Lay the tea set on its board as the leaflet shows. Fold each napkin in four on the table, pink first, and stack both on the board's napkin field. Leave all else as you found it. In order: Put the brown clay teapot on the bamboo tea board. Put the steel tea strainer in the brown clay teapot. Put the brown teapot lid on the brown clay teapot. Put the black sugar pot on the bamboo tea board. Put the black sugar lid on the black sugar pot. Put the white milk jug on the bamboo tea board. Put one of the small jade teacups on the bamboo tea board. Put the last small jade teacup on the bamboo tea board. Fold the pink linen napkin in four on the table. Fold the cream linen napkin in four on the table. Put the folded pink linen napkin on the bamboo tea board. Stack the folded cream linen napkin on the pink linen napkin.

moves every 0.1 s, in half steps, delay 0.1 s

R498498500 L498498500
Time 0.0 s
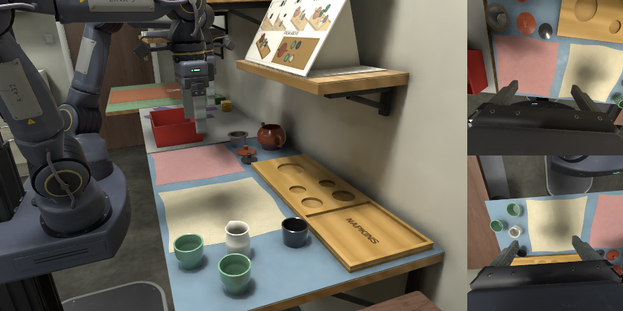C522 R478549413500600500468500595110e408488377 L477553489500600500532500405110e403489514

B499495500
B497483499
B494467497
B492453496
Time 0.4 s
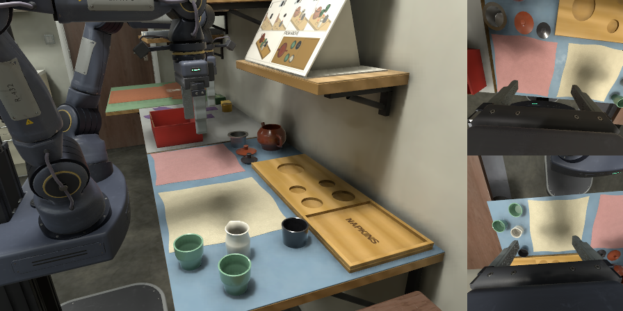C522 R478548409500600500468500595110e408488375 L478553485500600499532499405110e404489511

B491448495
R498500500 B491450496
B493460497
B496476498
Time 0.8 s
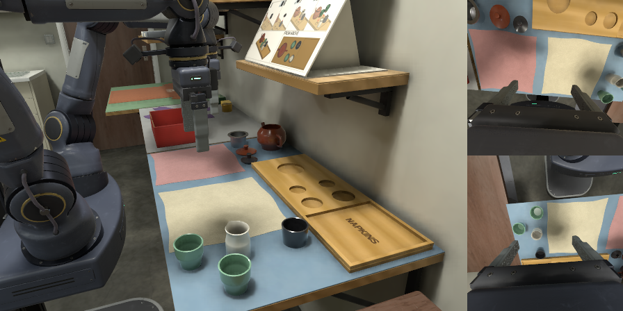C522 R481549386500600500470499595110e410488354 L482553462500600500530500405110e407489490

hold
hold
hold
hold
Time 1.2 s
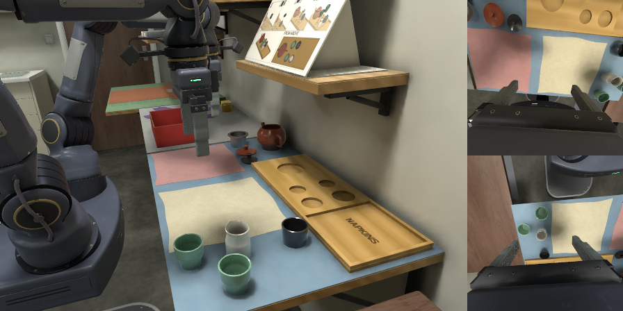C522 R481549383500600500470500595110e411487348 L482553459500600500530500405110e408489485

hold
hold
hold
E501500
E515497
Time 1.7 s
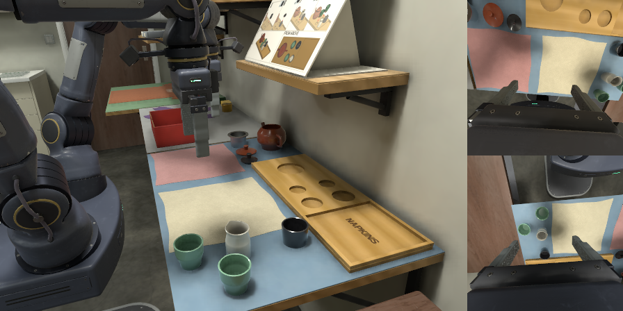C522 R481549382500600500470500595110e411488348 L482553458500600500530500405110e408489484

E538493
E559489
E561488
E543492
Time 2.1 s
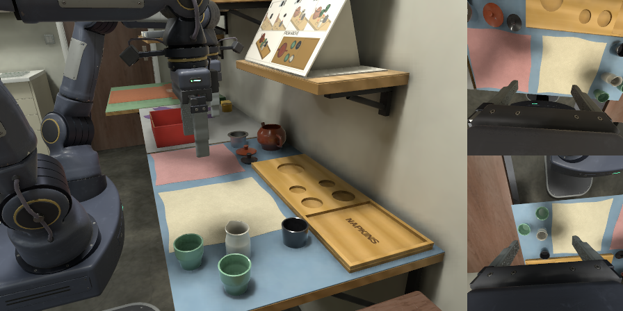C522 R481549382500600500470500595110e411488348 L482553458500600500530500405110e408489484

hold
hold
hold
hold
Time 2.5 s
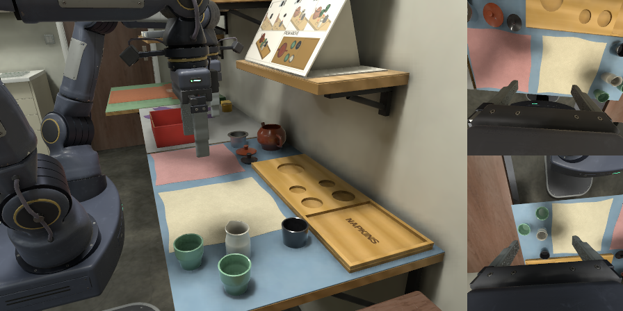C522 R481549382500600500470500595110e411488348 L482553458500600500530500405110e408489484

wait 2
R506506502499484496470 L477504501505518497500
R514516502501464492500 L453510502512538495500
R520526504500446487500 L430514503518556495500
R523530505499436483500 L419516503522566497500
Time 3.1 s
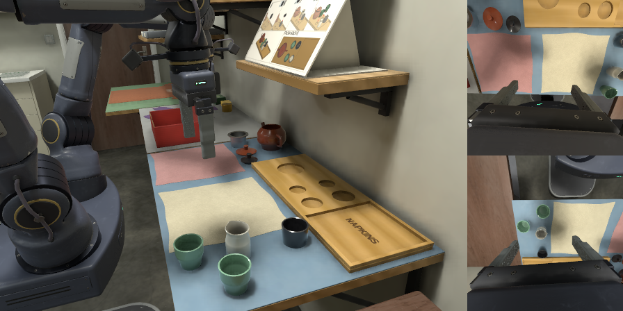C522 R483550383502600500459501591110e411487348 L478554459502600504518503402110e404488486

R527534507497430482500 L420518508526572498500
R529534507497428482500 L432520514527572500500
R532536506496426480500 L462526532530574505500
R530534505494430479500 L499532550529570507500
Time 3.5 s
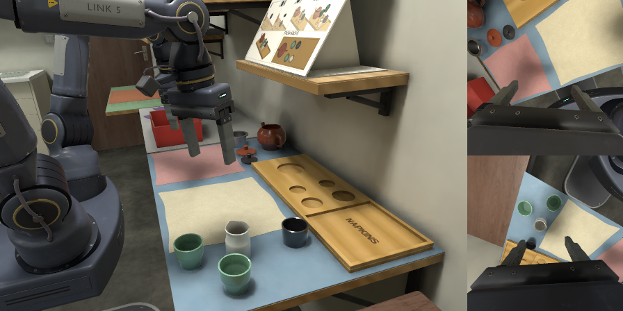C522 R489557384513599503421509561080e411487348 L463558460509598519469521407110e392485490

R529534507490430480500 L526536563530570510500
R529532507488428479500 L538538571532568512500
R528532505486430479500 L544536573535566515500
R528532505485432476500 L544536571535566515500
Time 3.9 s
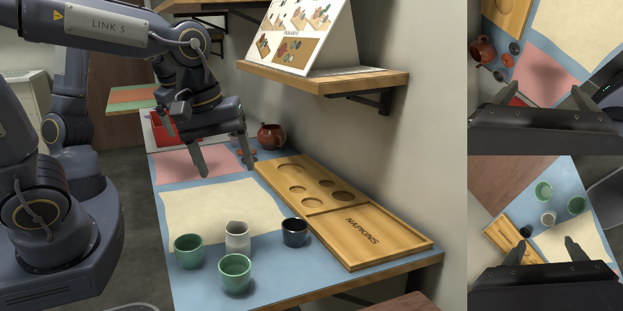C522 R496565385525597507404524514080e413487349 L466566472516593533427534440110e394486491

R527534507483430476500 L546538573536566520500
R527532507482432477500 L544538573538564520500
R530532505478432476500 L546536573541562524500
R527532507476434476500 L544536571540560525500
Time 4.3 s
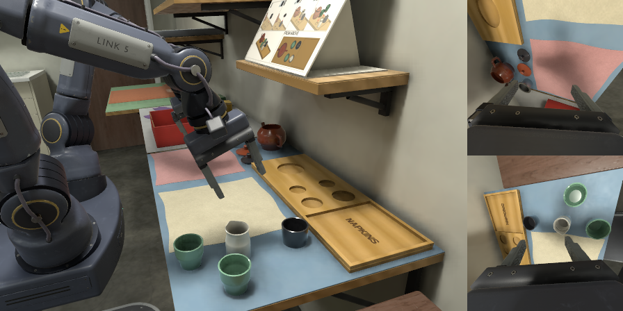C522 R502572386536593510415537464080e415487350 L476574487523585547406531490110e401488491

R527532507475434473500 L551538575541558528500
R527532507473436472500 L558536575540554527500
R528532505471438474500 L572530571529540520500
R530532505469438473500 L586524567519524512500
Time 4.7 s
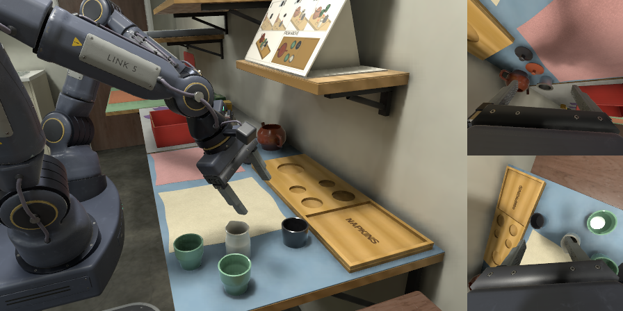C522 R508579387547587514449539424080e420487352 L487582502530575560407509535110e411492492

R530532505467438473500 L599520563511512506500
R529532507465440472500 L604516556
R527532507465442472500 L602514554
R525528506467446473500 L597512552
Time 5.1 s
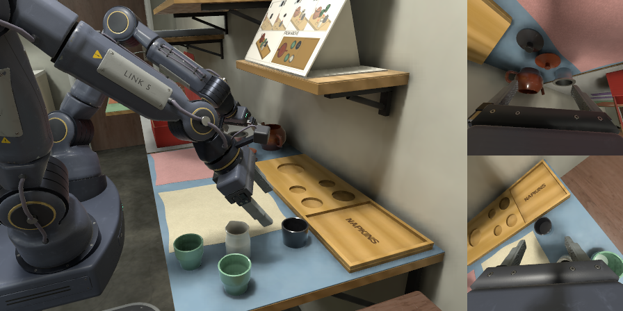C522 R515586388556581516494523403080e427488355 L507586515532571563412498547110e425500493

R520522504474456477500 L579510542
R513516506480468483500 L559506532
R506506502488484490500 L534502517
L515498507
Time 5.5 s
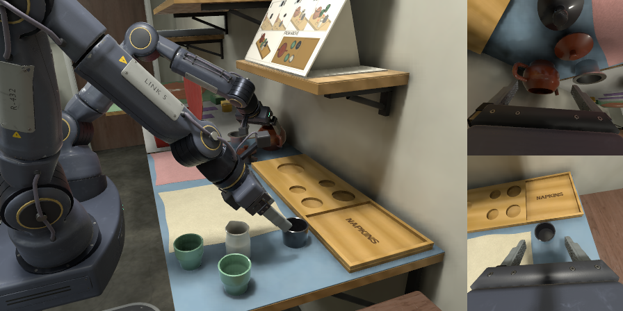C522 R519592390563575520528503404080e434487364 L523589524532571563411499546110e436510494

hold
R498498499500500500500
hold
hold
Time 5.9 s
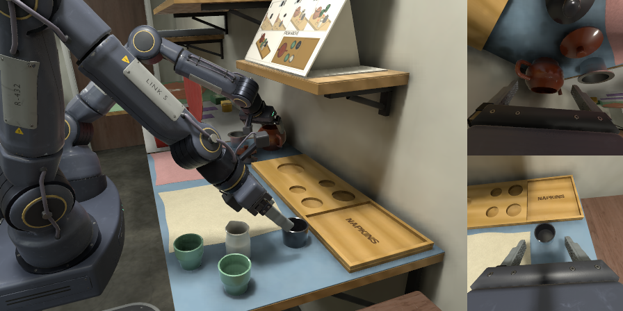C522 R520592390564574520530500405080e434487367 L526589525532571563411499546110e437512495

R498500499
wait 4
R496496501 L496498501
hold
hold
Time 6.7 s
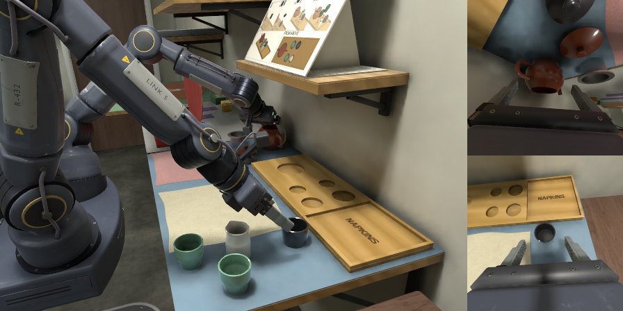C522 R520592390564574520530500405080e434487367 L525589525532571563411500546110e437511495

L498498499
R498500499
L502506507
L508522520
L513534531
L514536534
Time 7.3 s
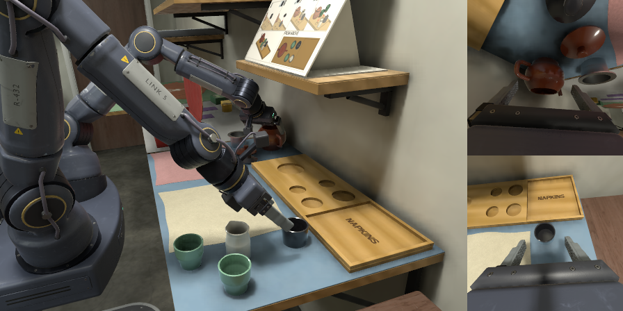C522 R519592389564574520530500405080e434487367 L526591527532571563411500546110e438513495

L514532530
L510528526
L510520522
L507518517
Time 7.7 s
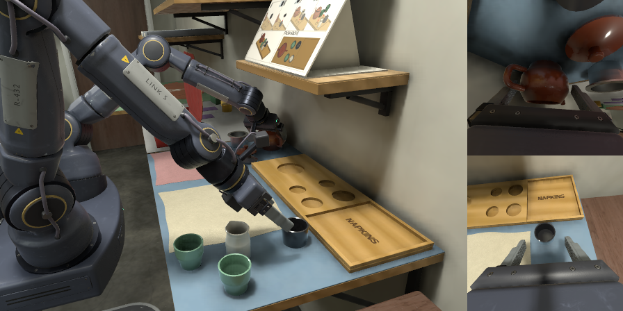C522 R519592389564574520530500405080e434487367 L529598533532571563411500546110e442518497

L505512512
L503512511
L503508509
hold
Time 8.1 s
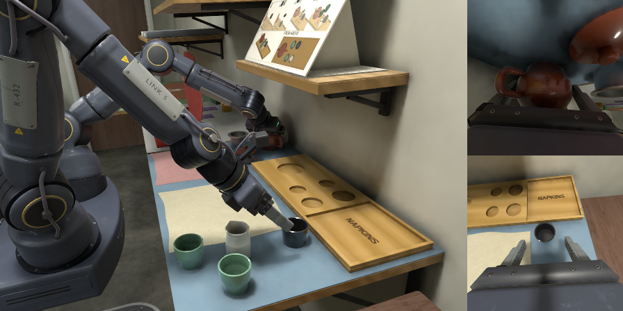C522 R519592389564574520530500405080e434487367 L531601536532571563411500546110e443521499

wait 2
L498498499500500500460
L498498499500500500460
L498500499500500500460
hold
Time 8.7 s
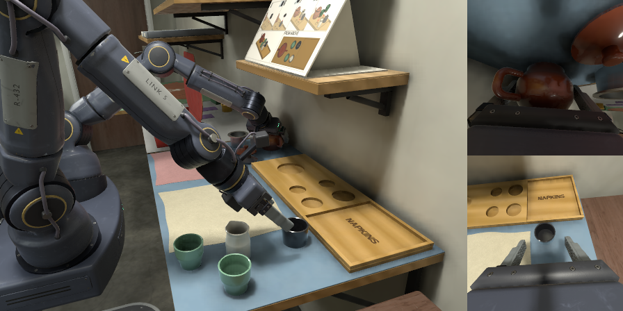C522 R519592389564574520530500405080e434487367 L531602537532571563411499546110e444522499

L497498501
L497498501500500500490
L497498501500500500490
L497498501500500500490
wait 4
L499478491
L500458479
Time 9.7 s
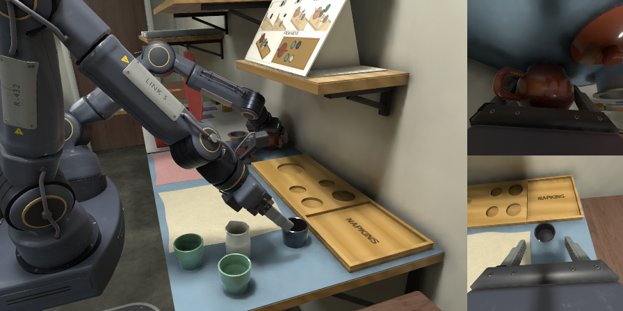C522 R519592389564574520530500405080e434487367 L531602537532571563411500546106e444522499

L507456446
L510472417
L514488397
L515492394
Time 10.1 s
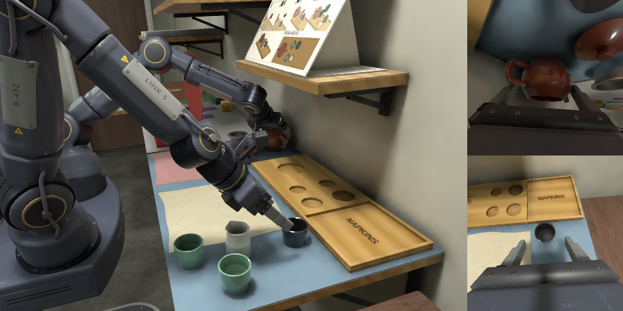C522 R519592389564574520530500405080e434487367 L533595527532571563411500546108e443519494

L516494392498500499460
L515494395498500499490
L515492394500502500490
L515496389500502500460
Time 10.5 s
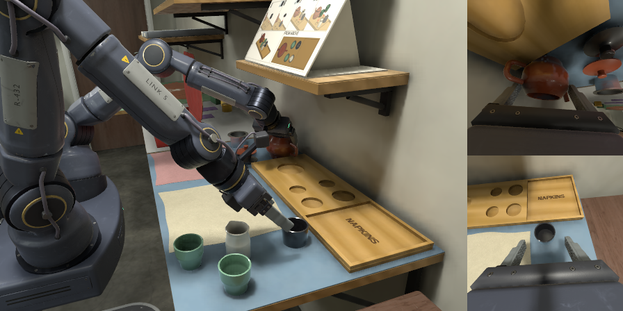C522 R519592389564574520530500405080e434487367 L536594506532571563411500546097e446520483

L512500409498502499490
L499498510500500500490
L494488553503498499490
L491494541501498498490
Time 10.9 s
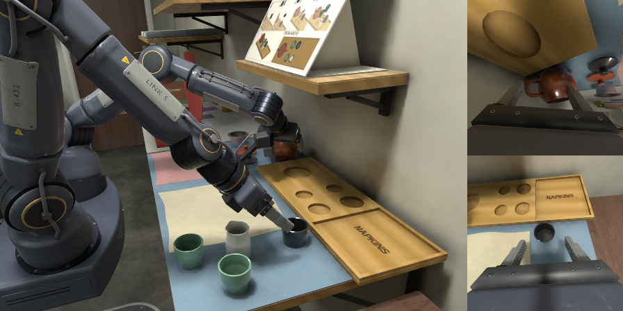C522 R520592389564574520530500405080e434487367 L538593491532570563411499546087e449523475

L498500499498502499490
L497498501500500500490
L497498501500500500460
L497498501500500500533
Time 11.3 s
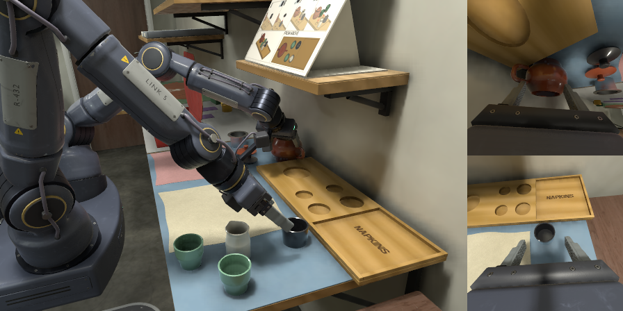C522 R519592389564574520530500405080e434487367 L537592496532570564411499546077e448522477

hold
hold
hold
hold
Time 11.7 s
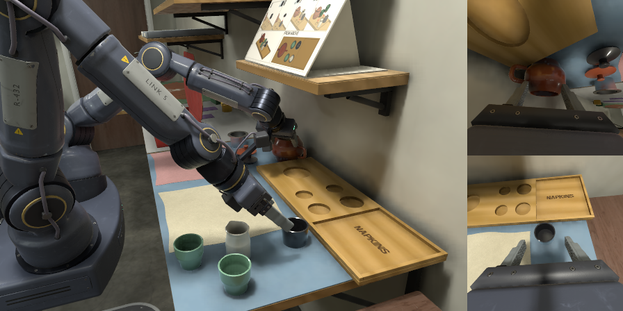C522 R519592389564574520530500405080e434487367 L537592496532570564411499546074e448522477

hold
hold
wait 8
L497498503
hold
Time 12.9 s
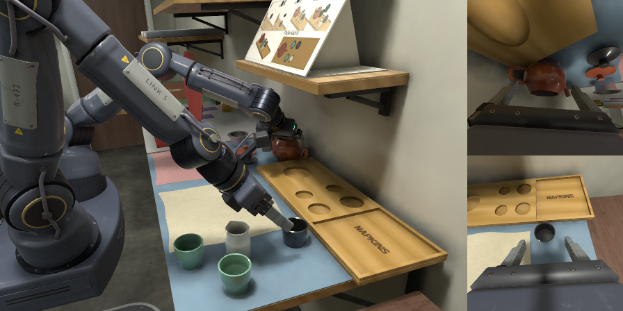C522 R519592389564574520530500405080e434487367 L537592496532570564411499546110e448522477

hold
hold
L494500494
L490500484
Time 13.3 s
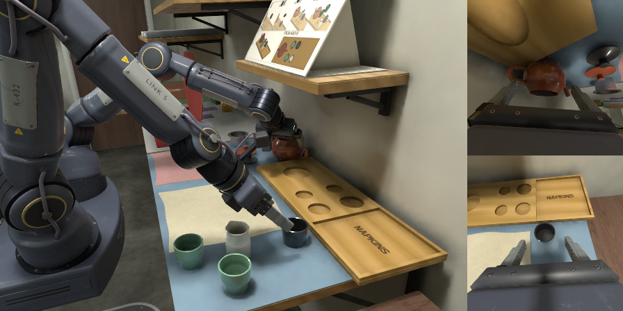C522 R519592389564574520530500405080e434487367 L537592497532570564411499546110e448522477

L482498471
L479496460
L483496448500496500500
L492498445500492500500
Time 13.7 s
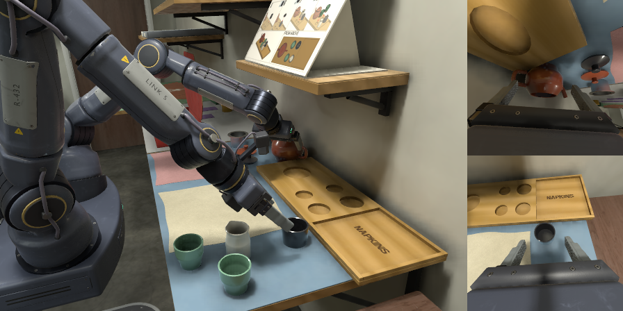C522 R519592389564574520530500405080e434487367 L534592490532570564411499545110e446520475

L513494447500484500500
L533490450498478499500
L533490483498474499500
L519490538498470499500
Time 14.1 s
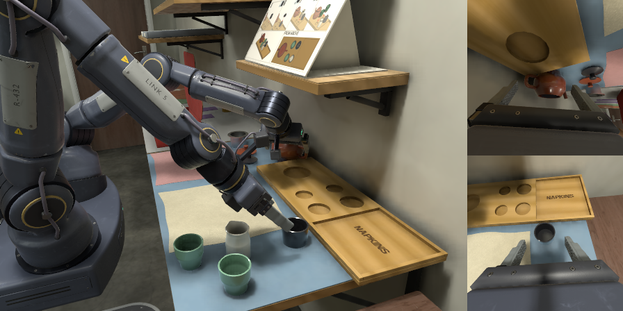C522 R520592389564574520530500405080e434487367 L538591479524571567406500534110e451528466

L505488575500472500500
L496490570500478500500
L494492546500486500500
L495496522
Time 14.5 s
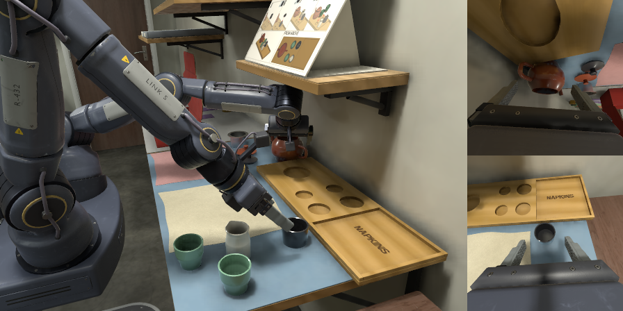C522 R520592389564574520530500405080e434487367 L540589491511571570401499516110e456540466

L495498509501498498500
hold
hold
hold
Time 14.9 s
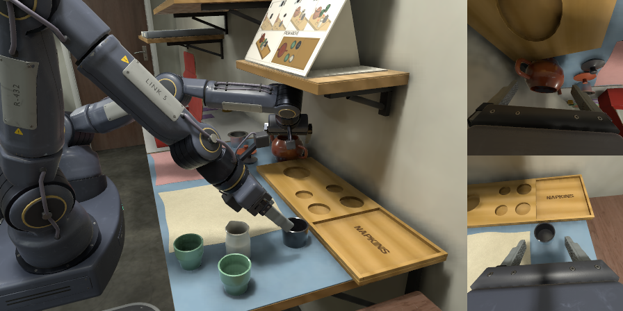C522 R519592389564574520530500405080e434487367 L539589493510571570401500515110e456540467

L501514515
L503530530
L504538539
L504534535
L502530532
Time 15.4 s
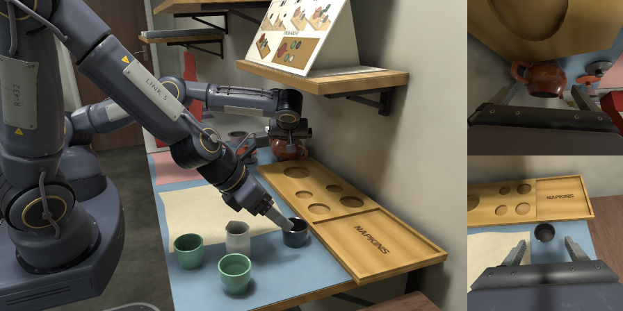C522 R520592389564574520530500405080e434487367 L540594497510571570401500515110e457543469

L500526527
L499518523
L499514516
L500512515
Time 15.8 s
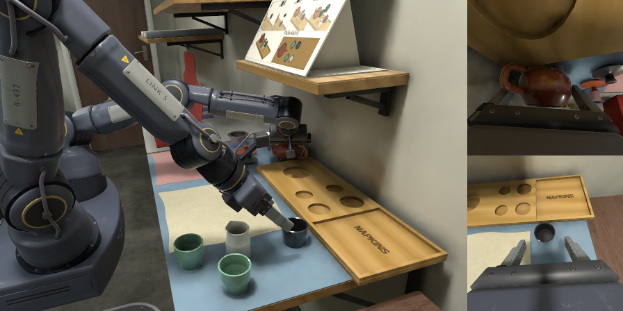C522 R519592389564574520530500405080e434487367 L541600503510571570401500515110e458545472

L500512513
L499506508
hold
hold
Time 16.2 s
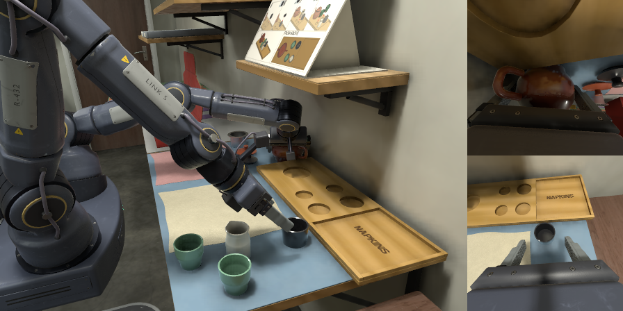C522 R519592389564574520530500405080e434487367 L541602505510571570401500515110e458547473

L497498501500500500460
L497498501500500500460
L497500501500500500460
L497498501500500500490
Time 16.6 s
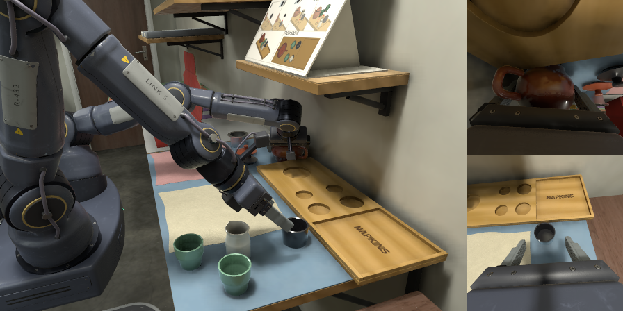C522 R519592389564574520530500405080e434487367 L541602506510571570401500515107e458547473

L496498501500500500490
L496498501500500500490
hold
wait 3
L498474499
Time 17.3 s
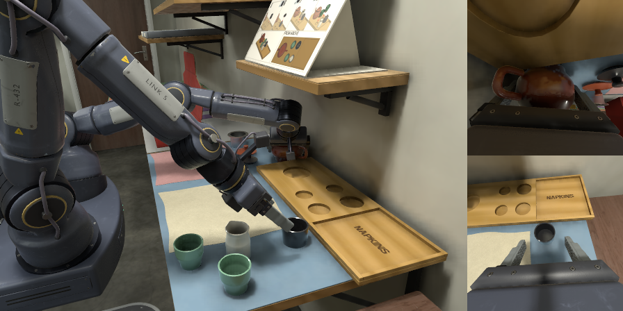C522 R519592389564574520530500405080e434487367 L541602506510571570401500515107e458547473

L498450493500502500500
L501440471501508498500
L501448444500516500500
L502472415500522500500
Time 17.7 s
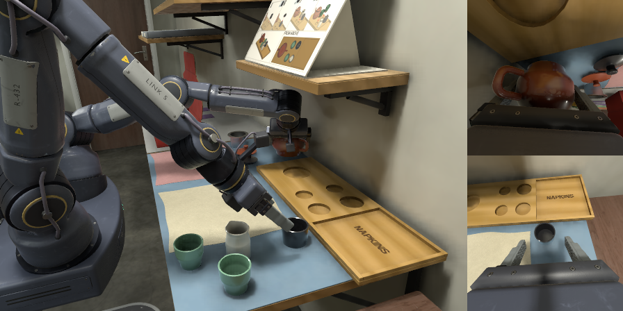C522 R519592389564574520530500405080e434487367 L542594502513571569402500519107e457543472

L505490399500526500500
L506502389500528500500
L504504394500528500500e492488466
L503510419501522498500
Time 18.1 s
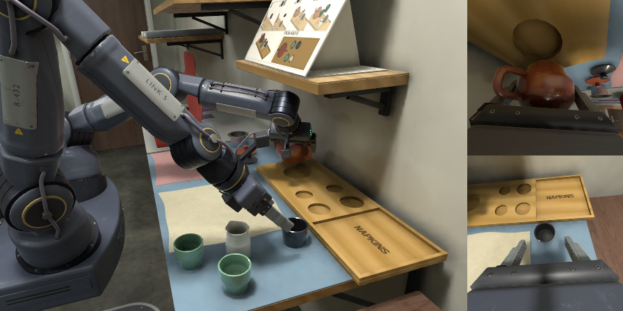C522 R519592389564574520530500405080e434487367 L543592480526571566407499537107e454536464

L501516452500512500500
L500514479500506500500
L499504491
hold
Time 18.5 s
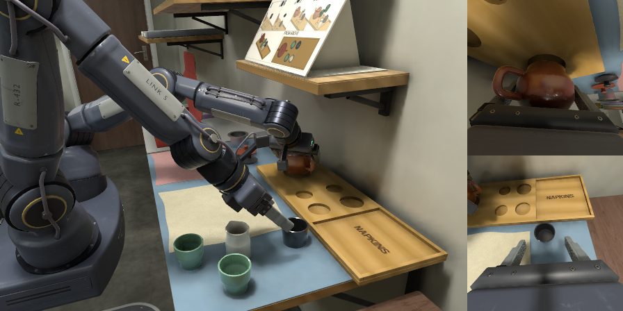C522 R520592389564574520530500405080e434487367 L544595471531571564411499545107e454536460

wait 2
L497498501
hold
L496500501
L496506499
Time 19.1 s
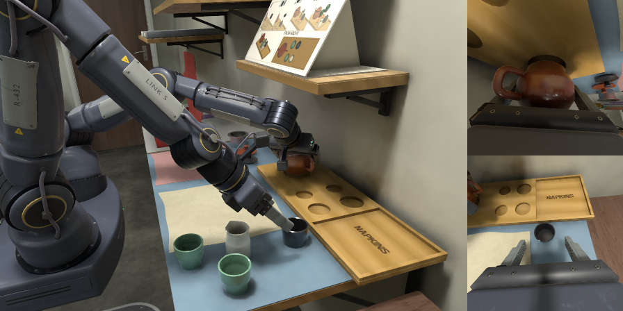C522 R520592389564574520530500405080e434487367 L544595471531571564411499545107e454536460

L496512499
L498514499
L497512501
L497510501
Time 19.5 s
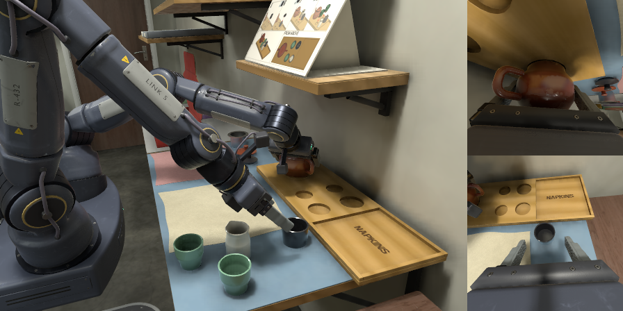C522 R520592389564574520530500405080e434487367 L544598470531571564411499545107e454537460

L496508501
hold
L496500499498500499500
hold
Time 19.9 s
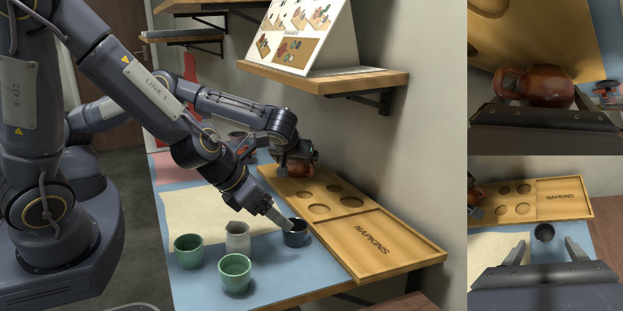C522 R519592389564574520530500405080e434487367 L544599470532571563411500545107e454537460

hold
L497502501500500500510
hold
L496500499
L494494494
L491484489
L488476484
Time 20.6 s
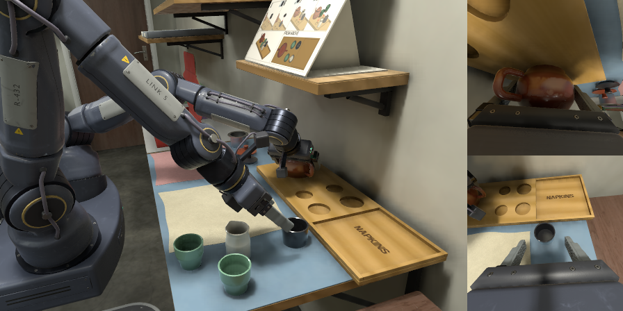C522 R520592389564574520530500405080e434487367 L544600470532571563411500545110e454537460

L485468476
L481458467
L472452476495492490494
L463450503487478475500
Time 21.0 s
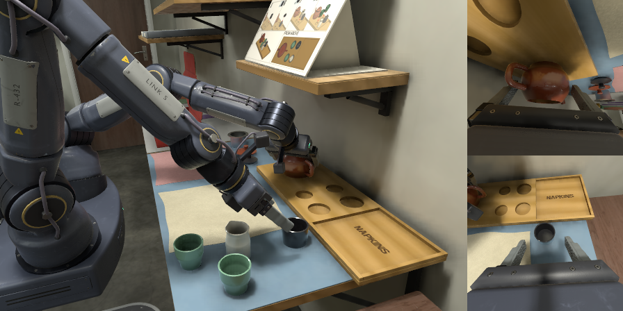C522 R520592389564574520530500405080e434487367 L541593465532571563411500545110e452533457

L455452534479466460500
L453460556474456450500
L455468568471454447500
L456474572469454446500
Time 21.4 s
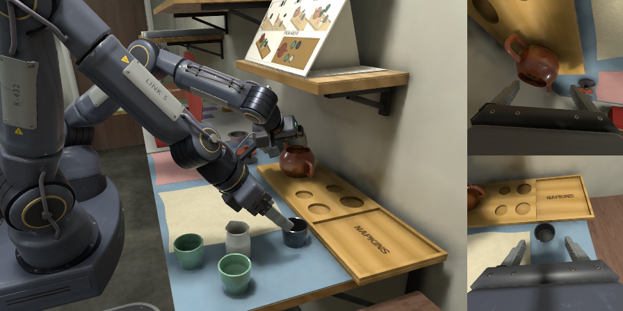C522 R519592389564574520530500405080e434487367 L533584469536570562407528523104e444517463

L454482571468454448500
L453494573466452447500
L453504573466452447500
L453510575465454447500
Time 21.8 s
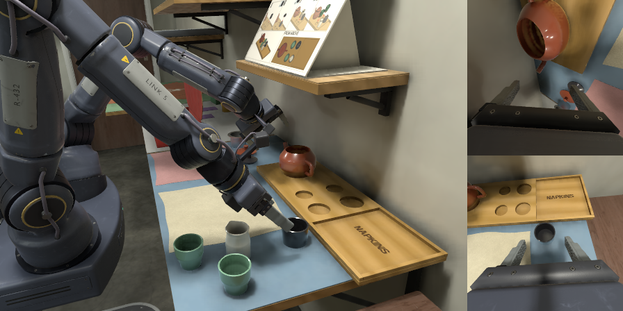C522 R519592389564574520530500405080e434487367 L524581484543568559423562484104e433504472

L452510573464456449500
L451510575462454448500e462472534
L453512573461456450500e465478531
L453512575459456451500
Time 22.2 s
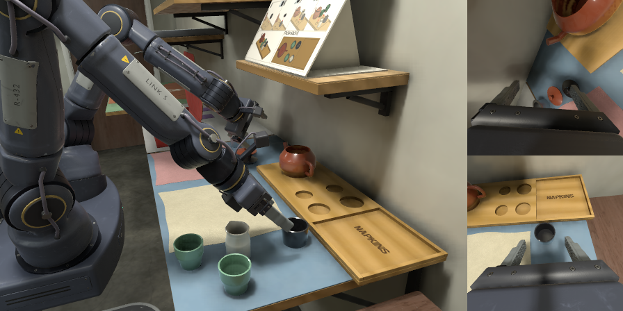C522 R519592389564574520530500405080e434487367 L515583499550566557461575447104e424497478

L451512575457456451500
L454510571457458451500
L453512573455458450500
L453512573455458452500
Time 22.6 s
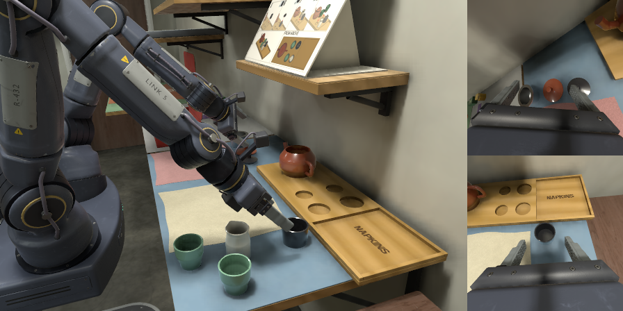C522 R519592389564574520530500405080e434487367 L506586515556564554507561421104e417493483

L453512573455458452500
L453512573453458451500
L458508566457462457500
L467504550466472468500
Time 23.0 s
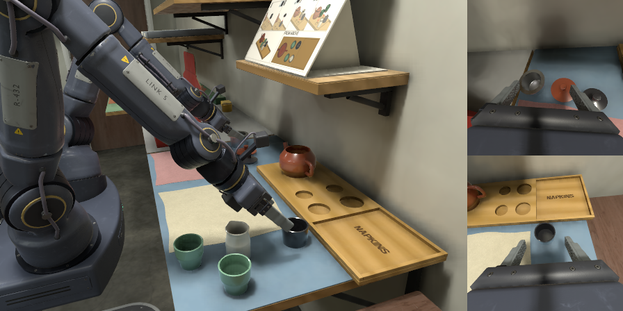C522 R519592389564574520530500405080e434487367 L496589530561561551547524415104e411492495

L479502531478482478500
L489502515
L496500505497498497500
hold
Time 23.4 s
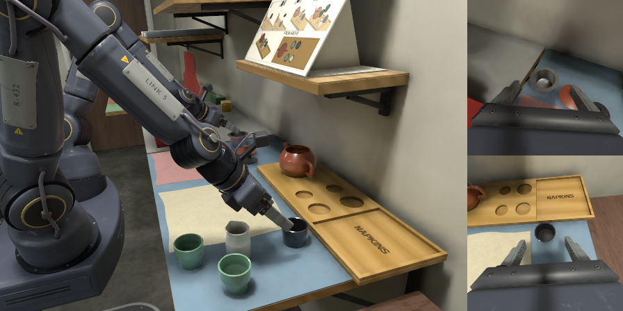C522 R519592390564574520530500405080e434487367 L492590537564559549561501420104e406493503

L498498499
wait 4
L499498497
hold
hold
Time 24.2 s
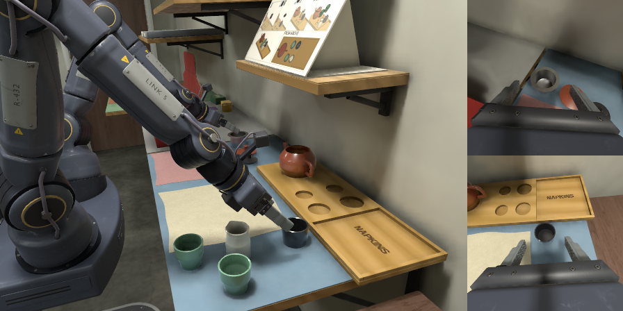C522 R519592390564574520530500405080e434487367 L492590537564559549560500420104e406493504

hold
L512512510
L525526521
L531534527
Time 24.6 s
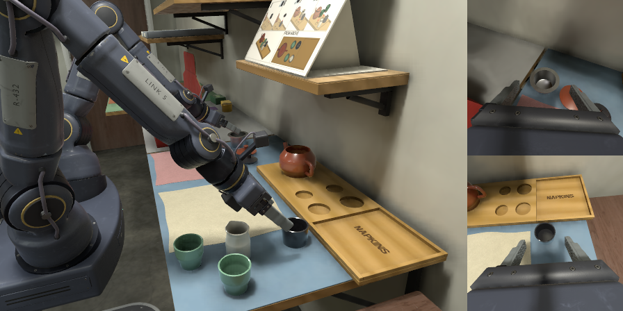C522 R519592389564574520530500405080e434487367 L493591538564559549560500420104e407494504

L529530526501498498500
L527524521
L522520517
L512510510
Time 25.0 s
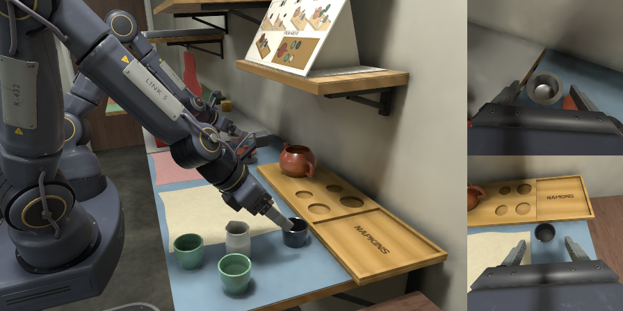C522 R519592390564574520530500405080e434487367 L500598543564559550561500421104e416500507

hold
hold
L498498499500500500460
L498498499500500500460
L498498499500500500460
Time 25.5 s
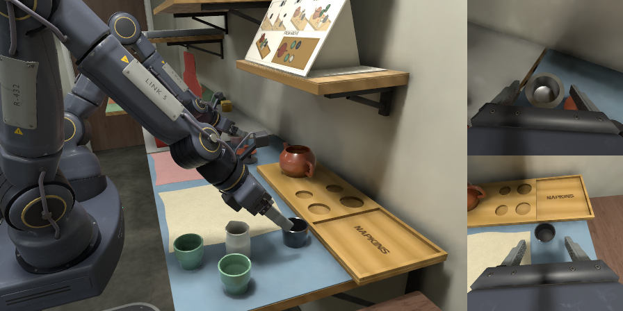C522 R519592389564574520530500405080e434487367 L501599544564559550561500421104e417501508

L498498499500500500460
L498498499500500500460
L498498499500500500490
L498498499500500500490
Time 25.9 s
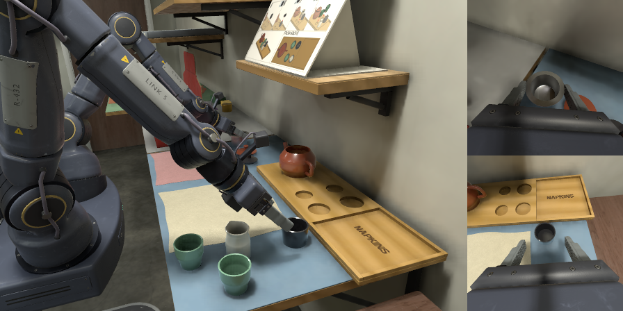C522 R519592390564574520530500405080e434487367 L501599544564559549561500421076e417501508

L500498500500500500490
hold
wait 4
L500474494e493486483
L508450482e486474464
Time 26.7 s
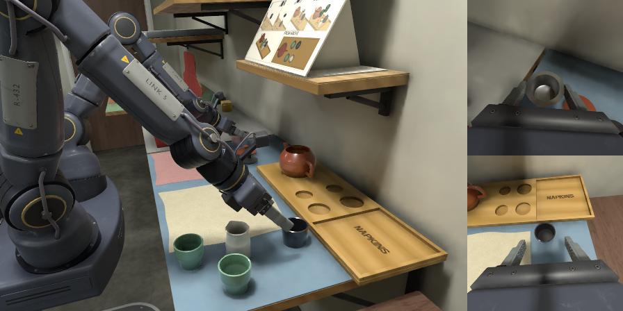C522 R519592390564574520530500405080e434487367 L501599544564559549561500421076e417501508

L525438455e493470443
L540442429e506476428
L549450413e513484426
L553452406e516490432
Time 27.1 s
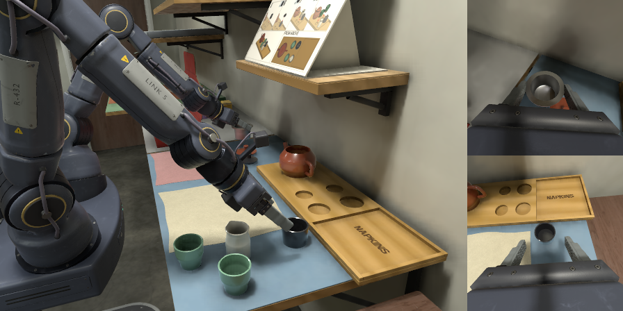C522 R519592389564574520530500405080e434487367 L506588536564559549561500421076e416496498

L553458408e518498445
L553464406e521502454
L554468404
L556470403501502498500
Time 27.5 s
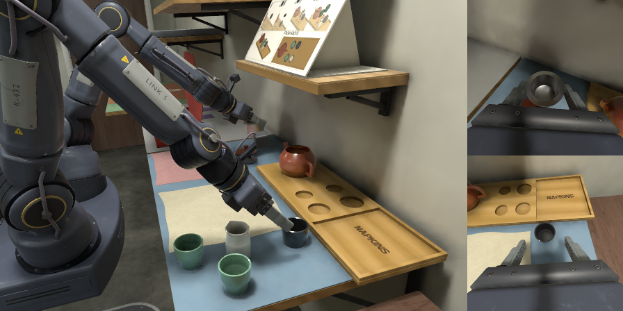C522 R519592389564574520530500405080e434487367 L517579517564559550561500421076e419495486

L556470403
L554470404
L554474404
L557480401
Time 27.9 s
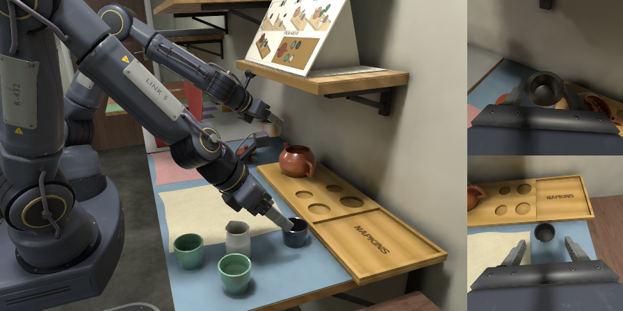C522 R519592389564574520530500405080e434487367 L529574497564559549561500420076e425497478

L557488401
L556494404
L540506429
L525514454
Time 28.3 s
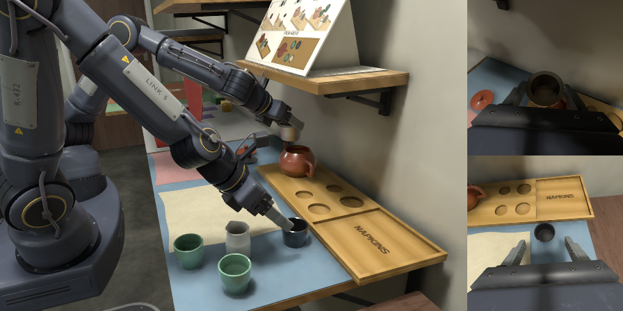C522 R519592389564574520530500405080e434487367 L541571476564559549561500421076e434505468

L512512476
L504504493
hold
L497498501
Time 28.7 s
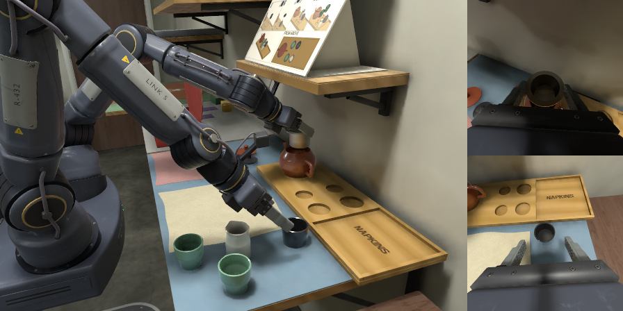C522 R520592389564574520530500405080e434487367 L545573470565558549561500420076e438509464

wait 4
L497498503
hold
L497498503
hold
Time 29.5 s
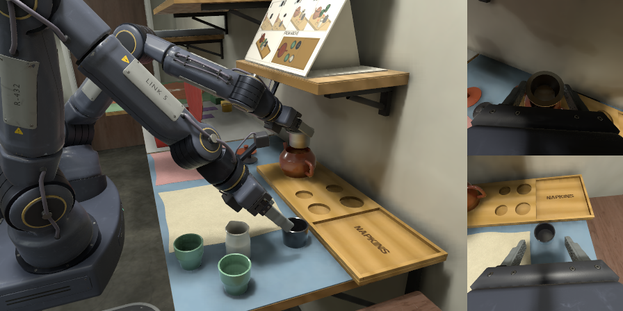C522 R519592389564574520530500405080e434487367 L545573470565558549560500420076e438509464

hold
L497512501
L496528501
L496542501
L496544501
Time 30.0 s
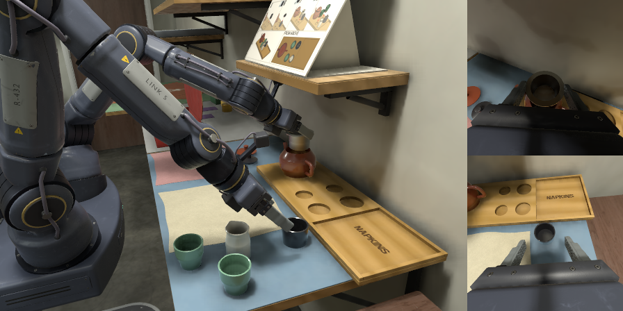C522 R519592389564574520530500405080e434487367 L544576470565558549560500420076e438510463

L497538501
L497526501
L497518501
L497516503
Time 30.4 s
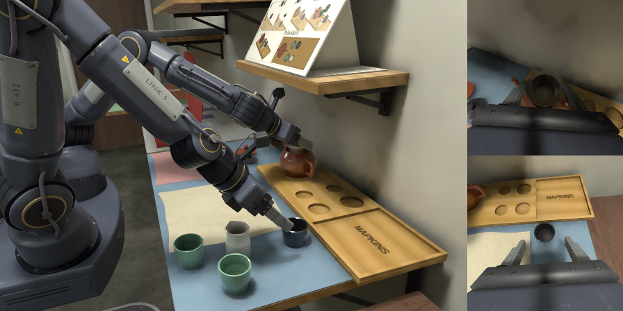C522 R519592389564574520530500405080e434487367 L544584470565558549560500420076e440512461

L499510502
L499506504499498502500
hold
hold
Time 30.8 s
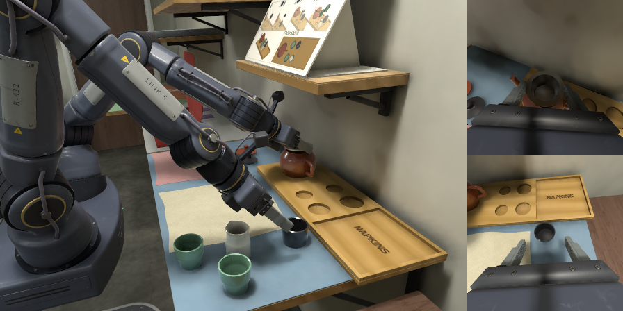C522 R519592389564574520530500405080e434487367 L544586470565558549561499421076e441513461

L499504504500500500513
hold
hold
hold
hold
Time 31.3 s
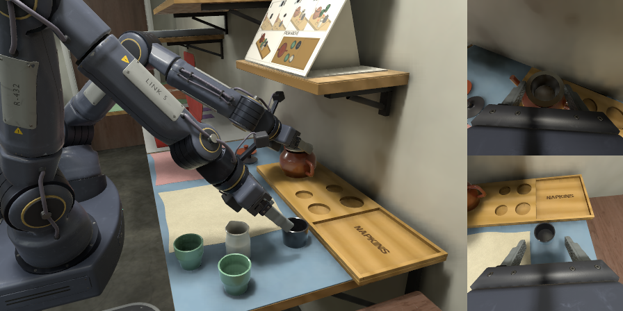C522 R519592389564574520530500405080e434487367 L544586470564559549561500421085e441513461

hold
L494494498
L480482489
L464470487500502500460
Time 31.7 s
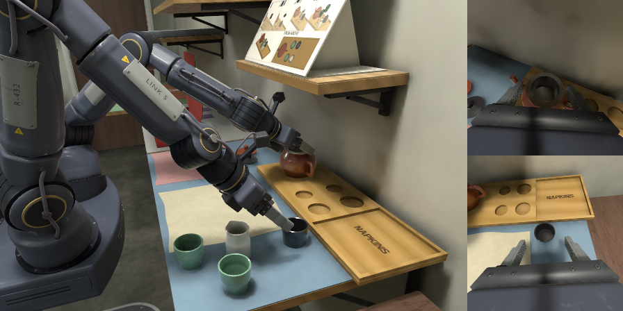C522 R520592389564574520530500405080e434487367 L544586470564559549561500421089e441513461

L447466508499506502460e460454525
L437472539499510504460
L434484569498512506500
L435496580496514505460
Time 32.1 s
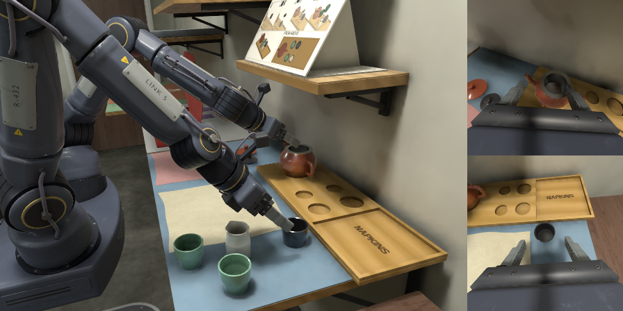C522 R519592389564574520530500405080e434487367 L533580473566560546557500418076e433505465

L435508586496514505473
L435516586496514505500
L435522586499514504500
L435524584499516504500
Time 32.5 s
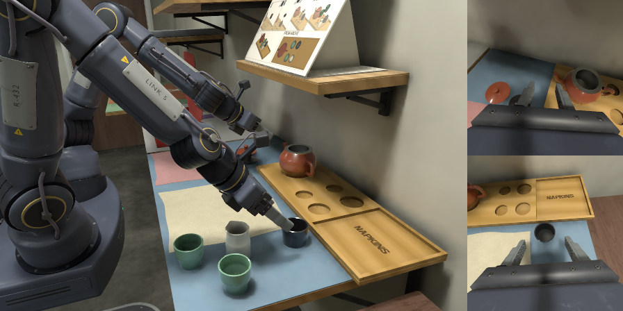C522 R519592389564574520530500405080e434487367 L520582490568563537548500412042e422496477

L433528584499516504500
L435530584496514505500
L437534579496514505500
L443534574499514504500
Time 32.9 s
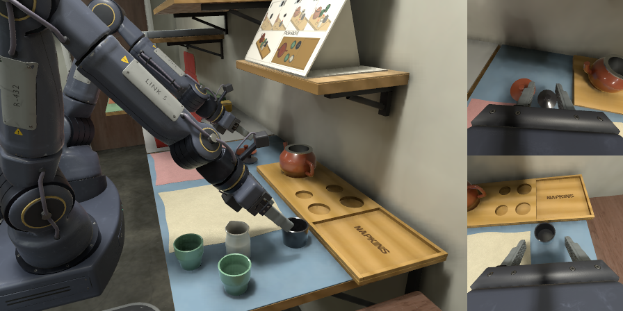C522 R519592389564574520530500405080e434487366 L508588508570566529538500408042e414492489

L451530562499512502500
L464522545499510502500
L482510524
L493504508500502500500
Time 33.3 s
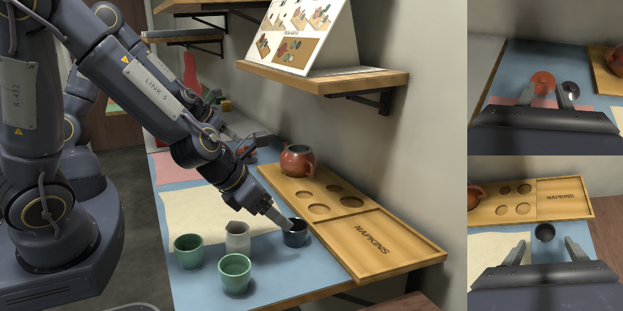C522 R519592390564574520530500405080e434487366 L499594519571567523531500405042e407495505

hold
L498500499
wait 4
L499498497
hold
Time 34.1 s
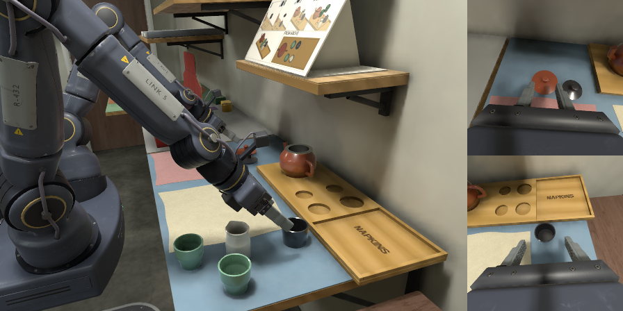C522 R519592390564574520530500405080e434487367 L498595520571567523530500405042e407495507

hold
hold
L513514504
L527528509
L534534511
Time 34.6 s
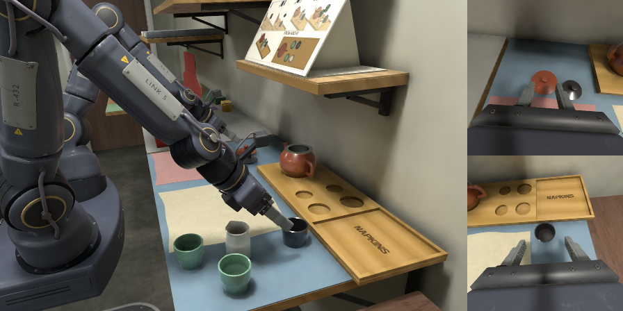C522 R519592389564574520530500405080e434487367 L499595520571567523530500405042e408496507

L530530510
L527524509
L521520507
L513512504
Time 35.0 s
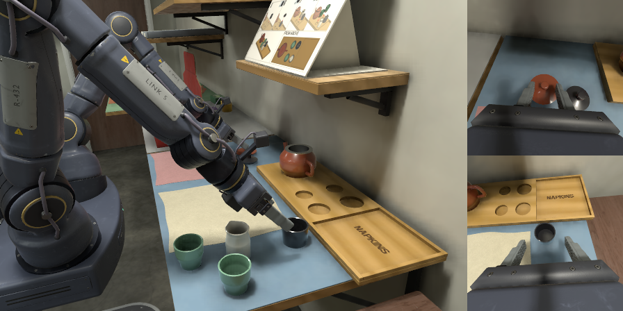C522 R519592390564574520530500405080e434487367 L506602522571567523530500405042e416502511

hold
hold
L496498499500500500460
L498498499500500500460
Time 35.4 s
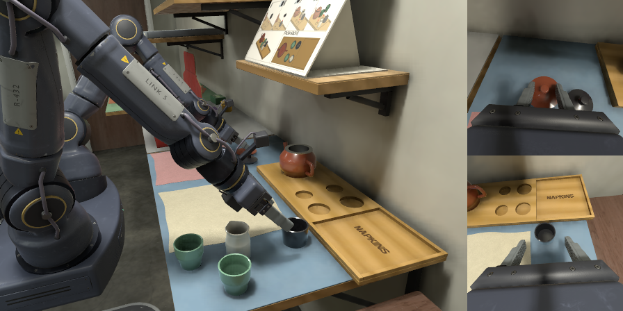C522 R519592390564574520530500405080e434487367 L508604522571567523530500405042e418503512

L498498499500502500460
hold
L497498501500500500465
hold
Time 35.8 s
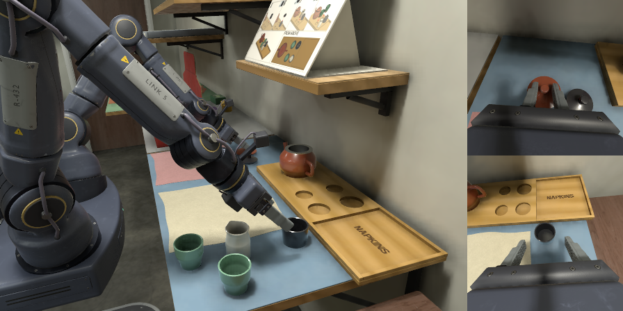C522 R519592390564574520530500405080e434487367 L508604522571567522530500404021e417503512

hold
hold
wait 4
L502476494
L506454487
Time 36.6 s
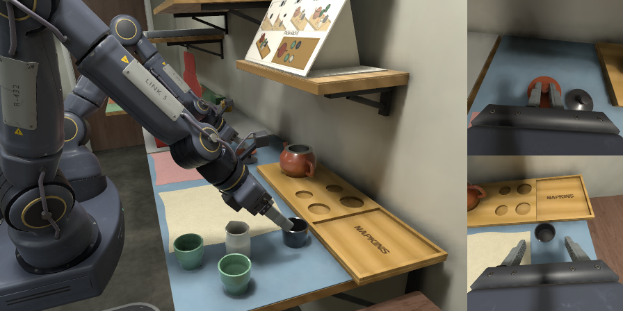C522 R519592390564574520530500405080e434487367 L508604522571567522530500405016e418503512

L521438467
L534440448
L538448441
L537456443
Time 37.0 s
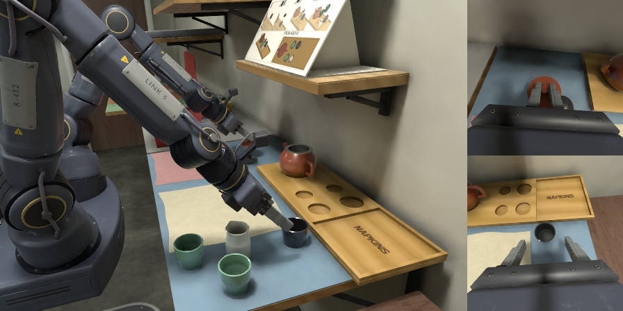C522 R519592389564574520530500405080e434487367 L513592515571567522530500405016e417497499

L534466446
L536466446
L534468448
L536466446
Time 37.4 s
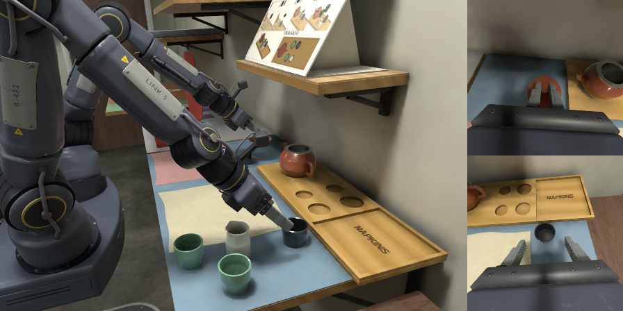C522 R519592389564574520530500405080e434487367 L521586504571567522529500404016e423496471

L540466439
L548462429
L553464420
L556468417
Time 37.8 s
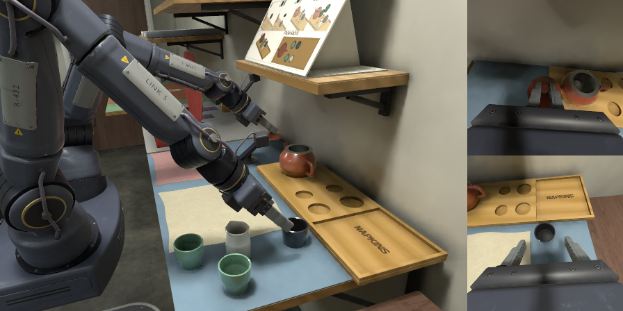C522 R519592389564574520530500405080e434487367 L530578490571567522530500405016e426506443

L555480419
L553490418
L542504436
L526514458
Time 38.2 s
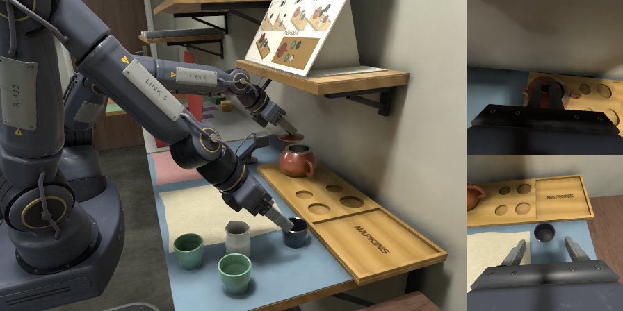C522 R520592389564574520530500405080e434487367 L542575472570567522530500405016e430520428

L511512485
L503504497
hold
L498498499
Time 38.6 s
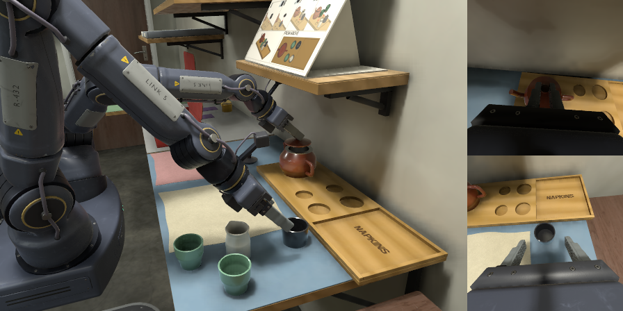C522 R519592389564574520530500405080e434487367 L544578469571567522530500405016e431525425

hold
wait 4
L497498503
hold
hold
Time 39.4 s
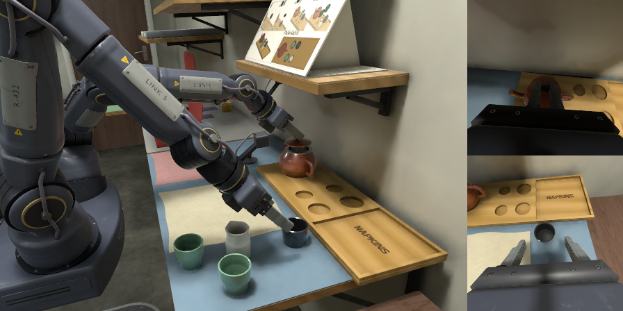C522 R519592389564574520530500405080e434487367 L544578469571567522530500405016e431525425

hold
L497504503
L498512506e504498506
L498516506e506498506
L499514504
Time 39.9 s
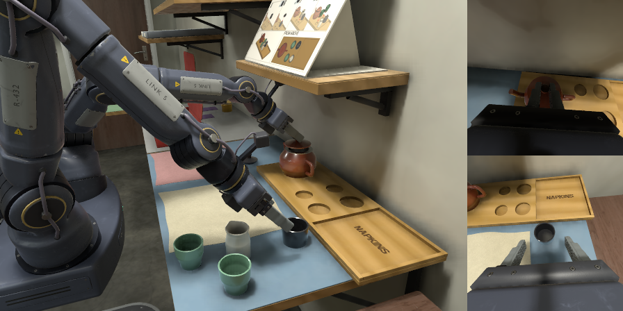C522 R519592389564574520530500405080e434487367 L544579469571567522530500405016e432525426

L497512503
L497512503
hold
L497502501
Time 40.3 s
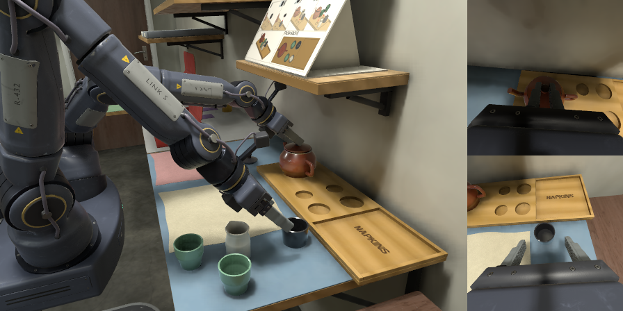C522 R519592389564574520530500405080e434487367 L544582470571567522530500405016e432525426

hold
hold
L497498501501500498511
hold
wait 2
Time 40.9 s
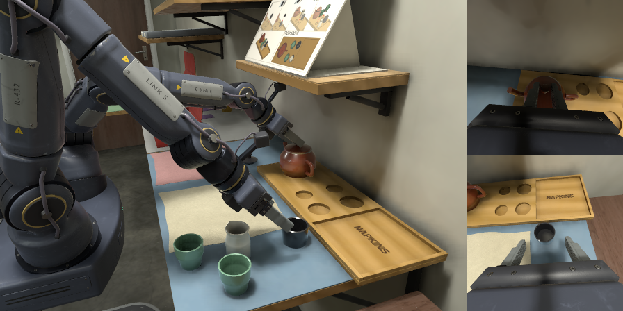C522 R519592389564574520530500405080e434487367 L544582470571567522530500405027e432525426

L488490498
L470474495
L451466508500500500513
L440472537
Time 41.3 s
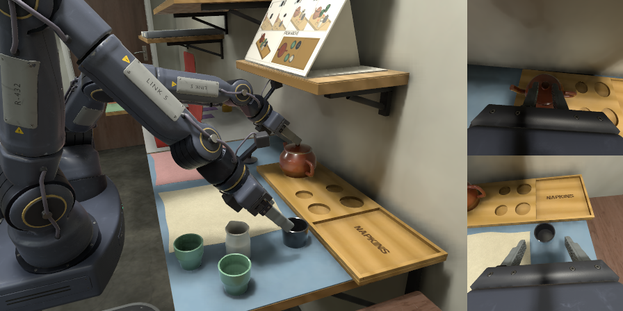C522 R520592389564574520530500405080e434487367 L541579469571566522530500405034e430523425

L435486565
L436496582
L433500590e478424583
L432500594e475424599
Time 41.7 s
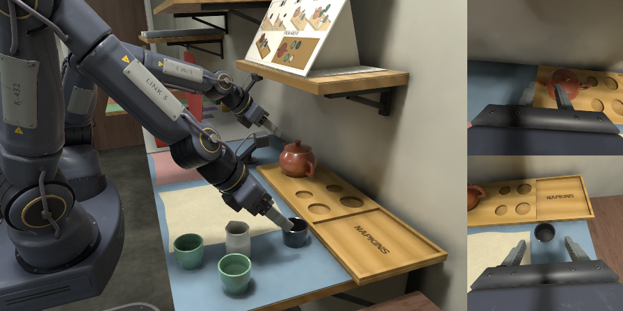C522 R520592389564574520530500405080e434487367 L528577483571566522530500405040e423510432

L441500578501498498500e475440591
L453500561501494496500e476454574
L460500546502490492500e474460574
L462502540502488492500e470460600
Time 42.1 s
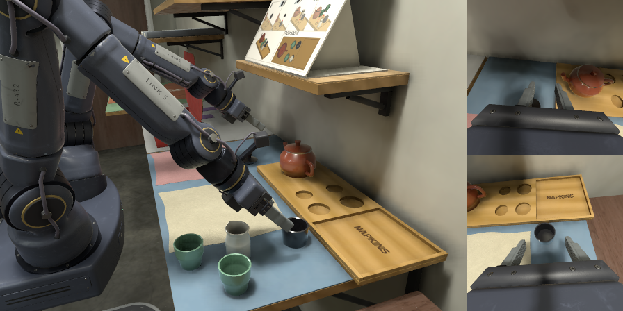C522 R519592389564574520530500405080e434487367 L517577497572565524532500405040e418497451

L452502544504484493500
L432498554506474489500
L417498555507468492500
L430502543503474505500
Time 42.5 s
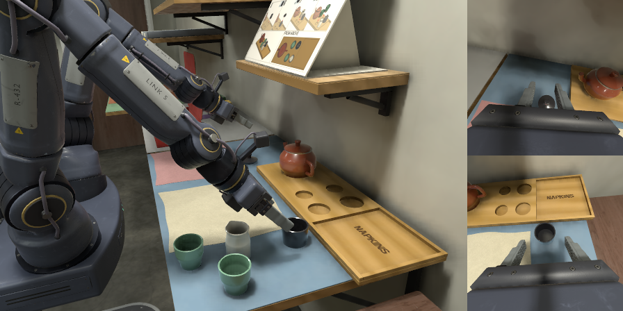C522 R519592390564574520530500405080e434487367 L506577507572559537546500411040e410489474

L452504527498484518500e483494482
L465504518495490523500e482494509
L463506518494492525500e479494546
L458508514491496529500e476496570
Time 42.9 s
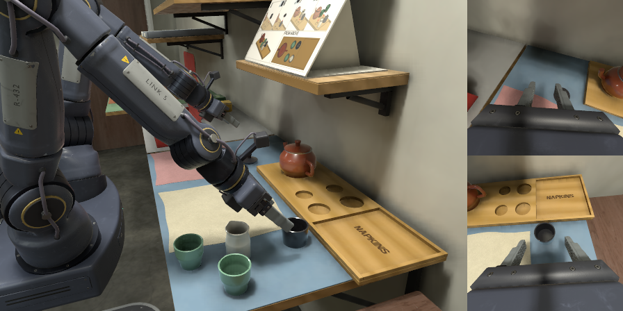C522 R519592389564574520530500405080e434487367 L496578513559567544555505417040e404487476

L447510502483502539500e468502588
L437510486477510547500e467506582
L436510463469520551500
L441510441463530549500
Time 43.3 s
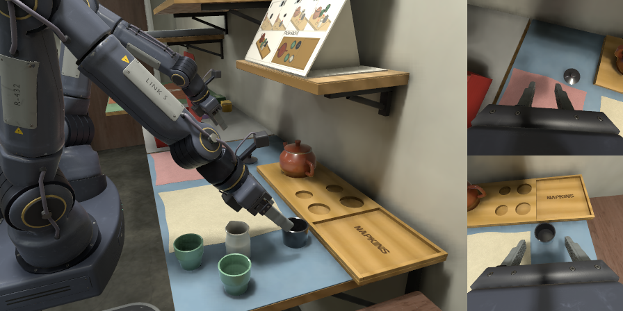C522 R519592390564574520530500405080e434487367 L485580512538586533551510414040e397487492

L451508438464532539500
L463504452472526529500
L479502472484514516500
L491502489493506508500
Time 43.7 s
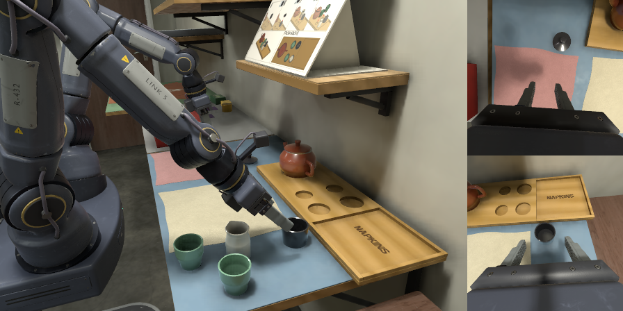C522 R519592389564574520530500405080e434487367 L476582502519598507531501405040e395488499

L496500494
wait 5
L498500499
hold
hold
hold
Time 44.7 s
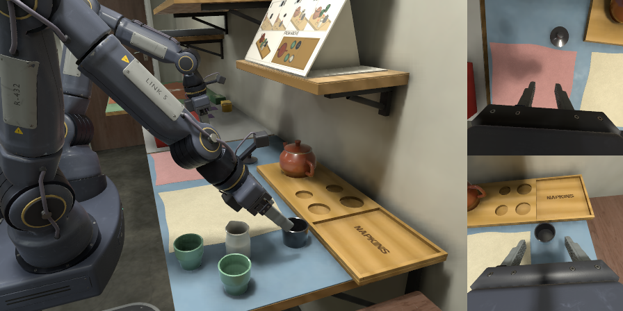C522 R519592389564574520530500405080e434487367 L475582501517598505530500405040e396488499

R510512503
R520524509
R526532510 L500500500
R527532509
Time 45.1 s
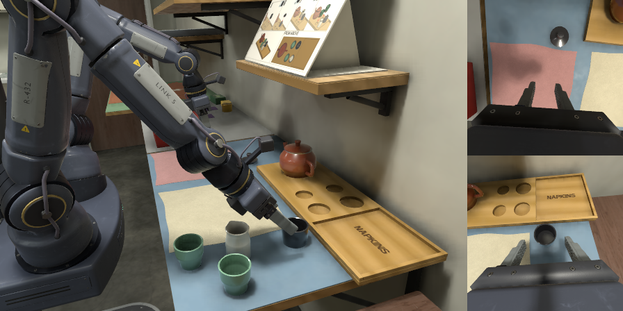C522 R522595391564575520530500405080e438488371 L475582501517598505530500405040e396488499

R525530508
R523526507
R519522506 L498498499
R515520505
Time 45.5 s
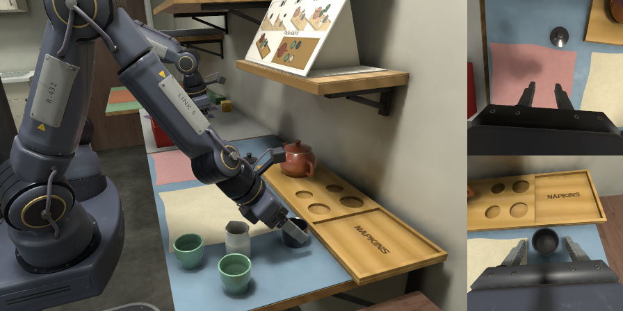C522 R528602392564575520530500405080e447492380 L475582501517598505530500405040e396488499

R510512503
hold
hold
R497498501500500500460
R497498501500500500460
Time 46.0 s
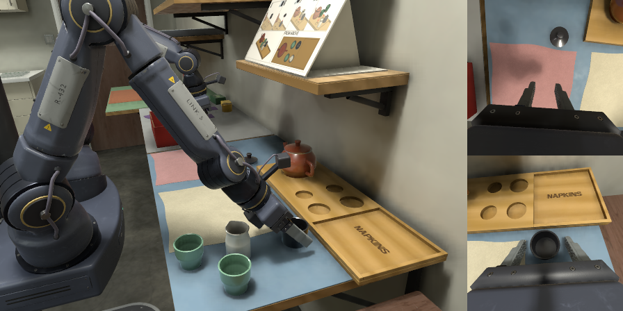C522 R530604393564574520530500405080e450494383 L475582501517598505530500405040e396488499

R498498499500500500460
hold
R498498499500500500460
R497498501500500500460
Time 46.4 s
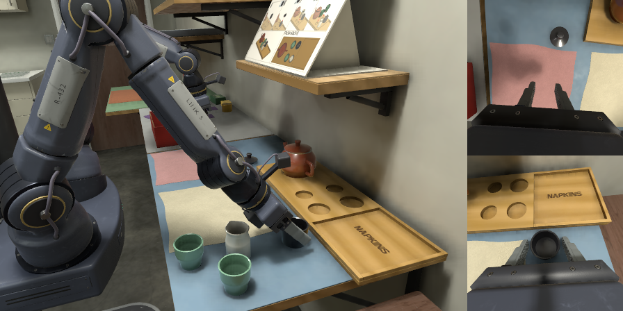C522 R530604393564575520530500405061e450494383 L475582501517598505530500405040e396488499

R498498499500500500490
R498498499500500500490
R500498500501500498490
hold
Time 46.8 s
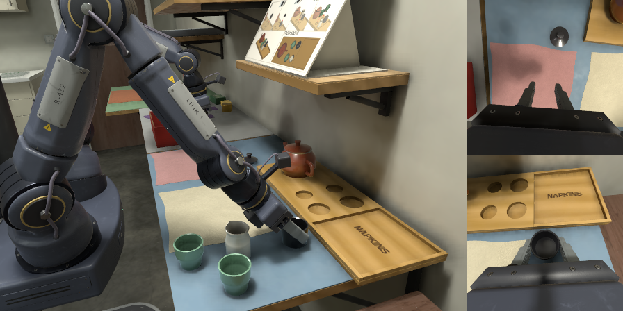C522 R530604393563575520530500405054e450494382 L475582501517598505530500405040e396488499

hold
hold
hold
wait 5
R504474506
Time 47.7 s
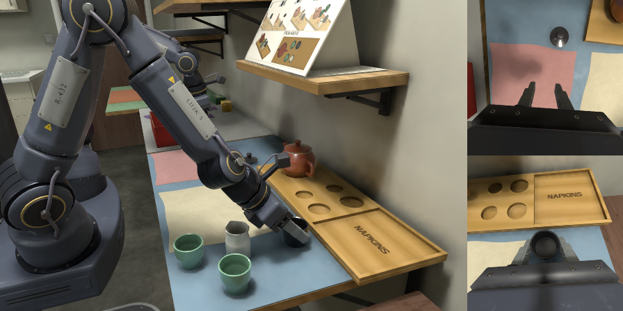C522 R530604393564574520530500405054e450494383 L475582501517598505530500405040e396488499

R513454512
R529450522500500500500
R546458534
R561466545e532526433
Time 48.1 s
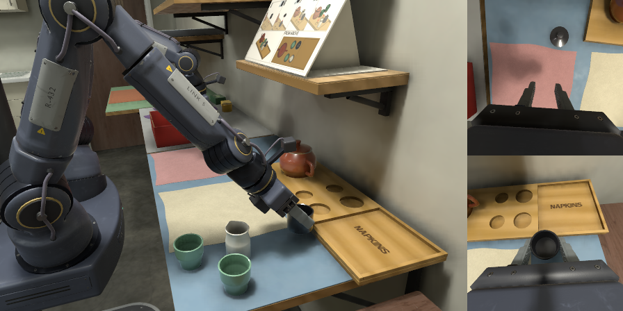C522 R534596396564574520530500405054e447492375 L475582501517598505530500405040e396488499

R575474555e550536461
R577488567
R586492572
R587498570
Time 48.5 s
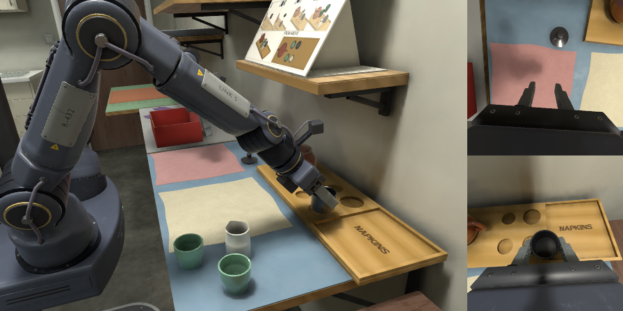C522 R550592408563575520530500405054e456499366 L475582501517598505530500405040e396488499

R586502567
R577510562
R553516544
R531518529
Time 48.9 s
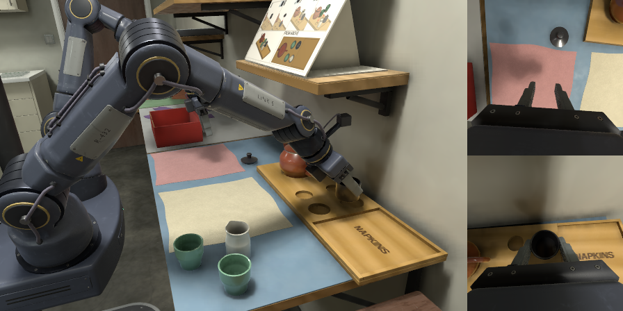C522 R567594421563575520530500405054e470511371 L475582501517598505530500405040e396488499

R512510514
R503504505
hold
hold
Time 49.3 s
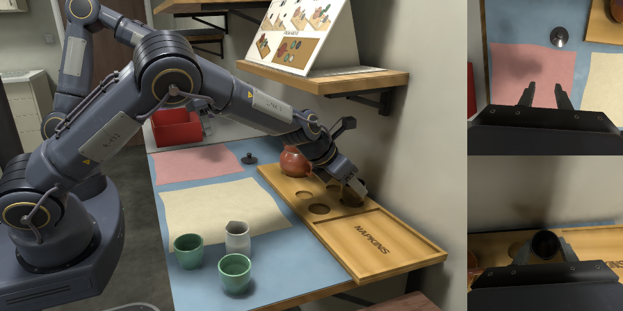C522 R570596423564574520530500405054e474515374 L475582501517598505530500405040e396488499

hold
R497504501
R497512501
R497516501
R499512502
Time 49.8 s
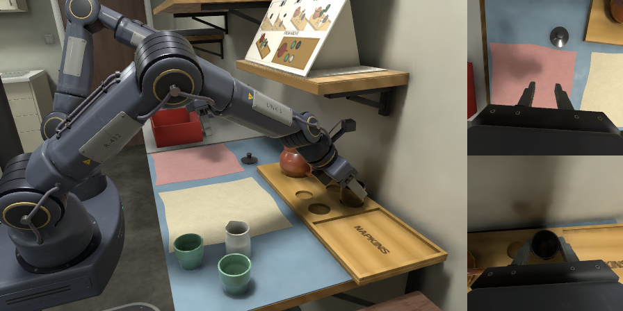C522 R570598423564574520530500405054e474516375 L475582501517598505530500405040e396488499

R497512501
R497512501
hold
R498502499
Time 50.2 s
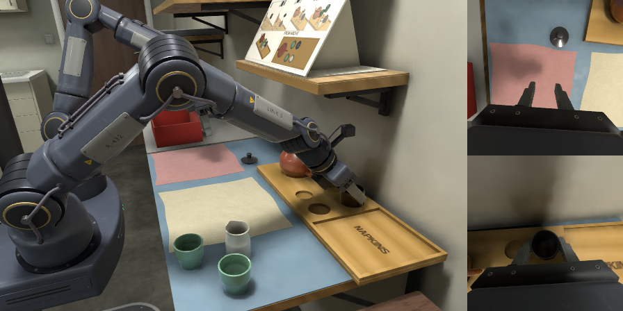C522 R570601424564574520530500405054e475517376 L475582501517598505530500405040e396488499

R498498499
hold
R498498499500500500511
hold
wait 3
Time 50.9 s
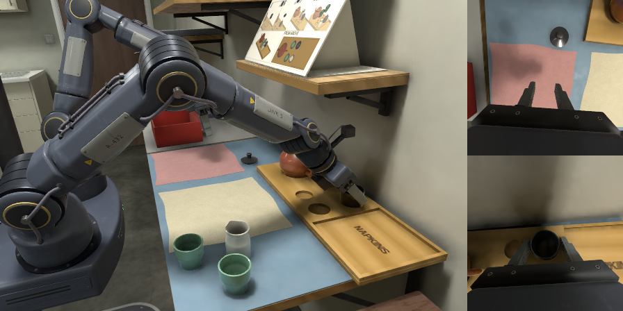C522 R570601424564574520530500405065e475517376 L475582501517598505530500405040e396488499

hold
R496496499 L496498501
R481478494 L482498509
R463460490500500500477 L464498520
R442452496501498498500 L443498532
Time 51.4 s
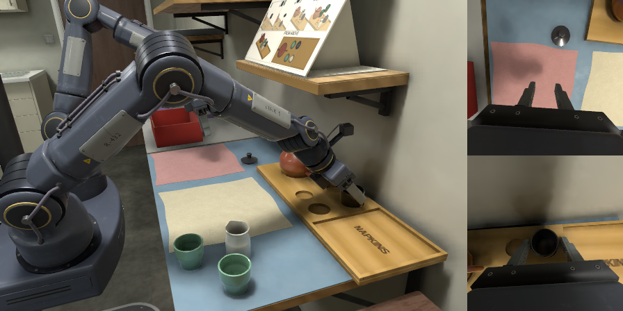C522 R568599423564574520530500405065e474515375 L473582502517598505530500405040e395488499

R427460506501494498500 L430500541
R412478526504488495500 L425500543
R402494542504484493500 L430498543
R409504547504484495500 L448498530
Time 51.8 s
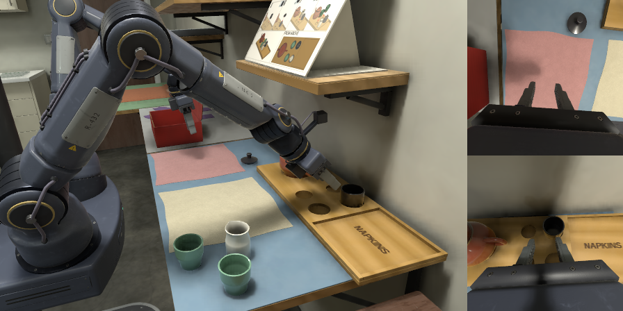C522 R552592426565572525536501407042e464504375 L460582510517598505530500405040e383487501

R430504541503488497500 L469500519
R440506535505490497500e441478605 L480500510
R441504546504488495500e439490604 L485498508
R434502567504484493500e438500608 L491498503
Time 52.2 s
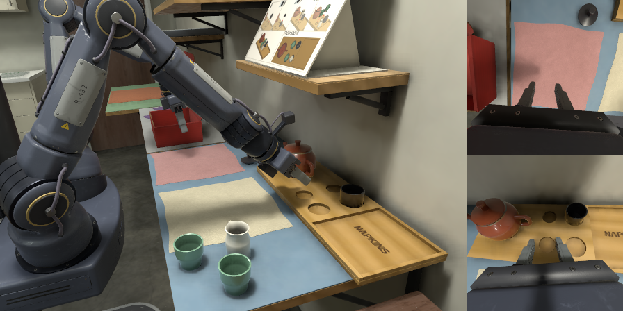C522 R538593435564569534544503410042e451496394 L453582514517598505530500405040e376486502

R436502589505482491500e441510605 L496498501
R443504606507482490500e445520600
R452506611506482489500e452528590
R454506611506482489500e455530580
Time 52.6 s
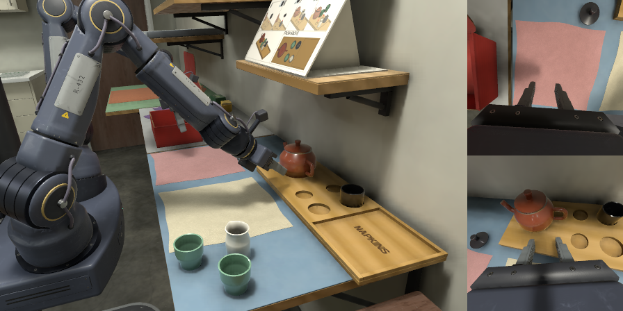C522 R526594454563564544555503417042e439497415 L453582515517598505530500405040e375487502

R449504612507482490500e451532575
R444504608507482490500e446534569
R438504602507482490500
R432504596507482490500 L499498497
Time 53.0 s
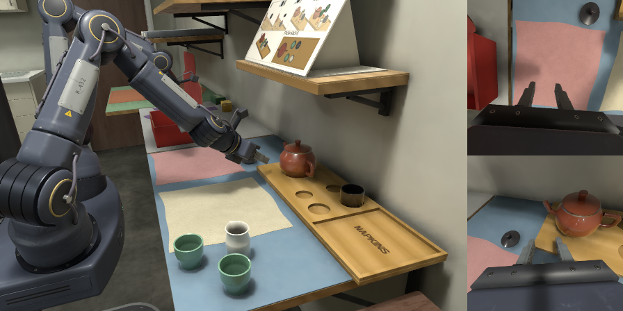C522 R515595477561557555566502425042e428504431 L453582515517598505530500405040e375487502

R435504584506484489500
R445502566505488491500
R464500541504492495500
R481500519
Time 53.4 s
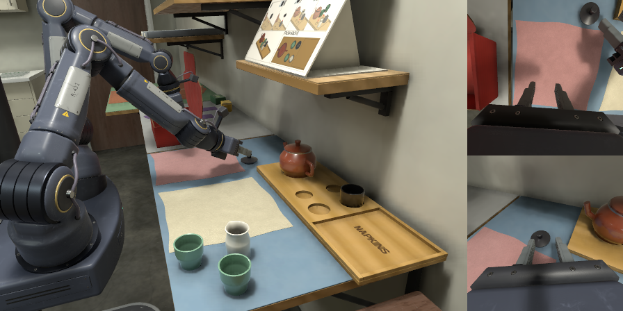C522 R503596493559551563573500432042e416511441 L453582515517598505530500405040e375487502

R492500506
hold
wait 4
R499498496 L499498496
hold
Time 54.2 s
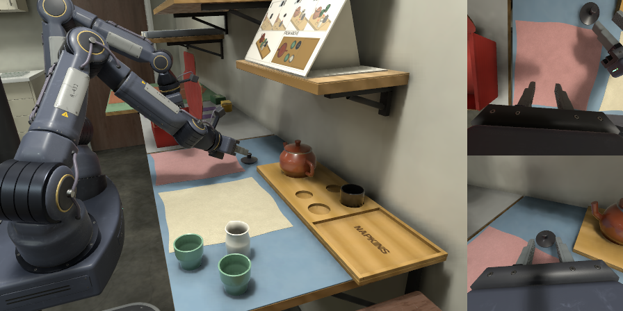C522 R502597495558550564574500432042e414512442 L453582515517598505530500405040e375487502

hold
hold
R511510512
R523520526
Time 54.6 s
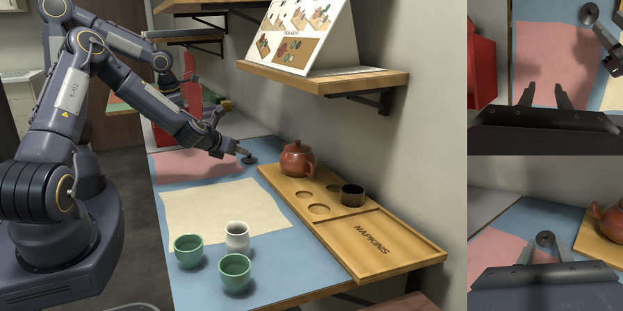C522 R502597495558550564574500432042e414512442 L453582514517598505530500405040e375487502

R528524532
R527520528
R522518524
R519516519
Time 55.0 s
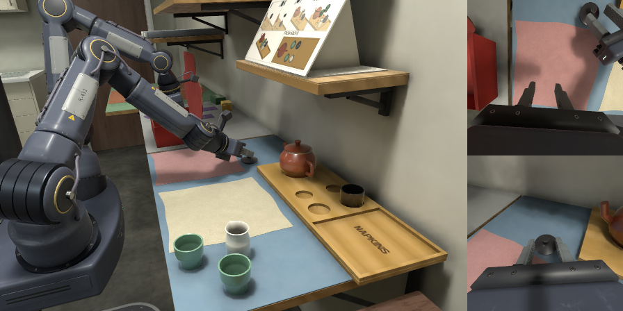C522 R507601501558550564574500432042e419518446 L453582514517598505530500405040e375487502

R511508512
hold
hold
R498498499501500498460
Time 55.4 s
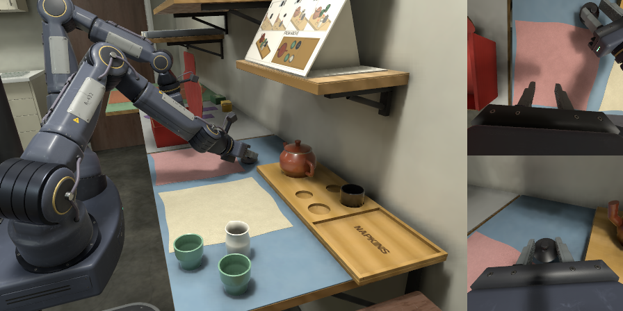C522 R510604504558550564574500432042e421521448 L453582514517598505530500405040e375487502

R498498499501500498460
R499498497500500500460
hold
R499498497500500500474
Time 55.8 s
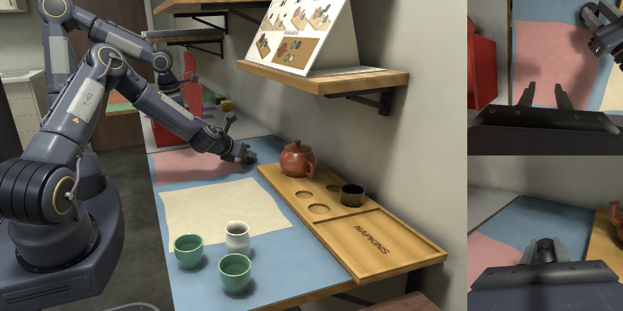C522 R510604504559550564574500432026e421521448 L453582514517598505530500405040e375487502

hold
hold
hold
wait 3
R498472493
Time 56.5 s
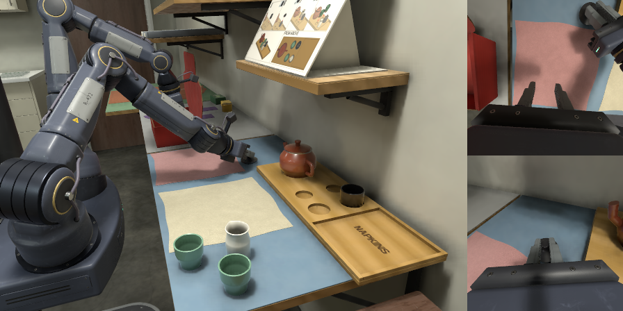C522 R510604504559550564574500432016e421521448 L453582514517598505530500405040e375487502

R495446484500502500500
R488424460500508500500
R482424438499512502500
R489424417499514502500
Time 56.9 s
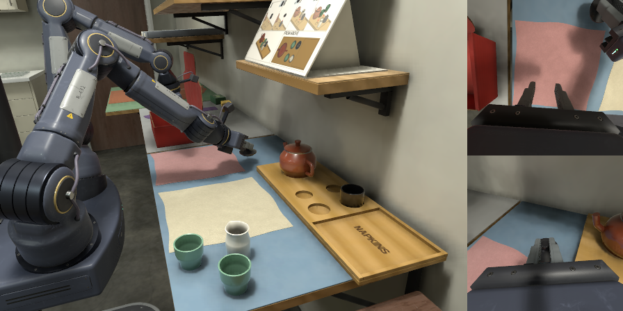C522 R508593499561550562571500430016e419513443 L453582514517598505530500405040e375487502

R505436405500516500500
R528462400500518500500
R549482398500518500500e529474463
R566498397500516500500e550484470
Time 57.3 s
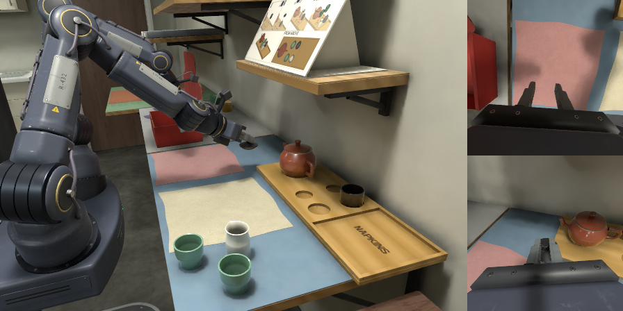C522 R511582480567551554563500422016e414501431 L453582514517598505530500405040e375487502

R572502401500516500500
R572504401500516500500
R568504404500516500500
R569506402500516500500
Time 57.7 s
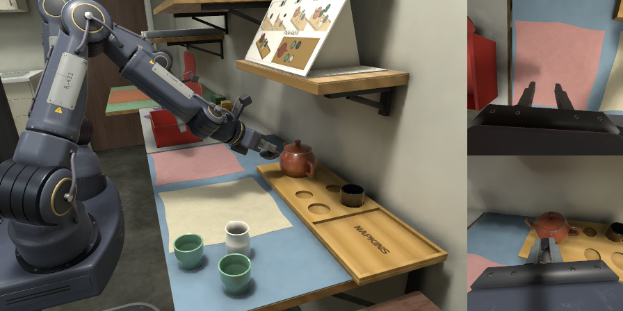C522 R525583460572551546554500416016e425499426 L453582514517598505530500405040e375487502

R570506405500514500500
R572506406500514500500
R573504410501516498500
R581502419501516498500
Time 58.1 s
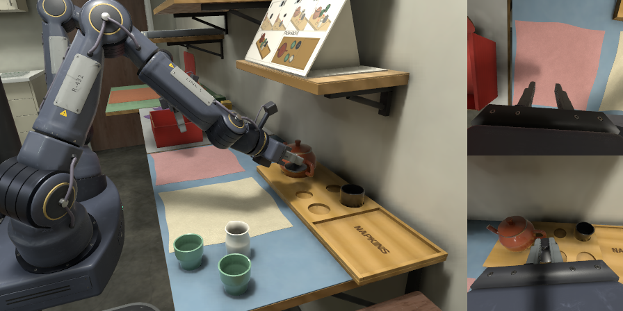C522 R540584440577551539545500411016e437500420 L453582514517598505530500405040e375487502

R592502429501516498500
R600500444500516500500
R601500455501516498500
R577506470501512498500
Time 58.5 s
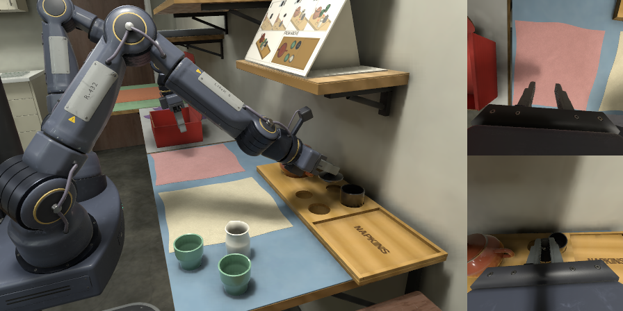C522 R560585427581551529534500406016e451504414 L453582514517598505530500405040e375487502

R550514482
R523510493
R508506496500502500500
hold
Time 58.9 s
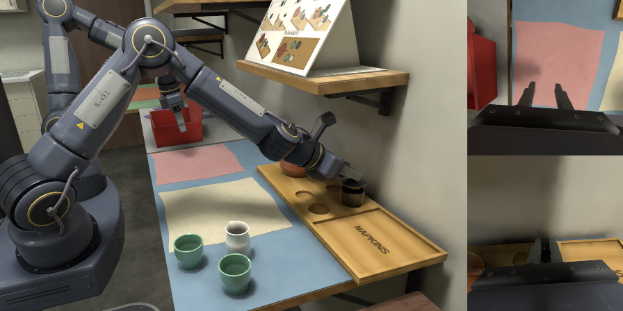C522 R570587423582550526530500405016e459510412 L453582514517598505530500405040e375487502

L498498499
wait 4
R499498502
hold
hold
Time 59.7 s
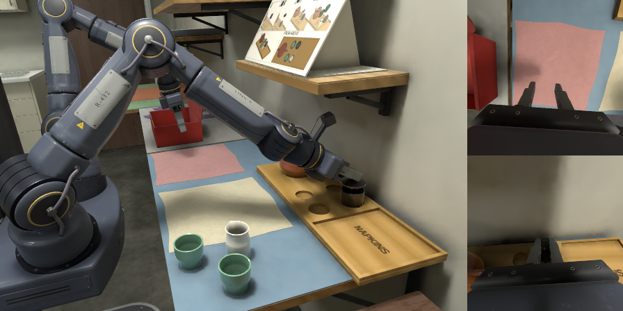C522 R570587423583550526530500404016e459510412 L453582514517598505530500405040e375487502

hold
R500504500
R504510501
R504514501
R500514500
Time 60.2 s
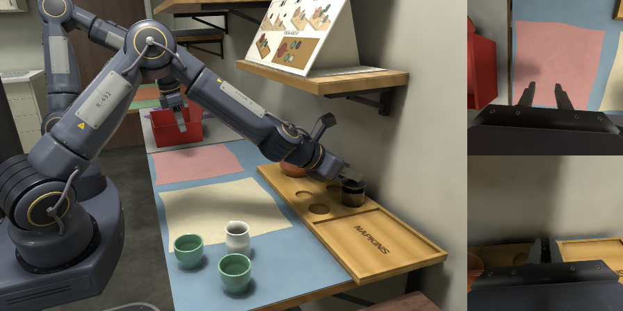C522 R570589424583550526530500405016e460511413 L453582514517598505530500405040e375487502

R499512497
R499512497
R499508497
R498502499
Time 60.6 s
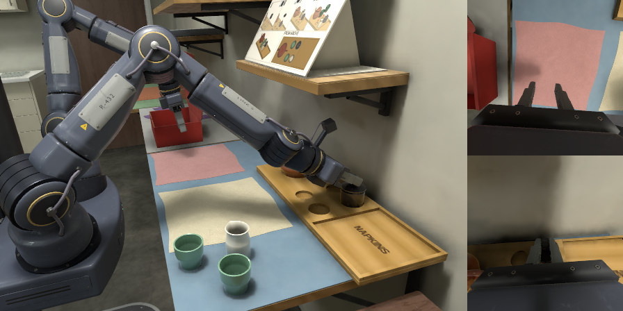C522 R570592424583550526530500404016e461513415 L453582514517598505530500405040e375487502

hold
hold
R498498499500500500511
hold
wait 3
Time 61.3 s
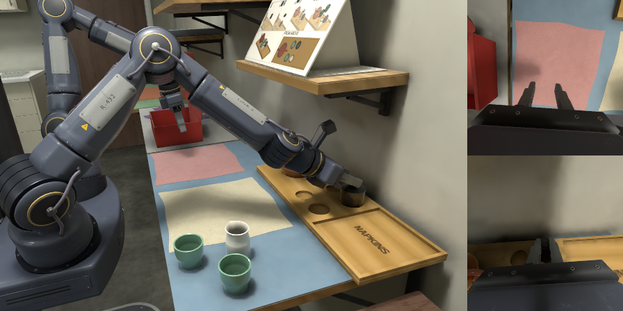C522 R570592424583550526530500404016e461514415 L453582514517598505530500405040e375487502

hold
R497496497
R478488491
R457478484500498500540
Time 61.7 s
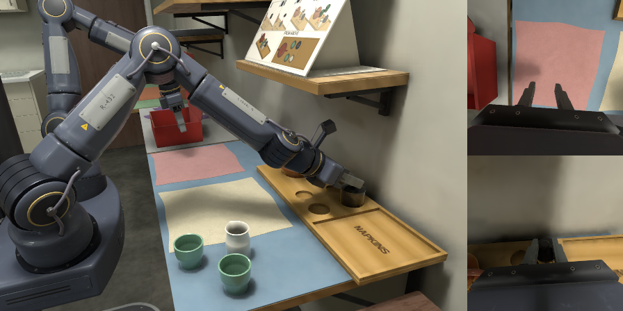C522 R570592424583550526530500404027e461513415 L453582514517598505530500405040e375487502

R434474470497494503540
R424478457493490508533
R413486445492486512500
R408492441491484514500e464438409
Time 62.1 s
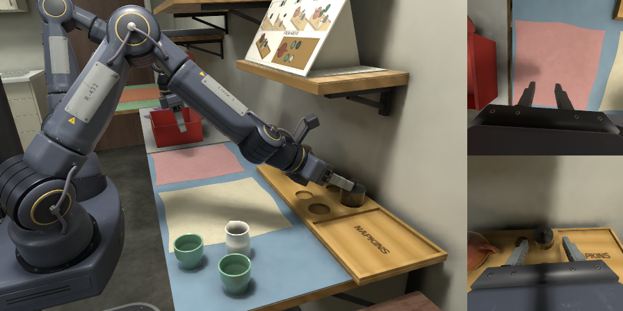C522 R556587417579554528534498406074e453504411 L453582514517598505530500405040e375487502

R402498437491482516500e461442399
R402500437491480516500e460452401
R402504437491478516500
R401504435491478516500
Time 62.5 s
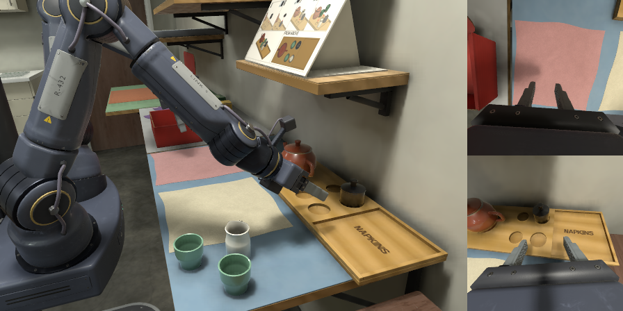C522 R537587405569563534547497412074e445493393 L453582514517598505530500405040e375487502

R401506435491478516500
R401506435491480516500
R401506435491480516500e443484442
R405504436491480516500e441488448
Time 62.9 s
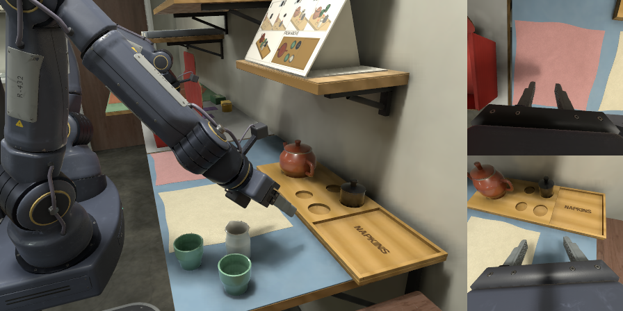C522 R517588392557572539559497420074e434486375 L453582514517598505530500405040e375487502

R405504436491478516500e439492443
R407502437491480514500e435496433
R422504448494484513500e448498452
R443504463494488511500e472496495
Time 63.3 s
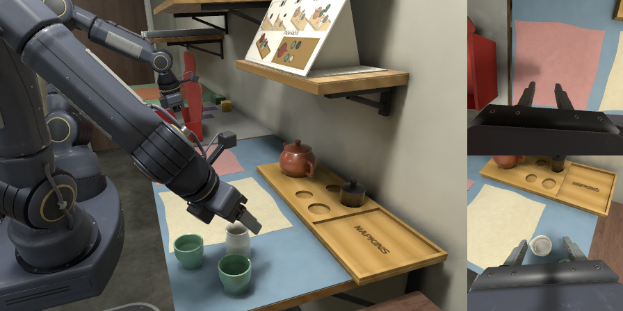C522 R498589380544579542571499429074e421485362 L453582514517598505530500405040e375487502

R465502478
R485498489
R496498494
hold
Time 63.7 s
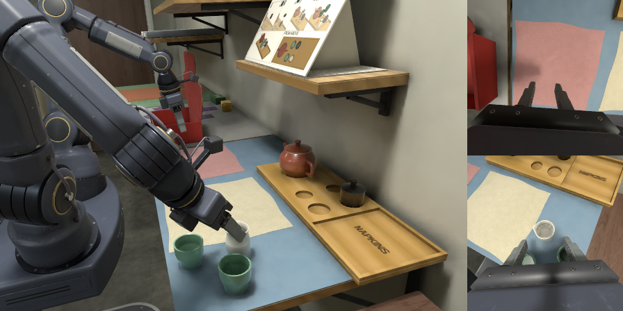C522 R492589376539582542573500432074e417484362 L453582514517598505530500405040e375487502

hold
R498498499500498500500
hold
hold
R502512507e509506480
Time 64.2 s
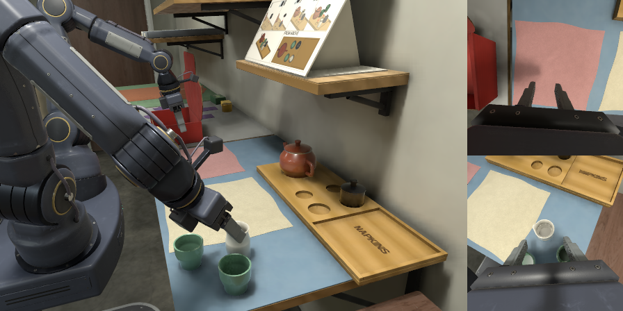C522 R492589376539582543574500433074e417484362 L453582514517598505530500405040e375487502

R508522513e518508476
R510526514e533506496
R514530515e550502529
R515536519e559504538
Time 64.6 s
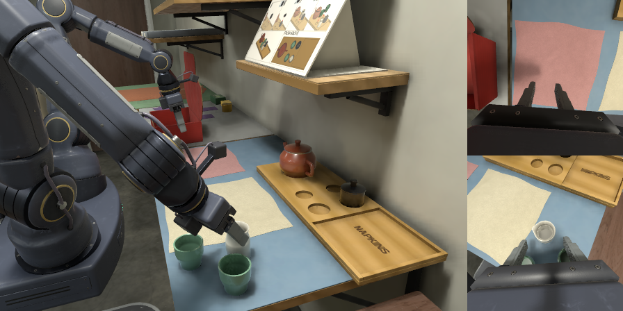C522 R494593377539582542574500432074e421485360 L453582514517598505530500405040e375487502

R515536519
R513534517
R512528514
R509524511
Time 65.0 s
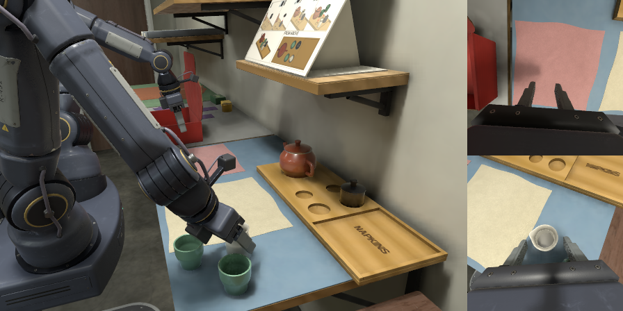C522 R497600381539582543574500433074e433487367 L453582514517598505530500405040e375487502

R504512508
hold
hold
R498498499500500500460
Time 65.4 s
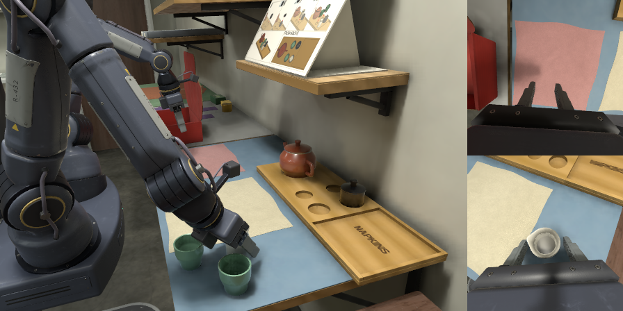C522 R498604383539582543574500433074e437488369 L453582514517598505530500405040e375487502

R500500500500500500460
R500500500500500500460
hold
R498498499500500500460
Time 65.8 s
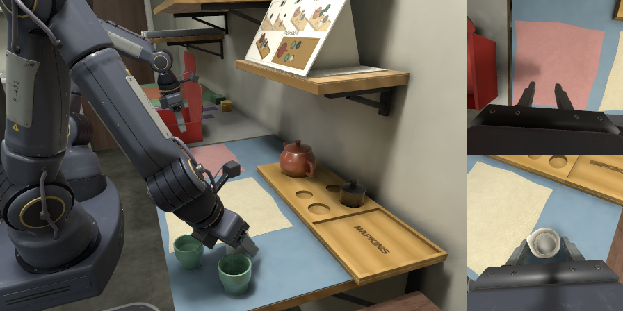C522 R498604383539582543574500433061e438488370 L453582514517598505530500405040e375487502

R498498499500500500460
R498498499500500500490
R498498499500500500490
R498498499500500500490
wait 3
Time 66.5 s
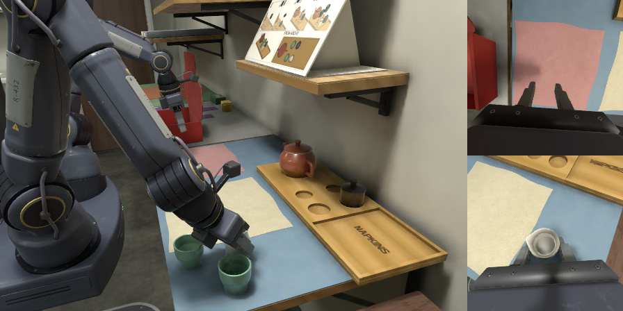C522 R498604383538582542574500433048e438488370 L453582514517598505530500405040e375487502

hold
R505478504501502498500
R517458512500506500500
R543458530500514500500
R567474547500522500500
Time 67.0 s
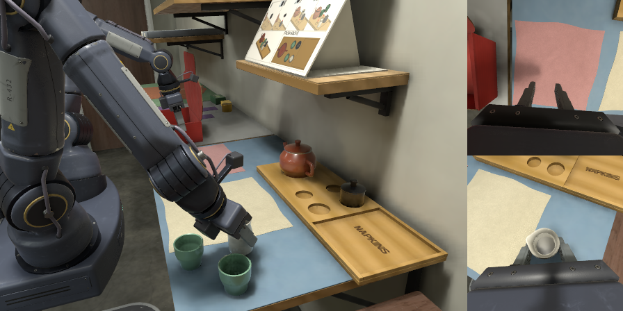C522 R501599385540582541572500431048e434487369 L453582514517598505530500405040e375487502

R584486558500526500500
R586490559499526497500
R585492561499526497500
R586492559501528498500
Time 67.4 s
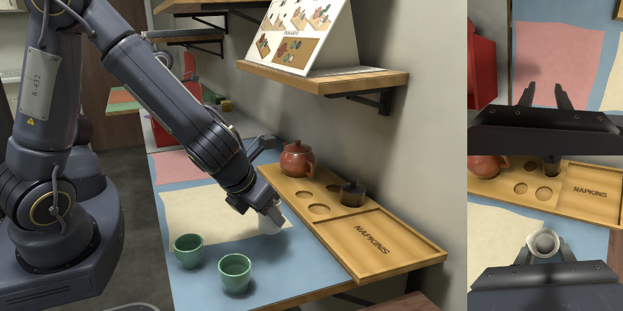C522 R518596396546582533558500419048e439488382 L453582514517598505530500405040e375487502

R586492559501528498500e532536605
R588492560501528498500
R586492559501526498500
R579492555501524498500
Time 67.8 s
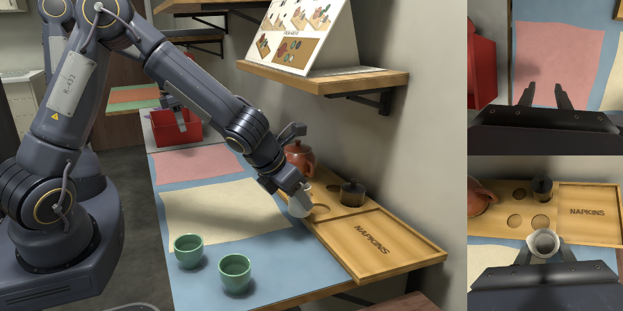C522 R536595409552582524541500409048e445496403 L453582514517598505530500405040e375487502

R559502540500518500500
R538510525500512500500
R518510508
R506504502501504498500
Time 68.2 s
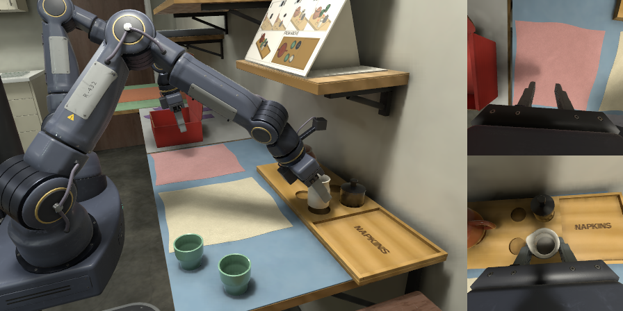C522 R548596417554582517531500405048e450506418 L453582514517598505530500405040e375487502

hold
R498498499
hold
hold
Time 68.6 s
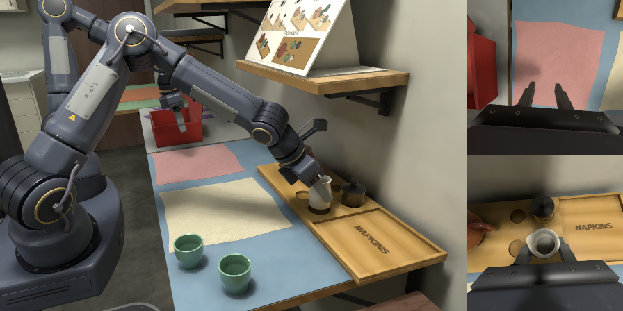C522 R548596417555582517530500404048e450507419 L453582514517598505530500405040e375487502

hold
R496506499
R496512499
R496514499
R498514499
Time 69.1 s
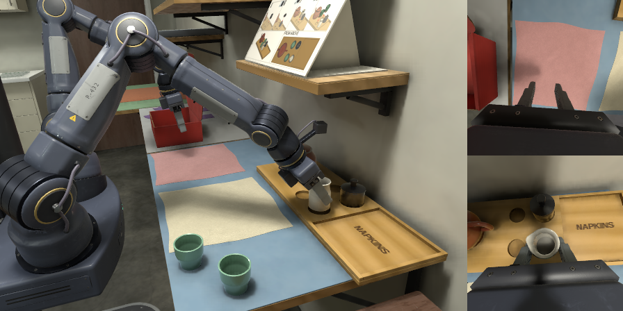C522 R548598417555582517530500404048e451507419 L453582514517598505530500405040e375487502

R499514497
R499512497
R498506499
R498502499
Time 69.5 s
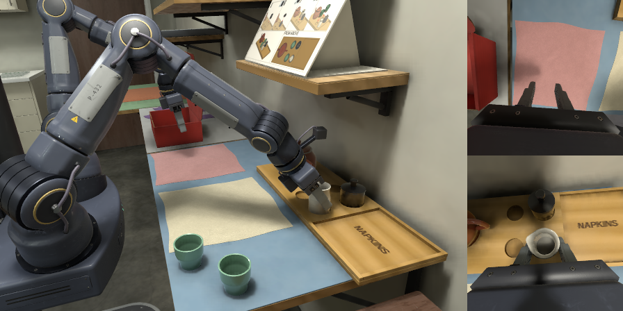C522 R548601417555582517530500404048e452508418 L453582514517598505530500405040e375487502

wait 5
R499498497
hold
hold
hold
R499500497500500500510
hold
hold
hold
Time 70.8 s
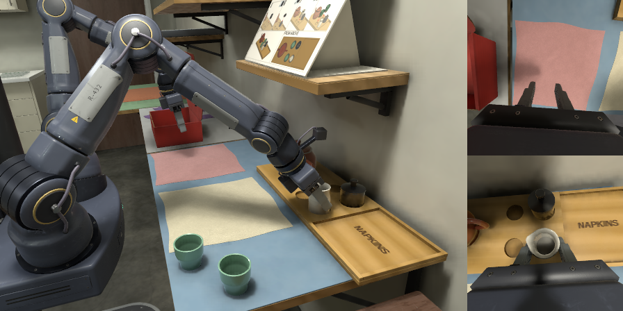C522 R548601417555582517530500404048e453508418 L453582514517598505530500405040e375487502

hold
R500498500
R492486498
R477466493
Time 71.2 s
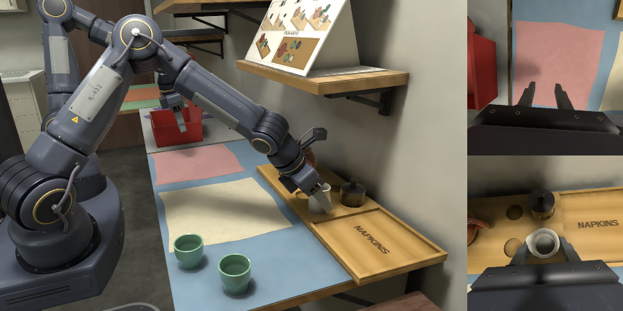C522 R548601417555582517530500404058e453508418 L453582514517598505530500405040e375487502

R462448488
R457442484500498500500
R445442476500496500523
R430446463501492498500
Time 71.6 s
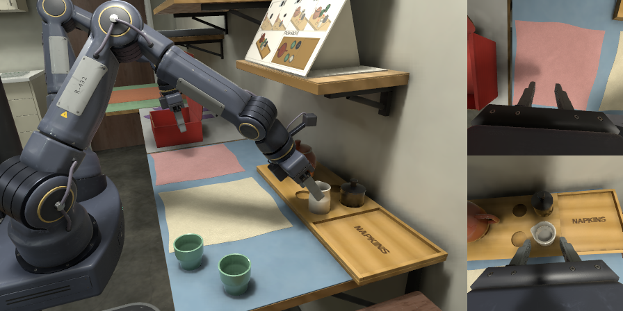C522 R541591414555582517531500405058e445502416 L453582514517598505530500405040e375487502

R417454452503490497500
R410464446503488497500
R408474445503488499500
R405482442501486498500
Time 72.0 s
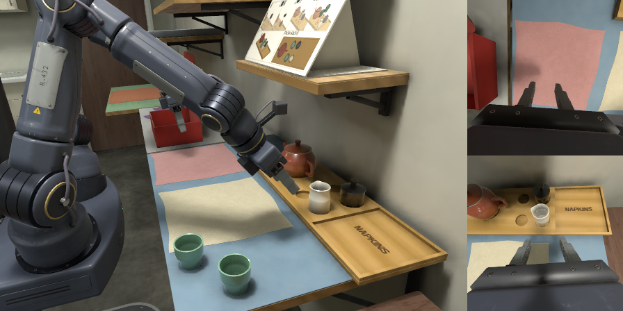C522 R523582405555580523537500407058e431489402 L453582514517598505530500405040e375487502

R406490445501486496500
R412496447501488496500e430480404
R421500452501490498500e436492431
R422502454501490498500e436496469
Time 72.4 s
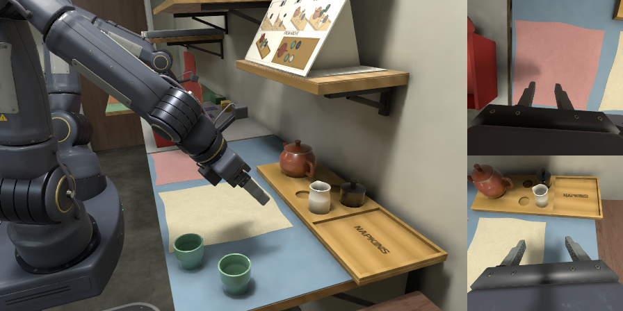C522 R505581394555578529546500411081e416482380 L453582514517598505530500405040e375487502

R418502453501490498500e439498512
R415502450501490496500e445500539
R412508447501488496500e461502550
R405516442503488497500e486504558
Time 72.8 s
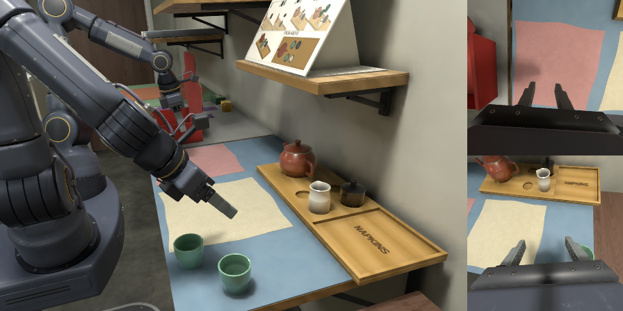C522 R488582384554577534552501415081e404482379 L453582514517598505530500405040e375487502

R406522445502488494500e518504554
R419524451502488494500e541502536
R437522461501490496500e555502520
R459514472e550504514
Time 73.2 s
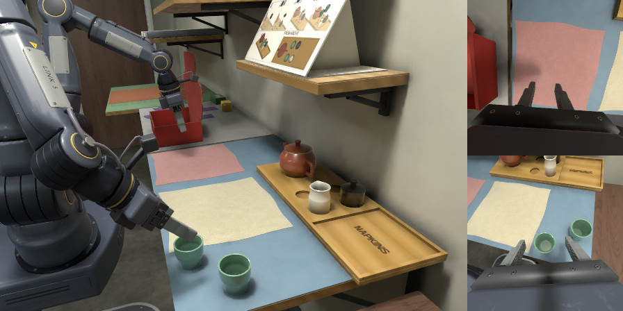C522 R470586374554575540559500420081e405482389 L453582514517598505530500405040e375486502

R480506485e534502513
R491502495e520502511
Re514504509
hold
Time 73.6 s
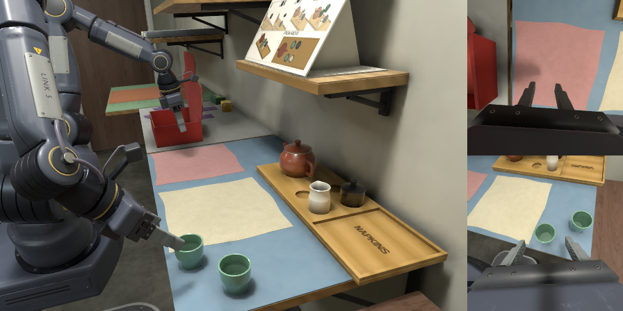C522 R466588372553574540560500420081e412483391 L453582514517598505530500405040e375486502

hold
R508512507e515502492
R517526514e524500476
R520534517e519498454
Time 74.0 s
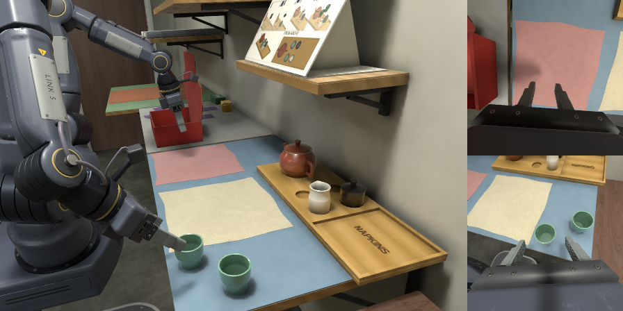C522 R468589373553575540561500420081e414483391 L453582514517598505530500405040e375486502

R520532515e509496438
R520528517e504498430
R519526514e501500425
R517526514e498504420
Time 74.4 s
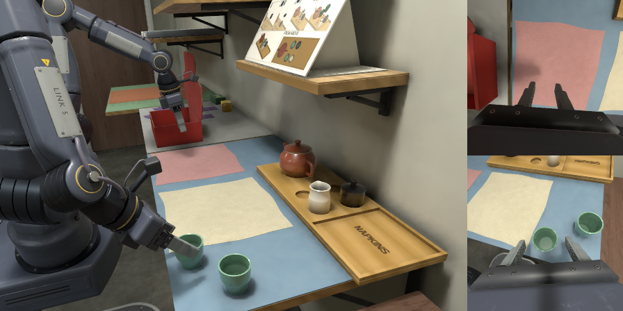C522 R472596376553575541561500420081e417482380 L453582514517598505530500405040e375486502

R513520511
R506512506
hold
hold
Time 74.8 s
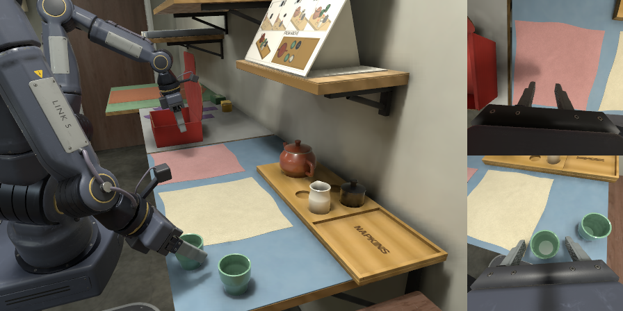C522 R475600378553575540560500420081e417483366 L453582514517598505530500405040e375487502

R500498500501498498460
R500498500501498498460
R498498499500500500460
hold
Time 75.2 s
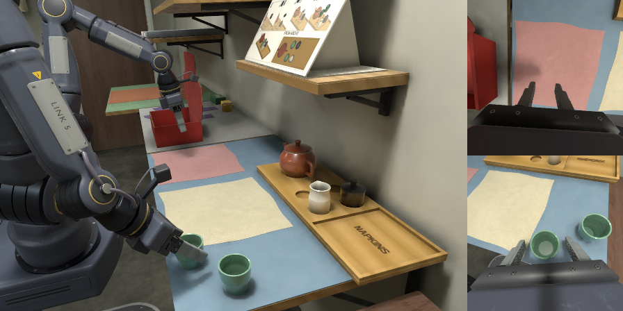C522 R475600378553574541561500421081e417484364 L453582514517598505530500405040e375487502

R497500501500500500460
R498500499500500500460
R498500499500500500490
R498500499500500500490
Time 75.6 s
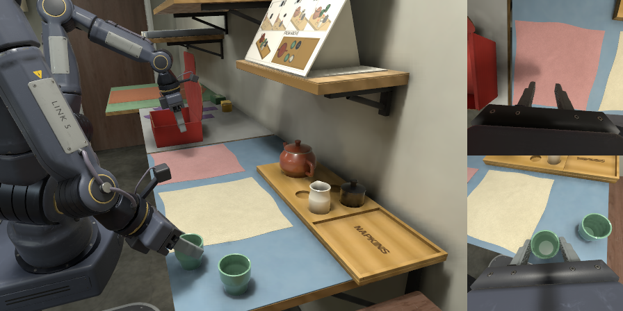C522 R475600378553574541561500421056e417483365 L453582514517598505530500405040e375487502

R498500499500500500490
hold
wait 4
R506478508
R514458521
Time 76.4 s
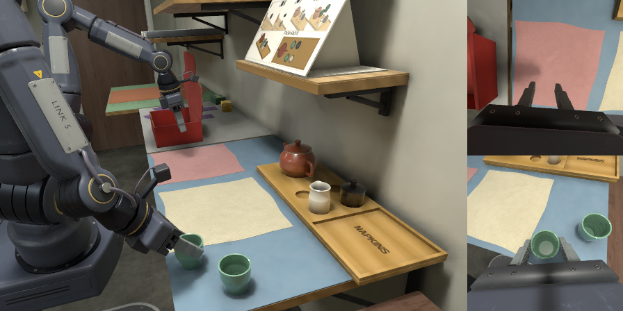C522 R475599378553574541561500421056e417483365 L453582514517598505530500405040e375487502

R534462553
R551480577
R560494588
R565496592
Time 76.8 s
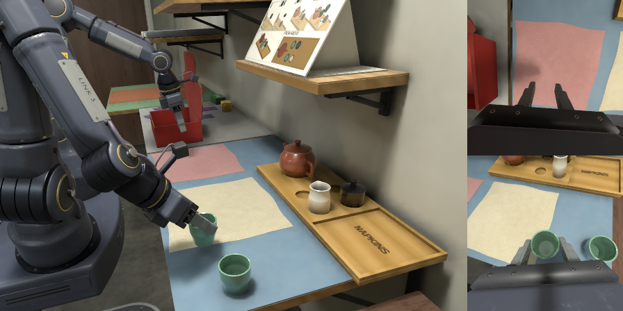C522 R483594390553575540561500421056e415482382 L453582514517598505530500405040e375487502

R570496590e540510544
R576494585e545516577
R582494579
R586492574
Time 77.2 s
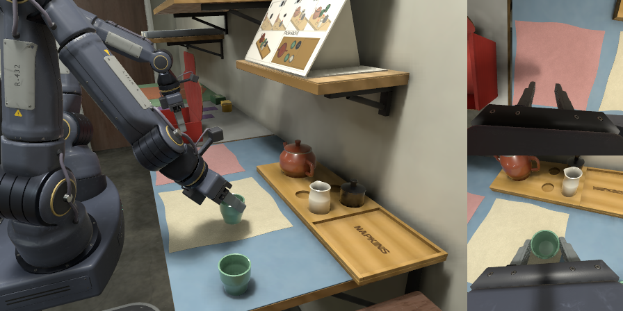C522 R498593408553575540561500421056e422484390 L453582514517598505530500405040e375487502

R591490569
R592488565e544532560
R593488563e544536560
R595488564e546540559
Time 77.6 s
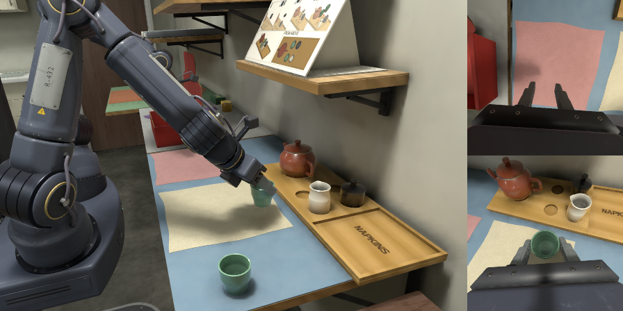C522 R516592423552575540561500421056e431490404 L453582514517598505530500405040e375487502

R599488559e550544554
R604490550e555552551
R605492540e560558542
R611492533e566562536
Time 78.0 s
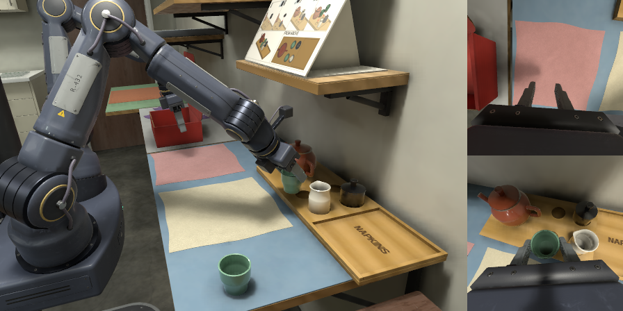C522 R537591435552575540561500421056e441499415 L453582514517598505530500405040e375487502

R613494528e571568527
R608496522
R582504514
R554510507
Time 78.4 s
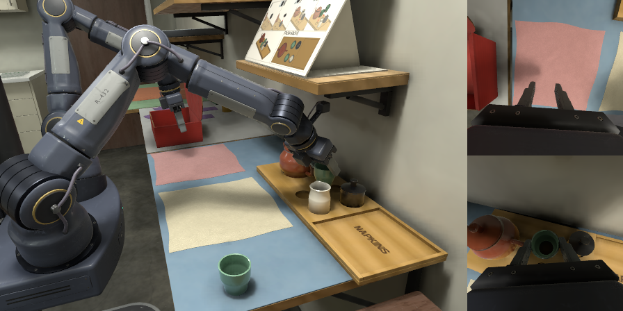C522 R559591441552575540561500421056e455513422 L453582514517598505530500405040e375487502

R528508503
hold
R503496499
hold
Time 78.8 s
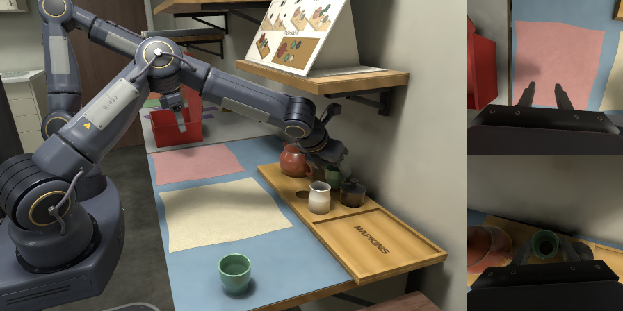C522 R564593442553575541561500421056e461519422 L453582514517598505530500405040e375487502

hold
hold
R499504496
R499512496
R499516497
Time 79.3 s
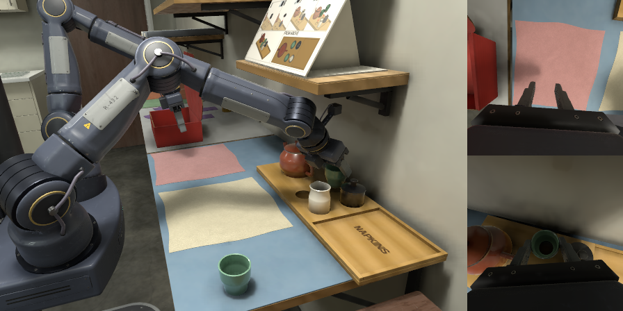C522 R564593442553574541561500421056e461519422 L453582514517598505530500405040e375487502

R498514499
R499512497
R499512497
hold
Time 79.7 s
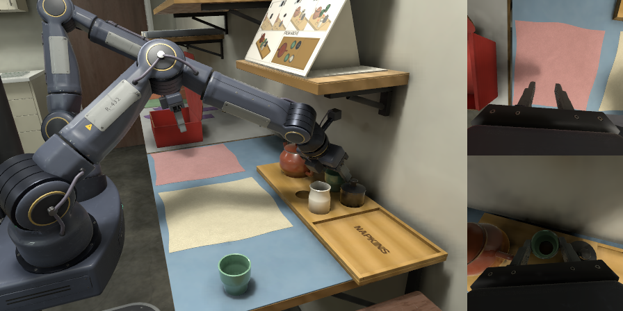C522 R564596442553574541561500421056e462520422 L453582514517598505530500405040e375487502

hold
hold
R498500499500500500511
hold
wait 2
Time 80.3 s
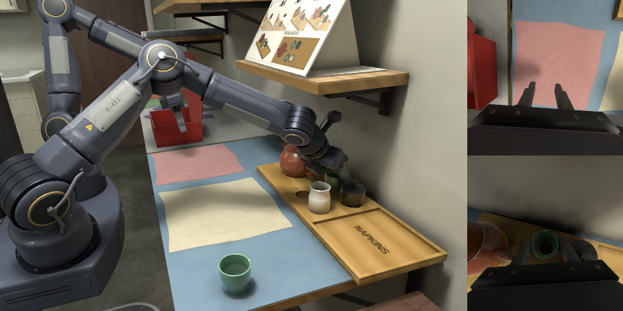C522 R564597441553574541561500421056e462520422 L453582514517598505530500405040e375487502

hold
R499498497
R492488493
R478470483
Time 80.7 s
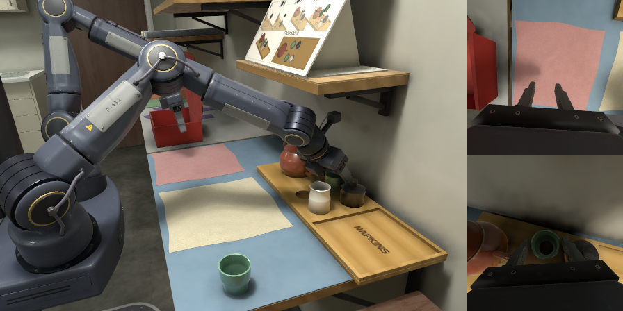C522 R564597441553574541561500421067e462520422 L453582514517598505530500405040e375487502

R459458472500502500515
R441456462499508502500
R426462455499512504500
R411470450499516504500
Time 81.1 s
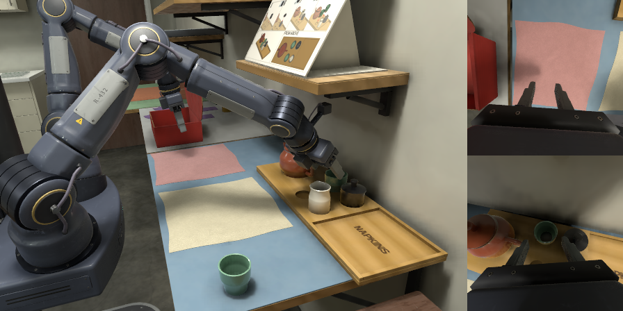C522 R555590436554575539558500419067e455512420 L453582514517598505530500405040e375487502

R402476445498520506500e420444493
R398478444498520506500e414448493
R400478445498520506500e415456492
R403480444498520508500
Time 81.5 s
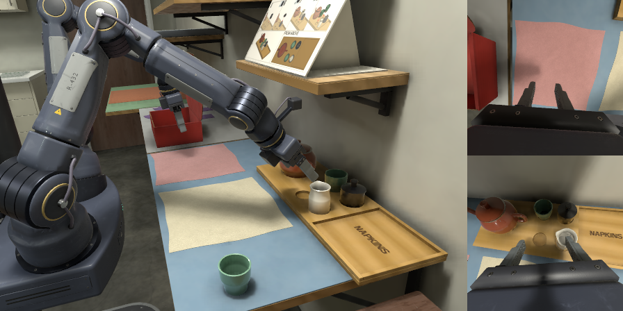C522 R535585425556577531547501412082e439499418 L453582514517598505530500405040e375487502

R404482440498520508500
R404484433498522506500
R408490426499522504500
R414494420499522504500
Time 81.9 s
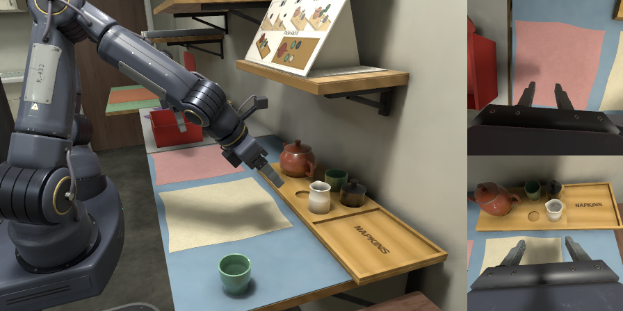C522 R515581413557579522534502406082e421491414 L453582514517598505530500405040e375487502

R417498417499522504500e433488487
R419498413499522502500e433494493
R422498416497520501500e438500497
R421500414497522503500
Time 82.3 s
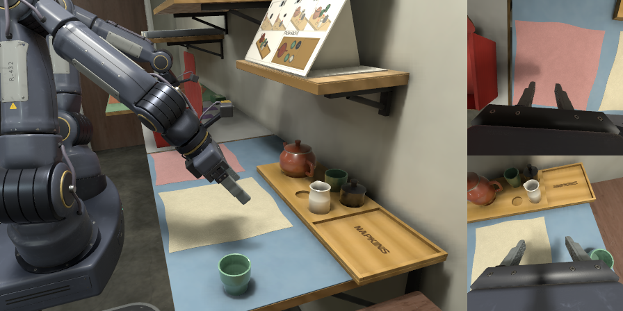C522 R499581396558580513519502402082e406488409 L453582514517598505530500405040e375486502

R421500414499522504500
R421498414499522502500
R422500410497522501500
R431504407497526503500
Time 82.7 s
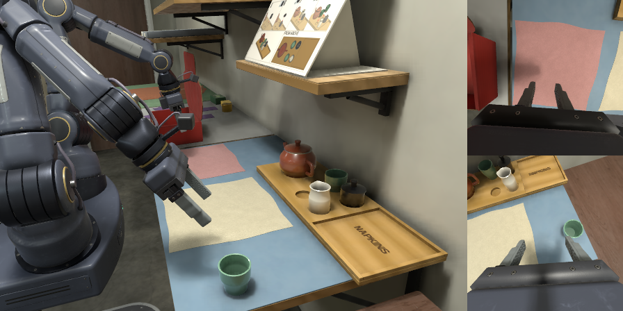C522 R482581379558581504504502400082e394489410 L453582514517598505530500405040e375486502

R468512416497528503500
R527520435497530501500
R564524457498526499500
R566520479498520499500
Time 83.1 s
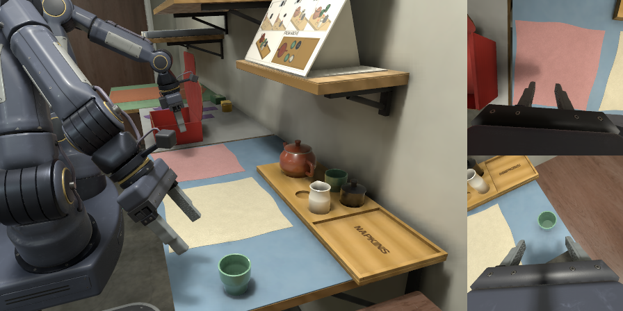C522 R480584364556582492485501401082e398488410 L453582514517598505530500405040e375486502

R545510491498512499500
R524502497
hold
R501498498
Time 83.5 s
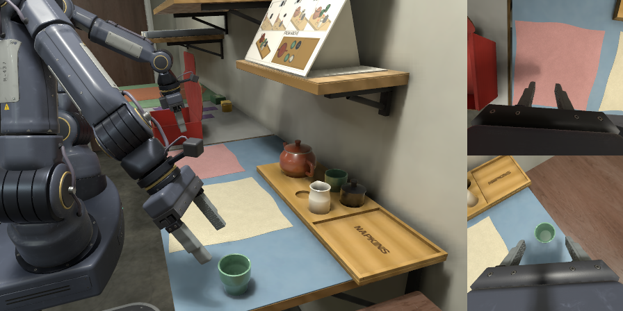C522 R488587362556582488478500402082e410486405 L453582514517598505530500405040e375486502

hold
hold
R509514497
R521528494
R526536491
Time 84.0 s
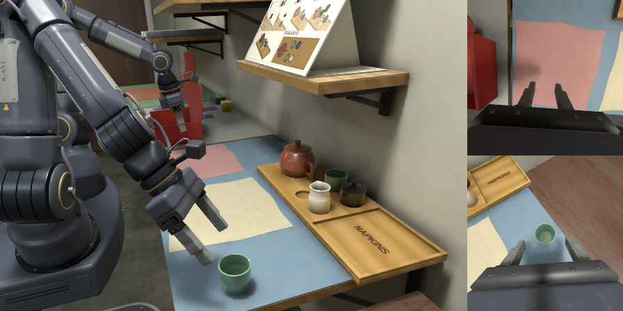C522 R490588362556582488478500402082e411486403 L453582514517598505530500405040e375486502

R525538493
R521536494e533496351
R519530493e533508376
R518526495e536514415
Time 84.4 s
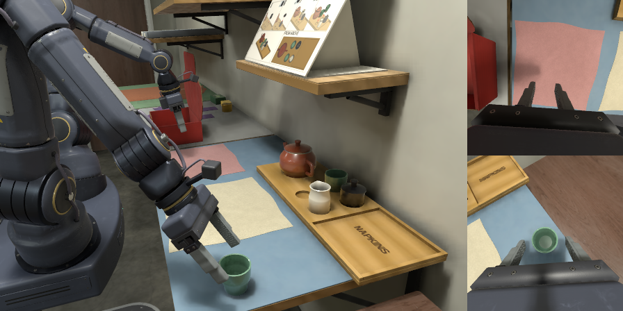C522 R495596361556582488478500402082e418483377 L453582514517598505530500405040e375487502

R516522497e532512445
R509512499e519508474
Re507502490
hold
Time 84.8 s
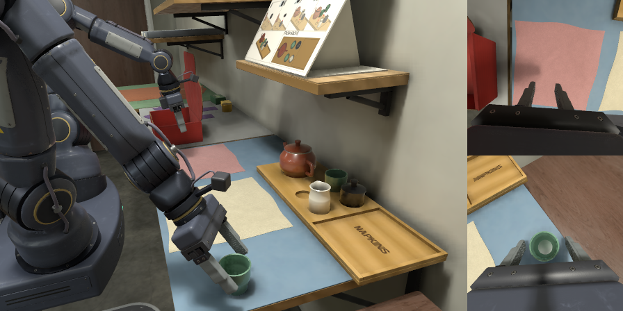C522 R498600360556582487478500402082e425485364 L453582514517598505530500405040e375487502

R497498501500500500460
R497498501500500500460
R498498499500500500460
hold
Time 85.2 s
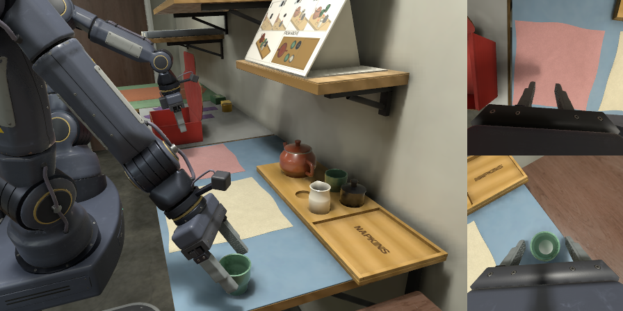C522 R498600360556582487478500402082e425485364 L453582514517598505530500405040e375487502

R498500499500500500460
R498500499500500500460
R498500499500500500490
R498500499500500500490
R498500499500500500490
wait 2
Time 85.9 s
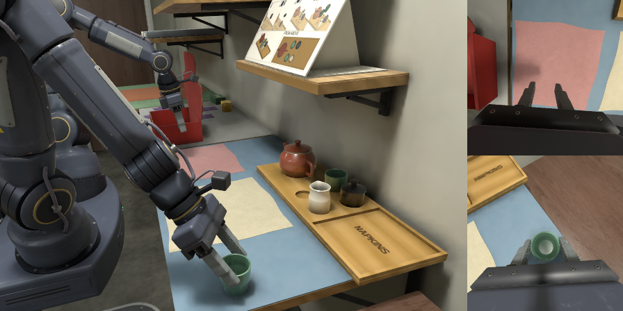C522 R498600360556582487478499402056e425485364 L453582514517598505530500405040e375487502

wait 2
R501482504e483496501
R506466508e466494493
R512458521501500498500
R526464544
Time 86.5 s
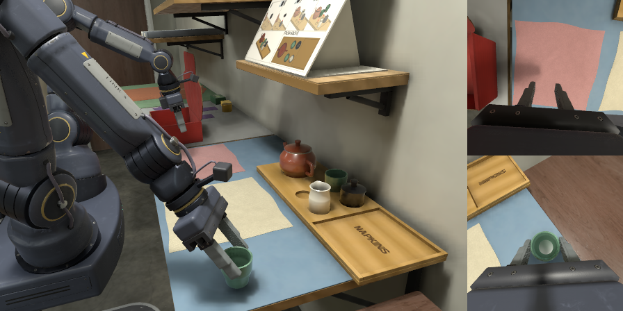C522 R499596361556582487478500402056e421484364 L453582514517598505530500405040e375487502

R542466572
R551474590
R556480595
R556488594
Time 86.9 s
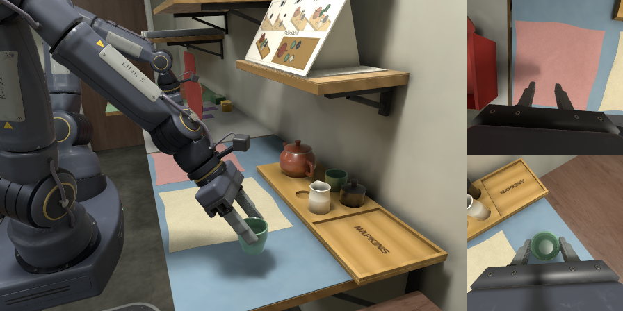C522 R508590376556582487478499402056e423484370 L453582514517598505530500405040e375487502

R557492598
R555496597
R554498595
R556498595
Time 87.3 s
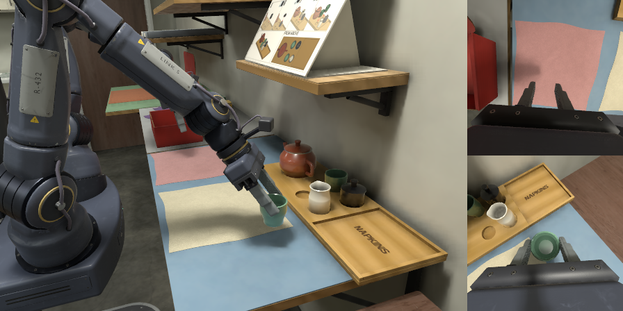C522 R520588396556582487478499402056e432486384 L453582514517598505530500405040e375487502

R557498596e545528563
R557500596e545534563
R556502594e544538558
R555504591e545542556
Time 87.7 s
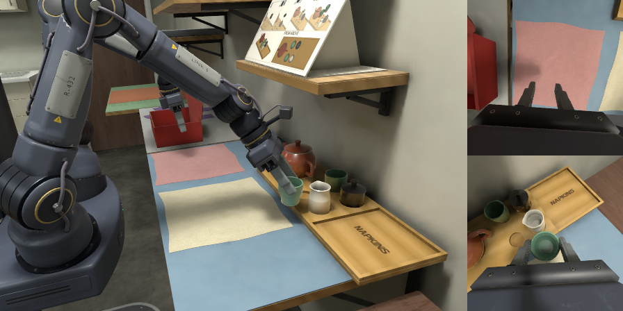C522 R532589416556582487478499402056e442492397 L453582514517598505530500405040e375487502

R552506588e544544554
R539514567e536540545
R525518541e524530531
R510512516e512516514
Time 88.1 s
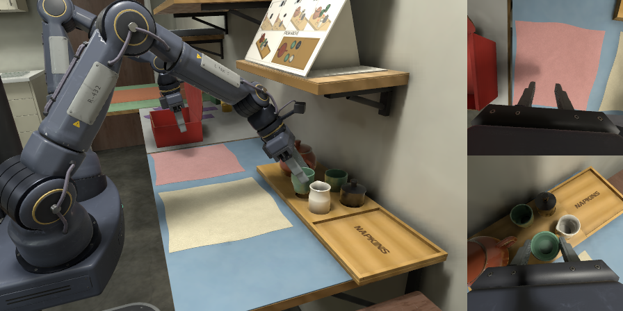C522 R542591432556582487478499402056e450500408 L453582514517598505530500405040e375487502

R503504505e506508506
Re502502501
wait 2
R501504498502500501500
R503512499
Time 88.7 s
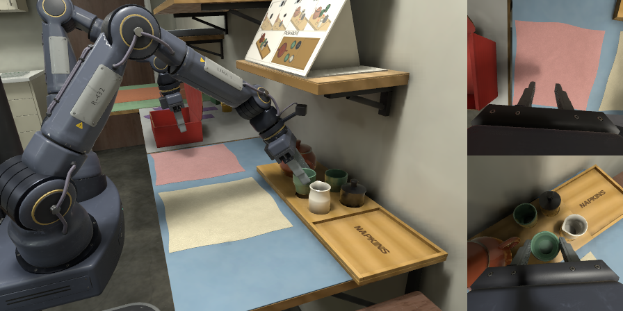C522 R543593434556582487478500402056e452502410 L453582514517598505530500405040e375487502

R503516499
R500514500
R499512497
R499512497
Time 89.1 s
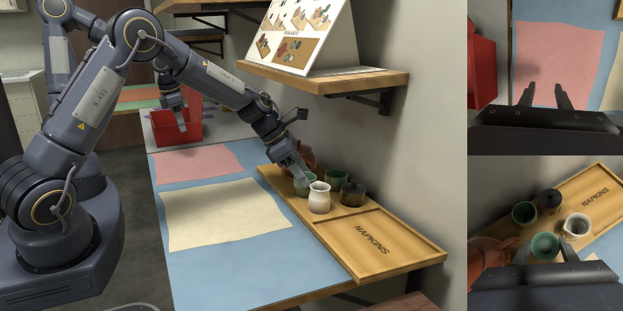C522 R543596434556582488478500402056e453504411 L453582514517598505530500405040e375487502

R499508497
hold
hold
R498502499500500500511
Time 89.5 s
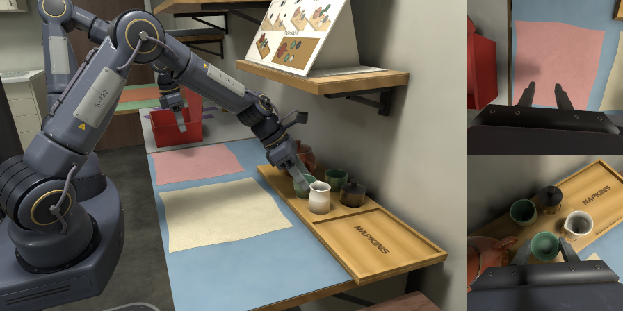C522 R543597434556582488478500402056e453504411 L453582514517598505530500405040e375487502

hold
hold
hold
hold
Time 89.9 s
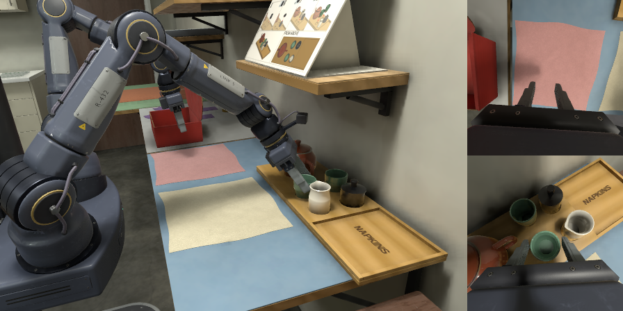C522 R543598434556582487478500402067e453505412 L453582514517598505530500405040e375487502

hold
R492486499 L492504493499500502494
R478466503 L477516486498500506500
R458454512506508500467 L459528476497502510500
R445458522518524502500 L445540468496504511500
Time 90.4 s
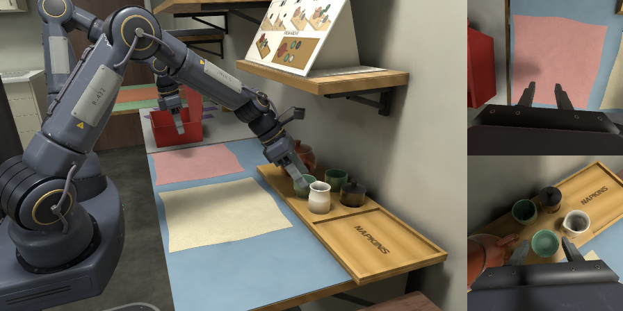C522 R541594435556582488478501402067e452503411 L450584513514599504530500405034e374487502

R438472535531542502500 L437546461496504513500
R443486547537554503500e462490526 L437548461497502516500
R446494556541560503500e466500535 L444542465495502515500
R451498560541562505500e471506537 L458532474496502511500
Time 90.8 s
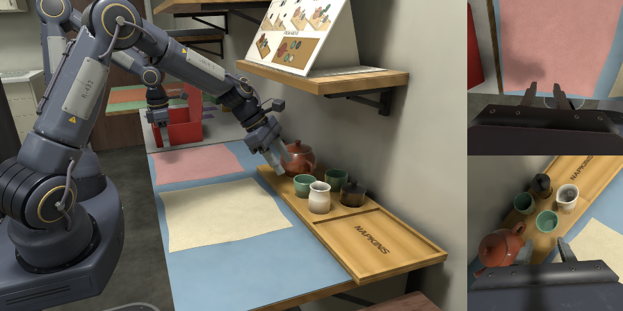C522 R529589443551585490449521417042e443498412 L438594505504600502528500404034e374487502

R455500561541562505500e476508536 L471518485
R454500565541564505500e478510537 L486508491
R454500565538564506500
R454502565536564505500 L499500497499500502500
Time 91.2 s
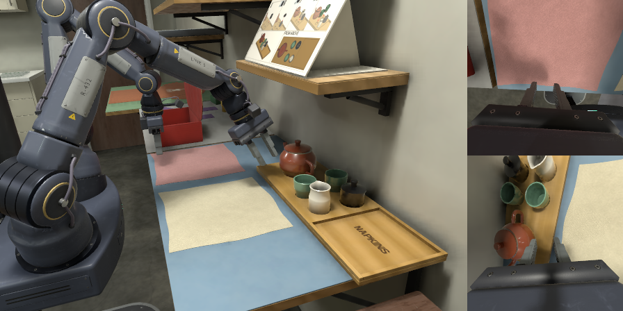C522 R520589456545589493419538456034e437499419 L433598503501600500527500404034e374486502

R454500565536566505500
R456502564536566507500
R456504564533566508500
R458506566533566508500
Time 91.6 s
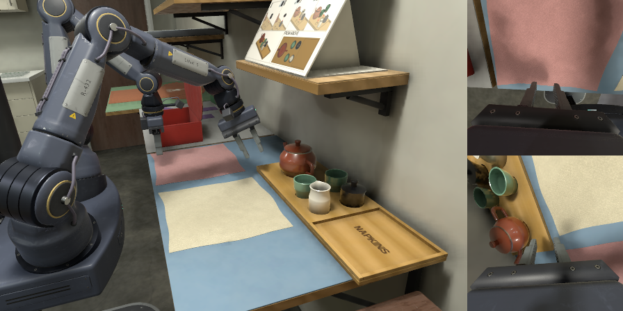C522 R511589470538592497408538508034e432502427 L433598503500600500527500404034e375487502

R460506565530566510500
R460508567530568510500
R462510566528568511500
R460510567528568511500e483538541
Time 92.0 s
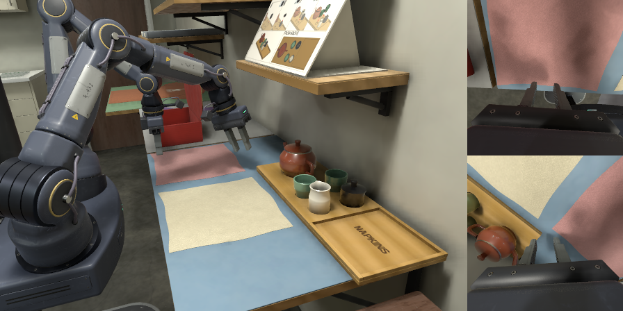C522 R502591484531595500422526557034e429508435 L433598503500600500527500404034e375487502

R461510569526570510500
R460510573525570512500
R465512583522560511500
R474516595517544507500
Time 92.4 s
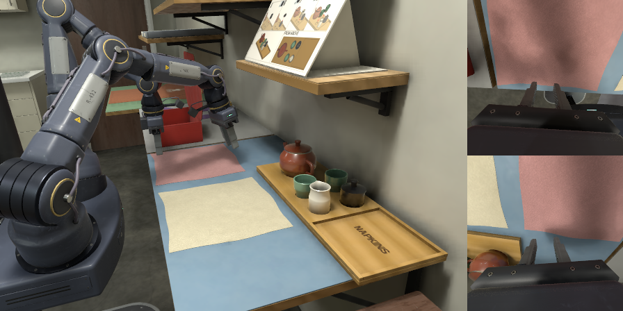C522 R494594500524597504458507590034e426516443 L433598503500600500527500404034e375487502

R480520594511528506500
R490516570
R494510544
R498504520
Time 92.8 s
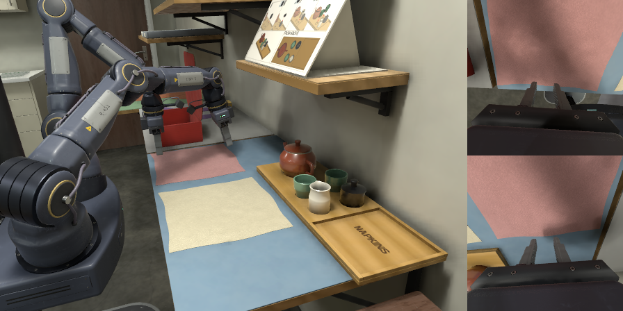C522 R491597517522597505474501597034e431531451 L433598503500600500527500404034e375487502

L499498497
hold
hold
R498498499
hold
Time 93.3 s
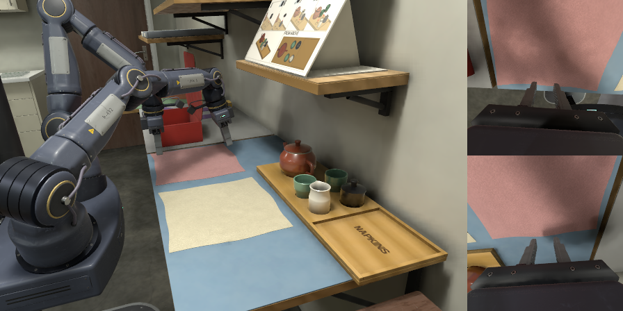C522 R491598519522597506473500596034e433535452 L433598503500600500527500404034e375487502

hold
hold
R499516497 L498516499
R498532499 L497534501
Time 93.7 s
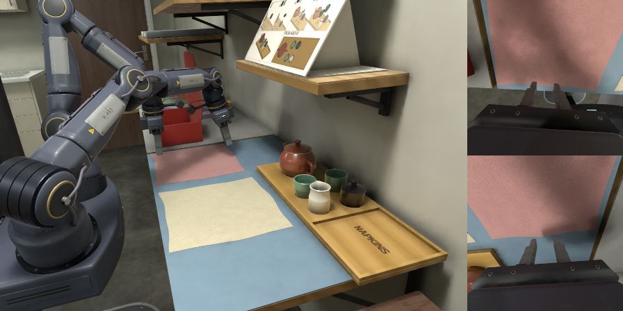C522 R491598519522597506473500596034e433535452 L433598503500600500527500404034e375487502

R497542501 L497544503
R497538501 L497540501
R498534499 L498534499
R499524497500500500466 L498526499501500498466
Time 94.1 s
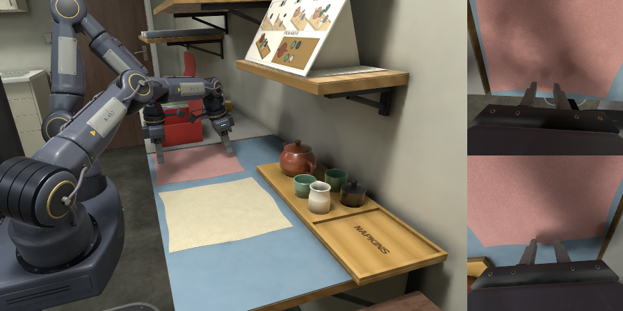C522 R491606519522597506473500596034e433537453 L433607504500600500527500404034e382487503

R499516497 L498516499
R499508497 L499508497
hold
hold
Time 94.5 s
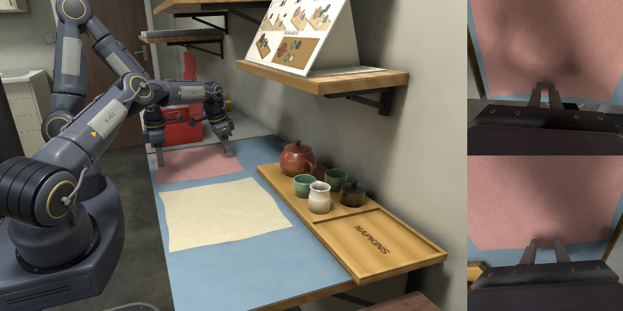C522 R491609520522597506473500596030e433539453 L433610504500600500527500404007e386488503

hold
hold
hold
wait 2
L501490498500500500540
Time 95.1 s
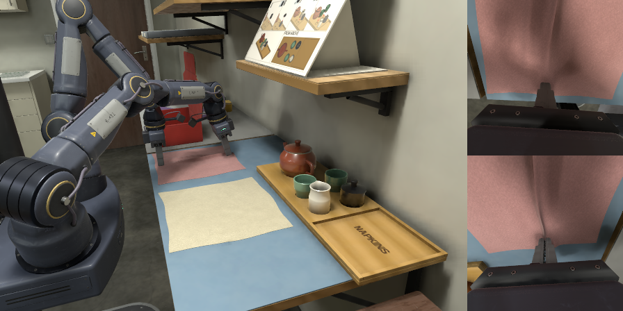C522 R491609520522597506473500596001e433539453 L433610504500600500527500404000e386488503

L499480497500500500540
L499480497500500500540
L499490497500500500540
L501498498500500500540
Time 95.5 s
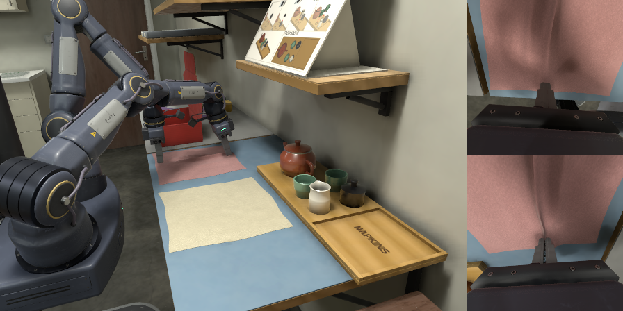C522 R491609520522597506473500596001e433539453 L433607504500600500527500404005e383487503

L501498498500500500530
L499498497
hold
hold
hold
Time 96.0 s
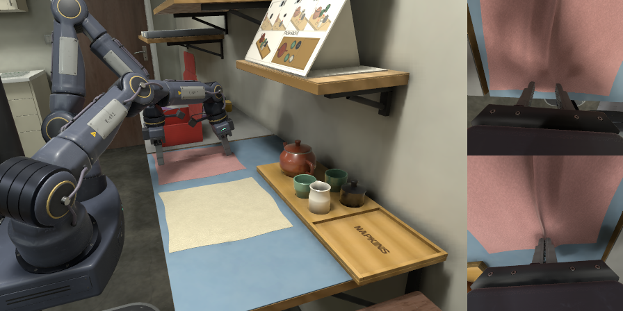C522 R491609520522597506473500596001e433539453 L433607504500600500527500404042e383487503

L500510500
L500520500502502501460
L498518499502502501460
L499508497500500500460
hold
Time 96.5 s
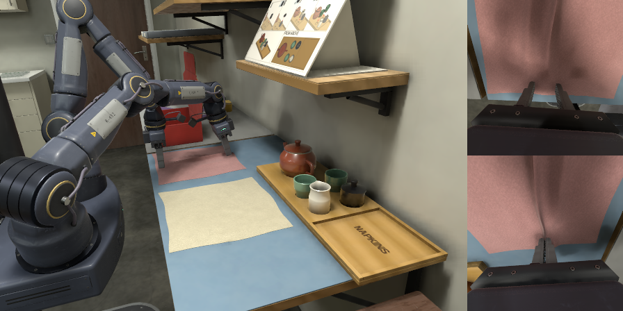C522 R491609520521597506473500596001e433539453 L433610504500600500526500403042e387488503

L499504497500500500490
L499504497500500500490
L498504499500500500490
L498504499500500500490
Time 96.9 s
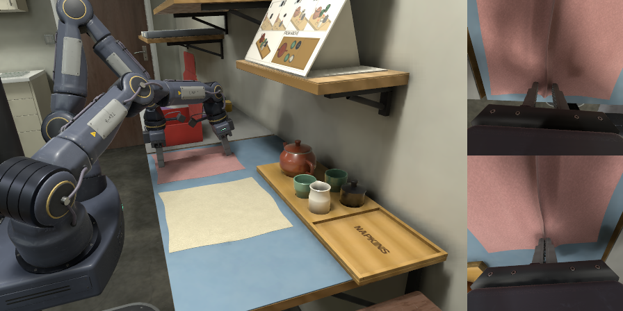C522 R491609520522597506473500596001e433539453 L433610504500600500526500404028e387488503

L499504497500500500490
L499504497500500500493
L499504497500500500491
hold
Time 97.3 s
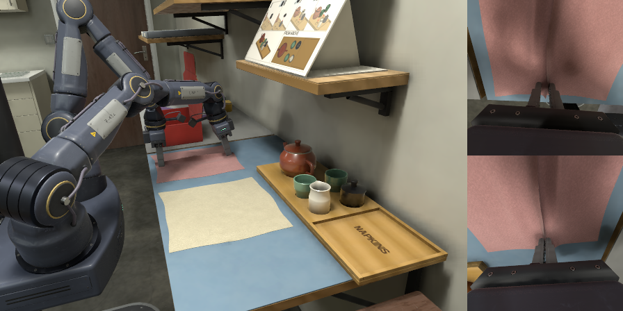C522 R491609520522597506473500596001e433539453 L433610504500600500526500404008e387488503

L498504499502500501495
hold
hold
hold
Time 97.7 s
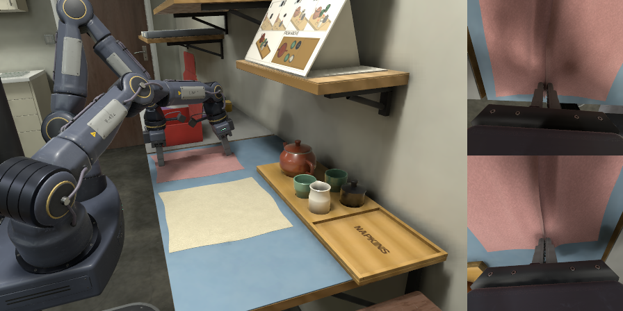C522 R491609520522597506473500596001e433539453 L433610504500600500526500403007e387488503

hold
hold
R499480496 L496480499
R499454497502500501500 L496456499
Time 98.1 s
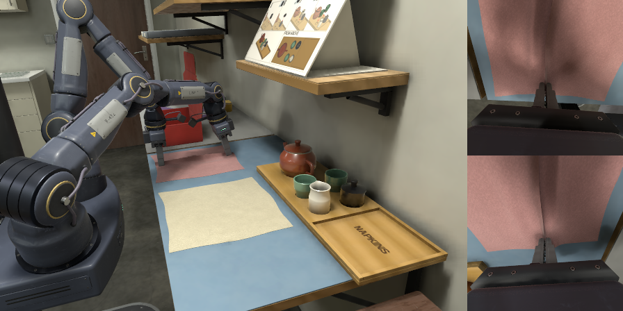C522 R491609520521597506473500596001e433539453 L433610504499600500526500404002e387488503

R498424499508500501500 L499428497506500500500
R498412499511500504500 L499414497511500504500
R497406501515498505500 L498408499515498505500
R497408503515498505500e500458479 L498408499517496505500
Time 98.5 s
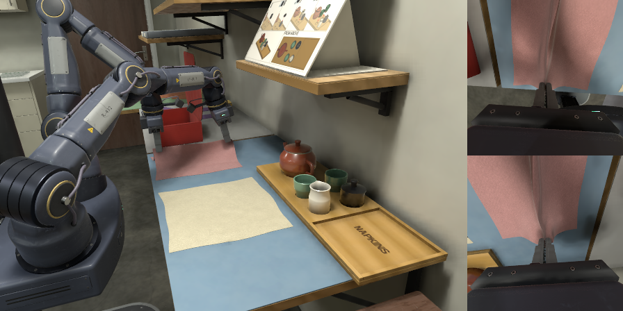C522 R491594520520597511473494596001e433532451 L433595504499600505526506404002e374487502

R497406503515498505500 L498406499517496505500
R497410503515496505500 L499410497515496507500
R497426501513496504500 L499428496513496506500
R497446503510498503500 L499446496511498506500
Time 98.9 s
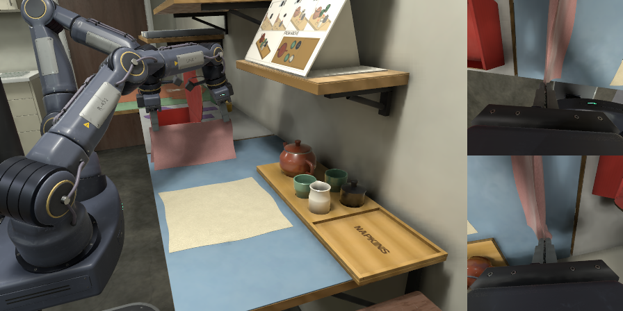C522 R490576521516596522472483594001e433524446 L433576504495599516529517406002e364487502

R497470501506498502500 L499470497
hold
hold
hold
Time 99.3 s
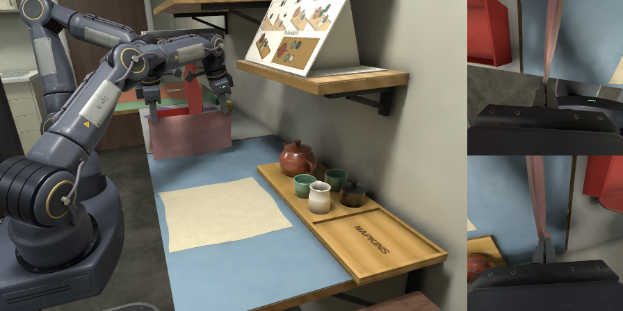C522 R490570521515596526471479593001e435521444 L433571504493598520529521406002e363488502

R499498497
L499498497
R501504492502500501500 L501504492503500499500
R505520478508500502500 L505522478508500501500
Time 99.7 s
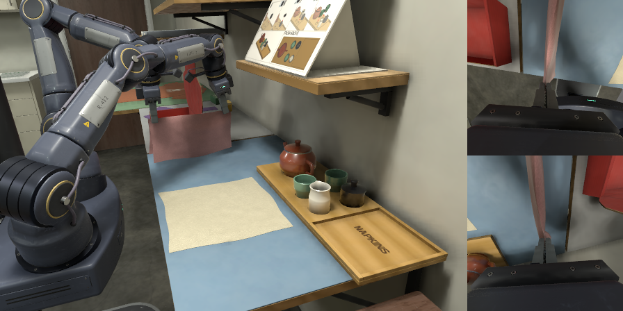C522 R490570521515595526471479593001e434521444 L433571504493598520529521407002e364488502

R510540461511500504500 L510540461511500504500
R515554446513500504500 L518554445513500504500
R516562436515500505500 L521562435515500505500
R518564430515500505500e509460459 L520564431515500505500
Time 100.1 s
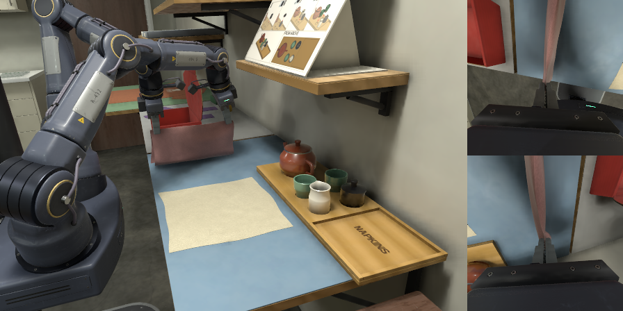C522 R493579513512593533471471591001e432513439 L435580495491596528528529409002e373486501

R521562429515500505500e522470459 L520562431513500504500
R520562431515500505500 L518562432514500502500
R520562431515500505500 L520562431514500502500
R518560430513500504500 L520560431513500504500
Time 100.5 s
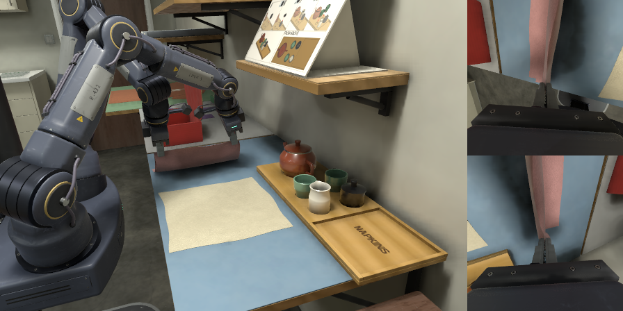C522 R497593500509590544472460588001e437506429 L439594482488592538527540413002e396486493

R518560430513500504500 L519560433513500504500
R518552438513500504500 L517554440513500504500
R515542446511500504500 L515544446511500504500
R512526457511500504500 L512526457510500503500
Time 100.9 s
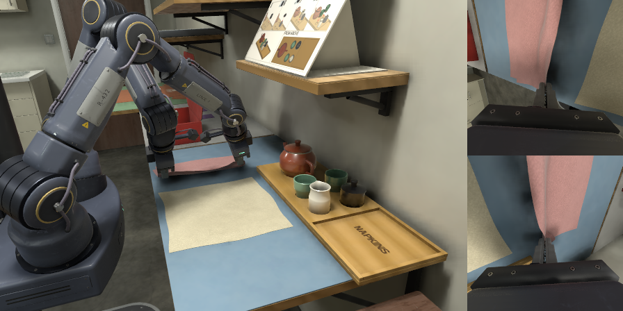C522 R501605486507585552474451583001e448505419 L444605469484587547526549417002e417492478

R507512471510500503500 L508512469508500501500
R503502484 L503502484
hold
hold
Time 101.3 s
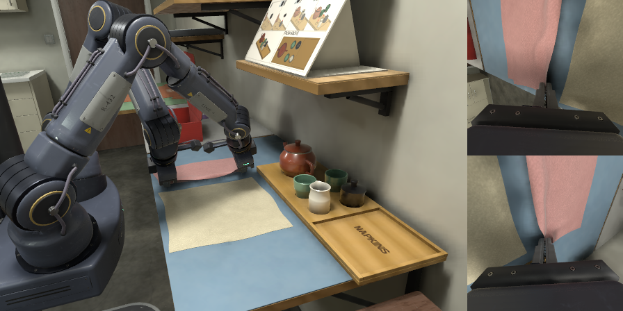C522 R503607481505583556474447581001e455506411 L445608463484585551526553419002e423496469

hold
hold
hold
L499500502
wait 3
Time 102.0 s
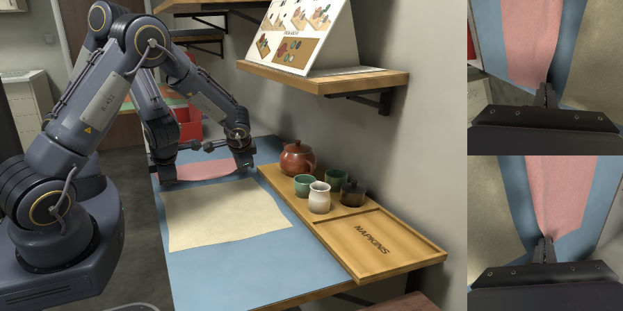C522 R503607481505583556475447581001e455506411 L445608464484585551526553419002e423496469

R498498499500500500516 L498498499500500500516
hold
hold
hold
hold
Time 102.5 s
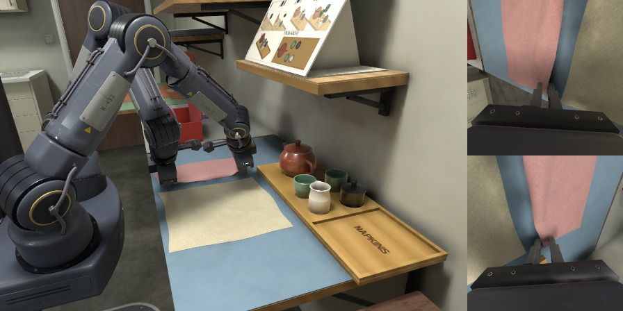C522 R502607481505583556475447581017e455506411 L445608464483584551526554420016e423496469

hold
hold
R502498494 L501500492
R504494487 L504496482
R502480480499498497500 L504482480497502501500
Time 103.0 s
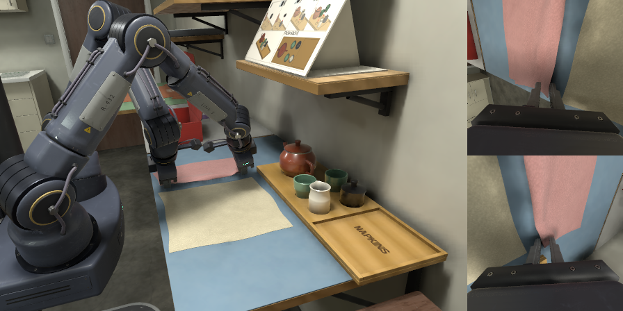C522 R503607481505583556475447581017e455506411 L445608463484585551526553419018e423496469

R495458482497490495516 L504462489497504501516
R483450486493474489500 L500454515491516501500
R472458489487458481500 L494460544480532504500
R461470492483446476500e467482506 L492472571472544508500
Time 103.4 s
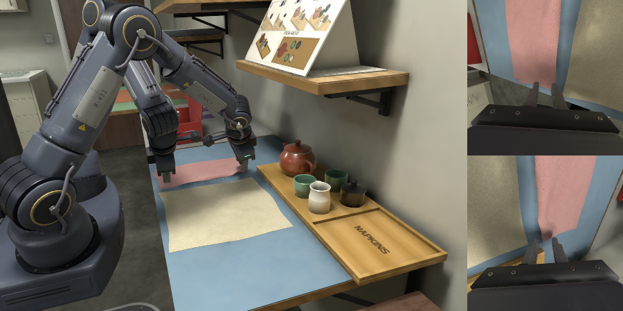C522 R501600477503584553462452579033e452502408 L446600463486587548518550415032e419493472

R458480493481440473500 L490482583468552509500
R456486492481438473500 L489486587466556508500
R457488490481436475500 L490488585466558508500
R454492492480436477500 L496490578467558506500
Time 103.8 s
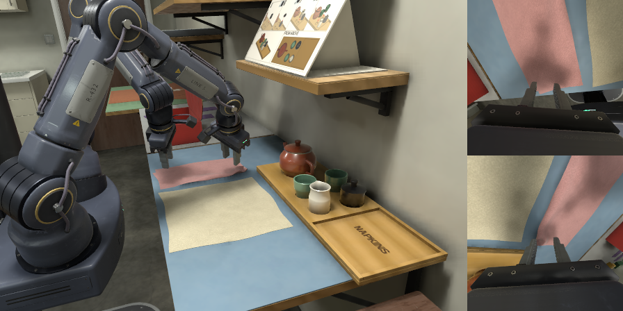C522 R493596475499591542425472559033e446498408 L445597480496595530482528406034e402488493

R454496492482434477500 L507492569468560502500
R452500491483436480500 L519494559471560499500
R449502490485434482500 L528498549472562495500
R451508489483434486500e484496510 L536502539471562493500
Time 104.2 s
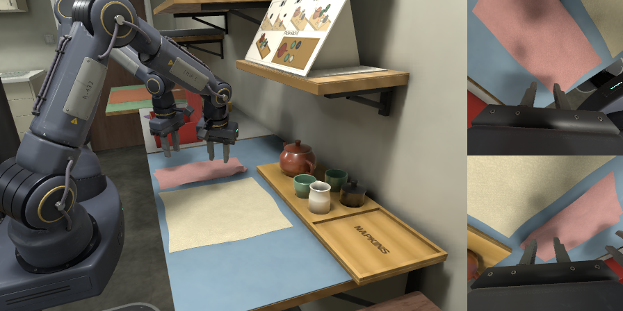C522 R484595474497596529403490521033e442496408 L447596494502600508445508417034e387488504

R451510489483434486500 L545504531472562489500
R459510491487444489500 L550504522473560487500
R464506493490456493500 L553506517473560485500
R478504495493474496500 L548506513477552486500
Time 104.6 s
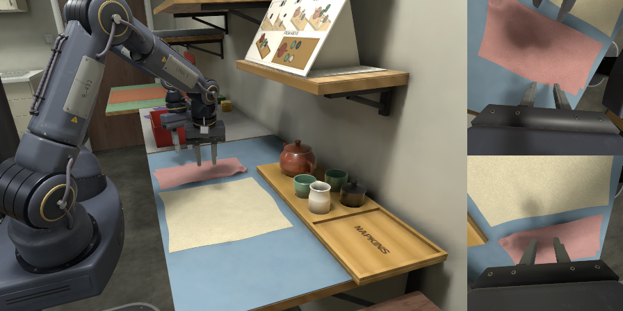C522 R474597472495598517402499478033e439495410 L456597501508598485415499447034e388491510

L536504507485538489500
L522502503490524493500
R499498497500500500500
hold
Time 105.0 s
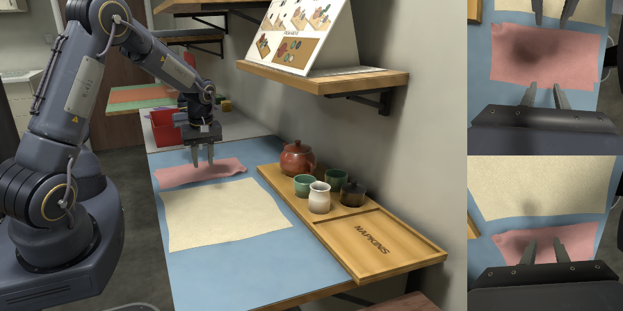C522 R473598472495599515404500471033e438495411 L463598502509596472405500470034e394495516

L501498498500502500500
L501498498
hold
hold
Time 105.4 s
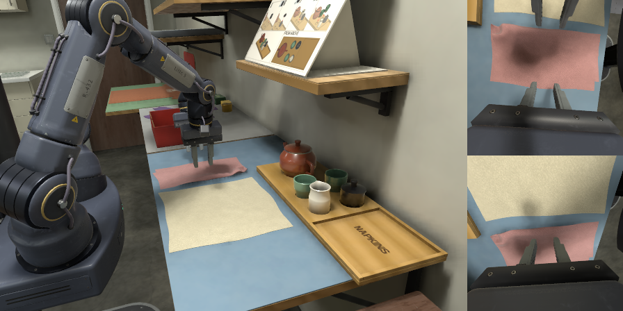C522 R473598472495599515404500470033e438495411 L463598502508595472404500470034e395496517

hold
hold
hold
L497498495
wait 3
R503516499500498500500 L500516500501498498500
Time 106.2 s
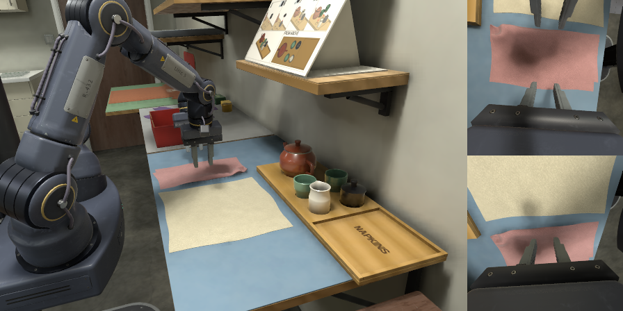C522 R473598472495599515404500471033e438495411 L463598502508596472404500470034e395496516

R505534497500496500500 L501534503501496498500
R507544498500496500500 L501542504500494500500
R505538497502496501500 L499538502
R503532499 L498534499
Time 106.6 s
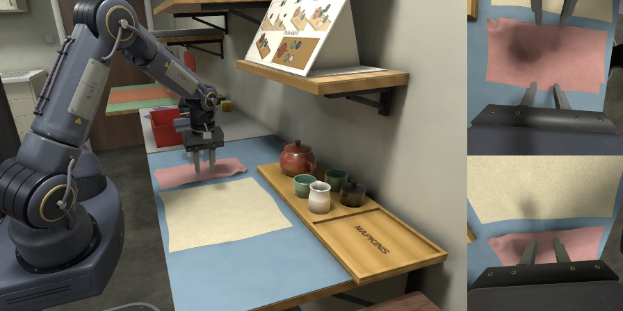C522 R474603472495599514405500469033e441497413 L464603503510595472405500468034e397497518

R501526498501498498466 L499526497502500501466
R499518497 L499516497
R499508497500500500500 L499508497
R501502498
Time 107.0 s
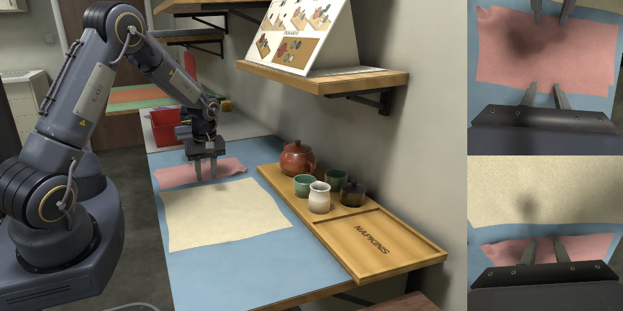C522 R474609472495599515406500467033e443500415 L464609503509596472405500468034e401499520

hold
hold
hold
hold
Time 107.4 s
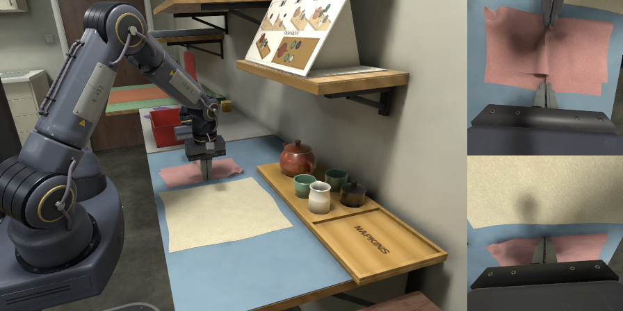C522 R474609472495599515405500467002e444500415 L464609503509596473405500468002e401500520

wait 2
R495478496 L496480499
R489454494 L489456496
R468434488 L470434488
R447432481e449460463 L447430481
R434430477 L436430477
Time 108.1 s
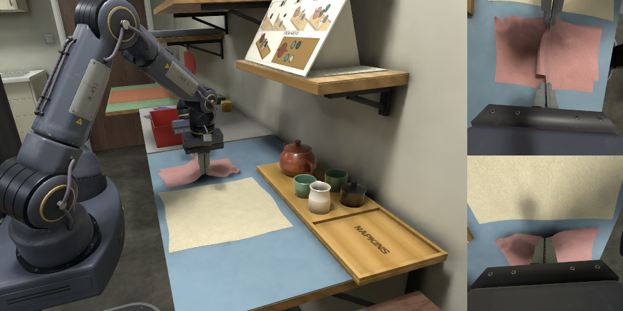C522 R472602471495599515405500467002e440496411 L461602502510596473405500468002e395496517

R432432476500502500500 L431434478
R432434476 L432434476
R430434476 L432434476500502500500
R432436476498502499500 L434434477500504500500
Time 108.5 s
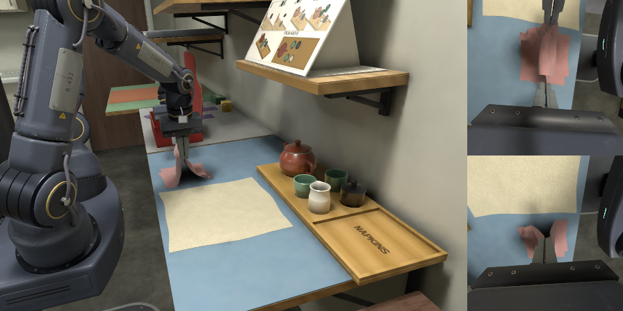C522 R458588467495599515405501468002e428488400 L448588498510596473405501467002e376489507

R434438477 L437436480
R443446480499502502500 L447446483497504501500
R459460485499502502500 L461462485
R477480493 L480480491
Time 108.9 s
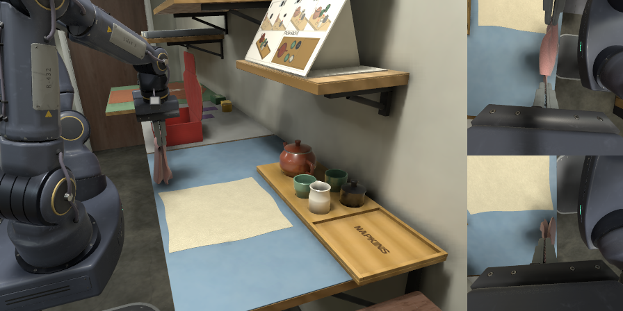C522 R445575463496599515405501469002e420484389 L435575494510596472405501469002e359487496

R490492497
L498498499
hold
hold
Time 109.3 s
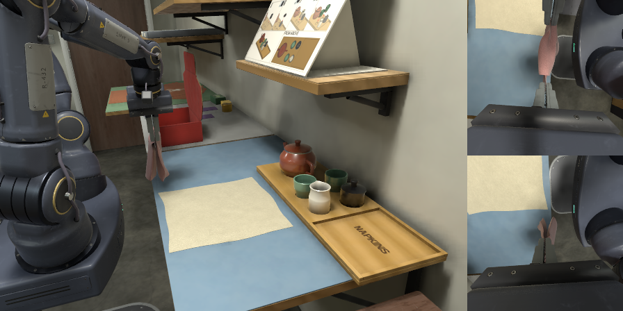C522 R442573462495599515405500470002e419483386 L432573493509595471405500470002e356487494

R514520502 L514518502
R533538508 L533538508
R558546516499500502500 L557546518501500503500
R574544524498500506500 L574544524500500506500
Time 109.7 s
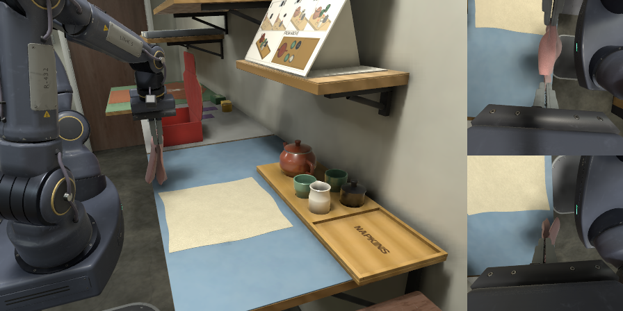C522 R445576463495599515405500470002e421484389 L435576494509595471405500470002e361487497

R581546524498500508500e552528567 L581546524498500508500
R579552523497500510500e556534566 L579552523497500510500
R575556522498500512500e563542564 L575556522496500511500
R571560521498500514500 L573560521496500513500
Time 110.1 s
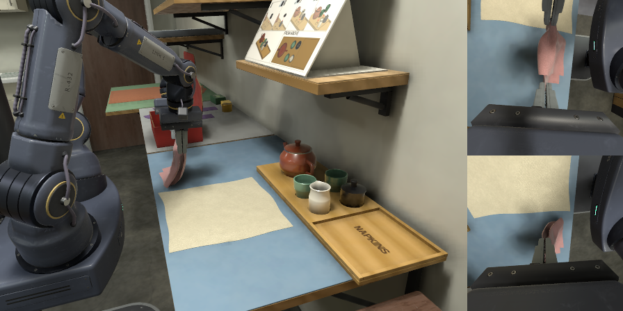C522 R461586468490599513405494470002e431489402 L451586499503595470405494470002e382490510

R569562520496500513500 L569562522496500513500
R567562519496500513500 L567562521498500514500
R565558519496500513500 L565558519498500512500
R560550517498502512500 L560550517496498511500
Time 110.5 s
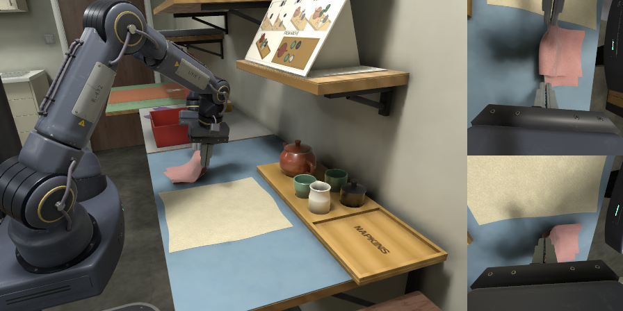C522 R476599473480597509406483470002e446501414 L466599504493594467406483471002e404501520

R546534513499502510500 L546532513497498510500
R535520509498500508500 L535518509498500508500
R518506504 L516506503
R506502500499500502500 L504500501501500503500
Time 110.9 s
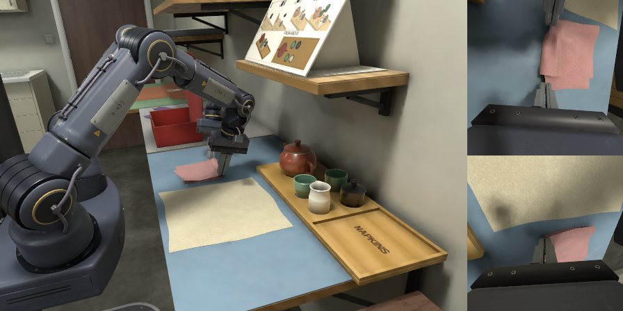C522 R486607476472596508408475471002e456513420 L476607507486593465408475471002e418511523

hold
hold
R497500497500500500516 L499500497500500500516
hold
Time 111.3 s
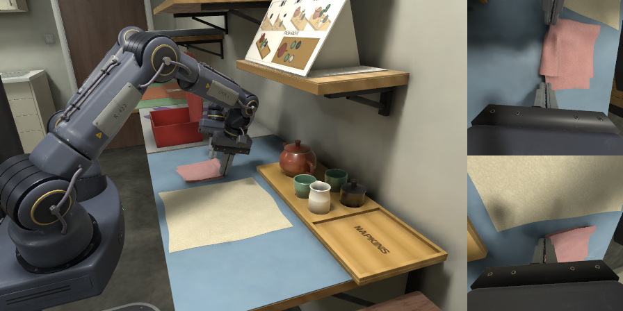C522 R487607476471595508408474471002e457514421 L477607507485593465408474471002e419512522

hold
R499500497
hold
hold
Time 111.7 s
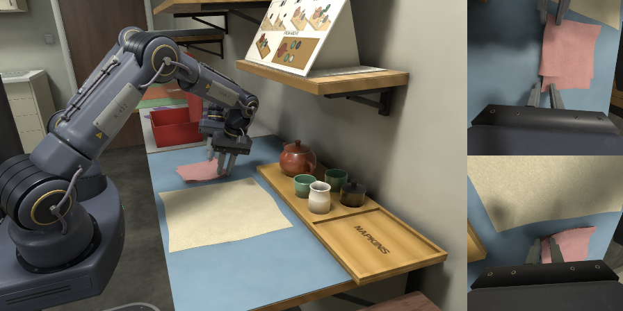C522 R487608476470595507408474471018e457514421 L477608507485592465408474471018e419512523

R501498498501500498500 L501496498
R508494501502500492500 L510494501502500494500
R518488504504502487500 L518488504504500489516
R523472501505506478500 L519470500507498479500
R527458494504514474516 L514456488510492474500
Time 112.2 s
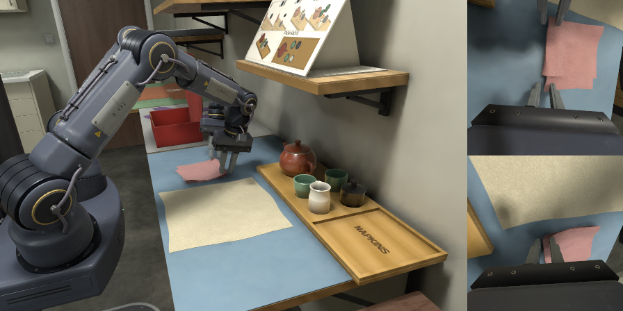C522 R490606477477597509406480472018e456513420 L480606508490594466407479470018e418511522

R528454478502532475500 L502454454513474485500
R531464462497552484500 L485466422514456502500
R532476452494562492500e471476493 L475478400513446512500
R530482451495566496500e475484498 L469482393511442518500
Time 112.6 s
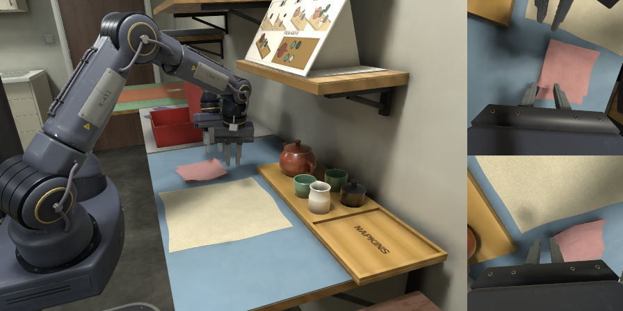C522 R496598471494599512400494498022e449505417 L479598497503597475415489449034e411502516

R529486448494566498500e482486498 L466484390510440520500
R530488447496568499500 L466486390510438520500
R530492445497566495500 L468490391510440516500
R533496443498568493500 L467494387510442514500
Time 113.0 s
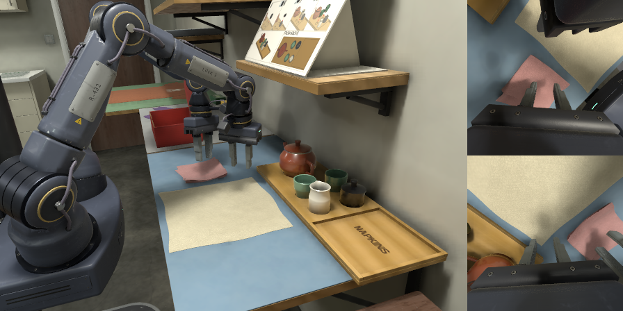C522 R502596461501599510411496545034e445501416 L472596475499598483446485417034e410494503

R533500441501566492500 L466498390510446509500
R535504442504566489500 L466502390510446507500
R536506440506566487500 L468504389511446504500
R535508444506562487500e486500510 L470506392512448502500
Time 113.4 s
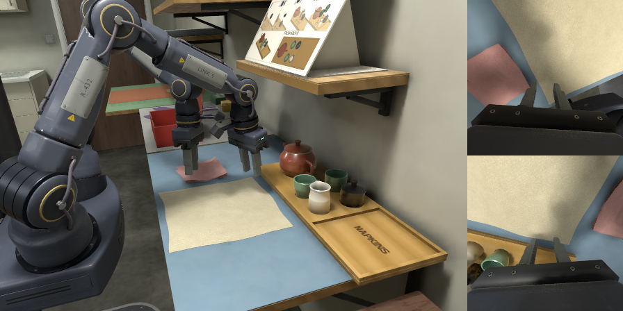C522 R510596449512599509441500581034e442499415 L466595452498599490482490402034e411491489

R529508450506552489500 L468508389511450499500
R520506464503538490500 L469508393511452499500
R511502480502522494500 L474506412508460501500
L480504437506470500500
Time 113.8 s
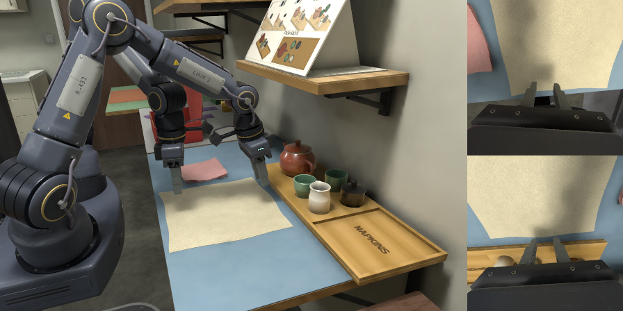C522 R515598440522597506472500596034e440499416 L460597430500600498517498401034e411490471

R498498499 L489500469502484501500
L494500486500492500500
L499498497500498500500
hold
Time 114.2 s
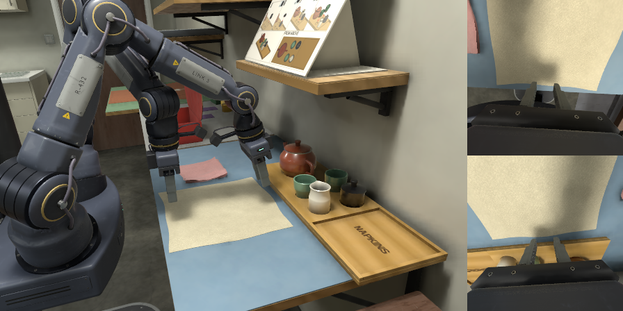C522 R516598440522597506473500596034e439499416 L458598424500600500527500404034e411490464

hold
L498500499
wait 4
R497498501 L497500501
hold
L499498502
L499498502
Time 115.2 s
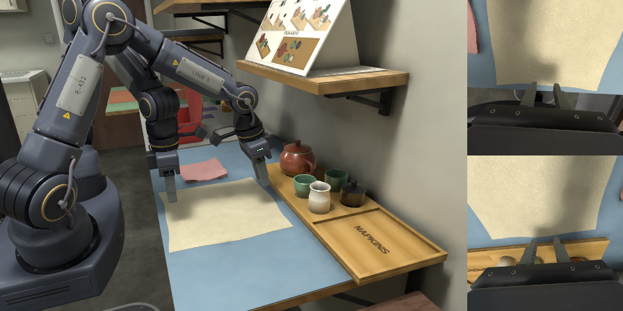C522 R515598440522597506473500596034e439499416 L458598424500600500527500404034e411490463

hold
hold
R499516502 L497518501
R499534502 L497536501
R500544500 L499544504
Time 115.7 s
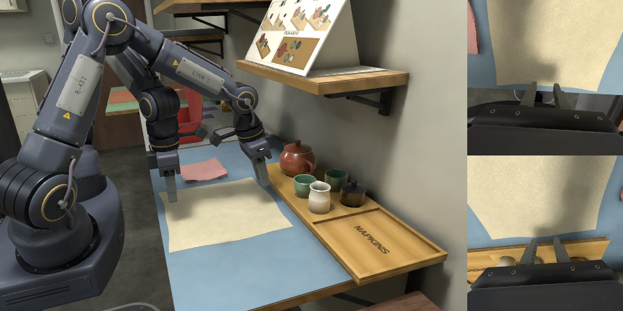C522 R515599440522597506473500596034e440499417 L458599424500600500527500404034e412490463

R498540499500502500500 L499540504
R498532499 L497536501500502500500
R497524501500500500466 L497528501500502500466
R497516501 L498518499
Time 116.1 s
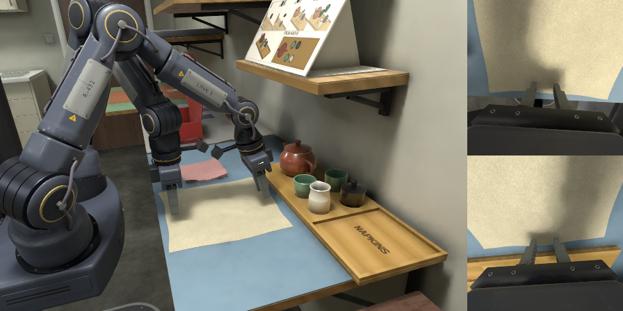C522 R516607440522597506474500597034e443502419 L458608425500600500527500404034e416493460

R500508500 L500508500
R498504499 L498504499
hold
R498504499
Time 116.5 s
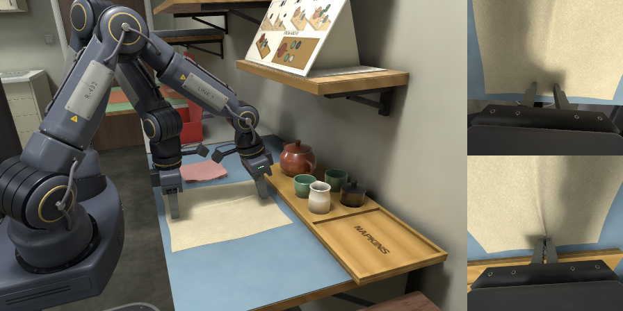C522 R516609440522597506474500596001e444503420 L458610425500600500526500403034e417494460

hold
hold
L497504501
hold
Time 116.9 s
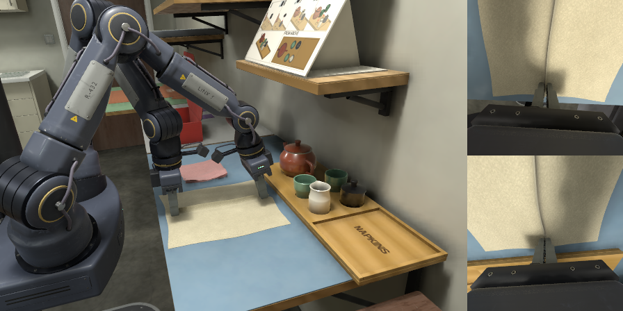C522 R516609440522597506474500596001e444503420 L458610424500600500526500403002e417494459

hold
hold
Re511498487
Re519496474
Re519494473
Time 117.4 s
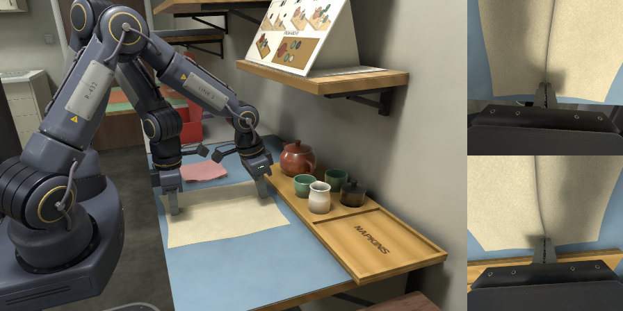C522 R516609440522597506474500596001e445503419 L458610424500600500526500403002e417494459

hold
hold
hold
R497480501506500502500 L497480503506500502500
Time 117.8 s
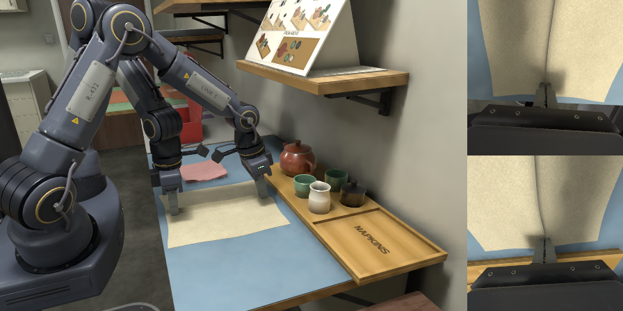C522 R516609440522597506474500596001e447502415 L458610424500600500526500403002e418494459

R496454505513500504500 L496454507513500504500
R493430515521500507500 L493432515523500505500
R489426528527500509500 L490428526527500507500
R488426536530500510500 L487426534530498510500
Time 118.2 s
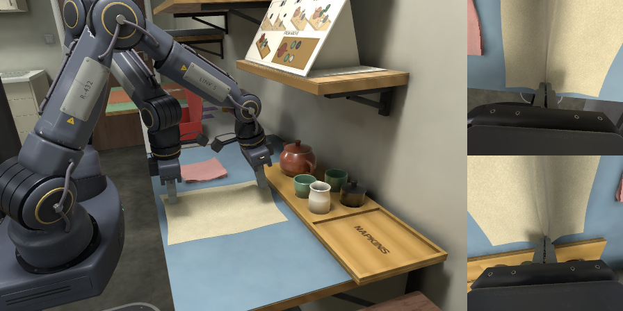C522 R515600442518597516474489596001e446498408 L457600427497599511526511404002e414492459

R487428540530498510500 L487426536530498510500
R485428539530498510500 L485428535532498510500
R483428539530496510500 L485430533530498510500
R486430537530496510500 L487432534530496512500
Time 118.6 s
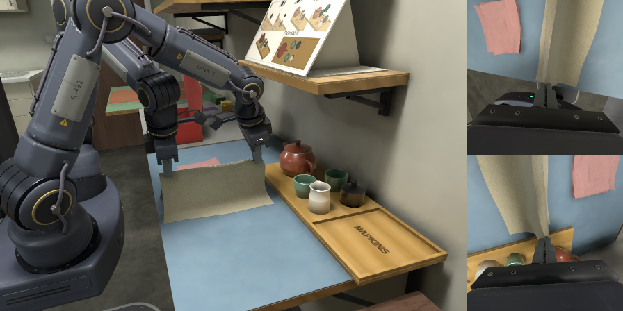C522 R512585450512592537475467591001e445494397 L455585434490594532526533409002e408490458

R485432539529496509500 L487434534528496511500
R488446532523498507500 L490446526525498508500
R488458524517498505500 L490458518519498506500
R494476513510498503500 L494478511
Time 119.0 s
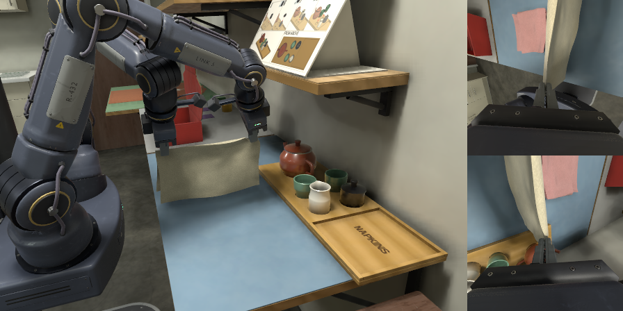C522 R510573457505585553475450583001e445492390 L453573440484586548525550417002e406489456

hold
hold
R497500501
hold
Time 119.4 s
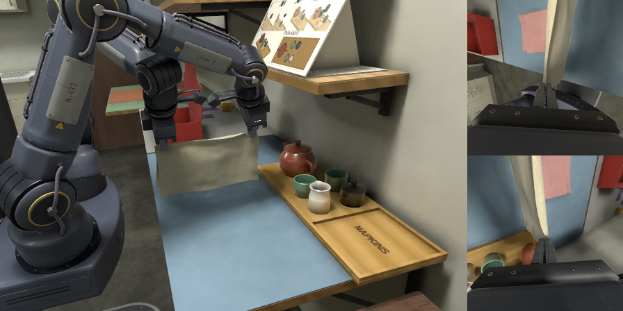C522 R510571458504583555475447581001e445492389 L453571441482585550525553419002e406489456

hold
hold
R503516484 L503516484
R508536469 L508536469
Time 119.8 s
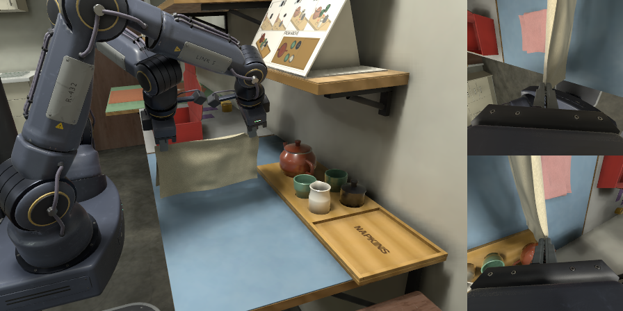C522 R510571458504583555475448581001e445492389 L453571441483585550525553419002e406489456

R514552450 L514552450
R517560440 L517560440
R519562435 L517564434
R519562435 L517564434
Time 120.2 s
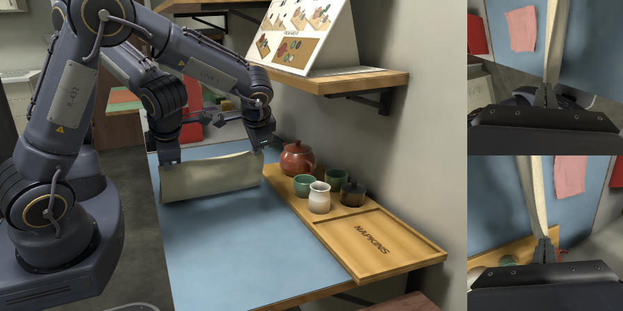C522 R513582448504583555475447581001e449494385 L456582430482585550525553419002e412495447

R519562435 L519562435
R519562435 L519562435
R519562433 L519562435500500500500
R519560435e535528482 L519562435
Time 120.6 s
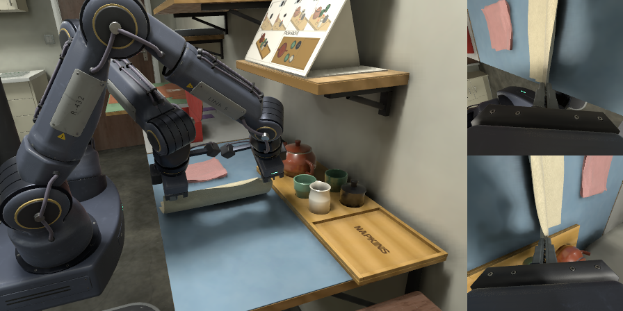C522 R517595434504583555475447581001e456498380 L460596416482585550525553419002e420506435

R517554440e532528485 L517556440
R515546448 L515548448
R512528457 L512530457
R508514469 L508514469
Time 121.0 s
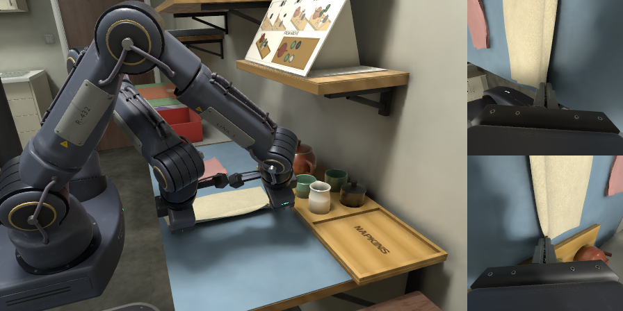C522 R521606422504583555475447581001e462503376 L464607404482584550524554419002e425519424

R504504482 L504504482
hold
hold
L497498501
R497498501500500500516 L497498501500500500516
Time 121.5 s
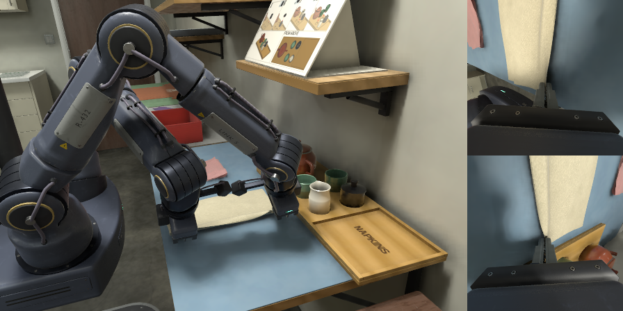C522 R522607418504583555475448581001e464504374 L465608401482585550525553419002e427523422

hold
hold
hold
R500500500
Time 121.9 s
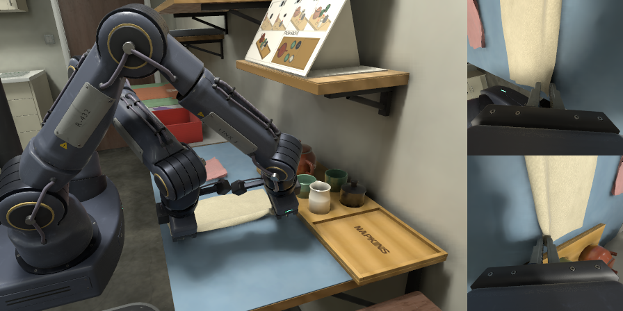C522 R522607419504583555475448581014e464504375 L465608401482584550525554419017e426523422

hold
R501500496 L499502496498500499500
R504498489 L502500488
R504490480 L504492482
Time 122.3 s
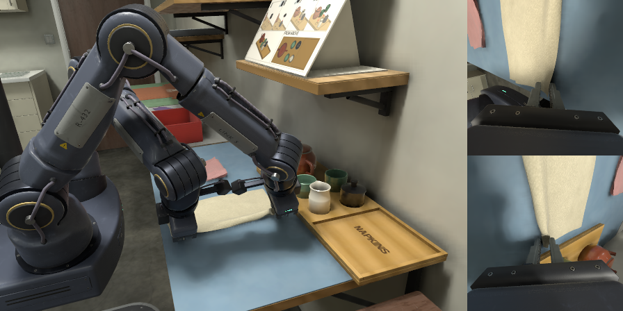C522 R522607419504583555475447581017e464505375 L465607401482584551525554419017e427523422

R501472477499496497500 L505474485498502499500
R496454480496486492516 L505456497494508500516
R485452476490468484500 L507454523484524503500
R474462469486452479500 L509464549475538505500
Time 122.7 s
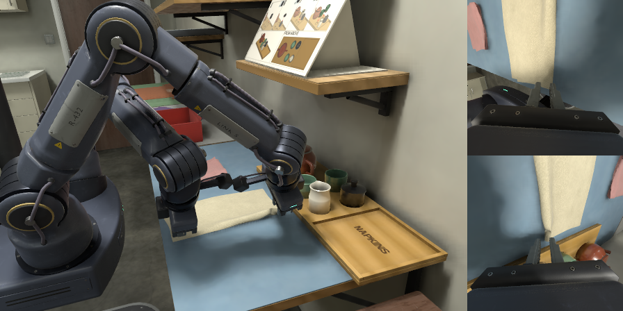C522 R522601414503584554468450580017e461502372 L466602398484586549521551417018e426523422

R467474464483444476500 L510476566468548507500
R465480466481440473500 L510482573466554508500
R464486469481436473500 L512486575466558508500
R462488475483436476500 L512488573467558506500
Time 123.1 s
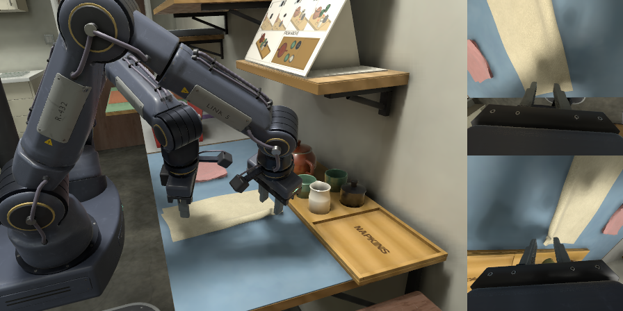C522 R516596407499590544431468564033e455498369 L469597412493594532487531406034e424506439

R457492482482436477500 L516490568468558502500
R452496491484436478500 L518494561468558500500
R447502502483432480500 L520496555470560497500
R445506514484434484500e478486510 L522500549470558495500
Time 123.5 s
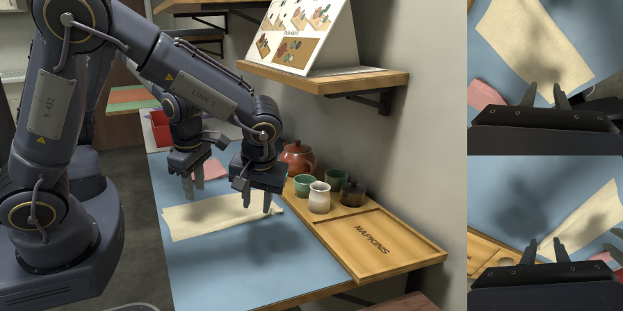C522 R507595403497595532405487528033e449494367 L473596425501599511448510415034e423497462

R441508521483434486500e481486515 L525502546471558491500
R442508523485436487500 L528504545472560489500
R452508520487448489500 L528504538473560487500
R463506516490462493500 L527506534475556488500
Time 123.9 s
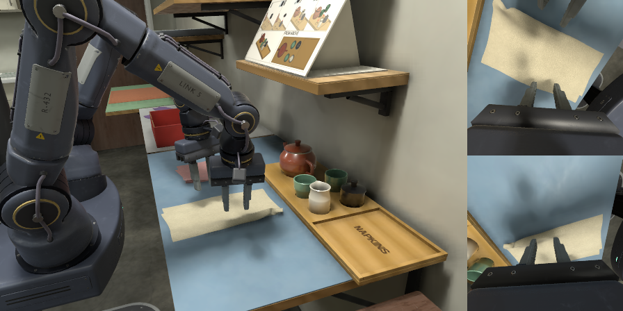C522 R496597407495598519402498482033e444491369 L479597434507599488418499443034e423496481

R479502508495480496500 L521504526478544489500
L513504517486530491500
L506502508491516495500
L501500503496508499500
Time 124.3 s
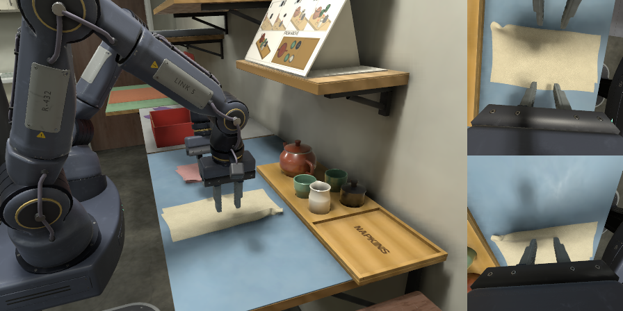C522 R492598409495599515405500470033e443490369 L483598439509596473405500468034e425501496

hold
R497500501
hold
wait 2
R501516503500496500500 L497516503501496498500
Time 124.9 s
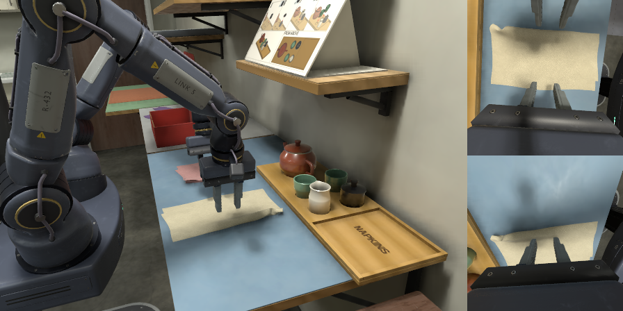C522 R492598409495599515405500470033e443490369 L483598439508596472405499470034e425501497

R505532504500492500500 L496534507501492498500
R507542504500492500500 L493544508500492500500
R505540504500494500500 L494538506500492500500
R499534502500496500500 L494532504
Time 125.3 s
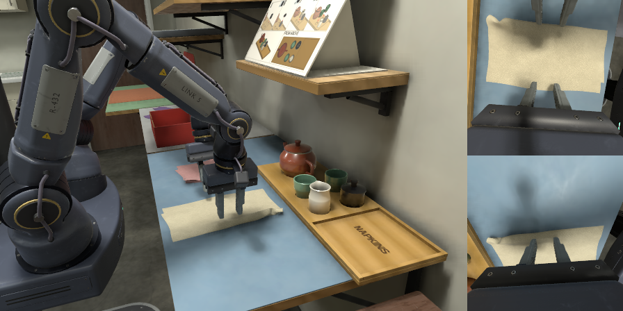C522 R494603410494599515406500466033e447492371 L483603440510596472406500466034e427502497

R498526499501498498466 L497526501500498500466
R498516499 L499516502
R500508500 L497510501
hold
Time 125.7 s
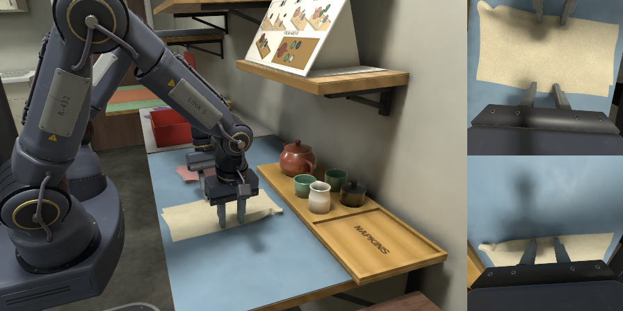C522 R494609410494599515406500465033e451495373 L482609441510596473407500464034e429504496

hold
hold
hold
hold
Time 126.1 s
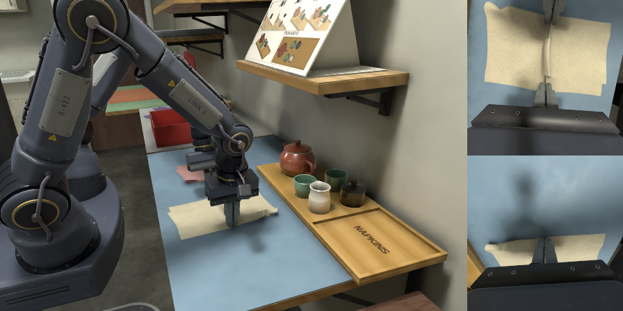C522 R494609410495599515406500465002e451495373 L482609441511596473407500464002e429504496

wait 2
R496480501 L496480501
R488454498 L488456498
R468434490 L468436490
R447430483 L447430483
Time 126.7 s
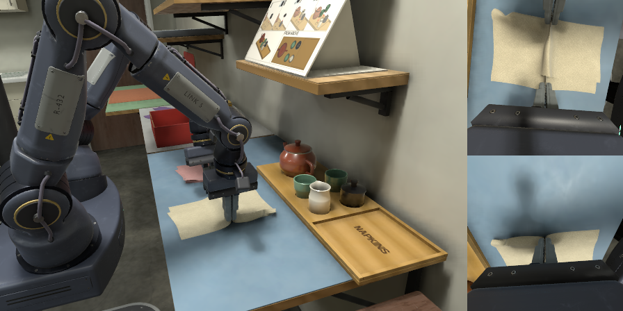C522 R493604410495599515406500465002e448493371 L481604441510596473407500464002e426502496

R433430479 L435430479500502500500
R431432478499502502500 L433432479500504500500
R431434478499504502500 L435436479500504500500
R429434479499504502500 L435434481500504500500
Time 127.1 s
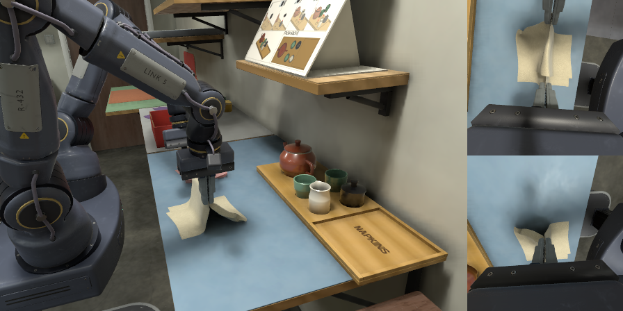C522 R480590405495599515406500466002e432487362 L468590436511596473406500465002e414494497

R427434479500504500500 L435434481499504502500
R431438478500504500500 L437436480499506502500
R443446482499504502500 L447448483
R458460487499504502500 L461462490500504500500
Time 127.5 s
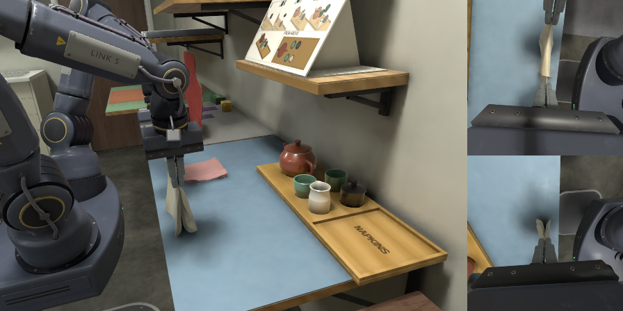C522 R466577401496599515405501469002e413487349 L455576432510596472405500469002e399489498

R477478495 L478480495
L492492498
hold
hold
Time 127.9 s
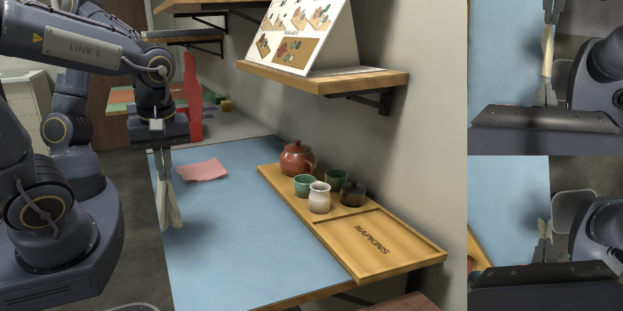C522 R462573400495599515405500470002e407489344 L452573431509596472405500470002e394487498

hold
R513518504 L513518506
R532538512 L532538512
R555546520499500504500 L557546518499500504500
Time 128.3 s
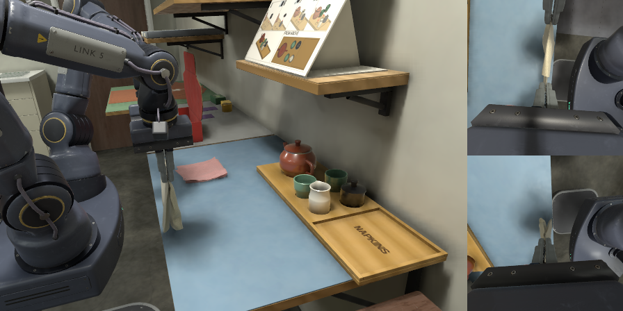C522 R463575400495599515405500470002e408488345 L453575432509596472405500470002e395488498

R572544523498500506500 L574544524498500506500
R580544526498502508500 L577546527498500508500
R578550525497502510500 L576550526497500510500
R572556523496500511500 L572554523496500511500
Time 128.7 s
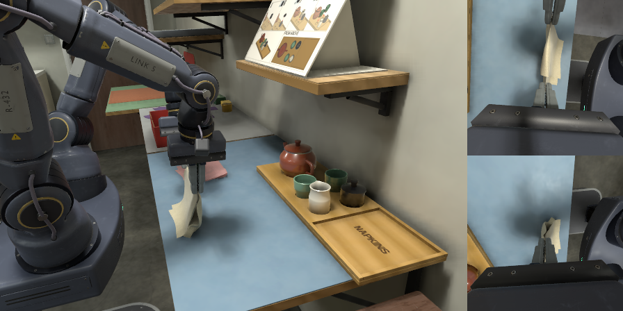C522 R478585405490599514405494470002e426487358 L469585437504596471405495470002e410493498

R570560523496500511500 L570560523496500513500
R570562523496500511500e600540570 L570564523496500513500
R567560521496500511500 L566562523496500513500
R562558522496500513500 L564558523496500511500
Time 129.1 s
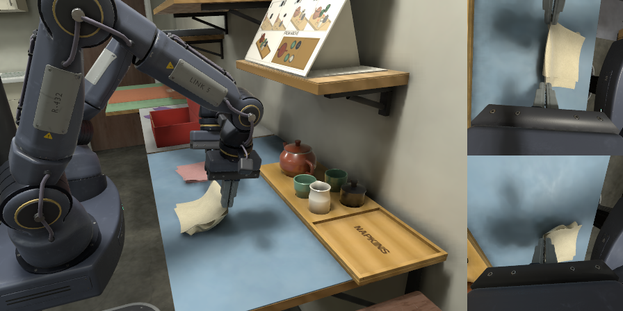C522 R494598410481598511406485470002e447492372 L484598441495595468406485470002e427504499

R557552520496500511500 L557550518496500511500
R546534515497500510500 L546534515497500510500
R534518511498500508500 L532518510497500510500
R517506505 L517506505
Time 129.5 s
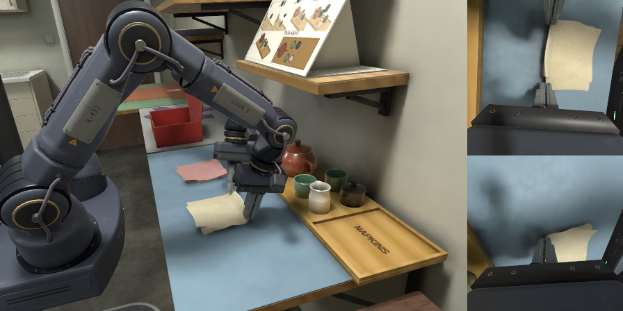C522 R505607413472596508408476471002e463503381 L495607445487593466407476471002e440517499

R505502504497500501500
hold
hold
hold
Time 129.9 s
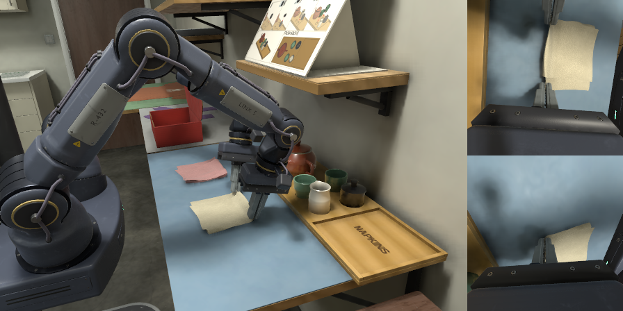C522 R506608414471595507408474471002e465506383 L497607445485593465408474471002e442519498

R498498499500500500516 L497498501500500500516
hold
hold
hold
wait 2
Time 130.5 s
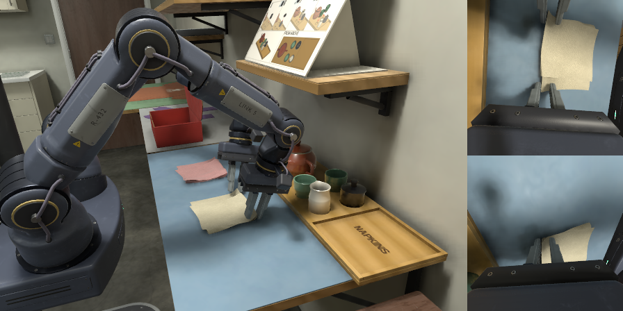C522 R506608414471595507408474471018e465506383 L496607445485593465408474471018e442519498

R502498501501500498500 L502498501501500498500
R510494503502500492500 L511494504502500492500
R517486507504500487500 L519486506504500487500
R516476509505500483500 L517474507506500481500
R511468518507500479528 L506464514507498479540
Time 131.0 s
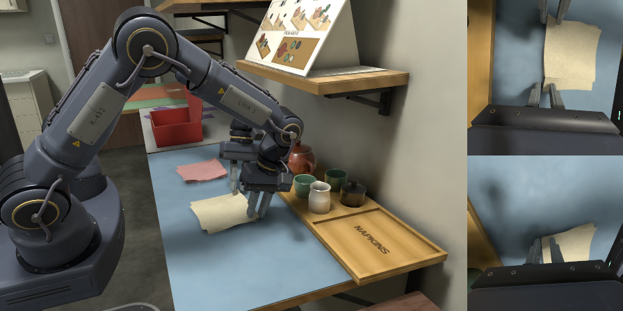C522 R508607414475597508407479471018e464505383 L499606446489594467407479471018e441518498

R500460540507500479500 L485452533508494482540
R487460565505500483500 L464448554510488488540
R474470588501500492500 L444450570509484497540
R466480600498500499500 L431456579507482504540
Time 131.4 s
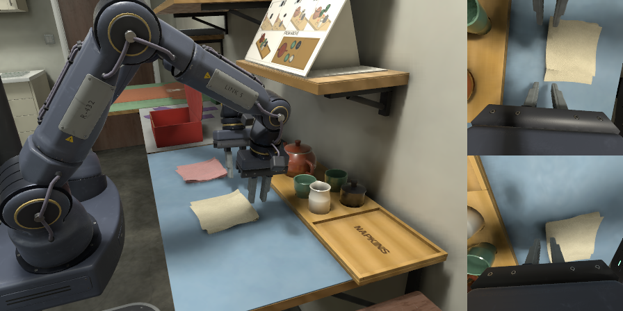C522 R509599422488599513405493470026e458499382 L497598452502596472406492466032e431508500

R460484605 L424460581506482508534
R458486604499500502500 L421460582507482511500
R462488599e491508562 L422462578508482509500
R463490604498500499500 L421464582508482507500
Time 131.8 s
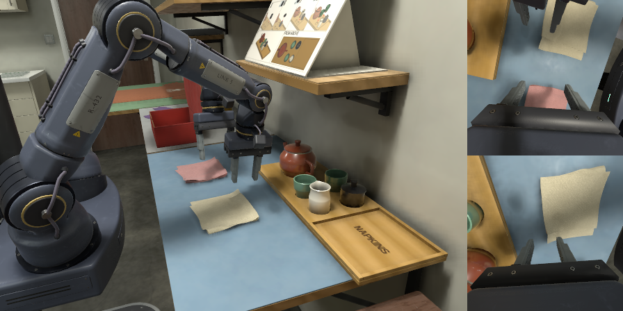C522 R502596443489599511405492470046e456499392 L482589469502597477412491454080e414498506

R463492604499500497500 L421472582507484504500
R463494604501500496500 L423478583507484504500
R463496604502500494500 L421486584508484502500
R463498604502500492500 L420492586508484501500
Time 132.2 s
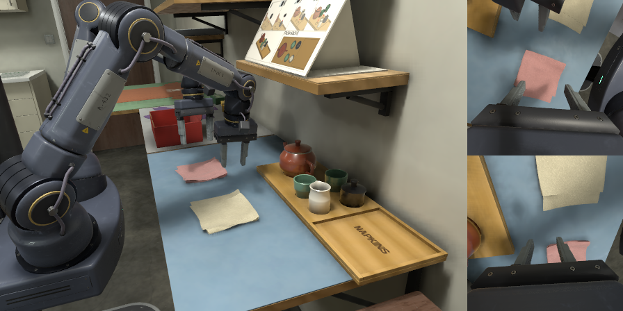C522 R495594465490599511405493470046e454502406 L466583486501598482419491443080e396492508

R463500602501500492500 L420496586509484499500
R466500594502500492500 L421498584509484497500
R472498575502500494500 L423498583509484497500
R482498551501500496500 L428498575509486499500
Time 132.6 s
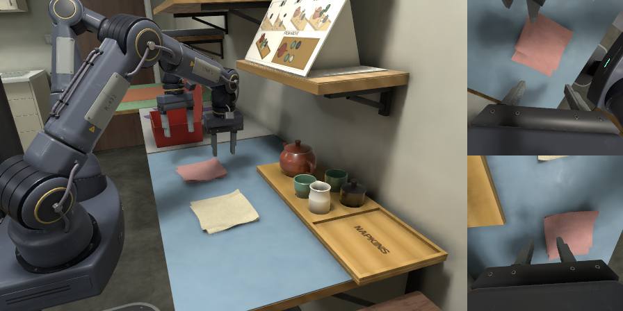C522 R487594486495599511405498470046e450506419 L450582504505599488426495433080e378488506

R491498522 L443498561508488501500
L462498540506492500500
L479498520
hold
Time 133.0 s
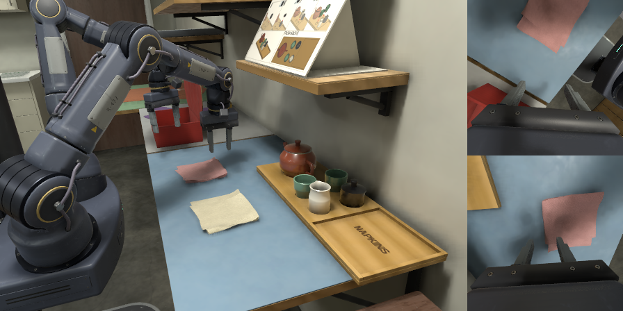C522 R485594493496599511405500470046e448509424 L438582517506600494432500427080e368487502

L498498499
hold
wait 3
L499498496
R499498496
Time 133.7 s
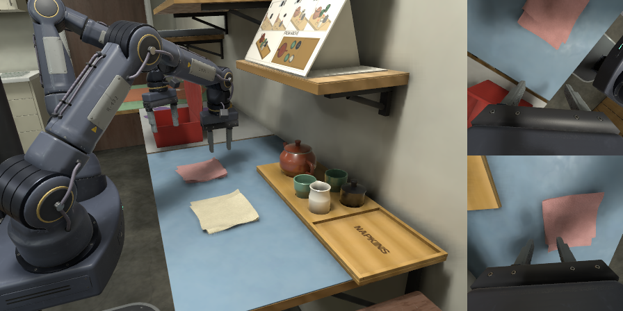C522 R485594493496599511405500470046e448509423 L437582518506600494432500426080e367487502

hold
hold
hold
R499520496500498500500
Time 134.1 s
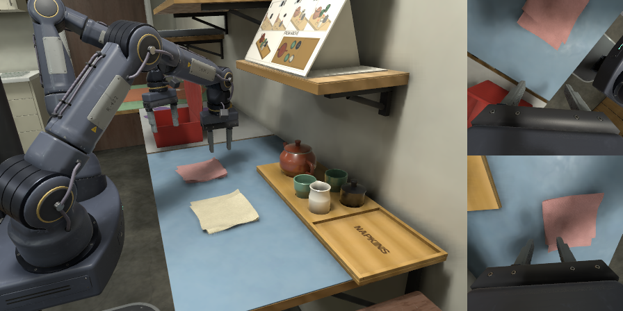C522 R485594492496599511405500470046e448508423 L437582518506600494432500427080e367487502

R499544496500496500500
R500558494500494500500
R500554494502494501500
R499544496
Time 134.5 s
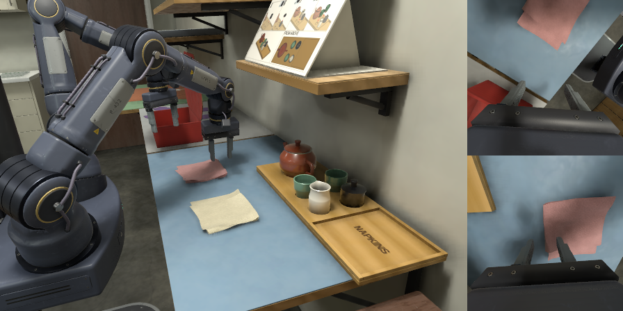C522 R485603492496599511405500467046e450511425 L437582518506600494432500427080e367487502

R499534497501498498460
R499518497501500498460
R499510497500500500460
R499502497500500500460
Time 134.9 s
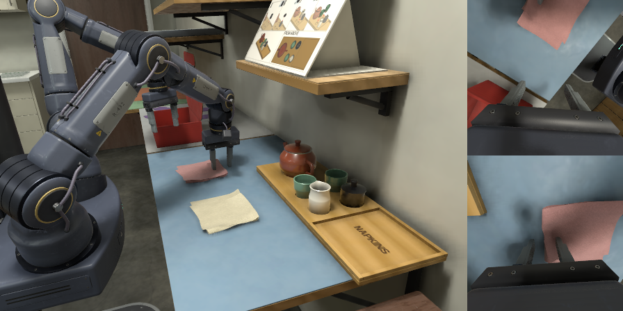C522 R485609492496599512406500466035e452513426 L437582518506600494432500427080e367487502

R499502497500500500472
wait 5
R497500497500500500512
R499498497500500500522
R499494497e494498504
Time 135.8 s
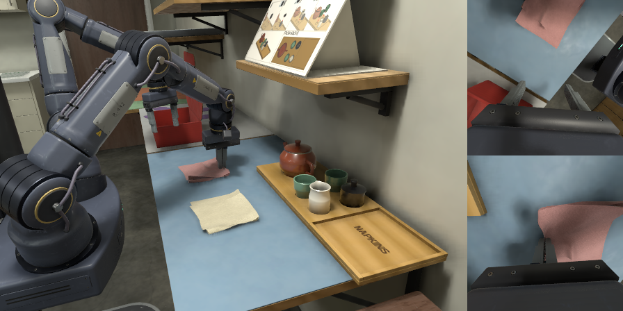C522 R485609492496599512406500466002e452513426 L437582518506600494432500427080e367487502

R499486497500500500540
R492474498500500500536
R491466495
R491476495
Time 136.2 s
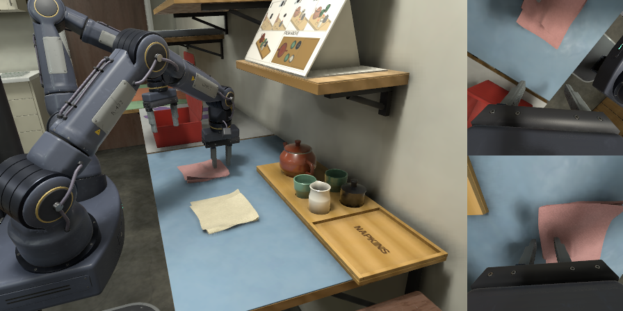C522 R485607492496599511406500466042e451512426 L437582518506600494432500426080e367487502

R495488496
R497496497
hold
hold
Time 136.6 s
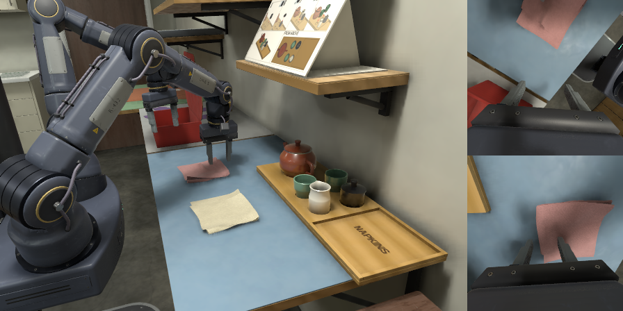C522 R484604491496599511406500466050e449510425 L437582518506600494432500427080e367487502

hold
R501510498
R501522498
R501526498
R498522499500500500460
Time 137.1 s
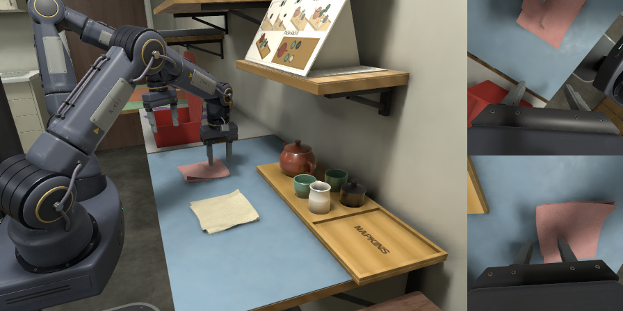C522 R484606491496599511406500466050e450511425 L437582518506600494432500426080e367487502

R498514499500500500460
R499508497500500500460
hold
R501502498501500498460
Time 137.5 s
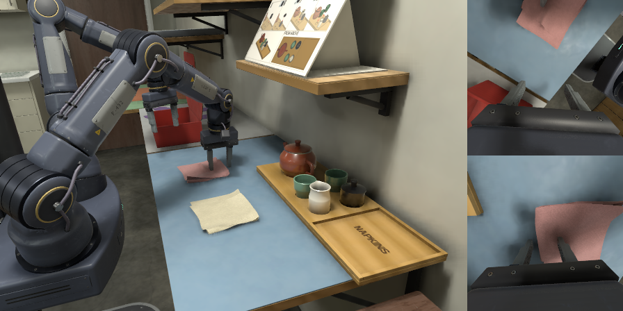C522 R484609491496599511406500466044e451513426 L437582518506600494432500427080e367487502

R501502498501500498490
R499502497500500500492
R499502497500500500495
R499502497500500500495
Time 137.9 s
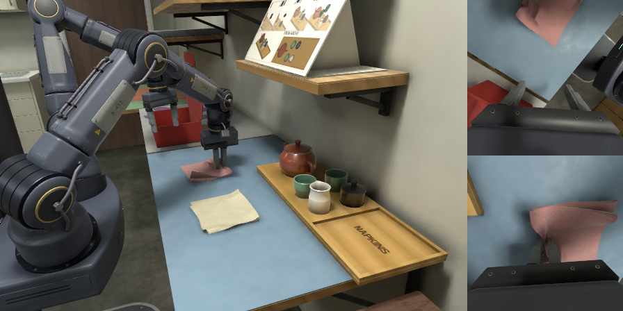C522 R484609491496599511406500466010e451513426 L437582518506600494432500426080e367487502

hold
hold
hold
R499502497500502500490
hold
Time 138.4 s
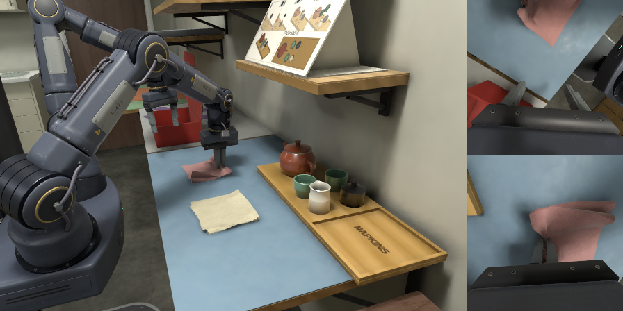C522 R484609491496599511406500466004e451513426 L437582518506600494432500427080e367487502

R499502497500500500500
hold
R499500496
R497478495
R498450493
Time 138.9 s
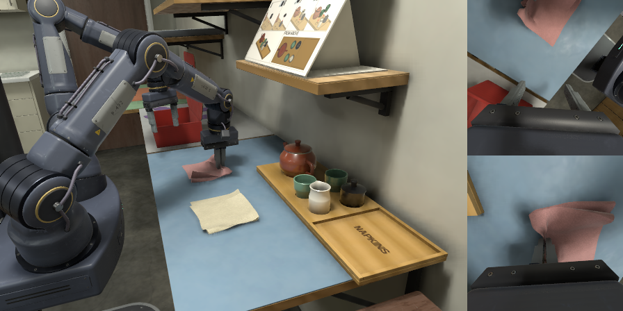C522 R484609491496599511406500466003e451513426 L437582518506600494432500426080e367487502

R501422484503502499500
R505408470503504497500
R507404458501504496500
R506400454499504496500
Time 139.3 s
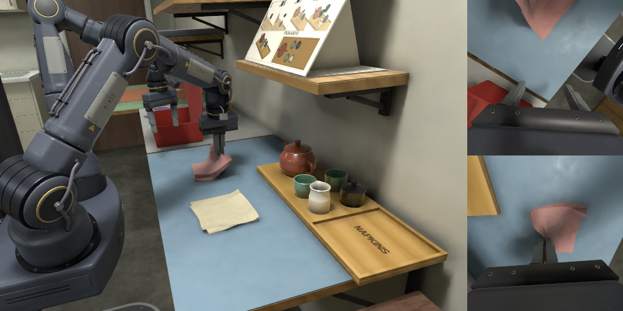C522 R485593487498599513405502468003e448506420 L437582518506600494432500427080e367487502

R508408448501504496500
R510414442501504496500
R517430428e479466441
R521450416501502498500
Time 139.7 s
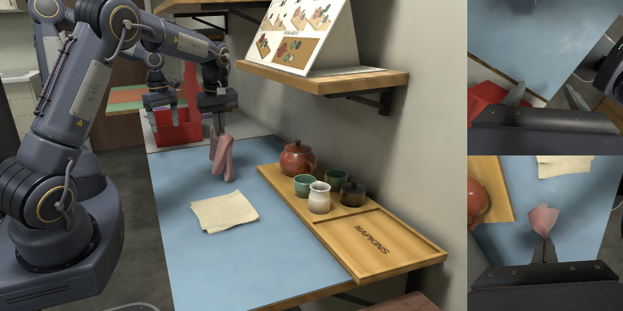C522 R487575476501599514405505471003e443496408 L437582518506600494432500427080e367487502

R525470403501502498500
R529488398
R529498396
R529500396
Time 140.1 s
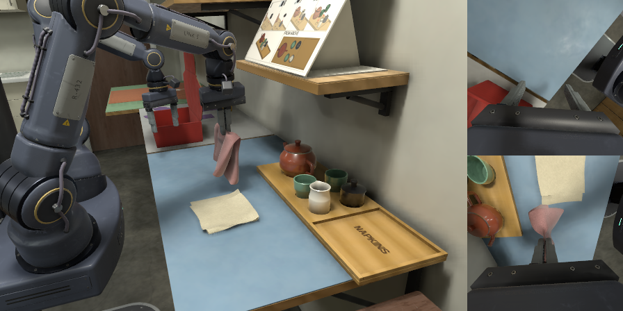C522 R492570457502599514404506472003e441491394 L437582518506600494432500426080e367487502

R529498396499500497500
R529498396
R529500398501500498500
R531500397
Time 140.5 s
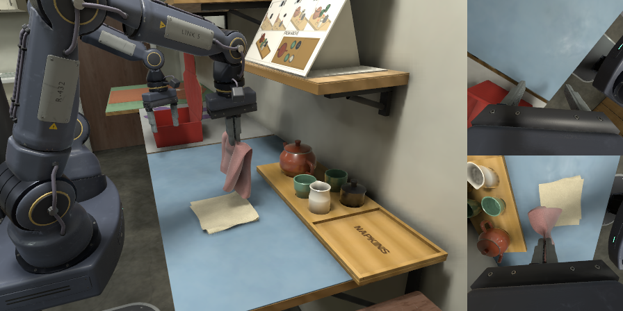C522 R499570436503599514404507472003e439489381 L437582518506600494432500427080e367487502

R530498398
R529498396
R528500400501500498500
R528502400501500496500e490498472
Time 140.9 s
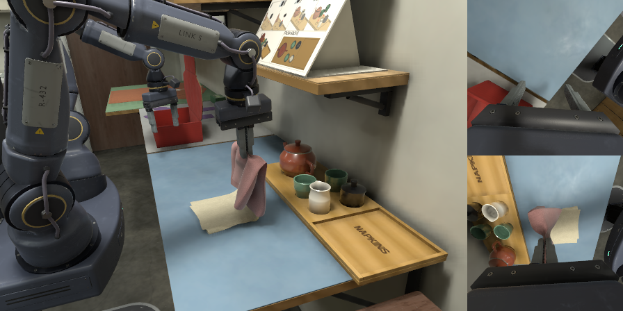C522 R505570415503599514404507471003e438488371 L438582518506600494432500427080e367487502

R531504397499500496500
R532508399500500494500
R534512400502502494500
R534514402502502492500
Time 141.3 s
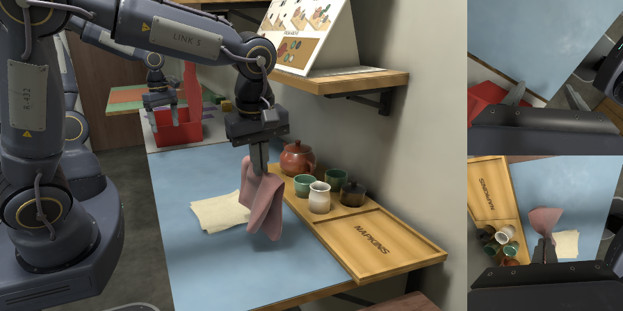C522 R512571394507599515405511471003e436488365 L438582518506600494432500427080e367487502

R543520407503500490500
R552524418504500489500
R570526453502500486500
R585524491502500486500
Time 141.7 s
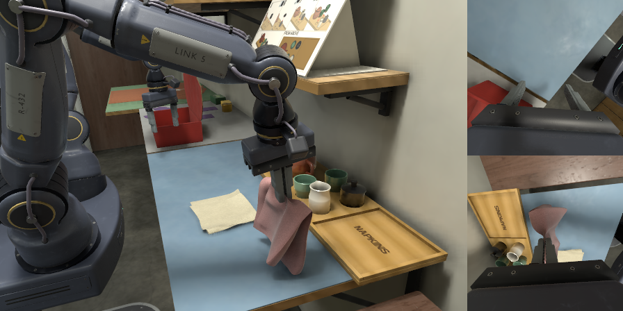C522 R521576376513598517406517472003e440490361 L438582518506600494432500426080e367487502

R596520520504500489500
R602512530503500490500
R597504533503500490500
R593504532
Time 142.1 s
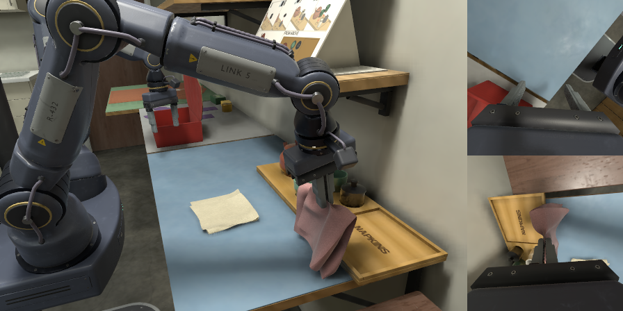C522 R541580379519596519407524472003e454497365 L438582518506600494432500426080e367487502

R583518529502502494500e565552533
R570536524
R558546521501500496500
R553550517
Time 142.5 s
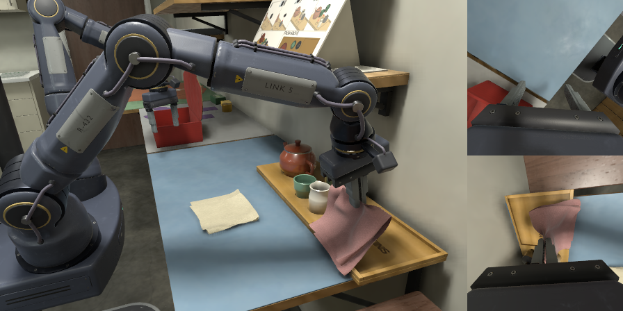C522 R558585385522595520408527473003e467508371 L438582518506600494432500427080e367487502

R553552519
R555554520
R555552518501500496500
R553552517
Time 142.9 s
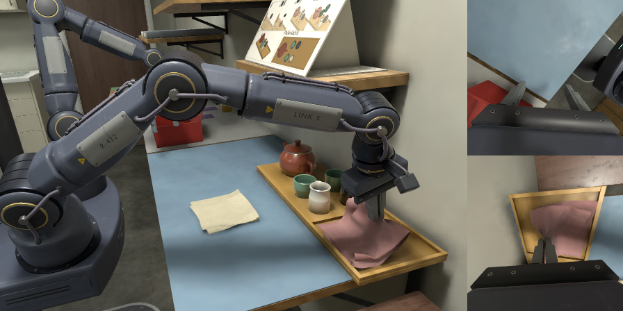C522 R569596389523595520408528473003e478521374 L438582518506600494432500426080e367487501

R546540515
R536528512
R523512507
hold
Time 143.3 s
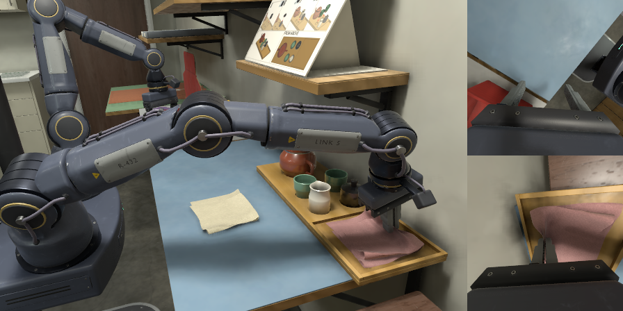C522 R579604391524595521408529473003e486538377 L438582518506600494432500426080e367487501

hold
hold
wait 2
R497500501
R497500503
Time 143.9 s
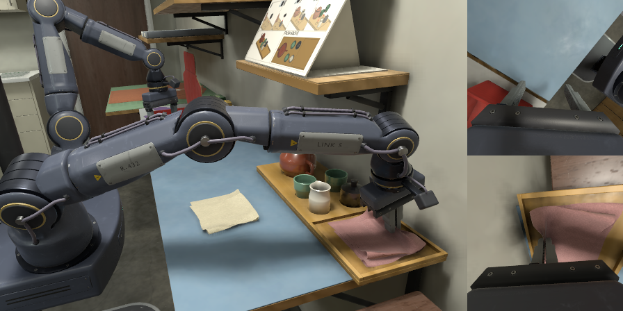C522 R579604391524595521408529473003e487540377 L438582518506600494432500427080e367487501

hold
hold
hold
R496498499500500500521
hold
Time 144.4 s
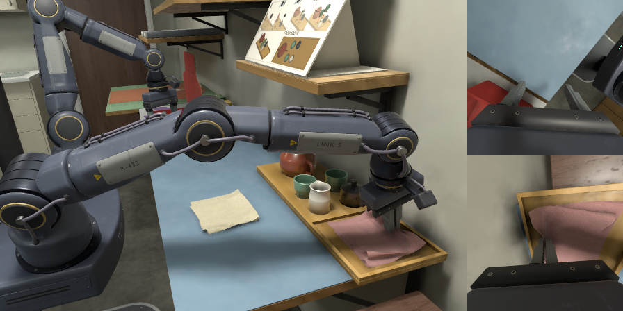C522 R579604392524595521408529473003e487540378 L438582518506600494432500426080e367487501

R498498499
hold
hold
hold
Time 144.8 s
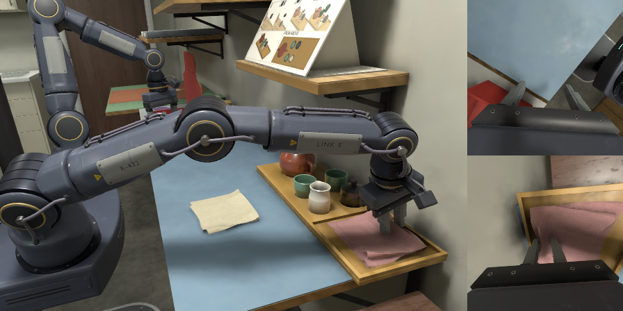C522 R579604392524595521408529473024e487540378 L438582518506600494432500427080e367487501

R502494501501500496500
R511488504504500489500
R511470504505500485522
R492442498504500489500
R463426490
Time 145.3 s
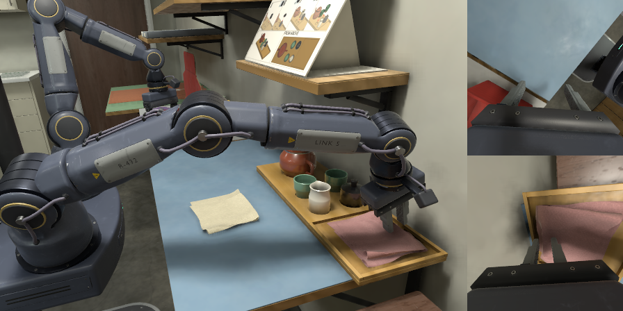C522 R581602392529593523410535473024e486537377 L438582518506600494432500426080e367487501

R430436482499500504500
R404458478496500511500
R392480482495500515500
R385494491495500515500e438424497
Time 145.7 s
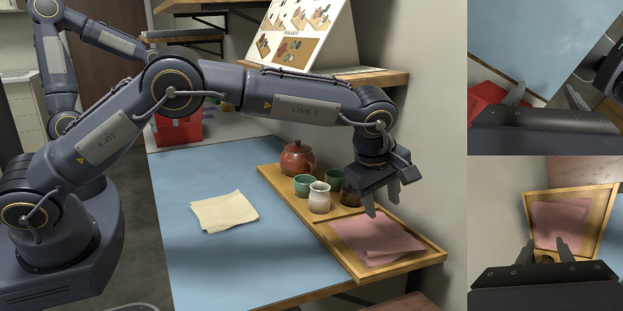C522 R569590389529593522410534473046e475517373 L437582518506600494432500427080e367487502

R384502496495500515500
R384504503495500517500
R386506510495498517500
R388508523495498517500
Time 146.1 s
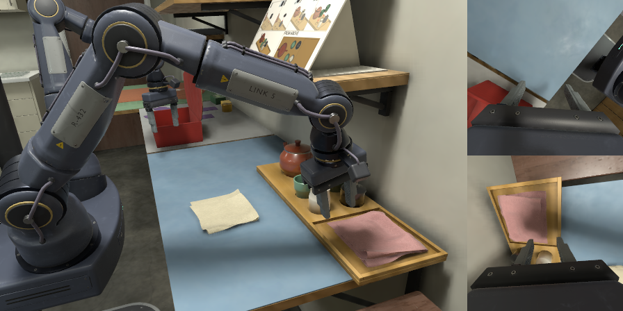C522 R546589388519596519407524473046e462503372 L437582518506600494432500427080e367487502

R395508538493498515500
R405508556493500515500
R419508571496500513500
R430508582496500511500
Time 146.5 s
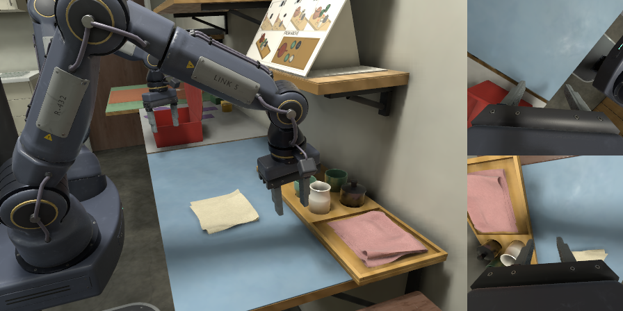C522 R524591396509598515405513471046e452495373 L437582518506600494432500426080e367487502

R437508591496498511500
R444506596497498510500e495498549
R448506597497500510500e497502554
R453506588498500508500e497504547
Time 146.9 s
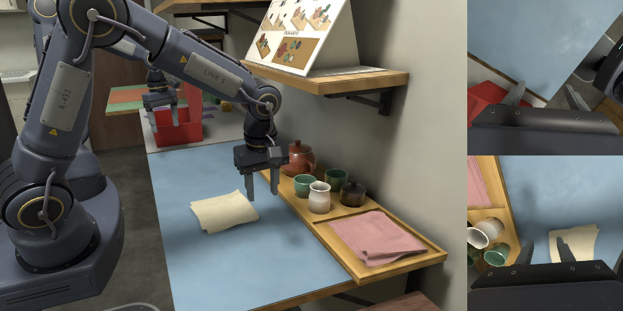C522 R511593414502599513405505470046e449493380 L438582518506600494432500427080e367487502

R463504568500500506500e501504536
R475502545501500504500
R489500522
R493500508
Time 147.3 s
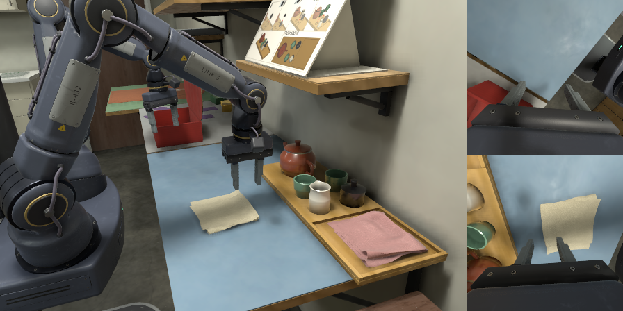C522 R504594429497599512404501471046e449494388 L438582518506600494432500427080e367487502

hold
hold
hold
hold
hold
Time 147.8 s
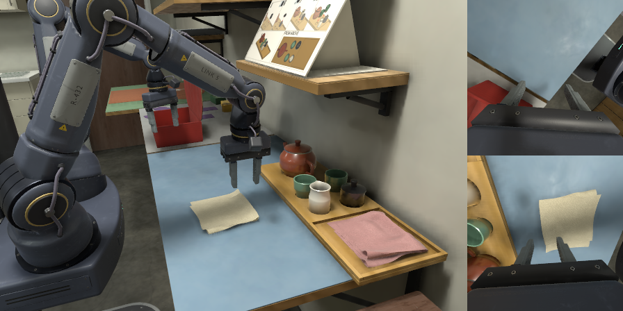C522 R503594430497599512404500470046e449494389 L437582518506600494432500426080e367487502

R501500496
hold
hold
hold
R499520497500496500500
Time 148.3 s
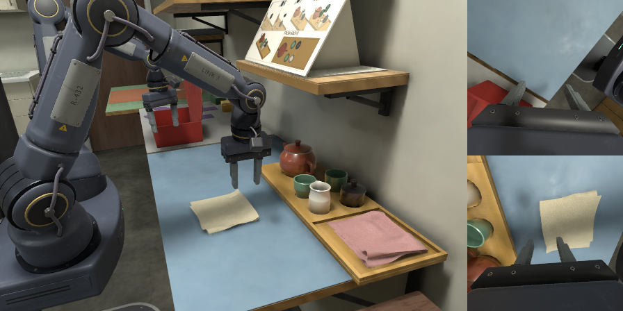C522 R504594430497599512404500470046e449494389 L438582518506600494432500426080e367487502

R497542497500494500500
R497556497500492500500
R496552499500494500500
R497546497500496500500
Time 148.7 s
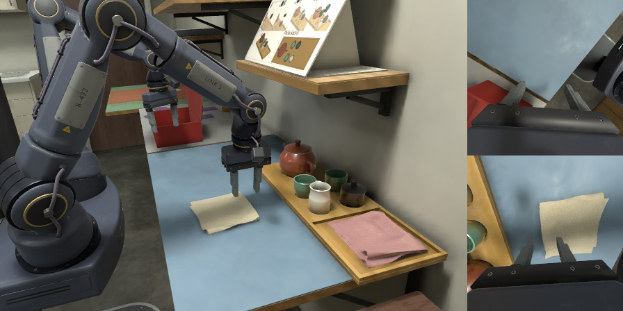C522 R503601430496599512406500467046e452496390 L438582518506600494432500426080e367487502

R499534497500498500460
R501520498500498500460
R498510499500500500460
R498502499500500500460
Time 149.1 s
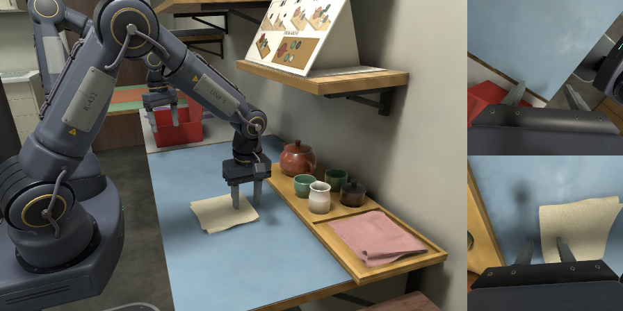C522 R503609430495599511406500465044e456499392 L438582518506600494432500426080e367487502

R500502500501500498470
R500502500
hold
hold
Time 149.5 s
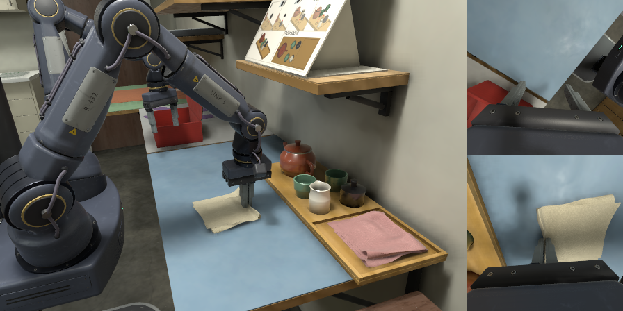C522 R503609430496599511406500465002e456499392 L437582518506600494432500427080e367487502

hold
hold
R497474497
R498446493
R502418480501504498500
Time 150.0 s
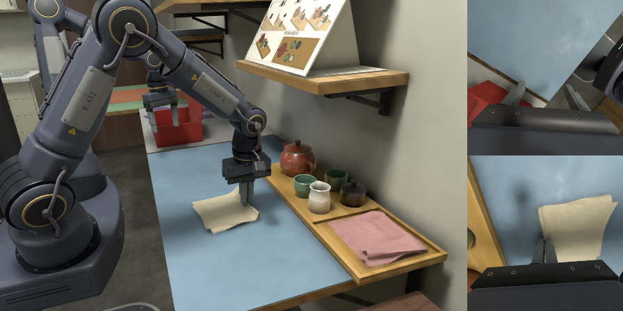C522 R503606430496599511406500465002e455498392 L438582518506600494432500426080e367487502

R505410466501506498500
R507404458501506496500
R506406454501506496500e455474458
R509410444502506494500
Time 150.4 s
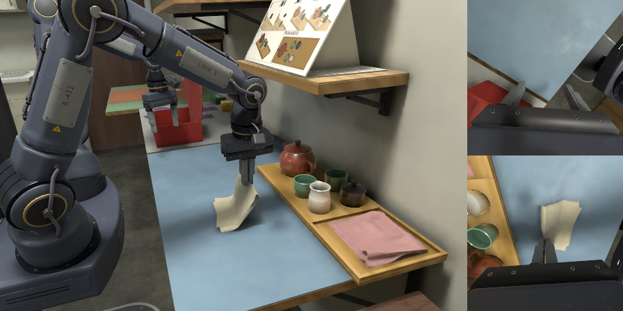C522 R505588423499599512405503468002e447492383 L437582518506600494432500427080e367487502

R513424435502504494500
R519444420502504494500
R524470411502502494500
R529488402502502492500
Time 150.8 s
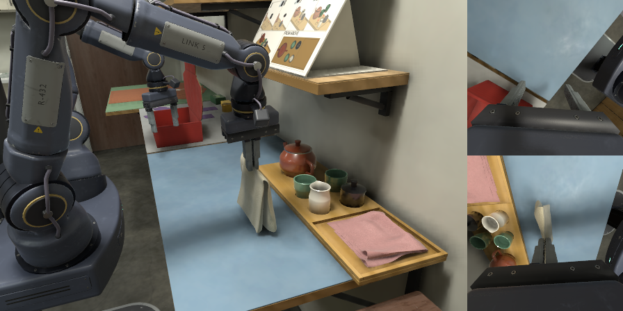C522 R508574409503599514404507472002e439488373 L437582518506600494432500427080e367487502

R530500400502500492500
R530506400502500492500
R532508401501500490500
R540508408501500490500
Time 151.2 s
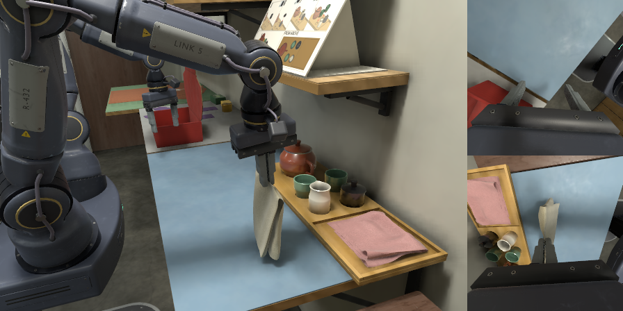C522 R514574388508598516405512472002e437489366 L438582518506600494432500427080e367487502

R552508422504500489500
R572512458504500489500
R589514497504500487500e561526526
R598510523502500488500
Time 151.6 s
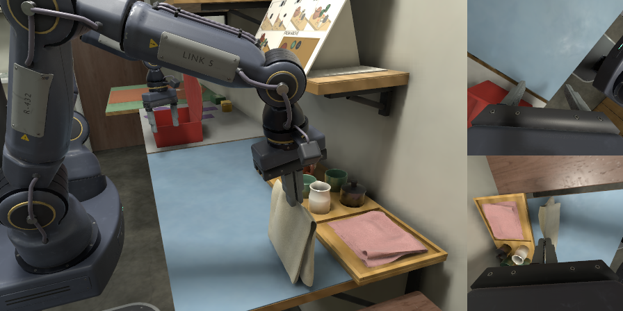C522 R527576376516597518406520472002e442491363 L437582518506600494432500426080e367487502

R597504531501500490500
R595502532502500492500
R591506531502500492500
R578520525
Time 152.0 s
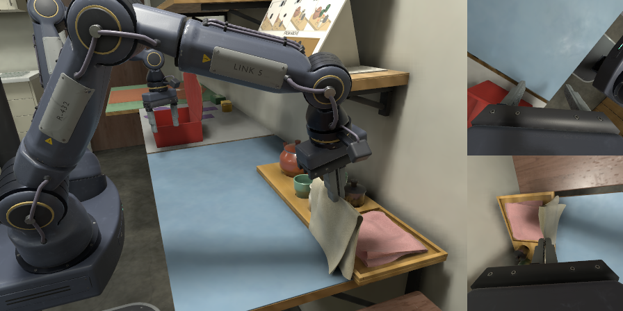C522 R547578381521596519408526472002e457499370 L438582518506600494432500427080e367487502

R564534523
R558544521
R555548518501502496500
R555550518
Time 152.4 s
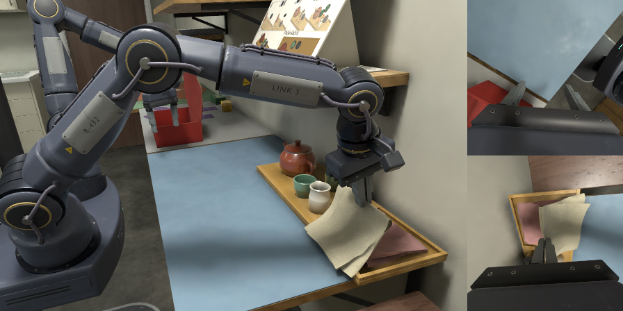C522 R561585386522596519408527472002e470511374 L438582518506600494432500426080e367487501

R555550518
R555548518
R553548517501500498500
R546536515
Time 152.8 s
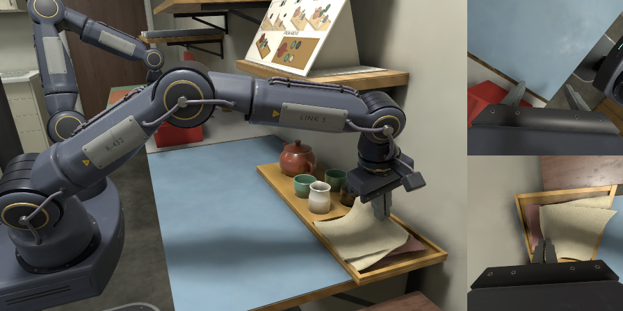C522 R573596390523595520408528473002e480525377 L438582518506600494432500426080e367487501

R534522511
R519510506
hold
R498496499501500498500
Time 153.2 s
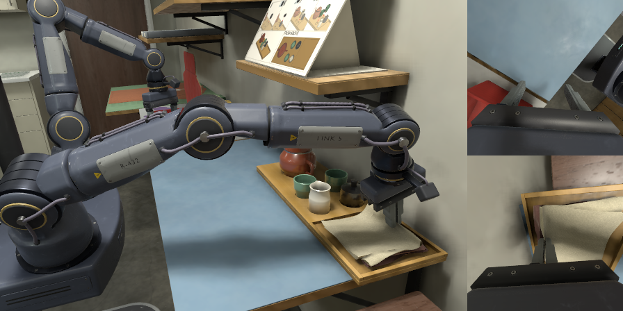C522 R579601392524595520408529473002e487540379 L438582518506600494432500427080e367487501

hold
hold
hold
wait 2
R496498501
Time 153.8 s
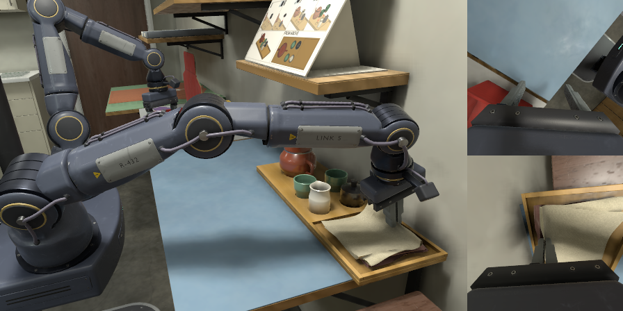C522 R579600392524595520408529473002e486539379 L438582518506600494432500426080e367487501

hold
hold
hold
R498500499500500500521
hold
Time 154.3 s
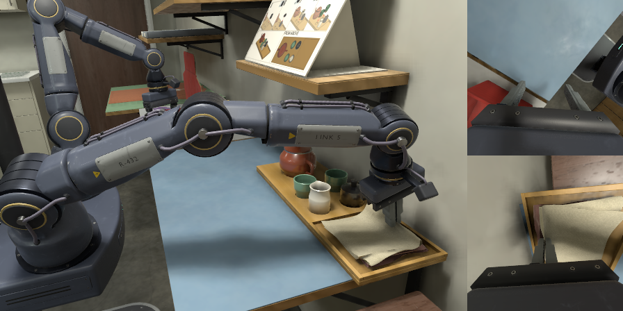C522 R579600392524595520408529473002e486538379 L438582518506600494432500426080e367487501

R498498499
hold
hold
hold
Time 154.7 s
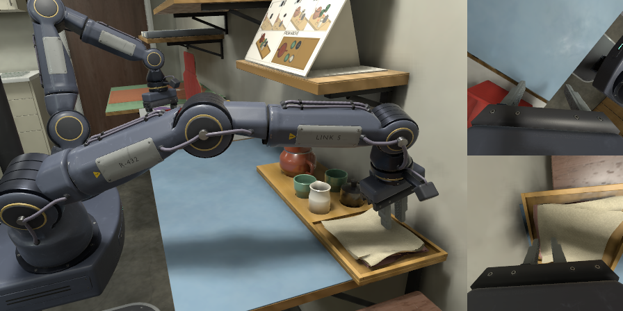C522 R579600392524595520408529473023e486539379 L438582518506600494432500426080e367487501

R499498502501500498500
R508494502502500492500
R513484504504500489522
R506458502504500489500
R490434499503500490500
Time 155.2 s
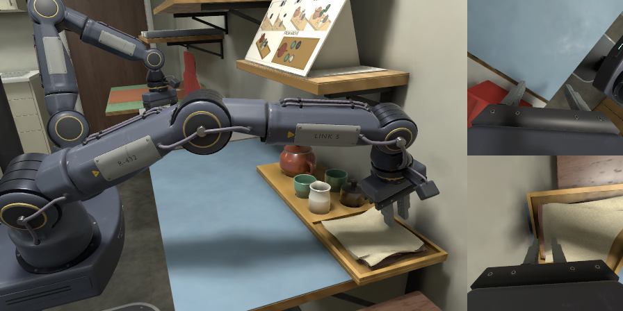C522 R581599392529593522410534474023e486537378 L438582518506600494432500427080e367487501

R464424488501500496500
R439438480499500504500
R437454480498500508500e459432495
R447468483498500508540
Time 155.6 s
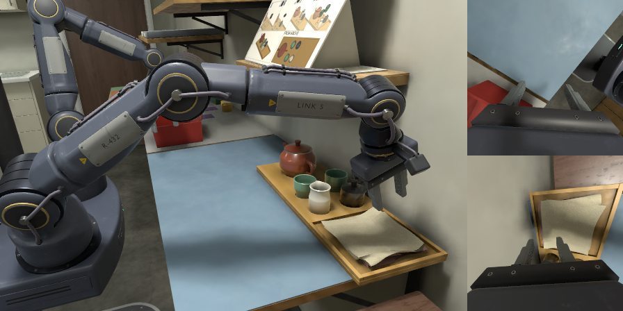C522 R573585390530593522410536474045e478522376 L437582518506600494432500427080e367487501

R448474485498500506540
R441472481499500502530
R424464476
R410458471
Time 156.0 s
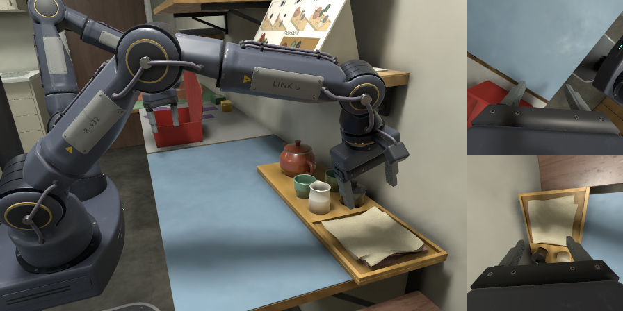C522 R561580386528594521409533474085e470510374 L438582518506600494432500427080e367487502

R405456470
R407458470
R424466476
R443474482
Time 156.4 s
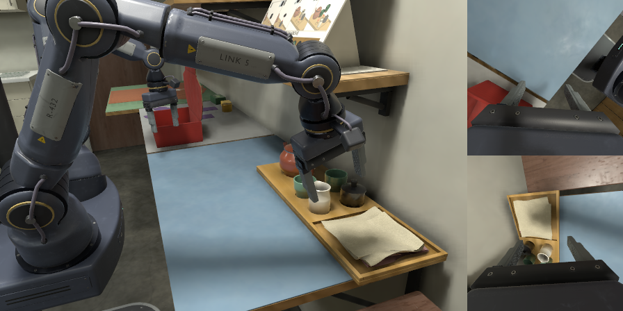C522 R543571380528594521409533474090e453496368 L437582518506600494432500427080e367487502

R470486490
R487494496
hold
R498498499
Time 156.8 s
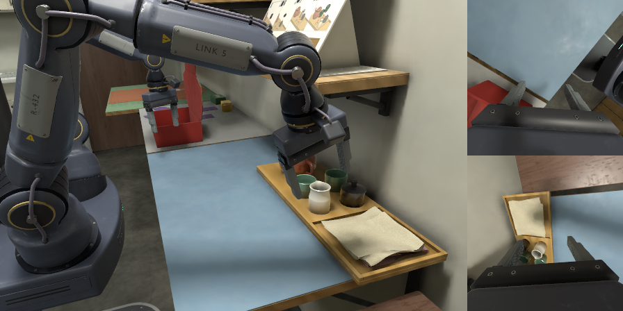C522 R537569379528594521409533474090e445492365 L438582518506600494432500426080e367487502

hold
hold
hold
hold
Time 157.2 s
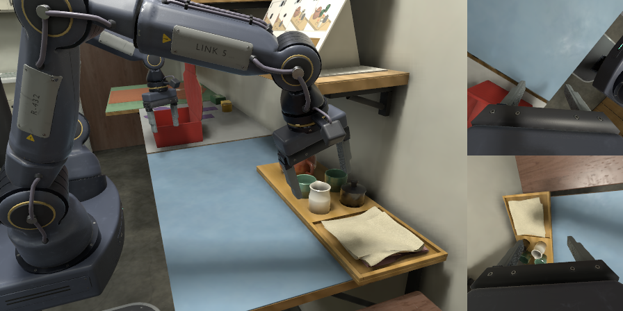C522 R537569379528594521409533474090e445492365 L438582518506600494432500427080e367487502

hold
hold
hold
hold
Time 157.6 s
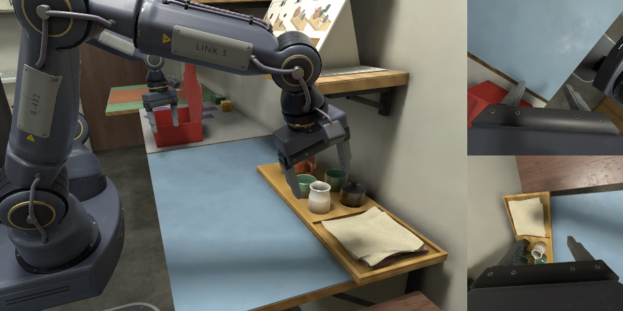C522 R537569379528594521409533474090e445492365 L438582518506600494432500427080e367487502

done
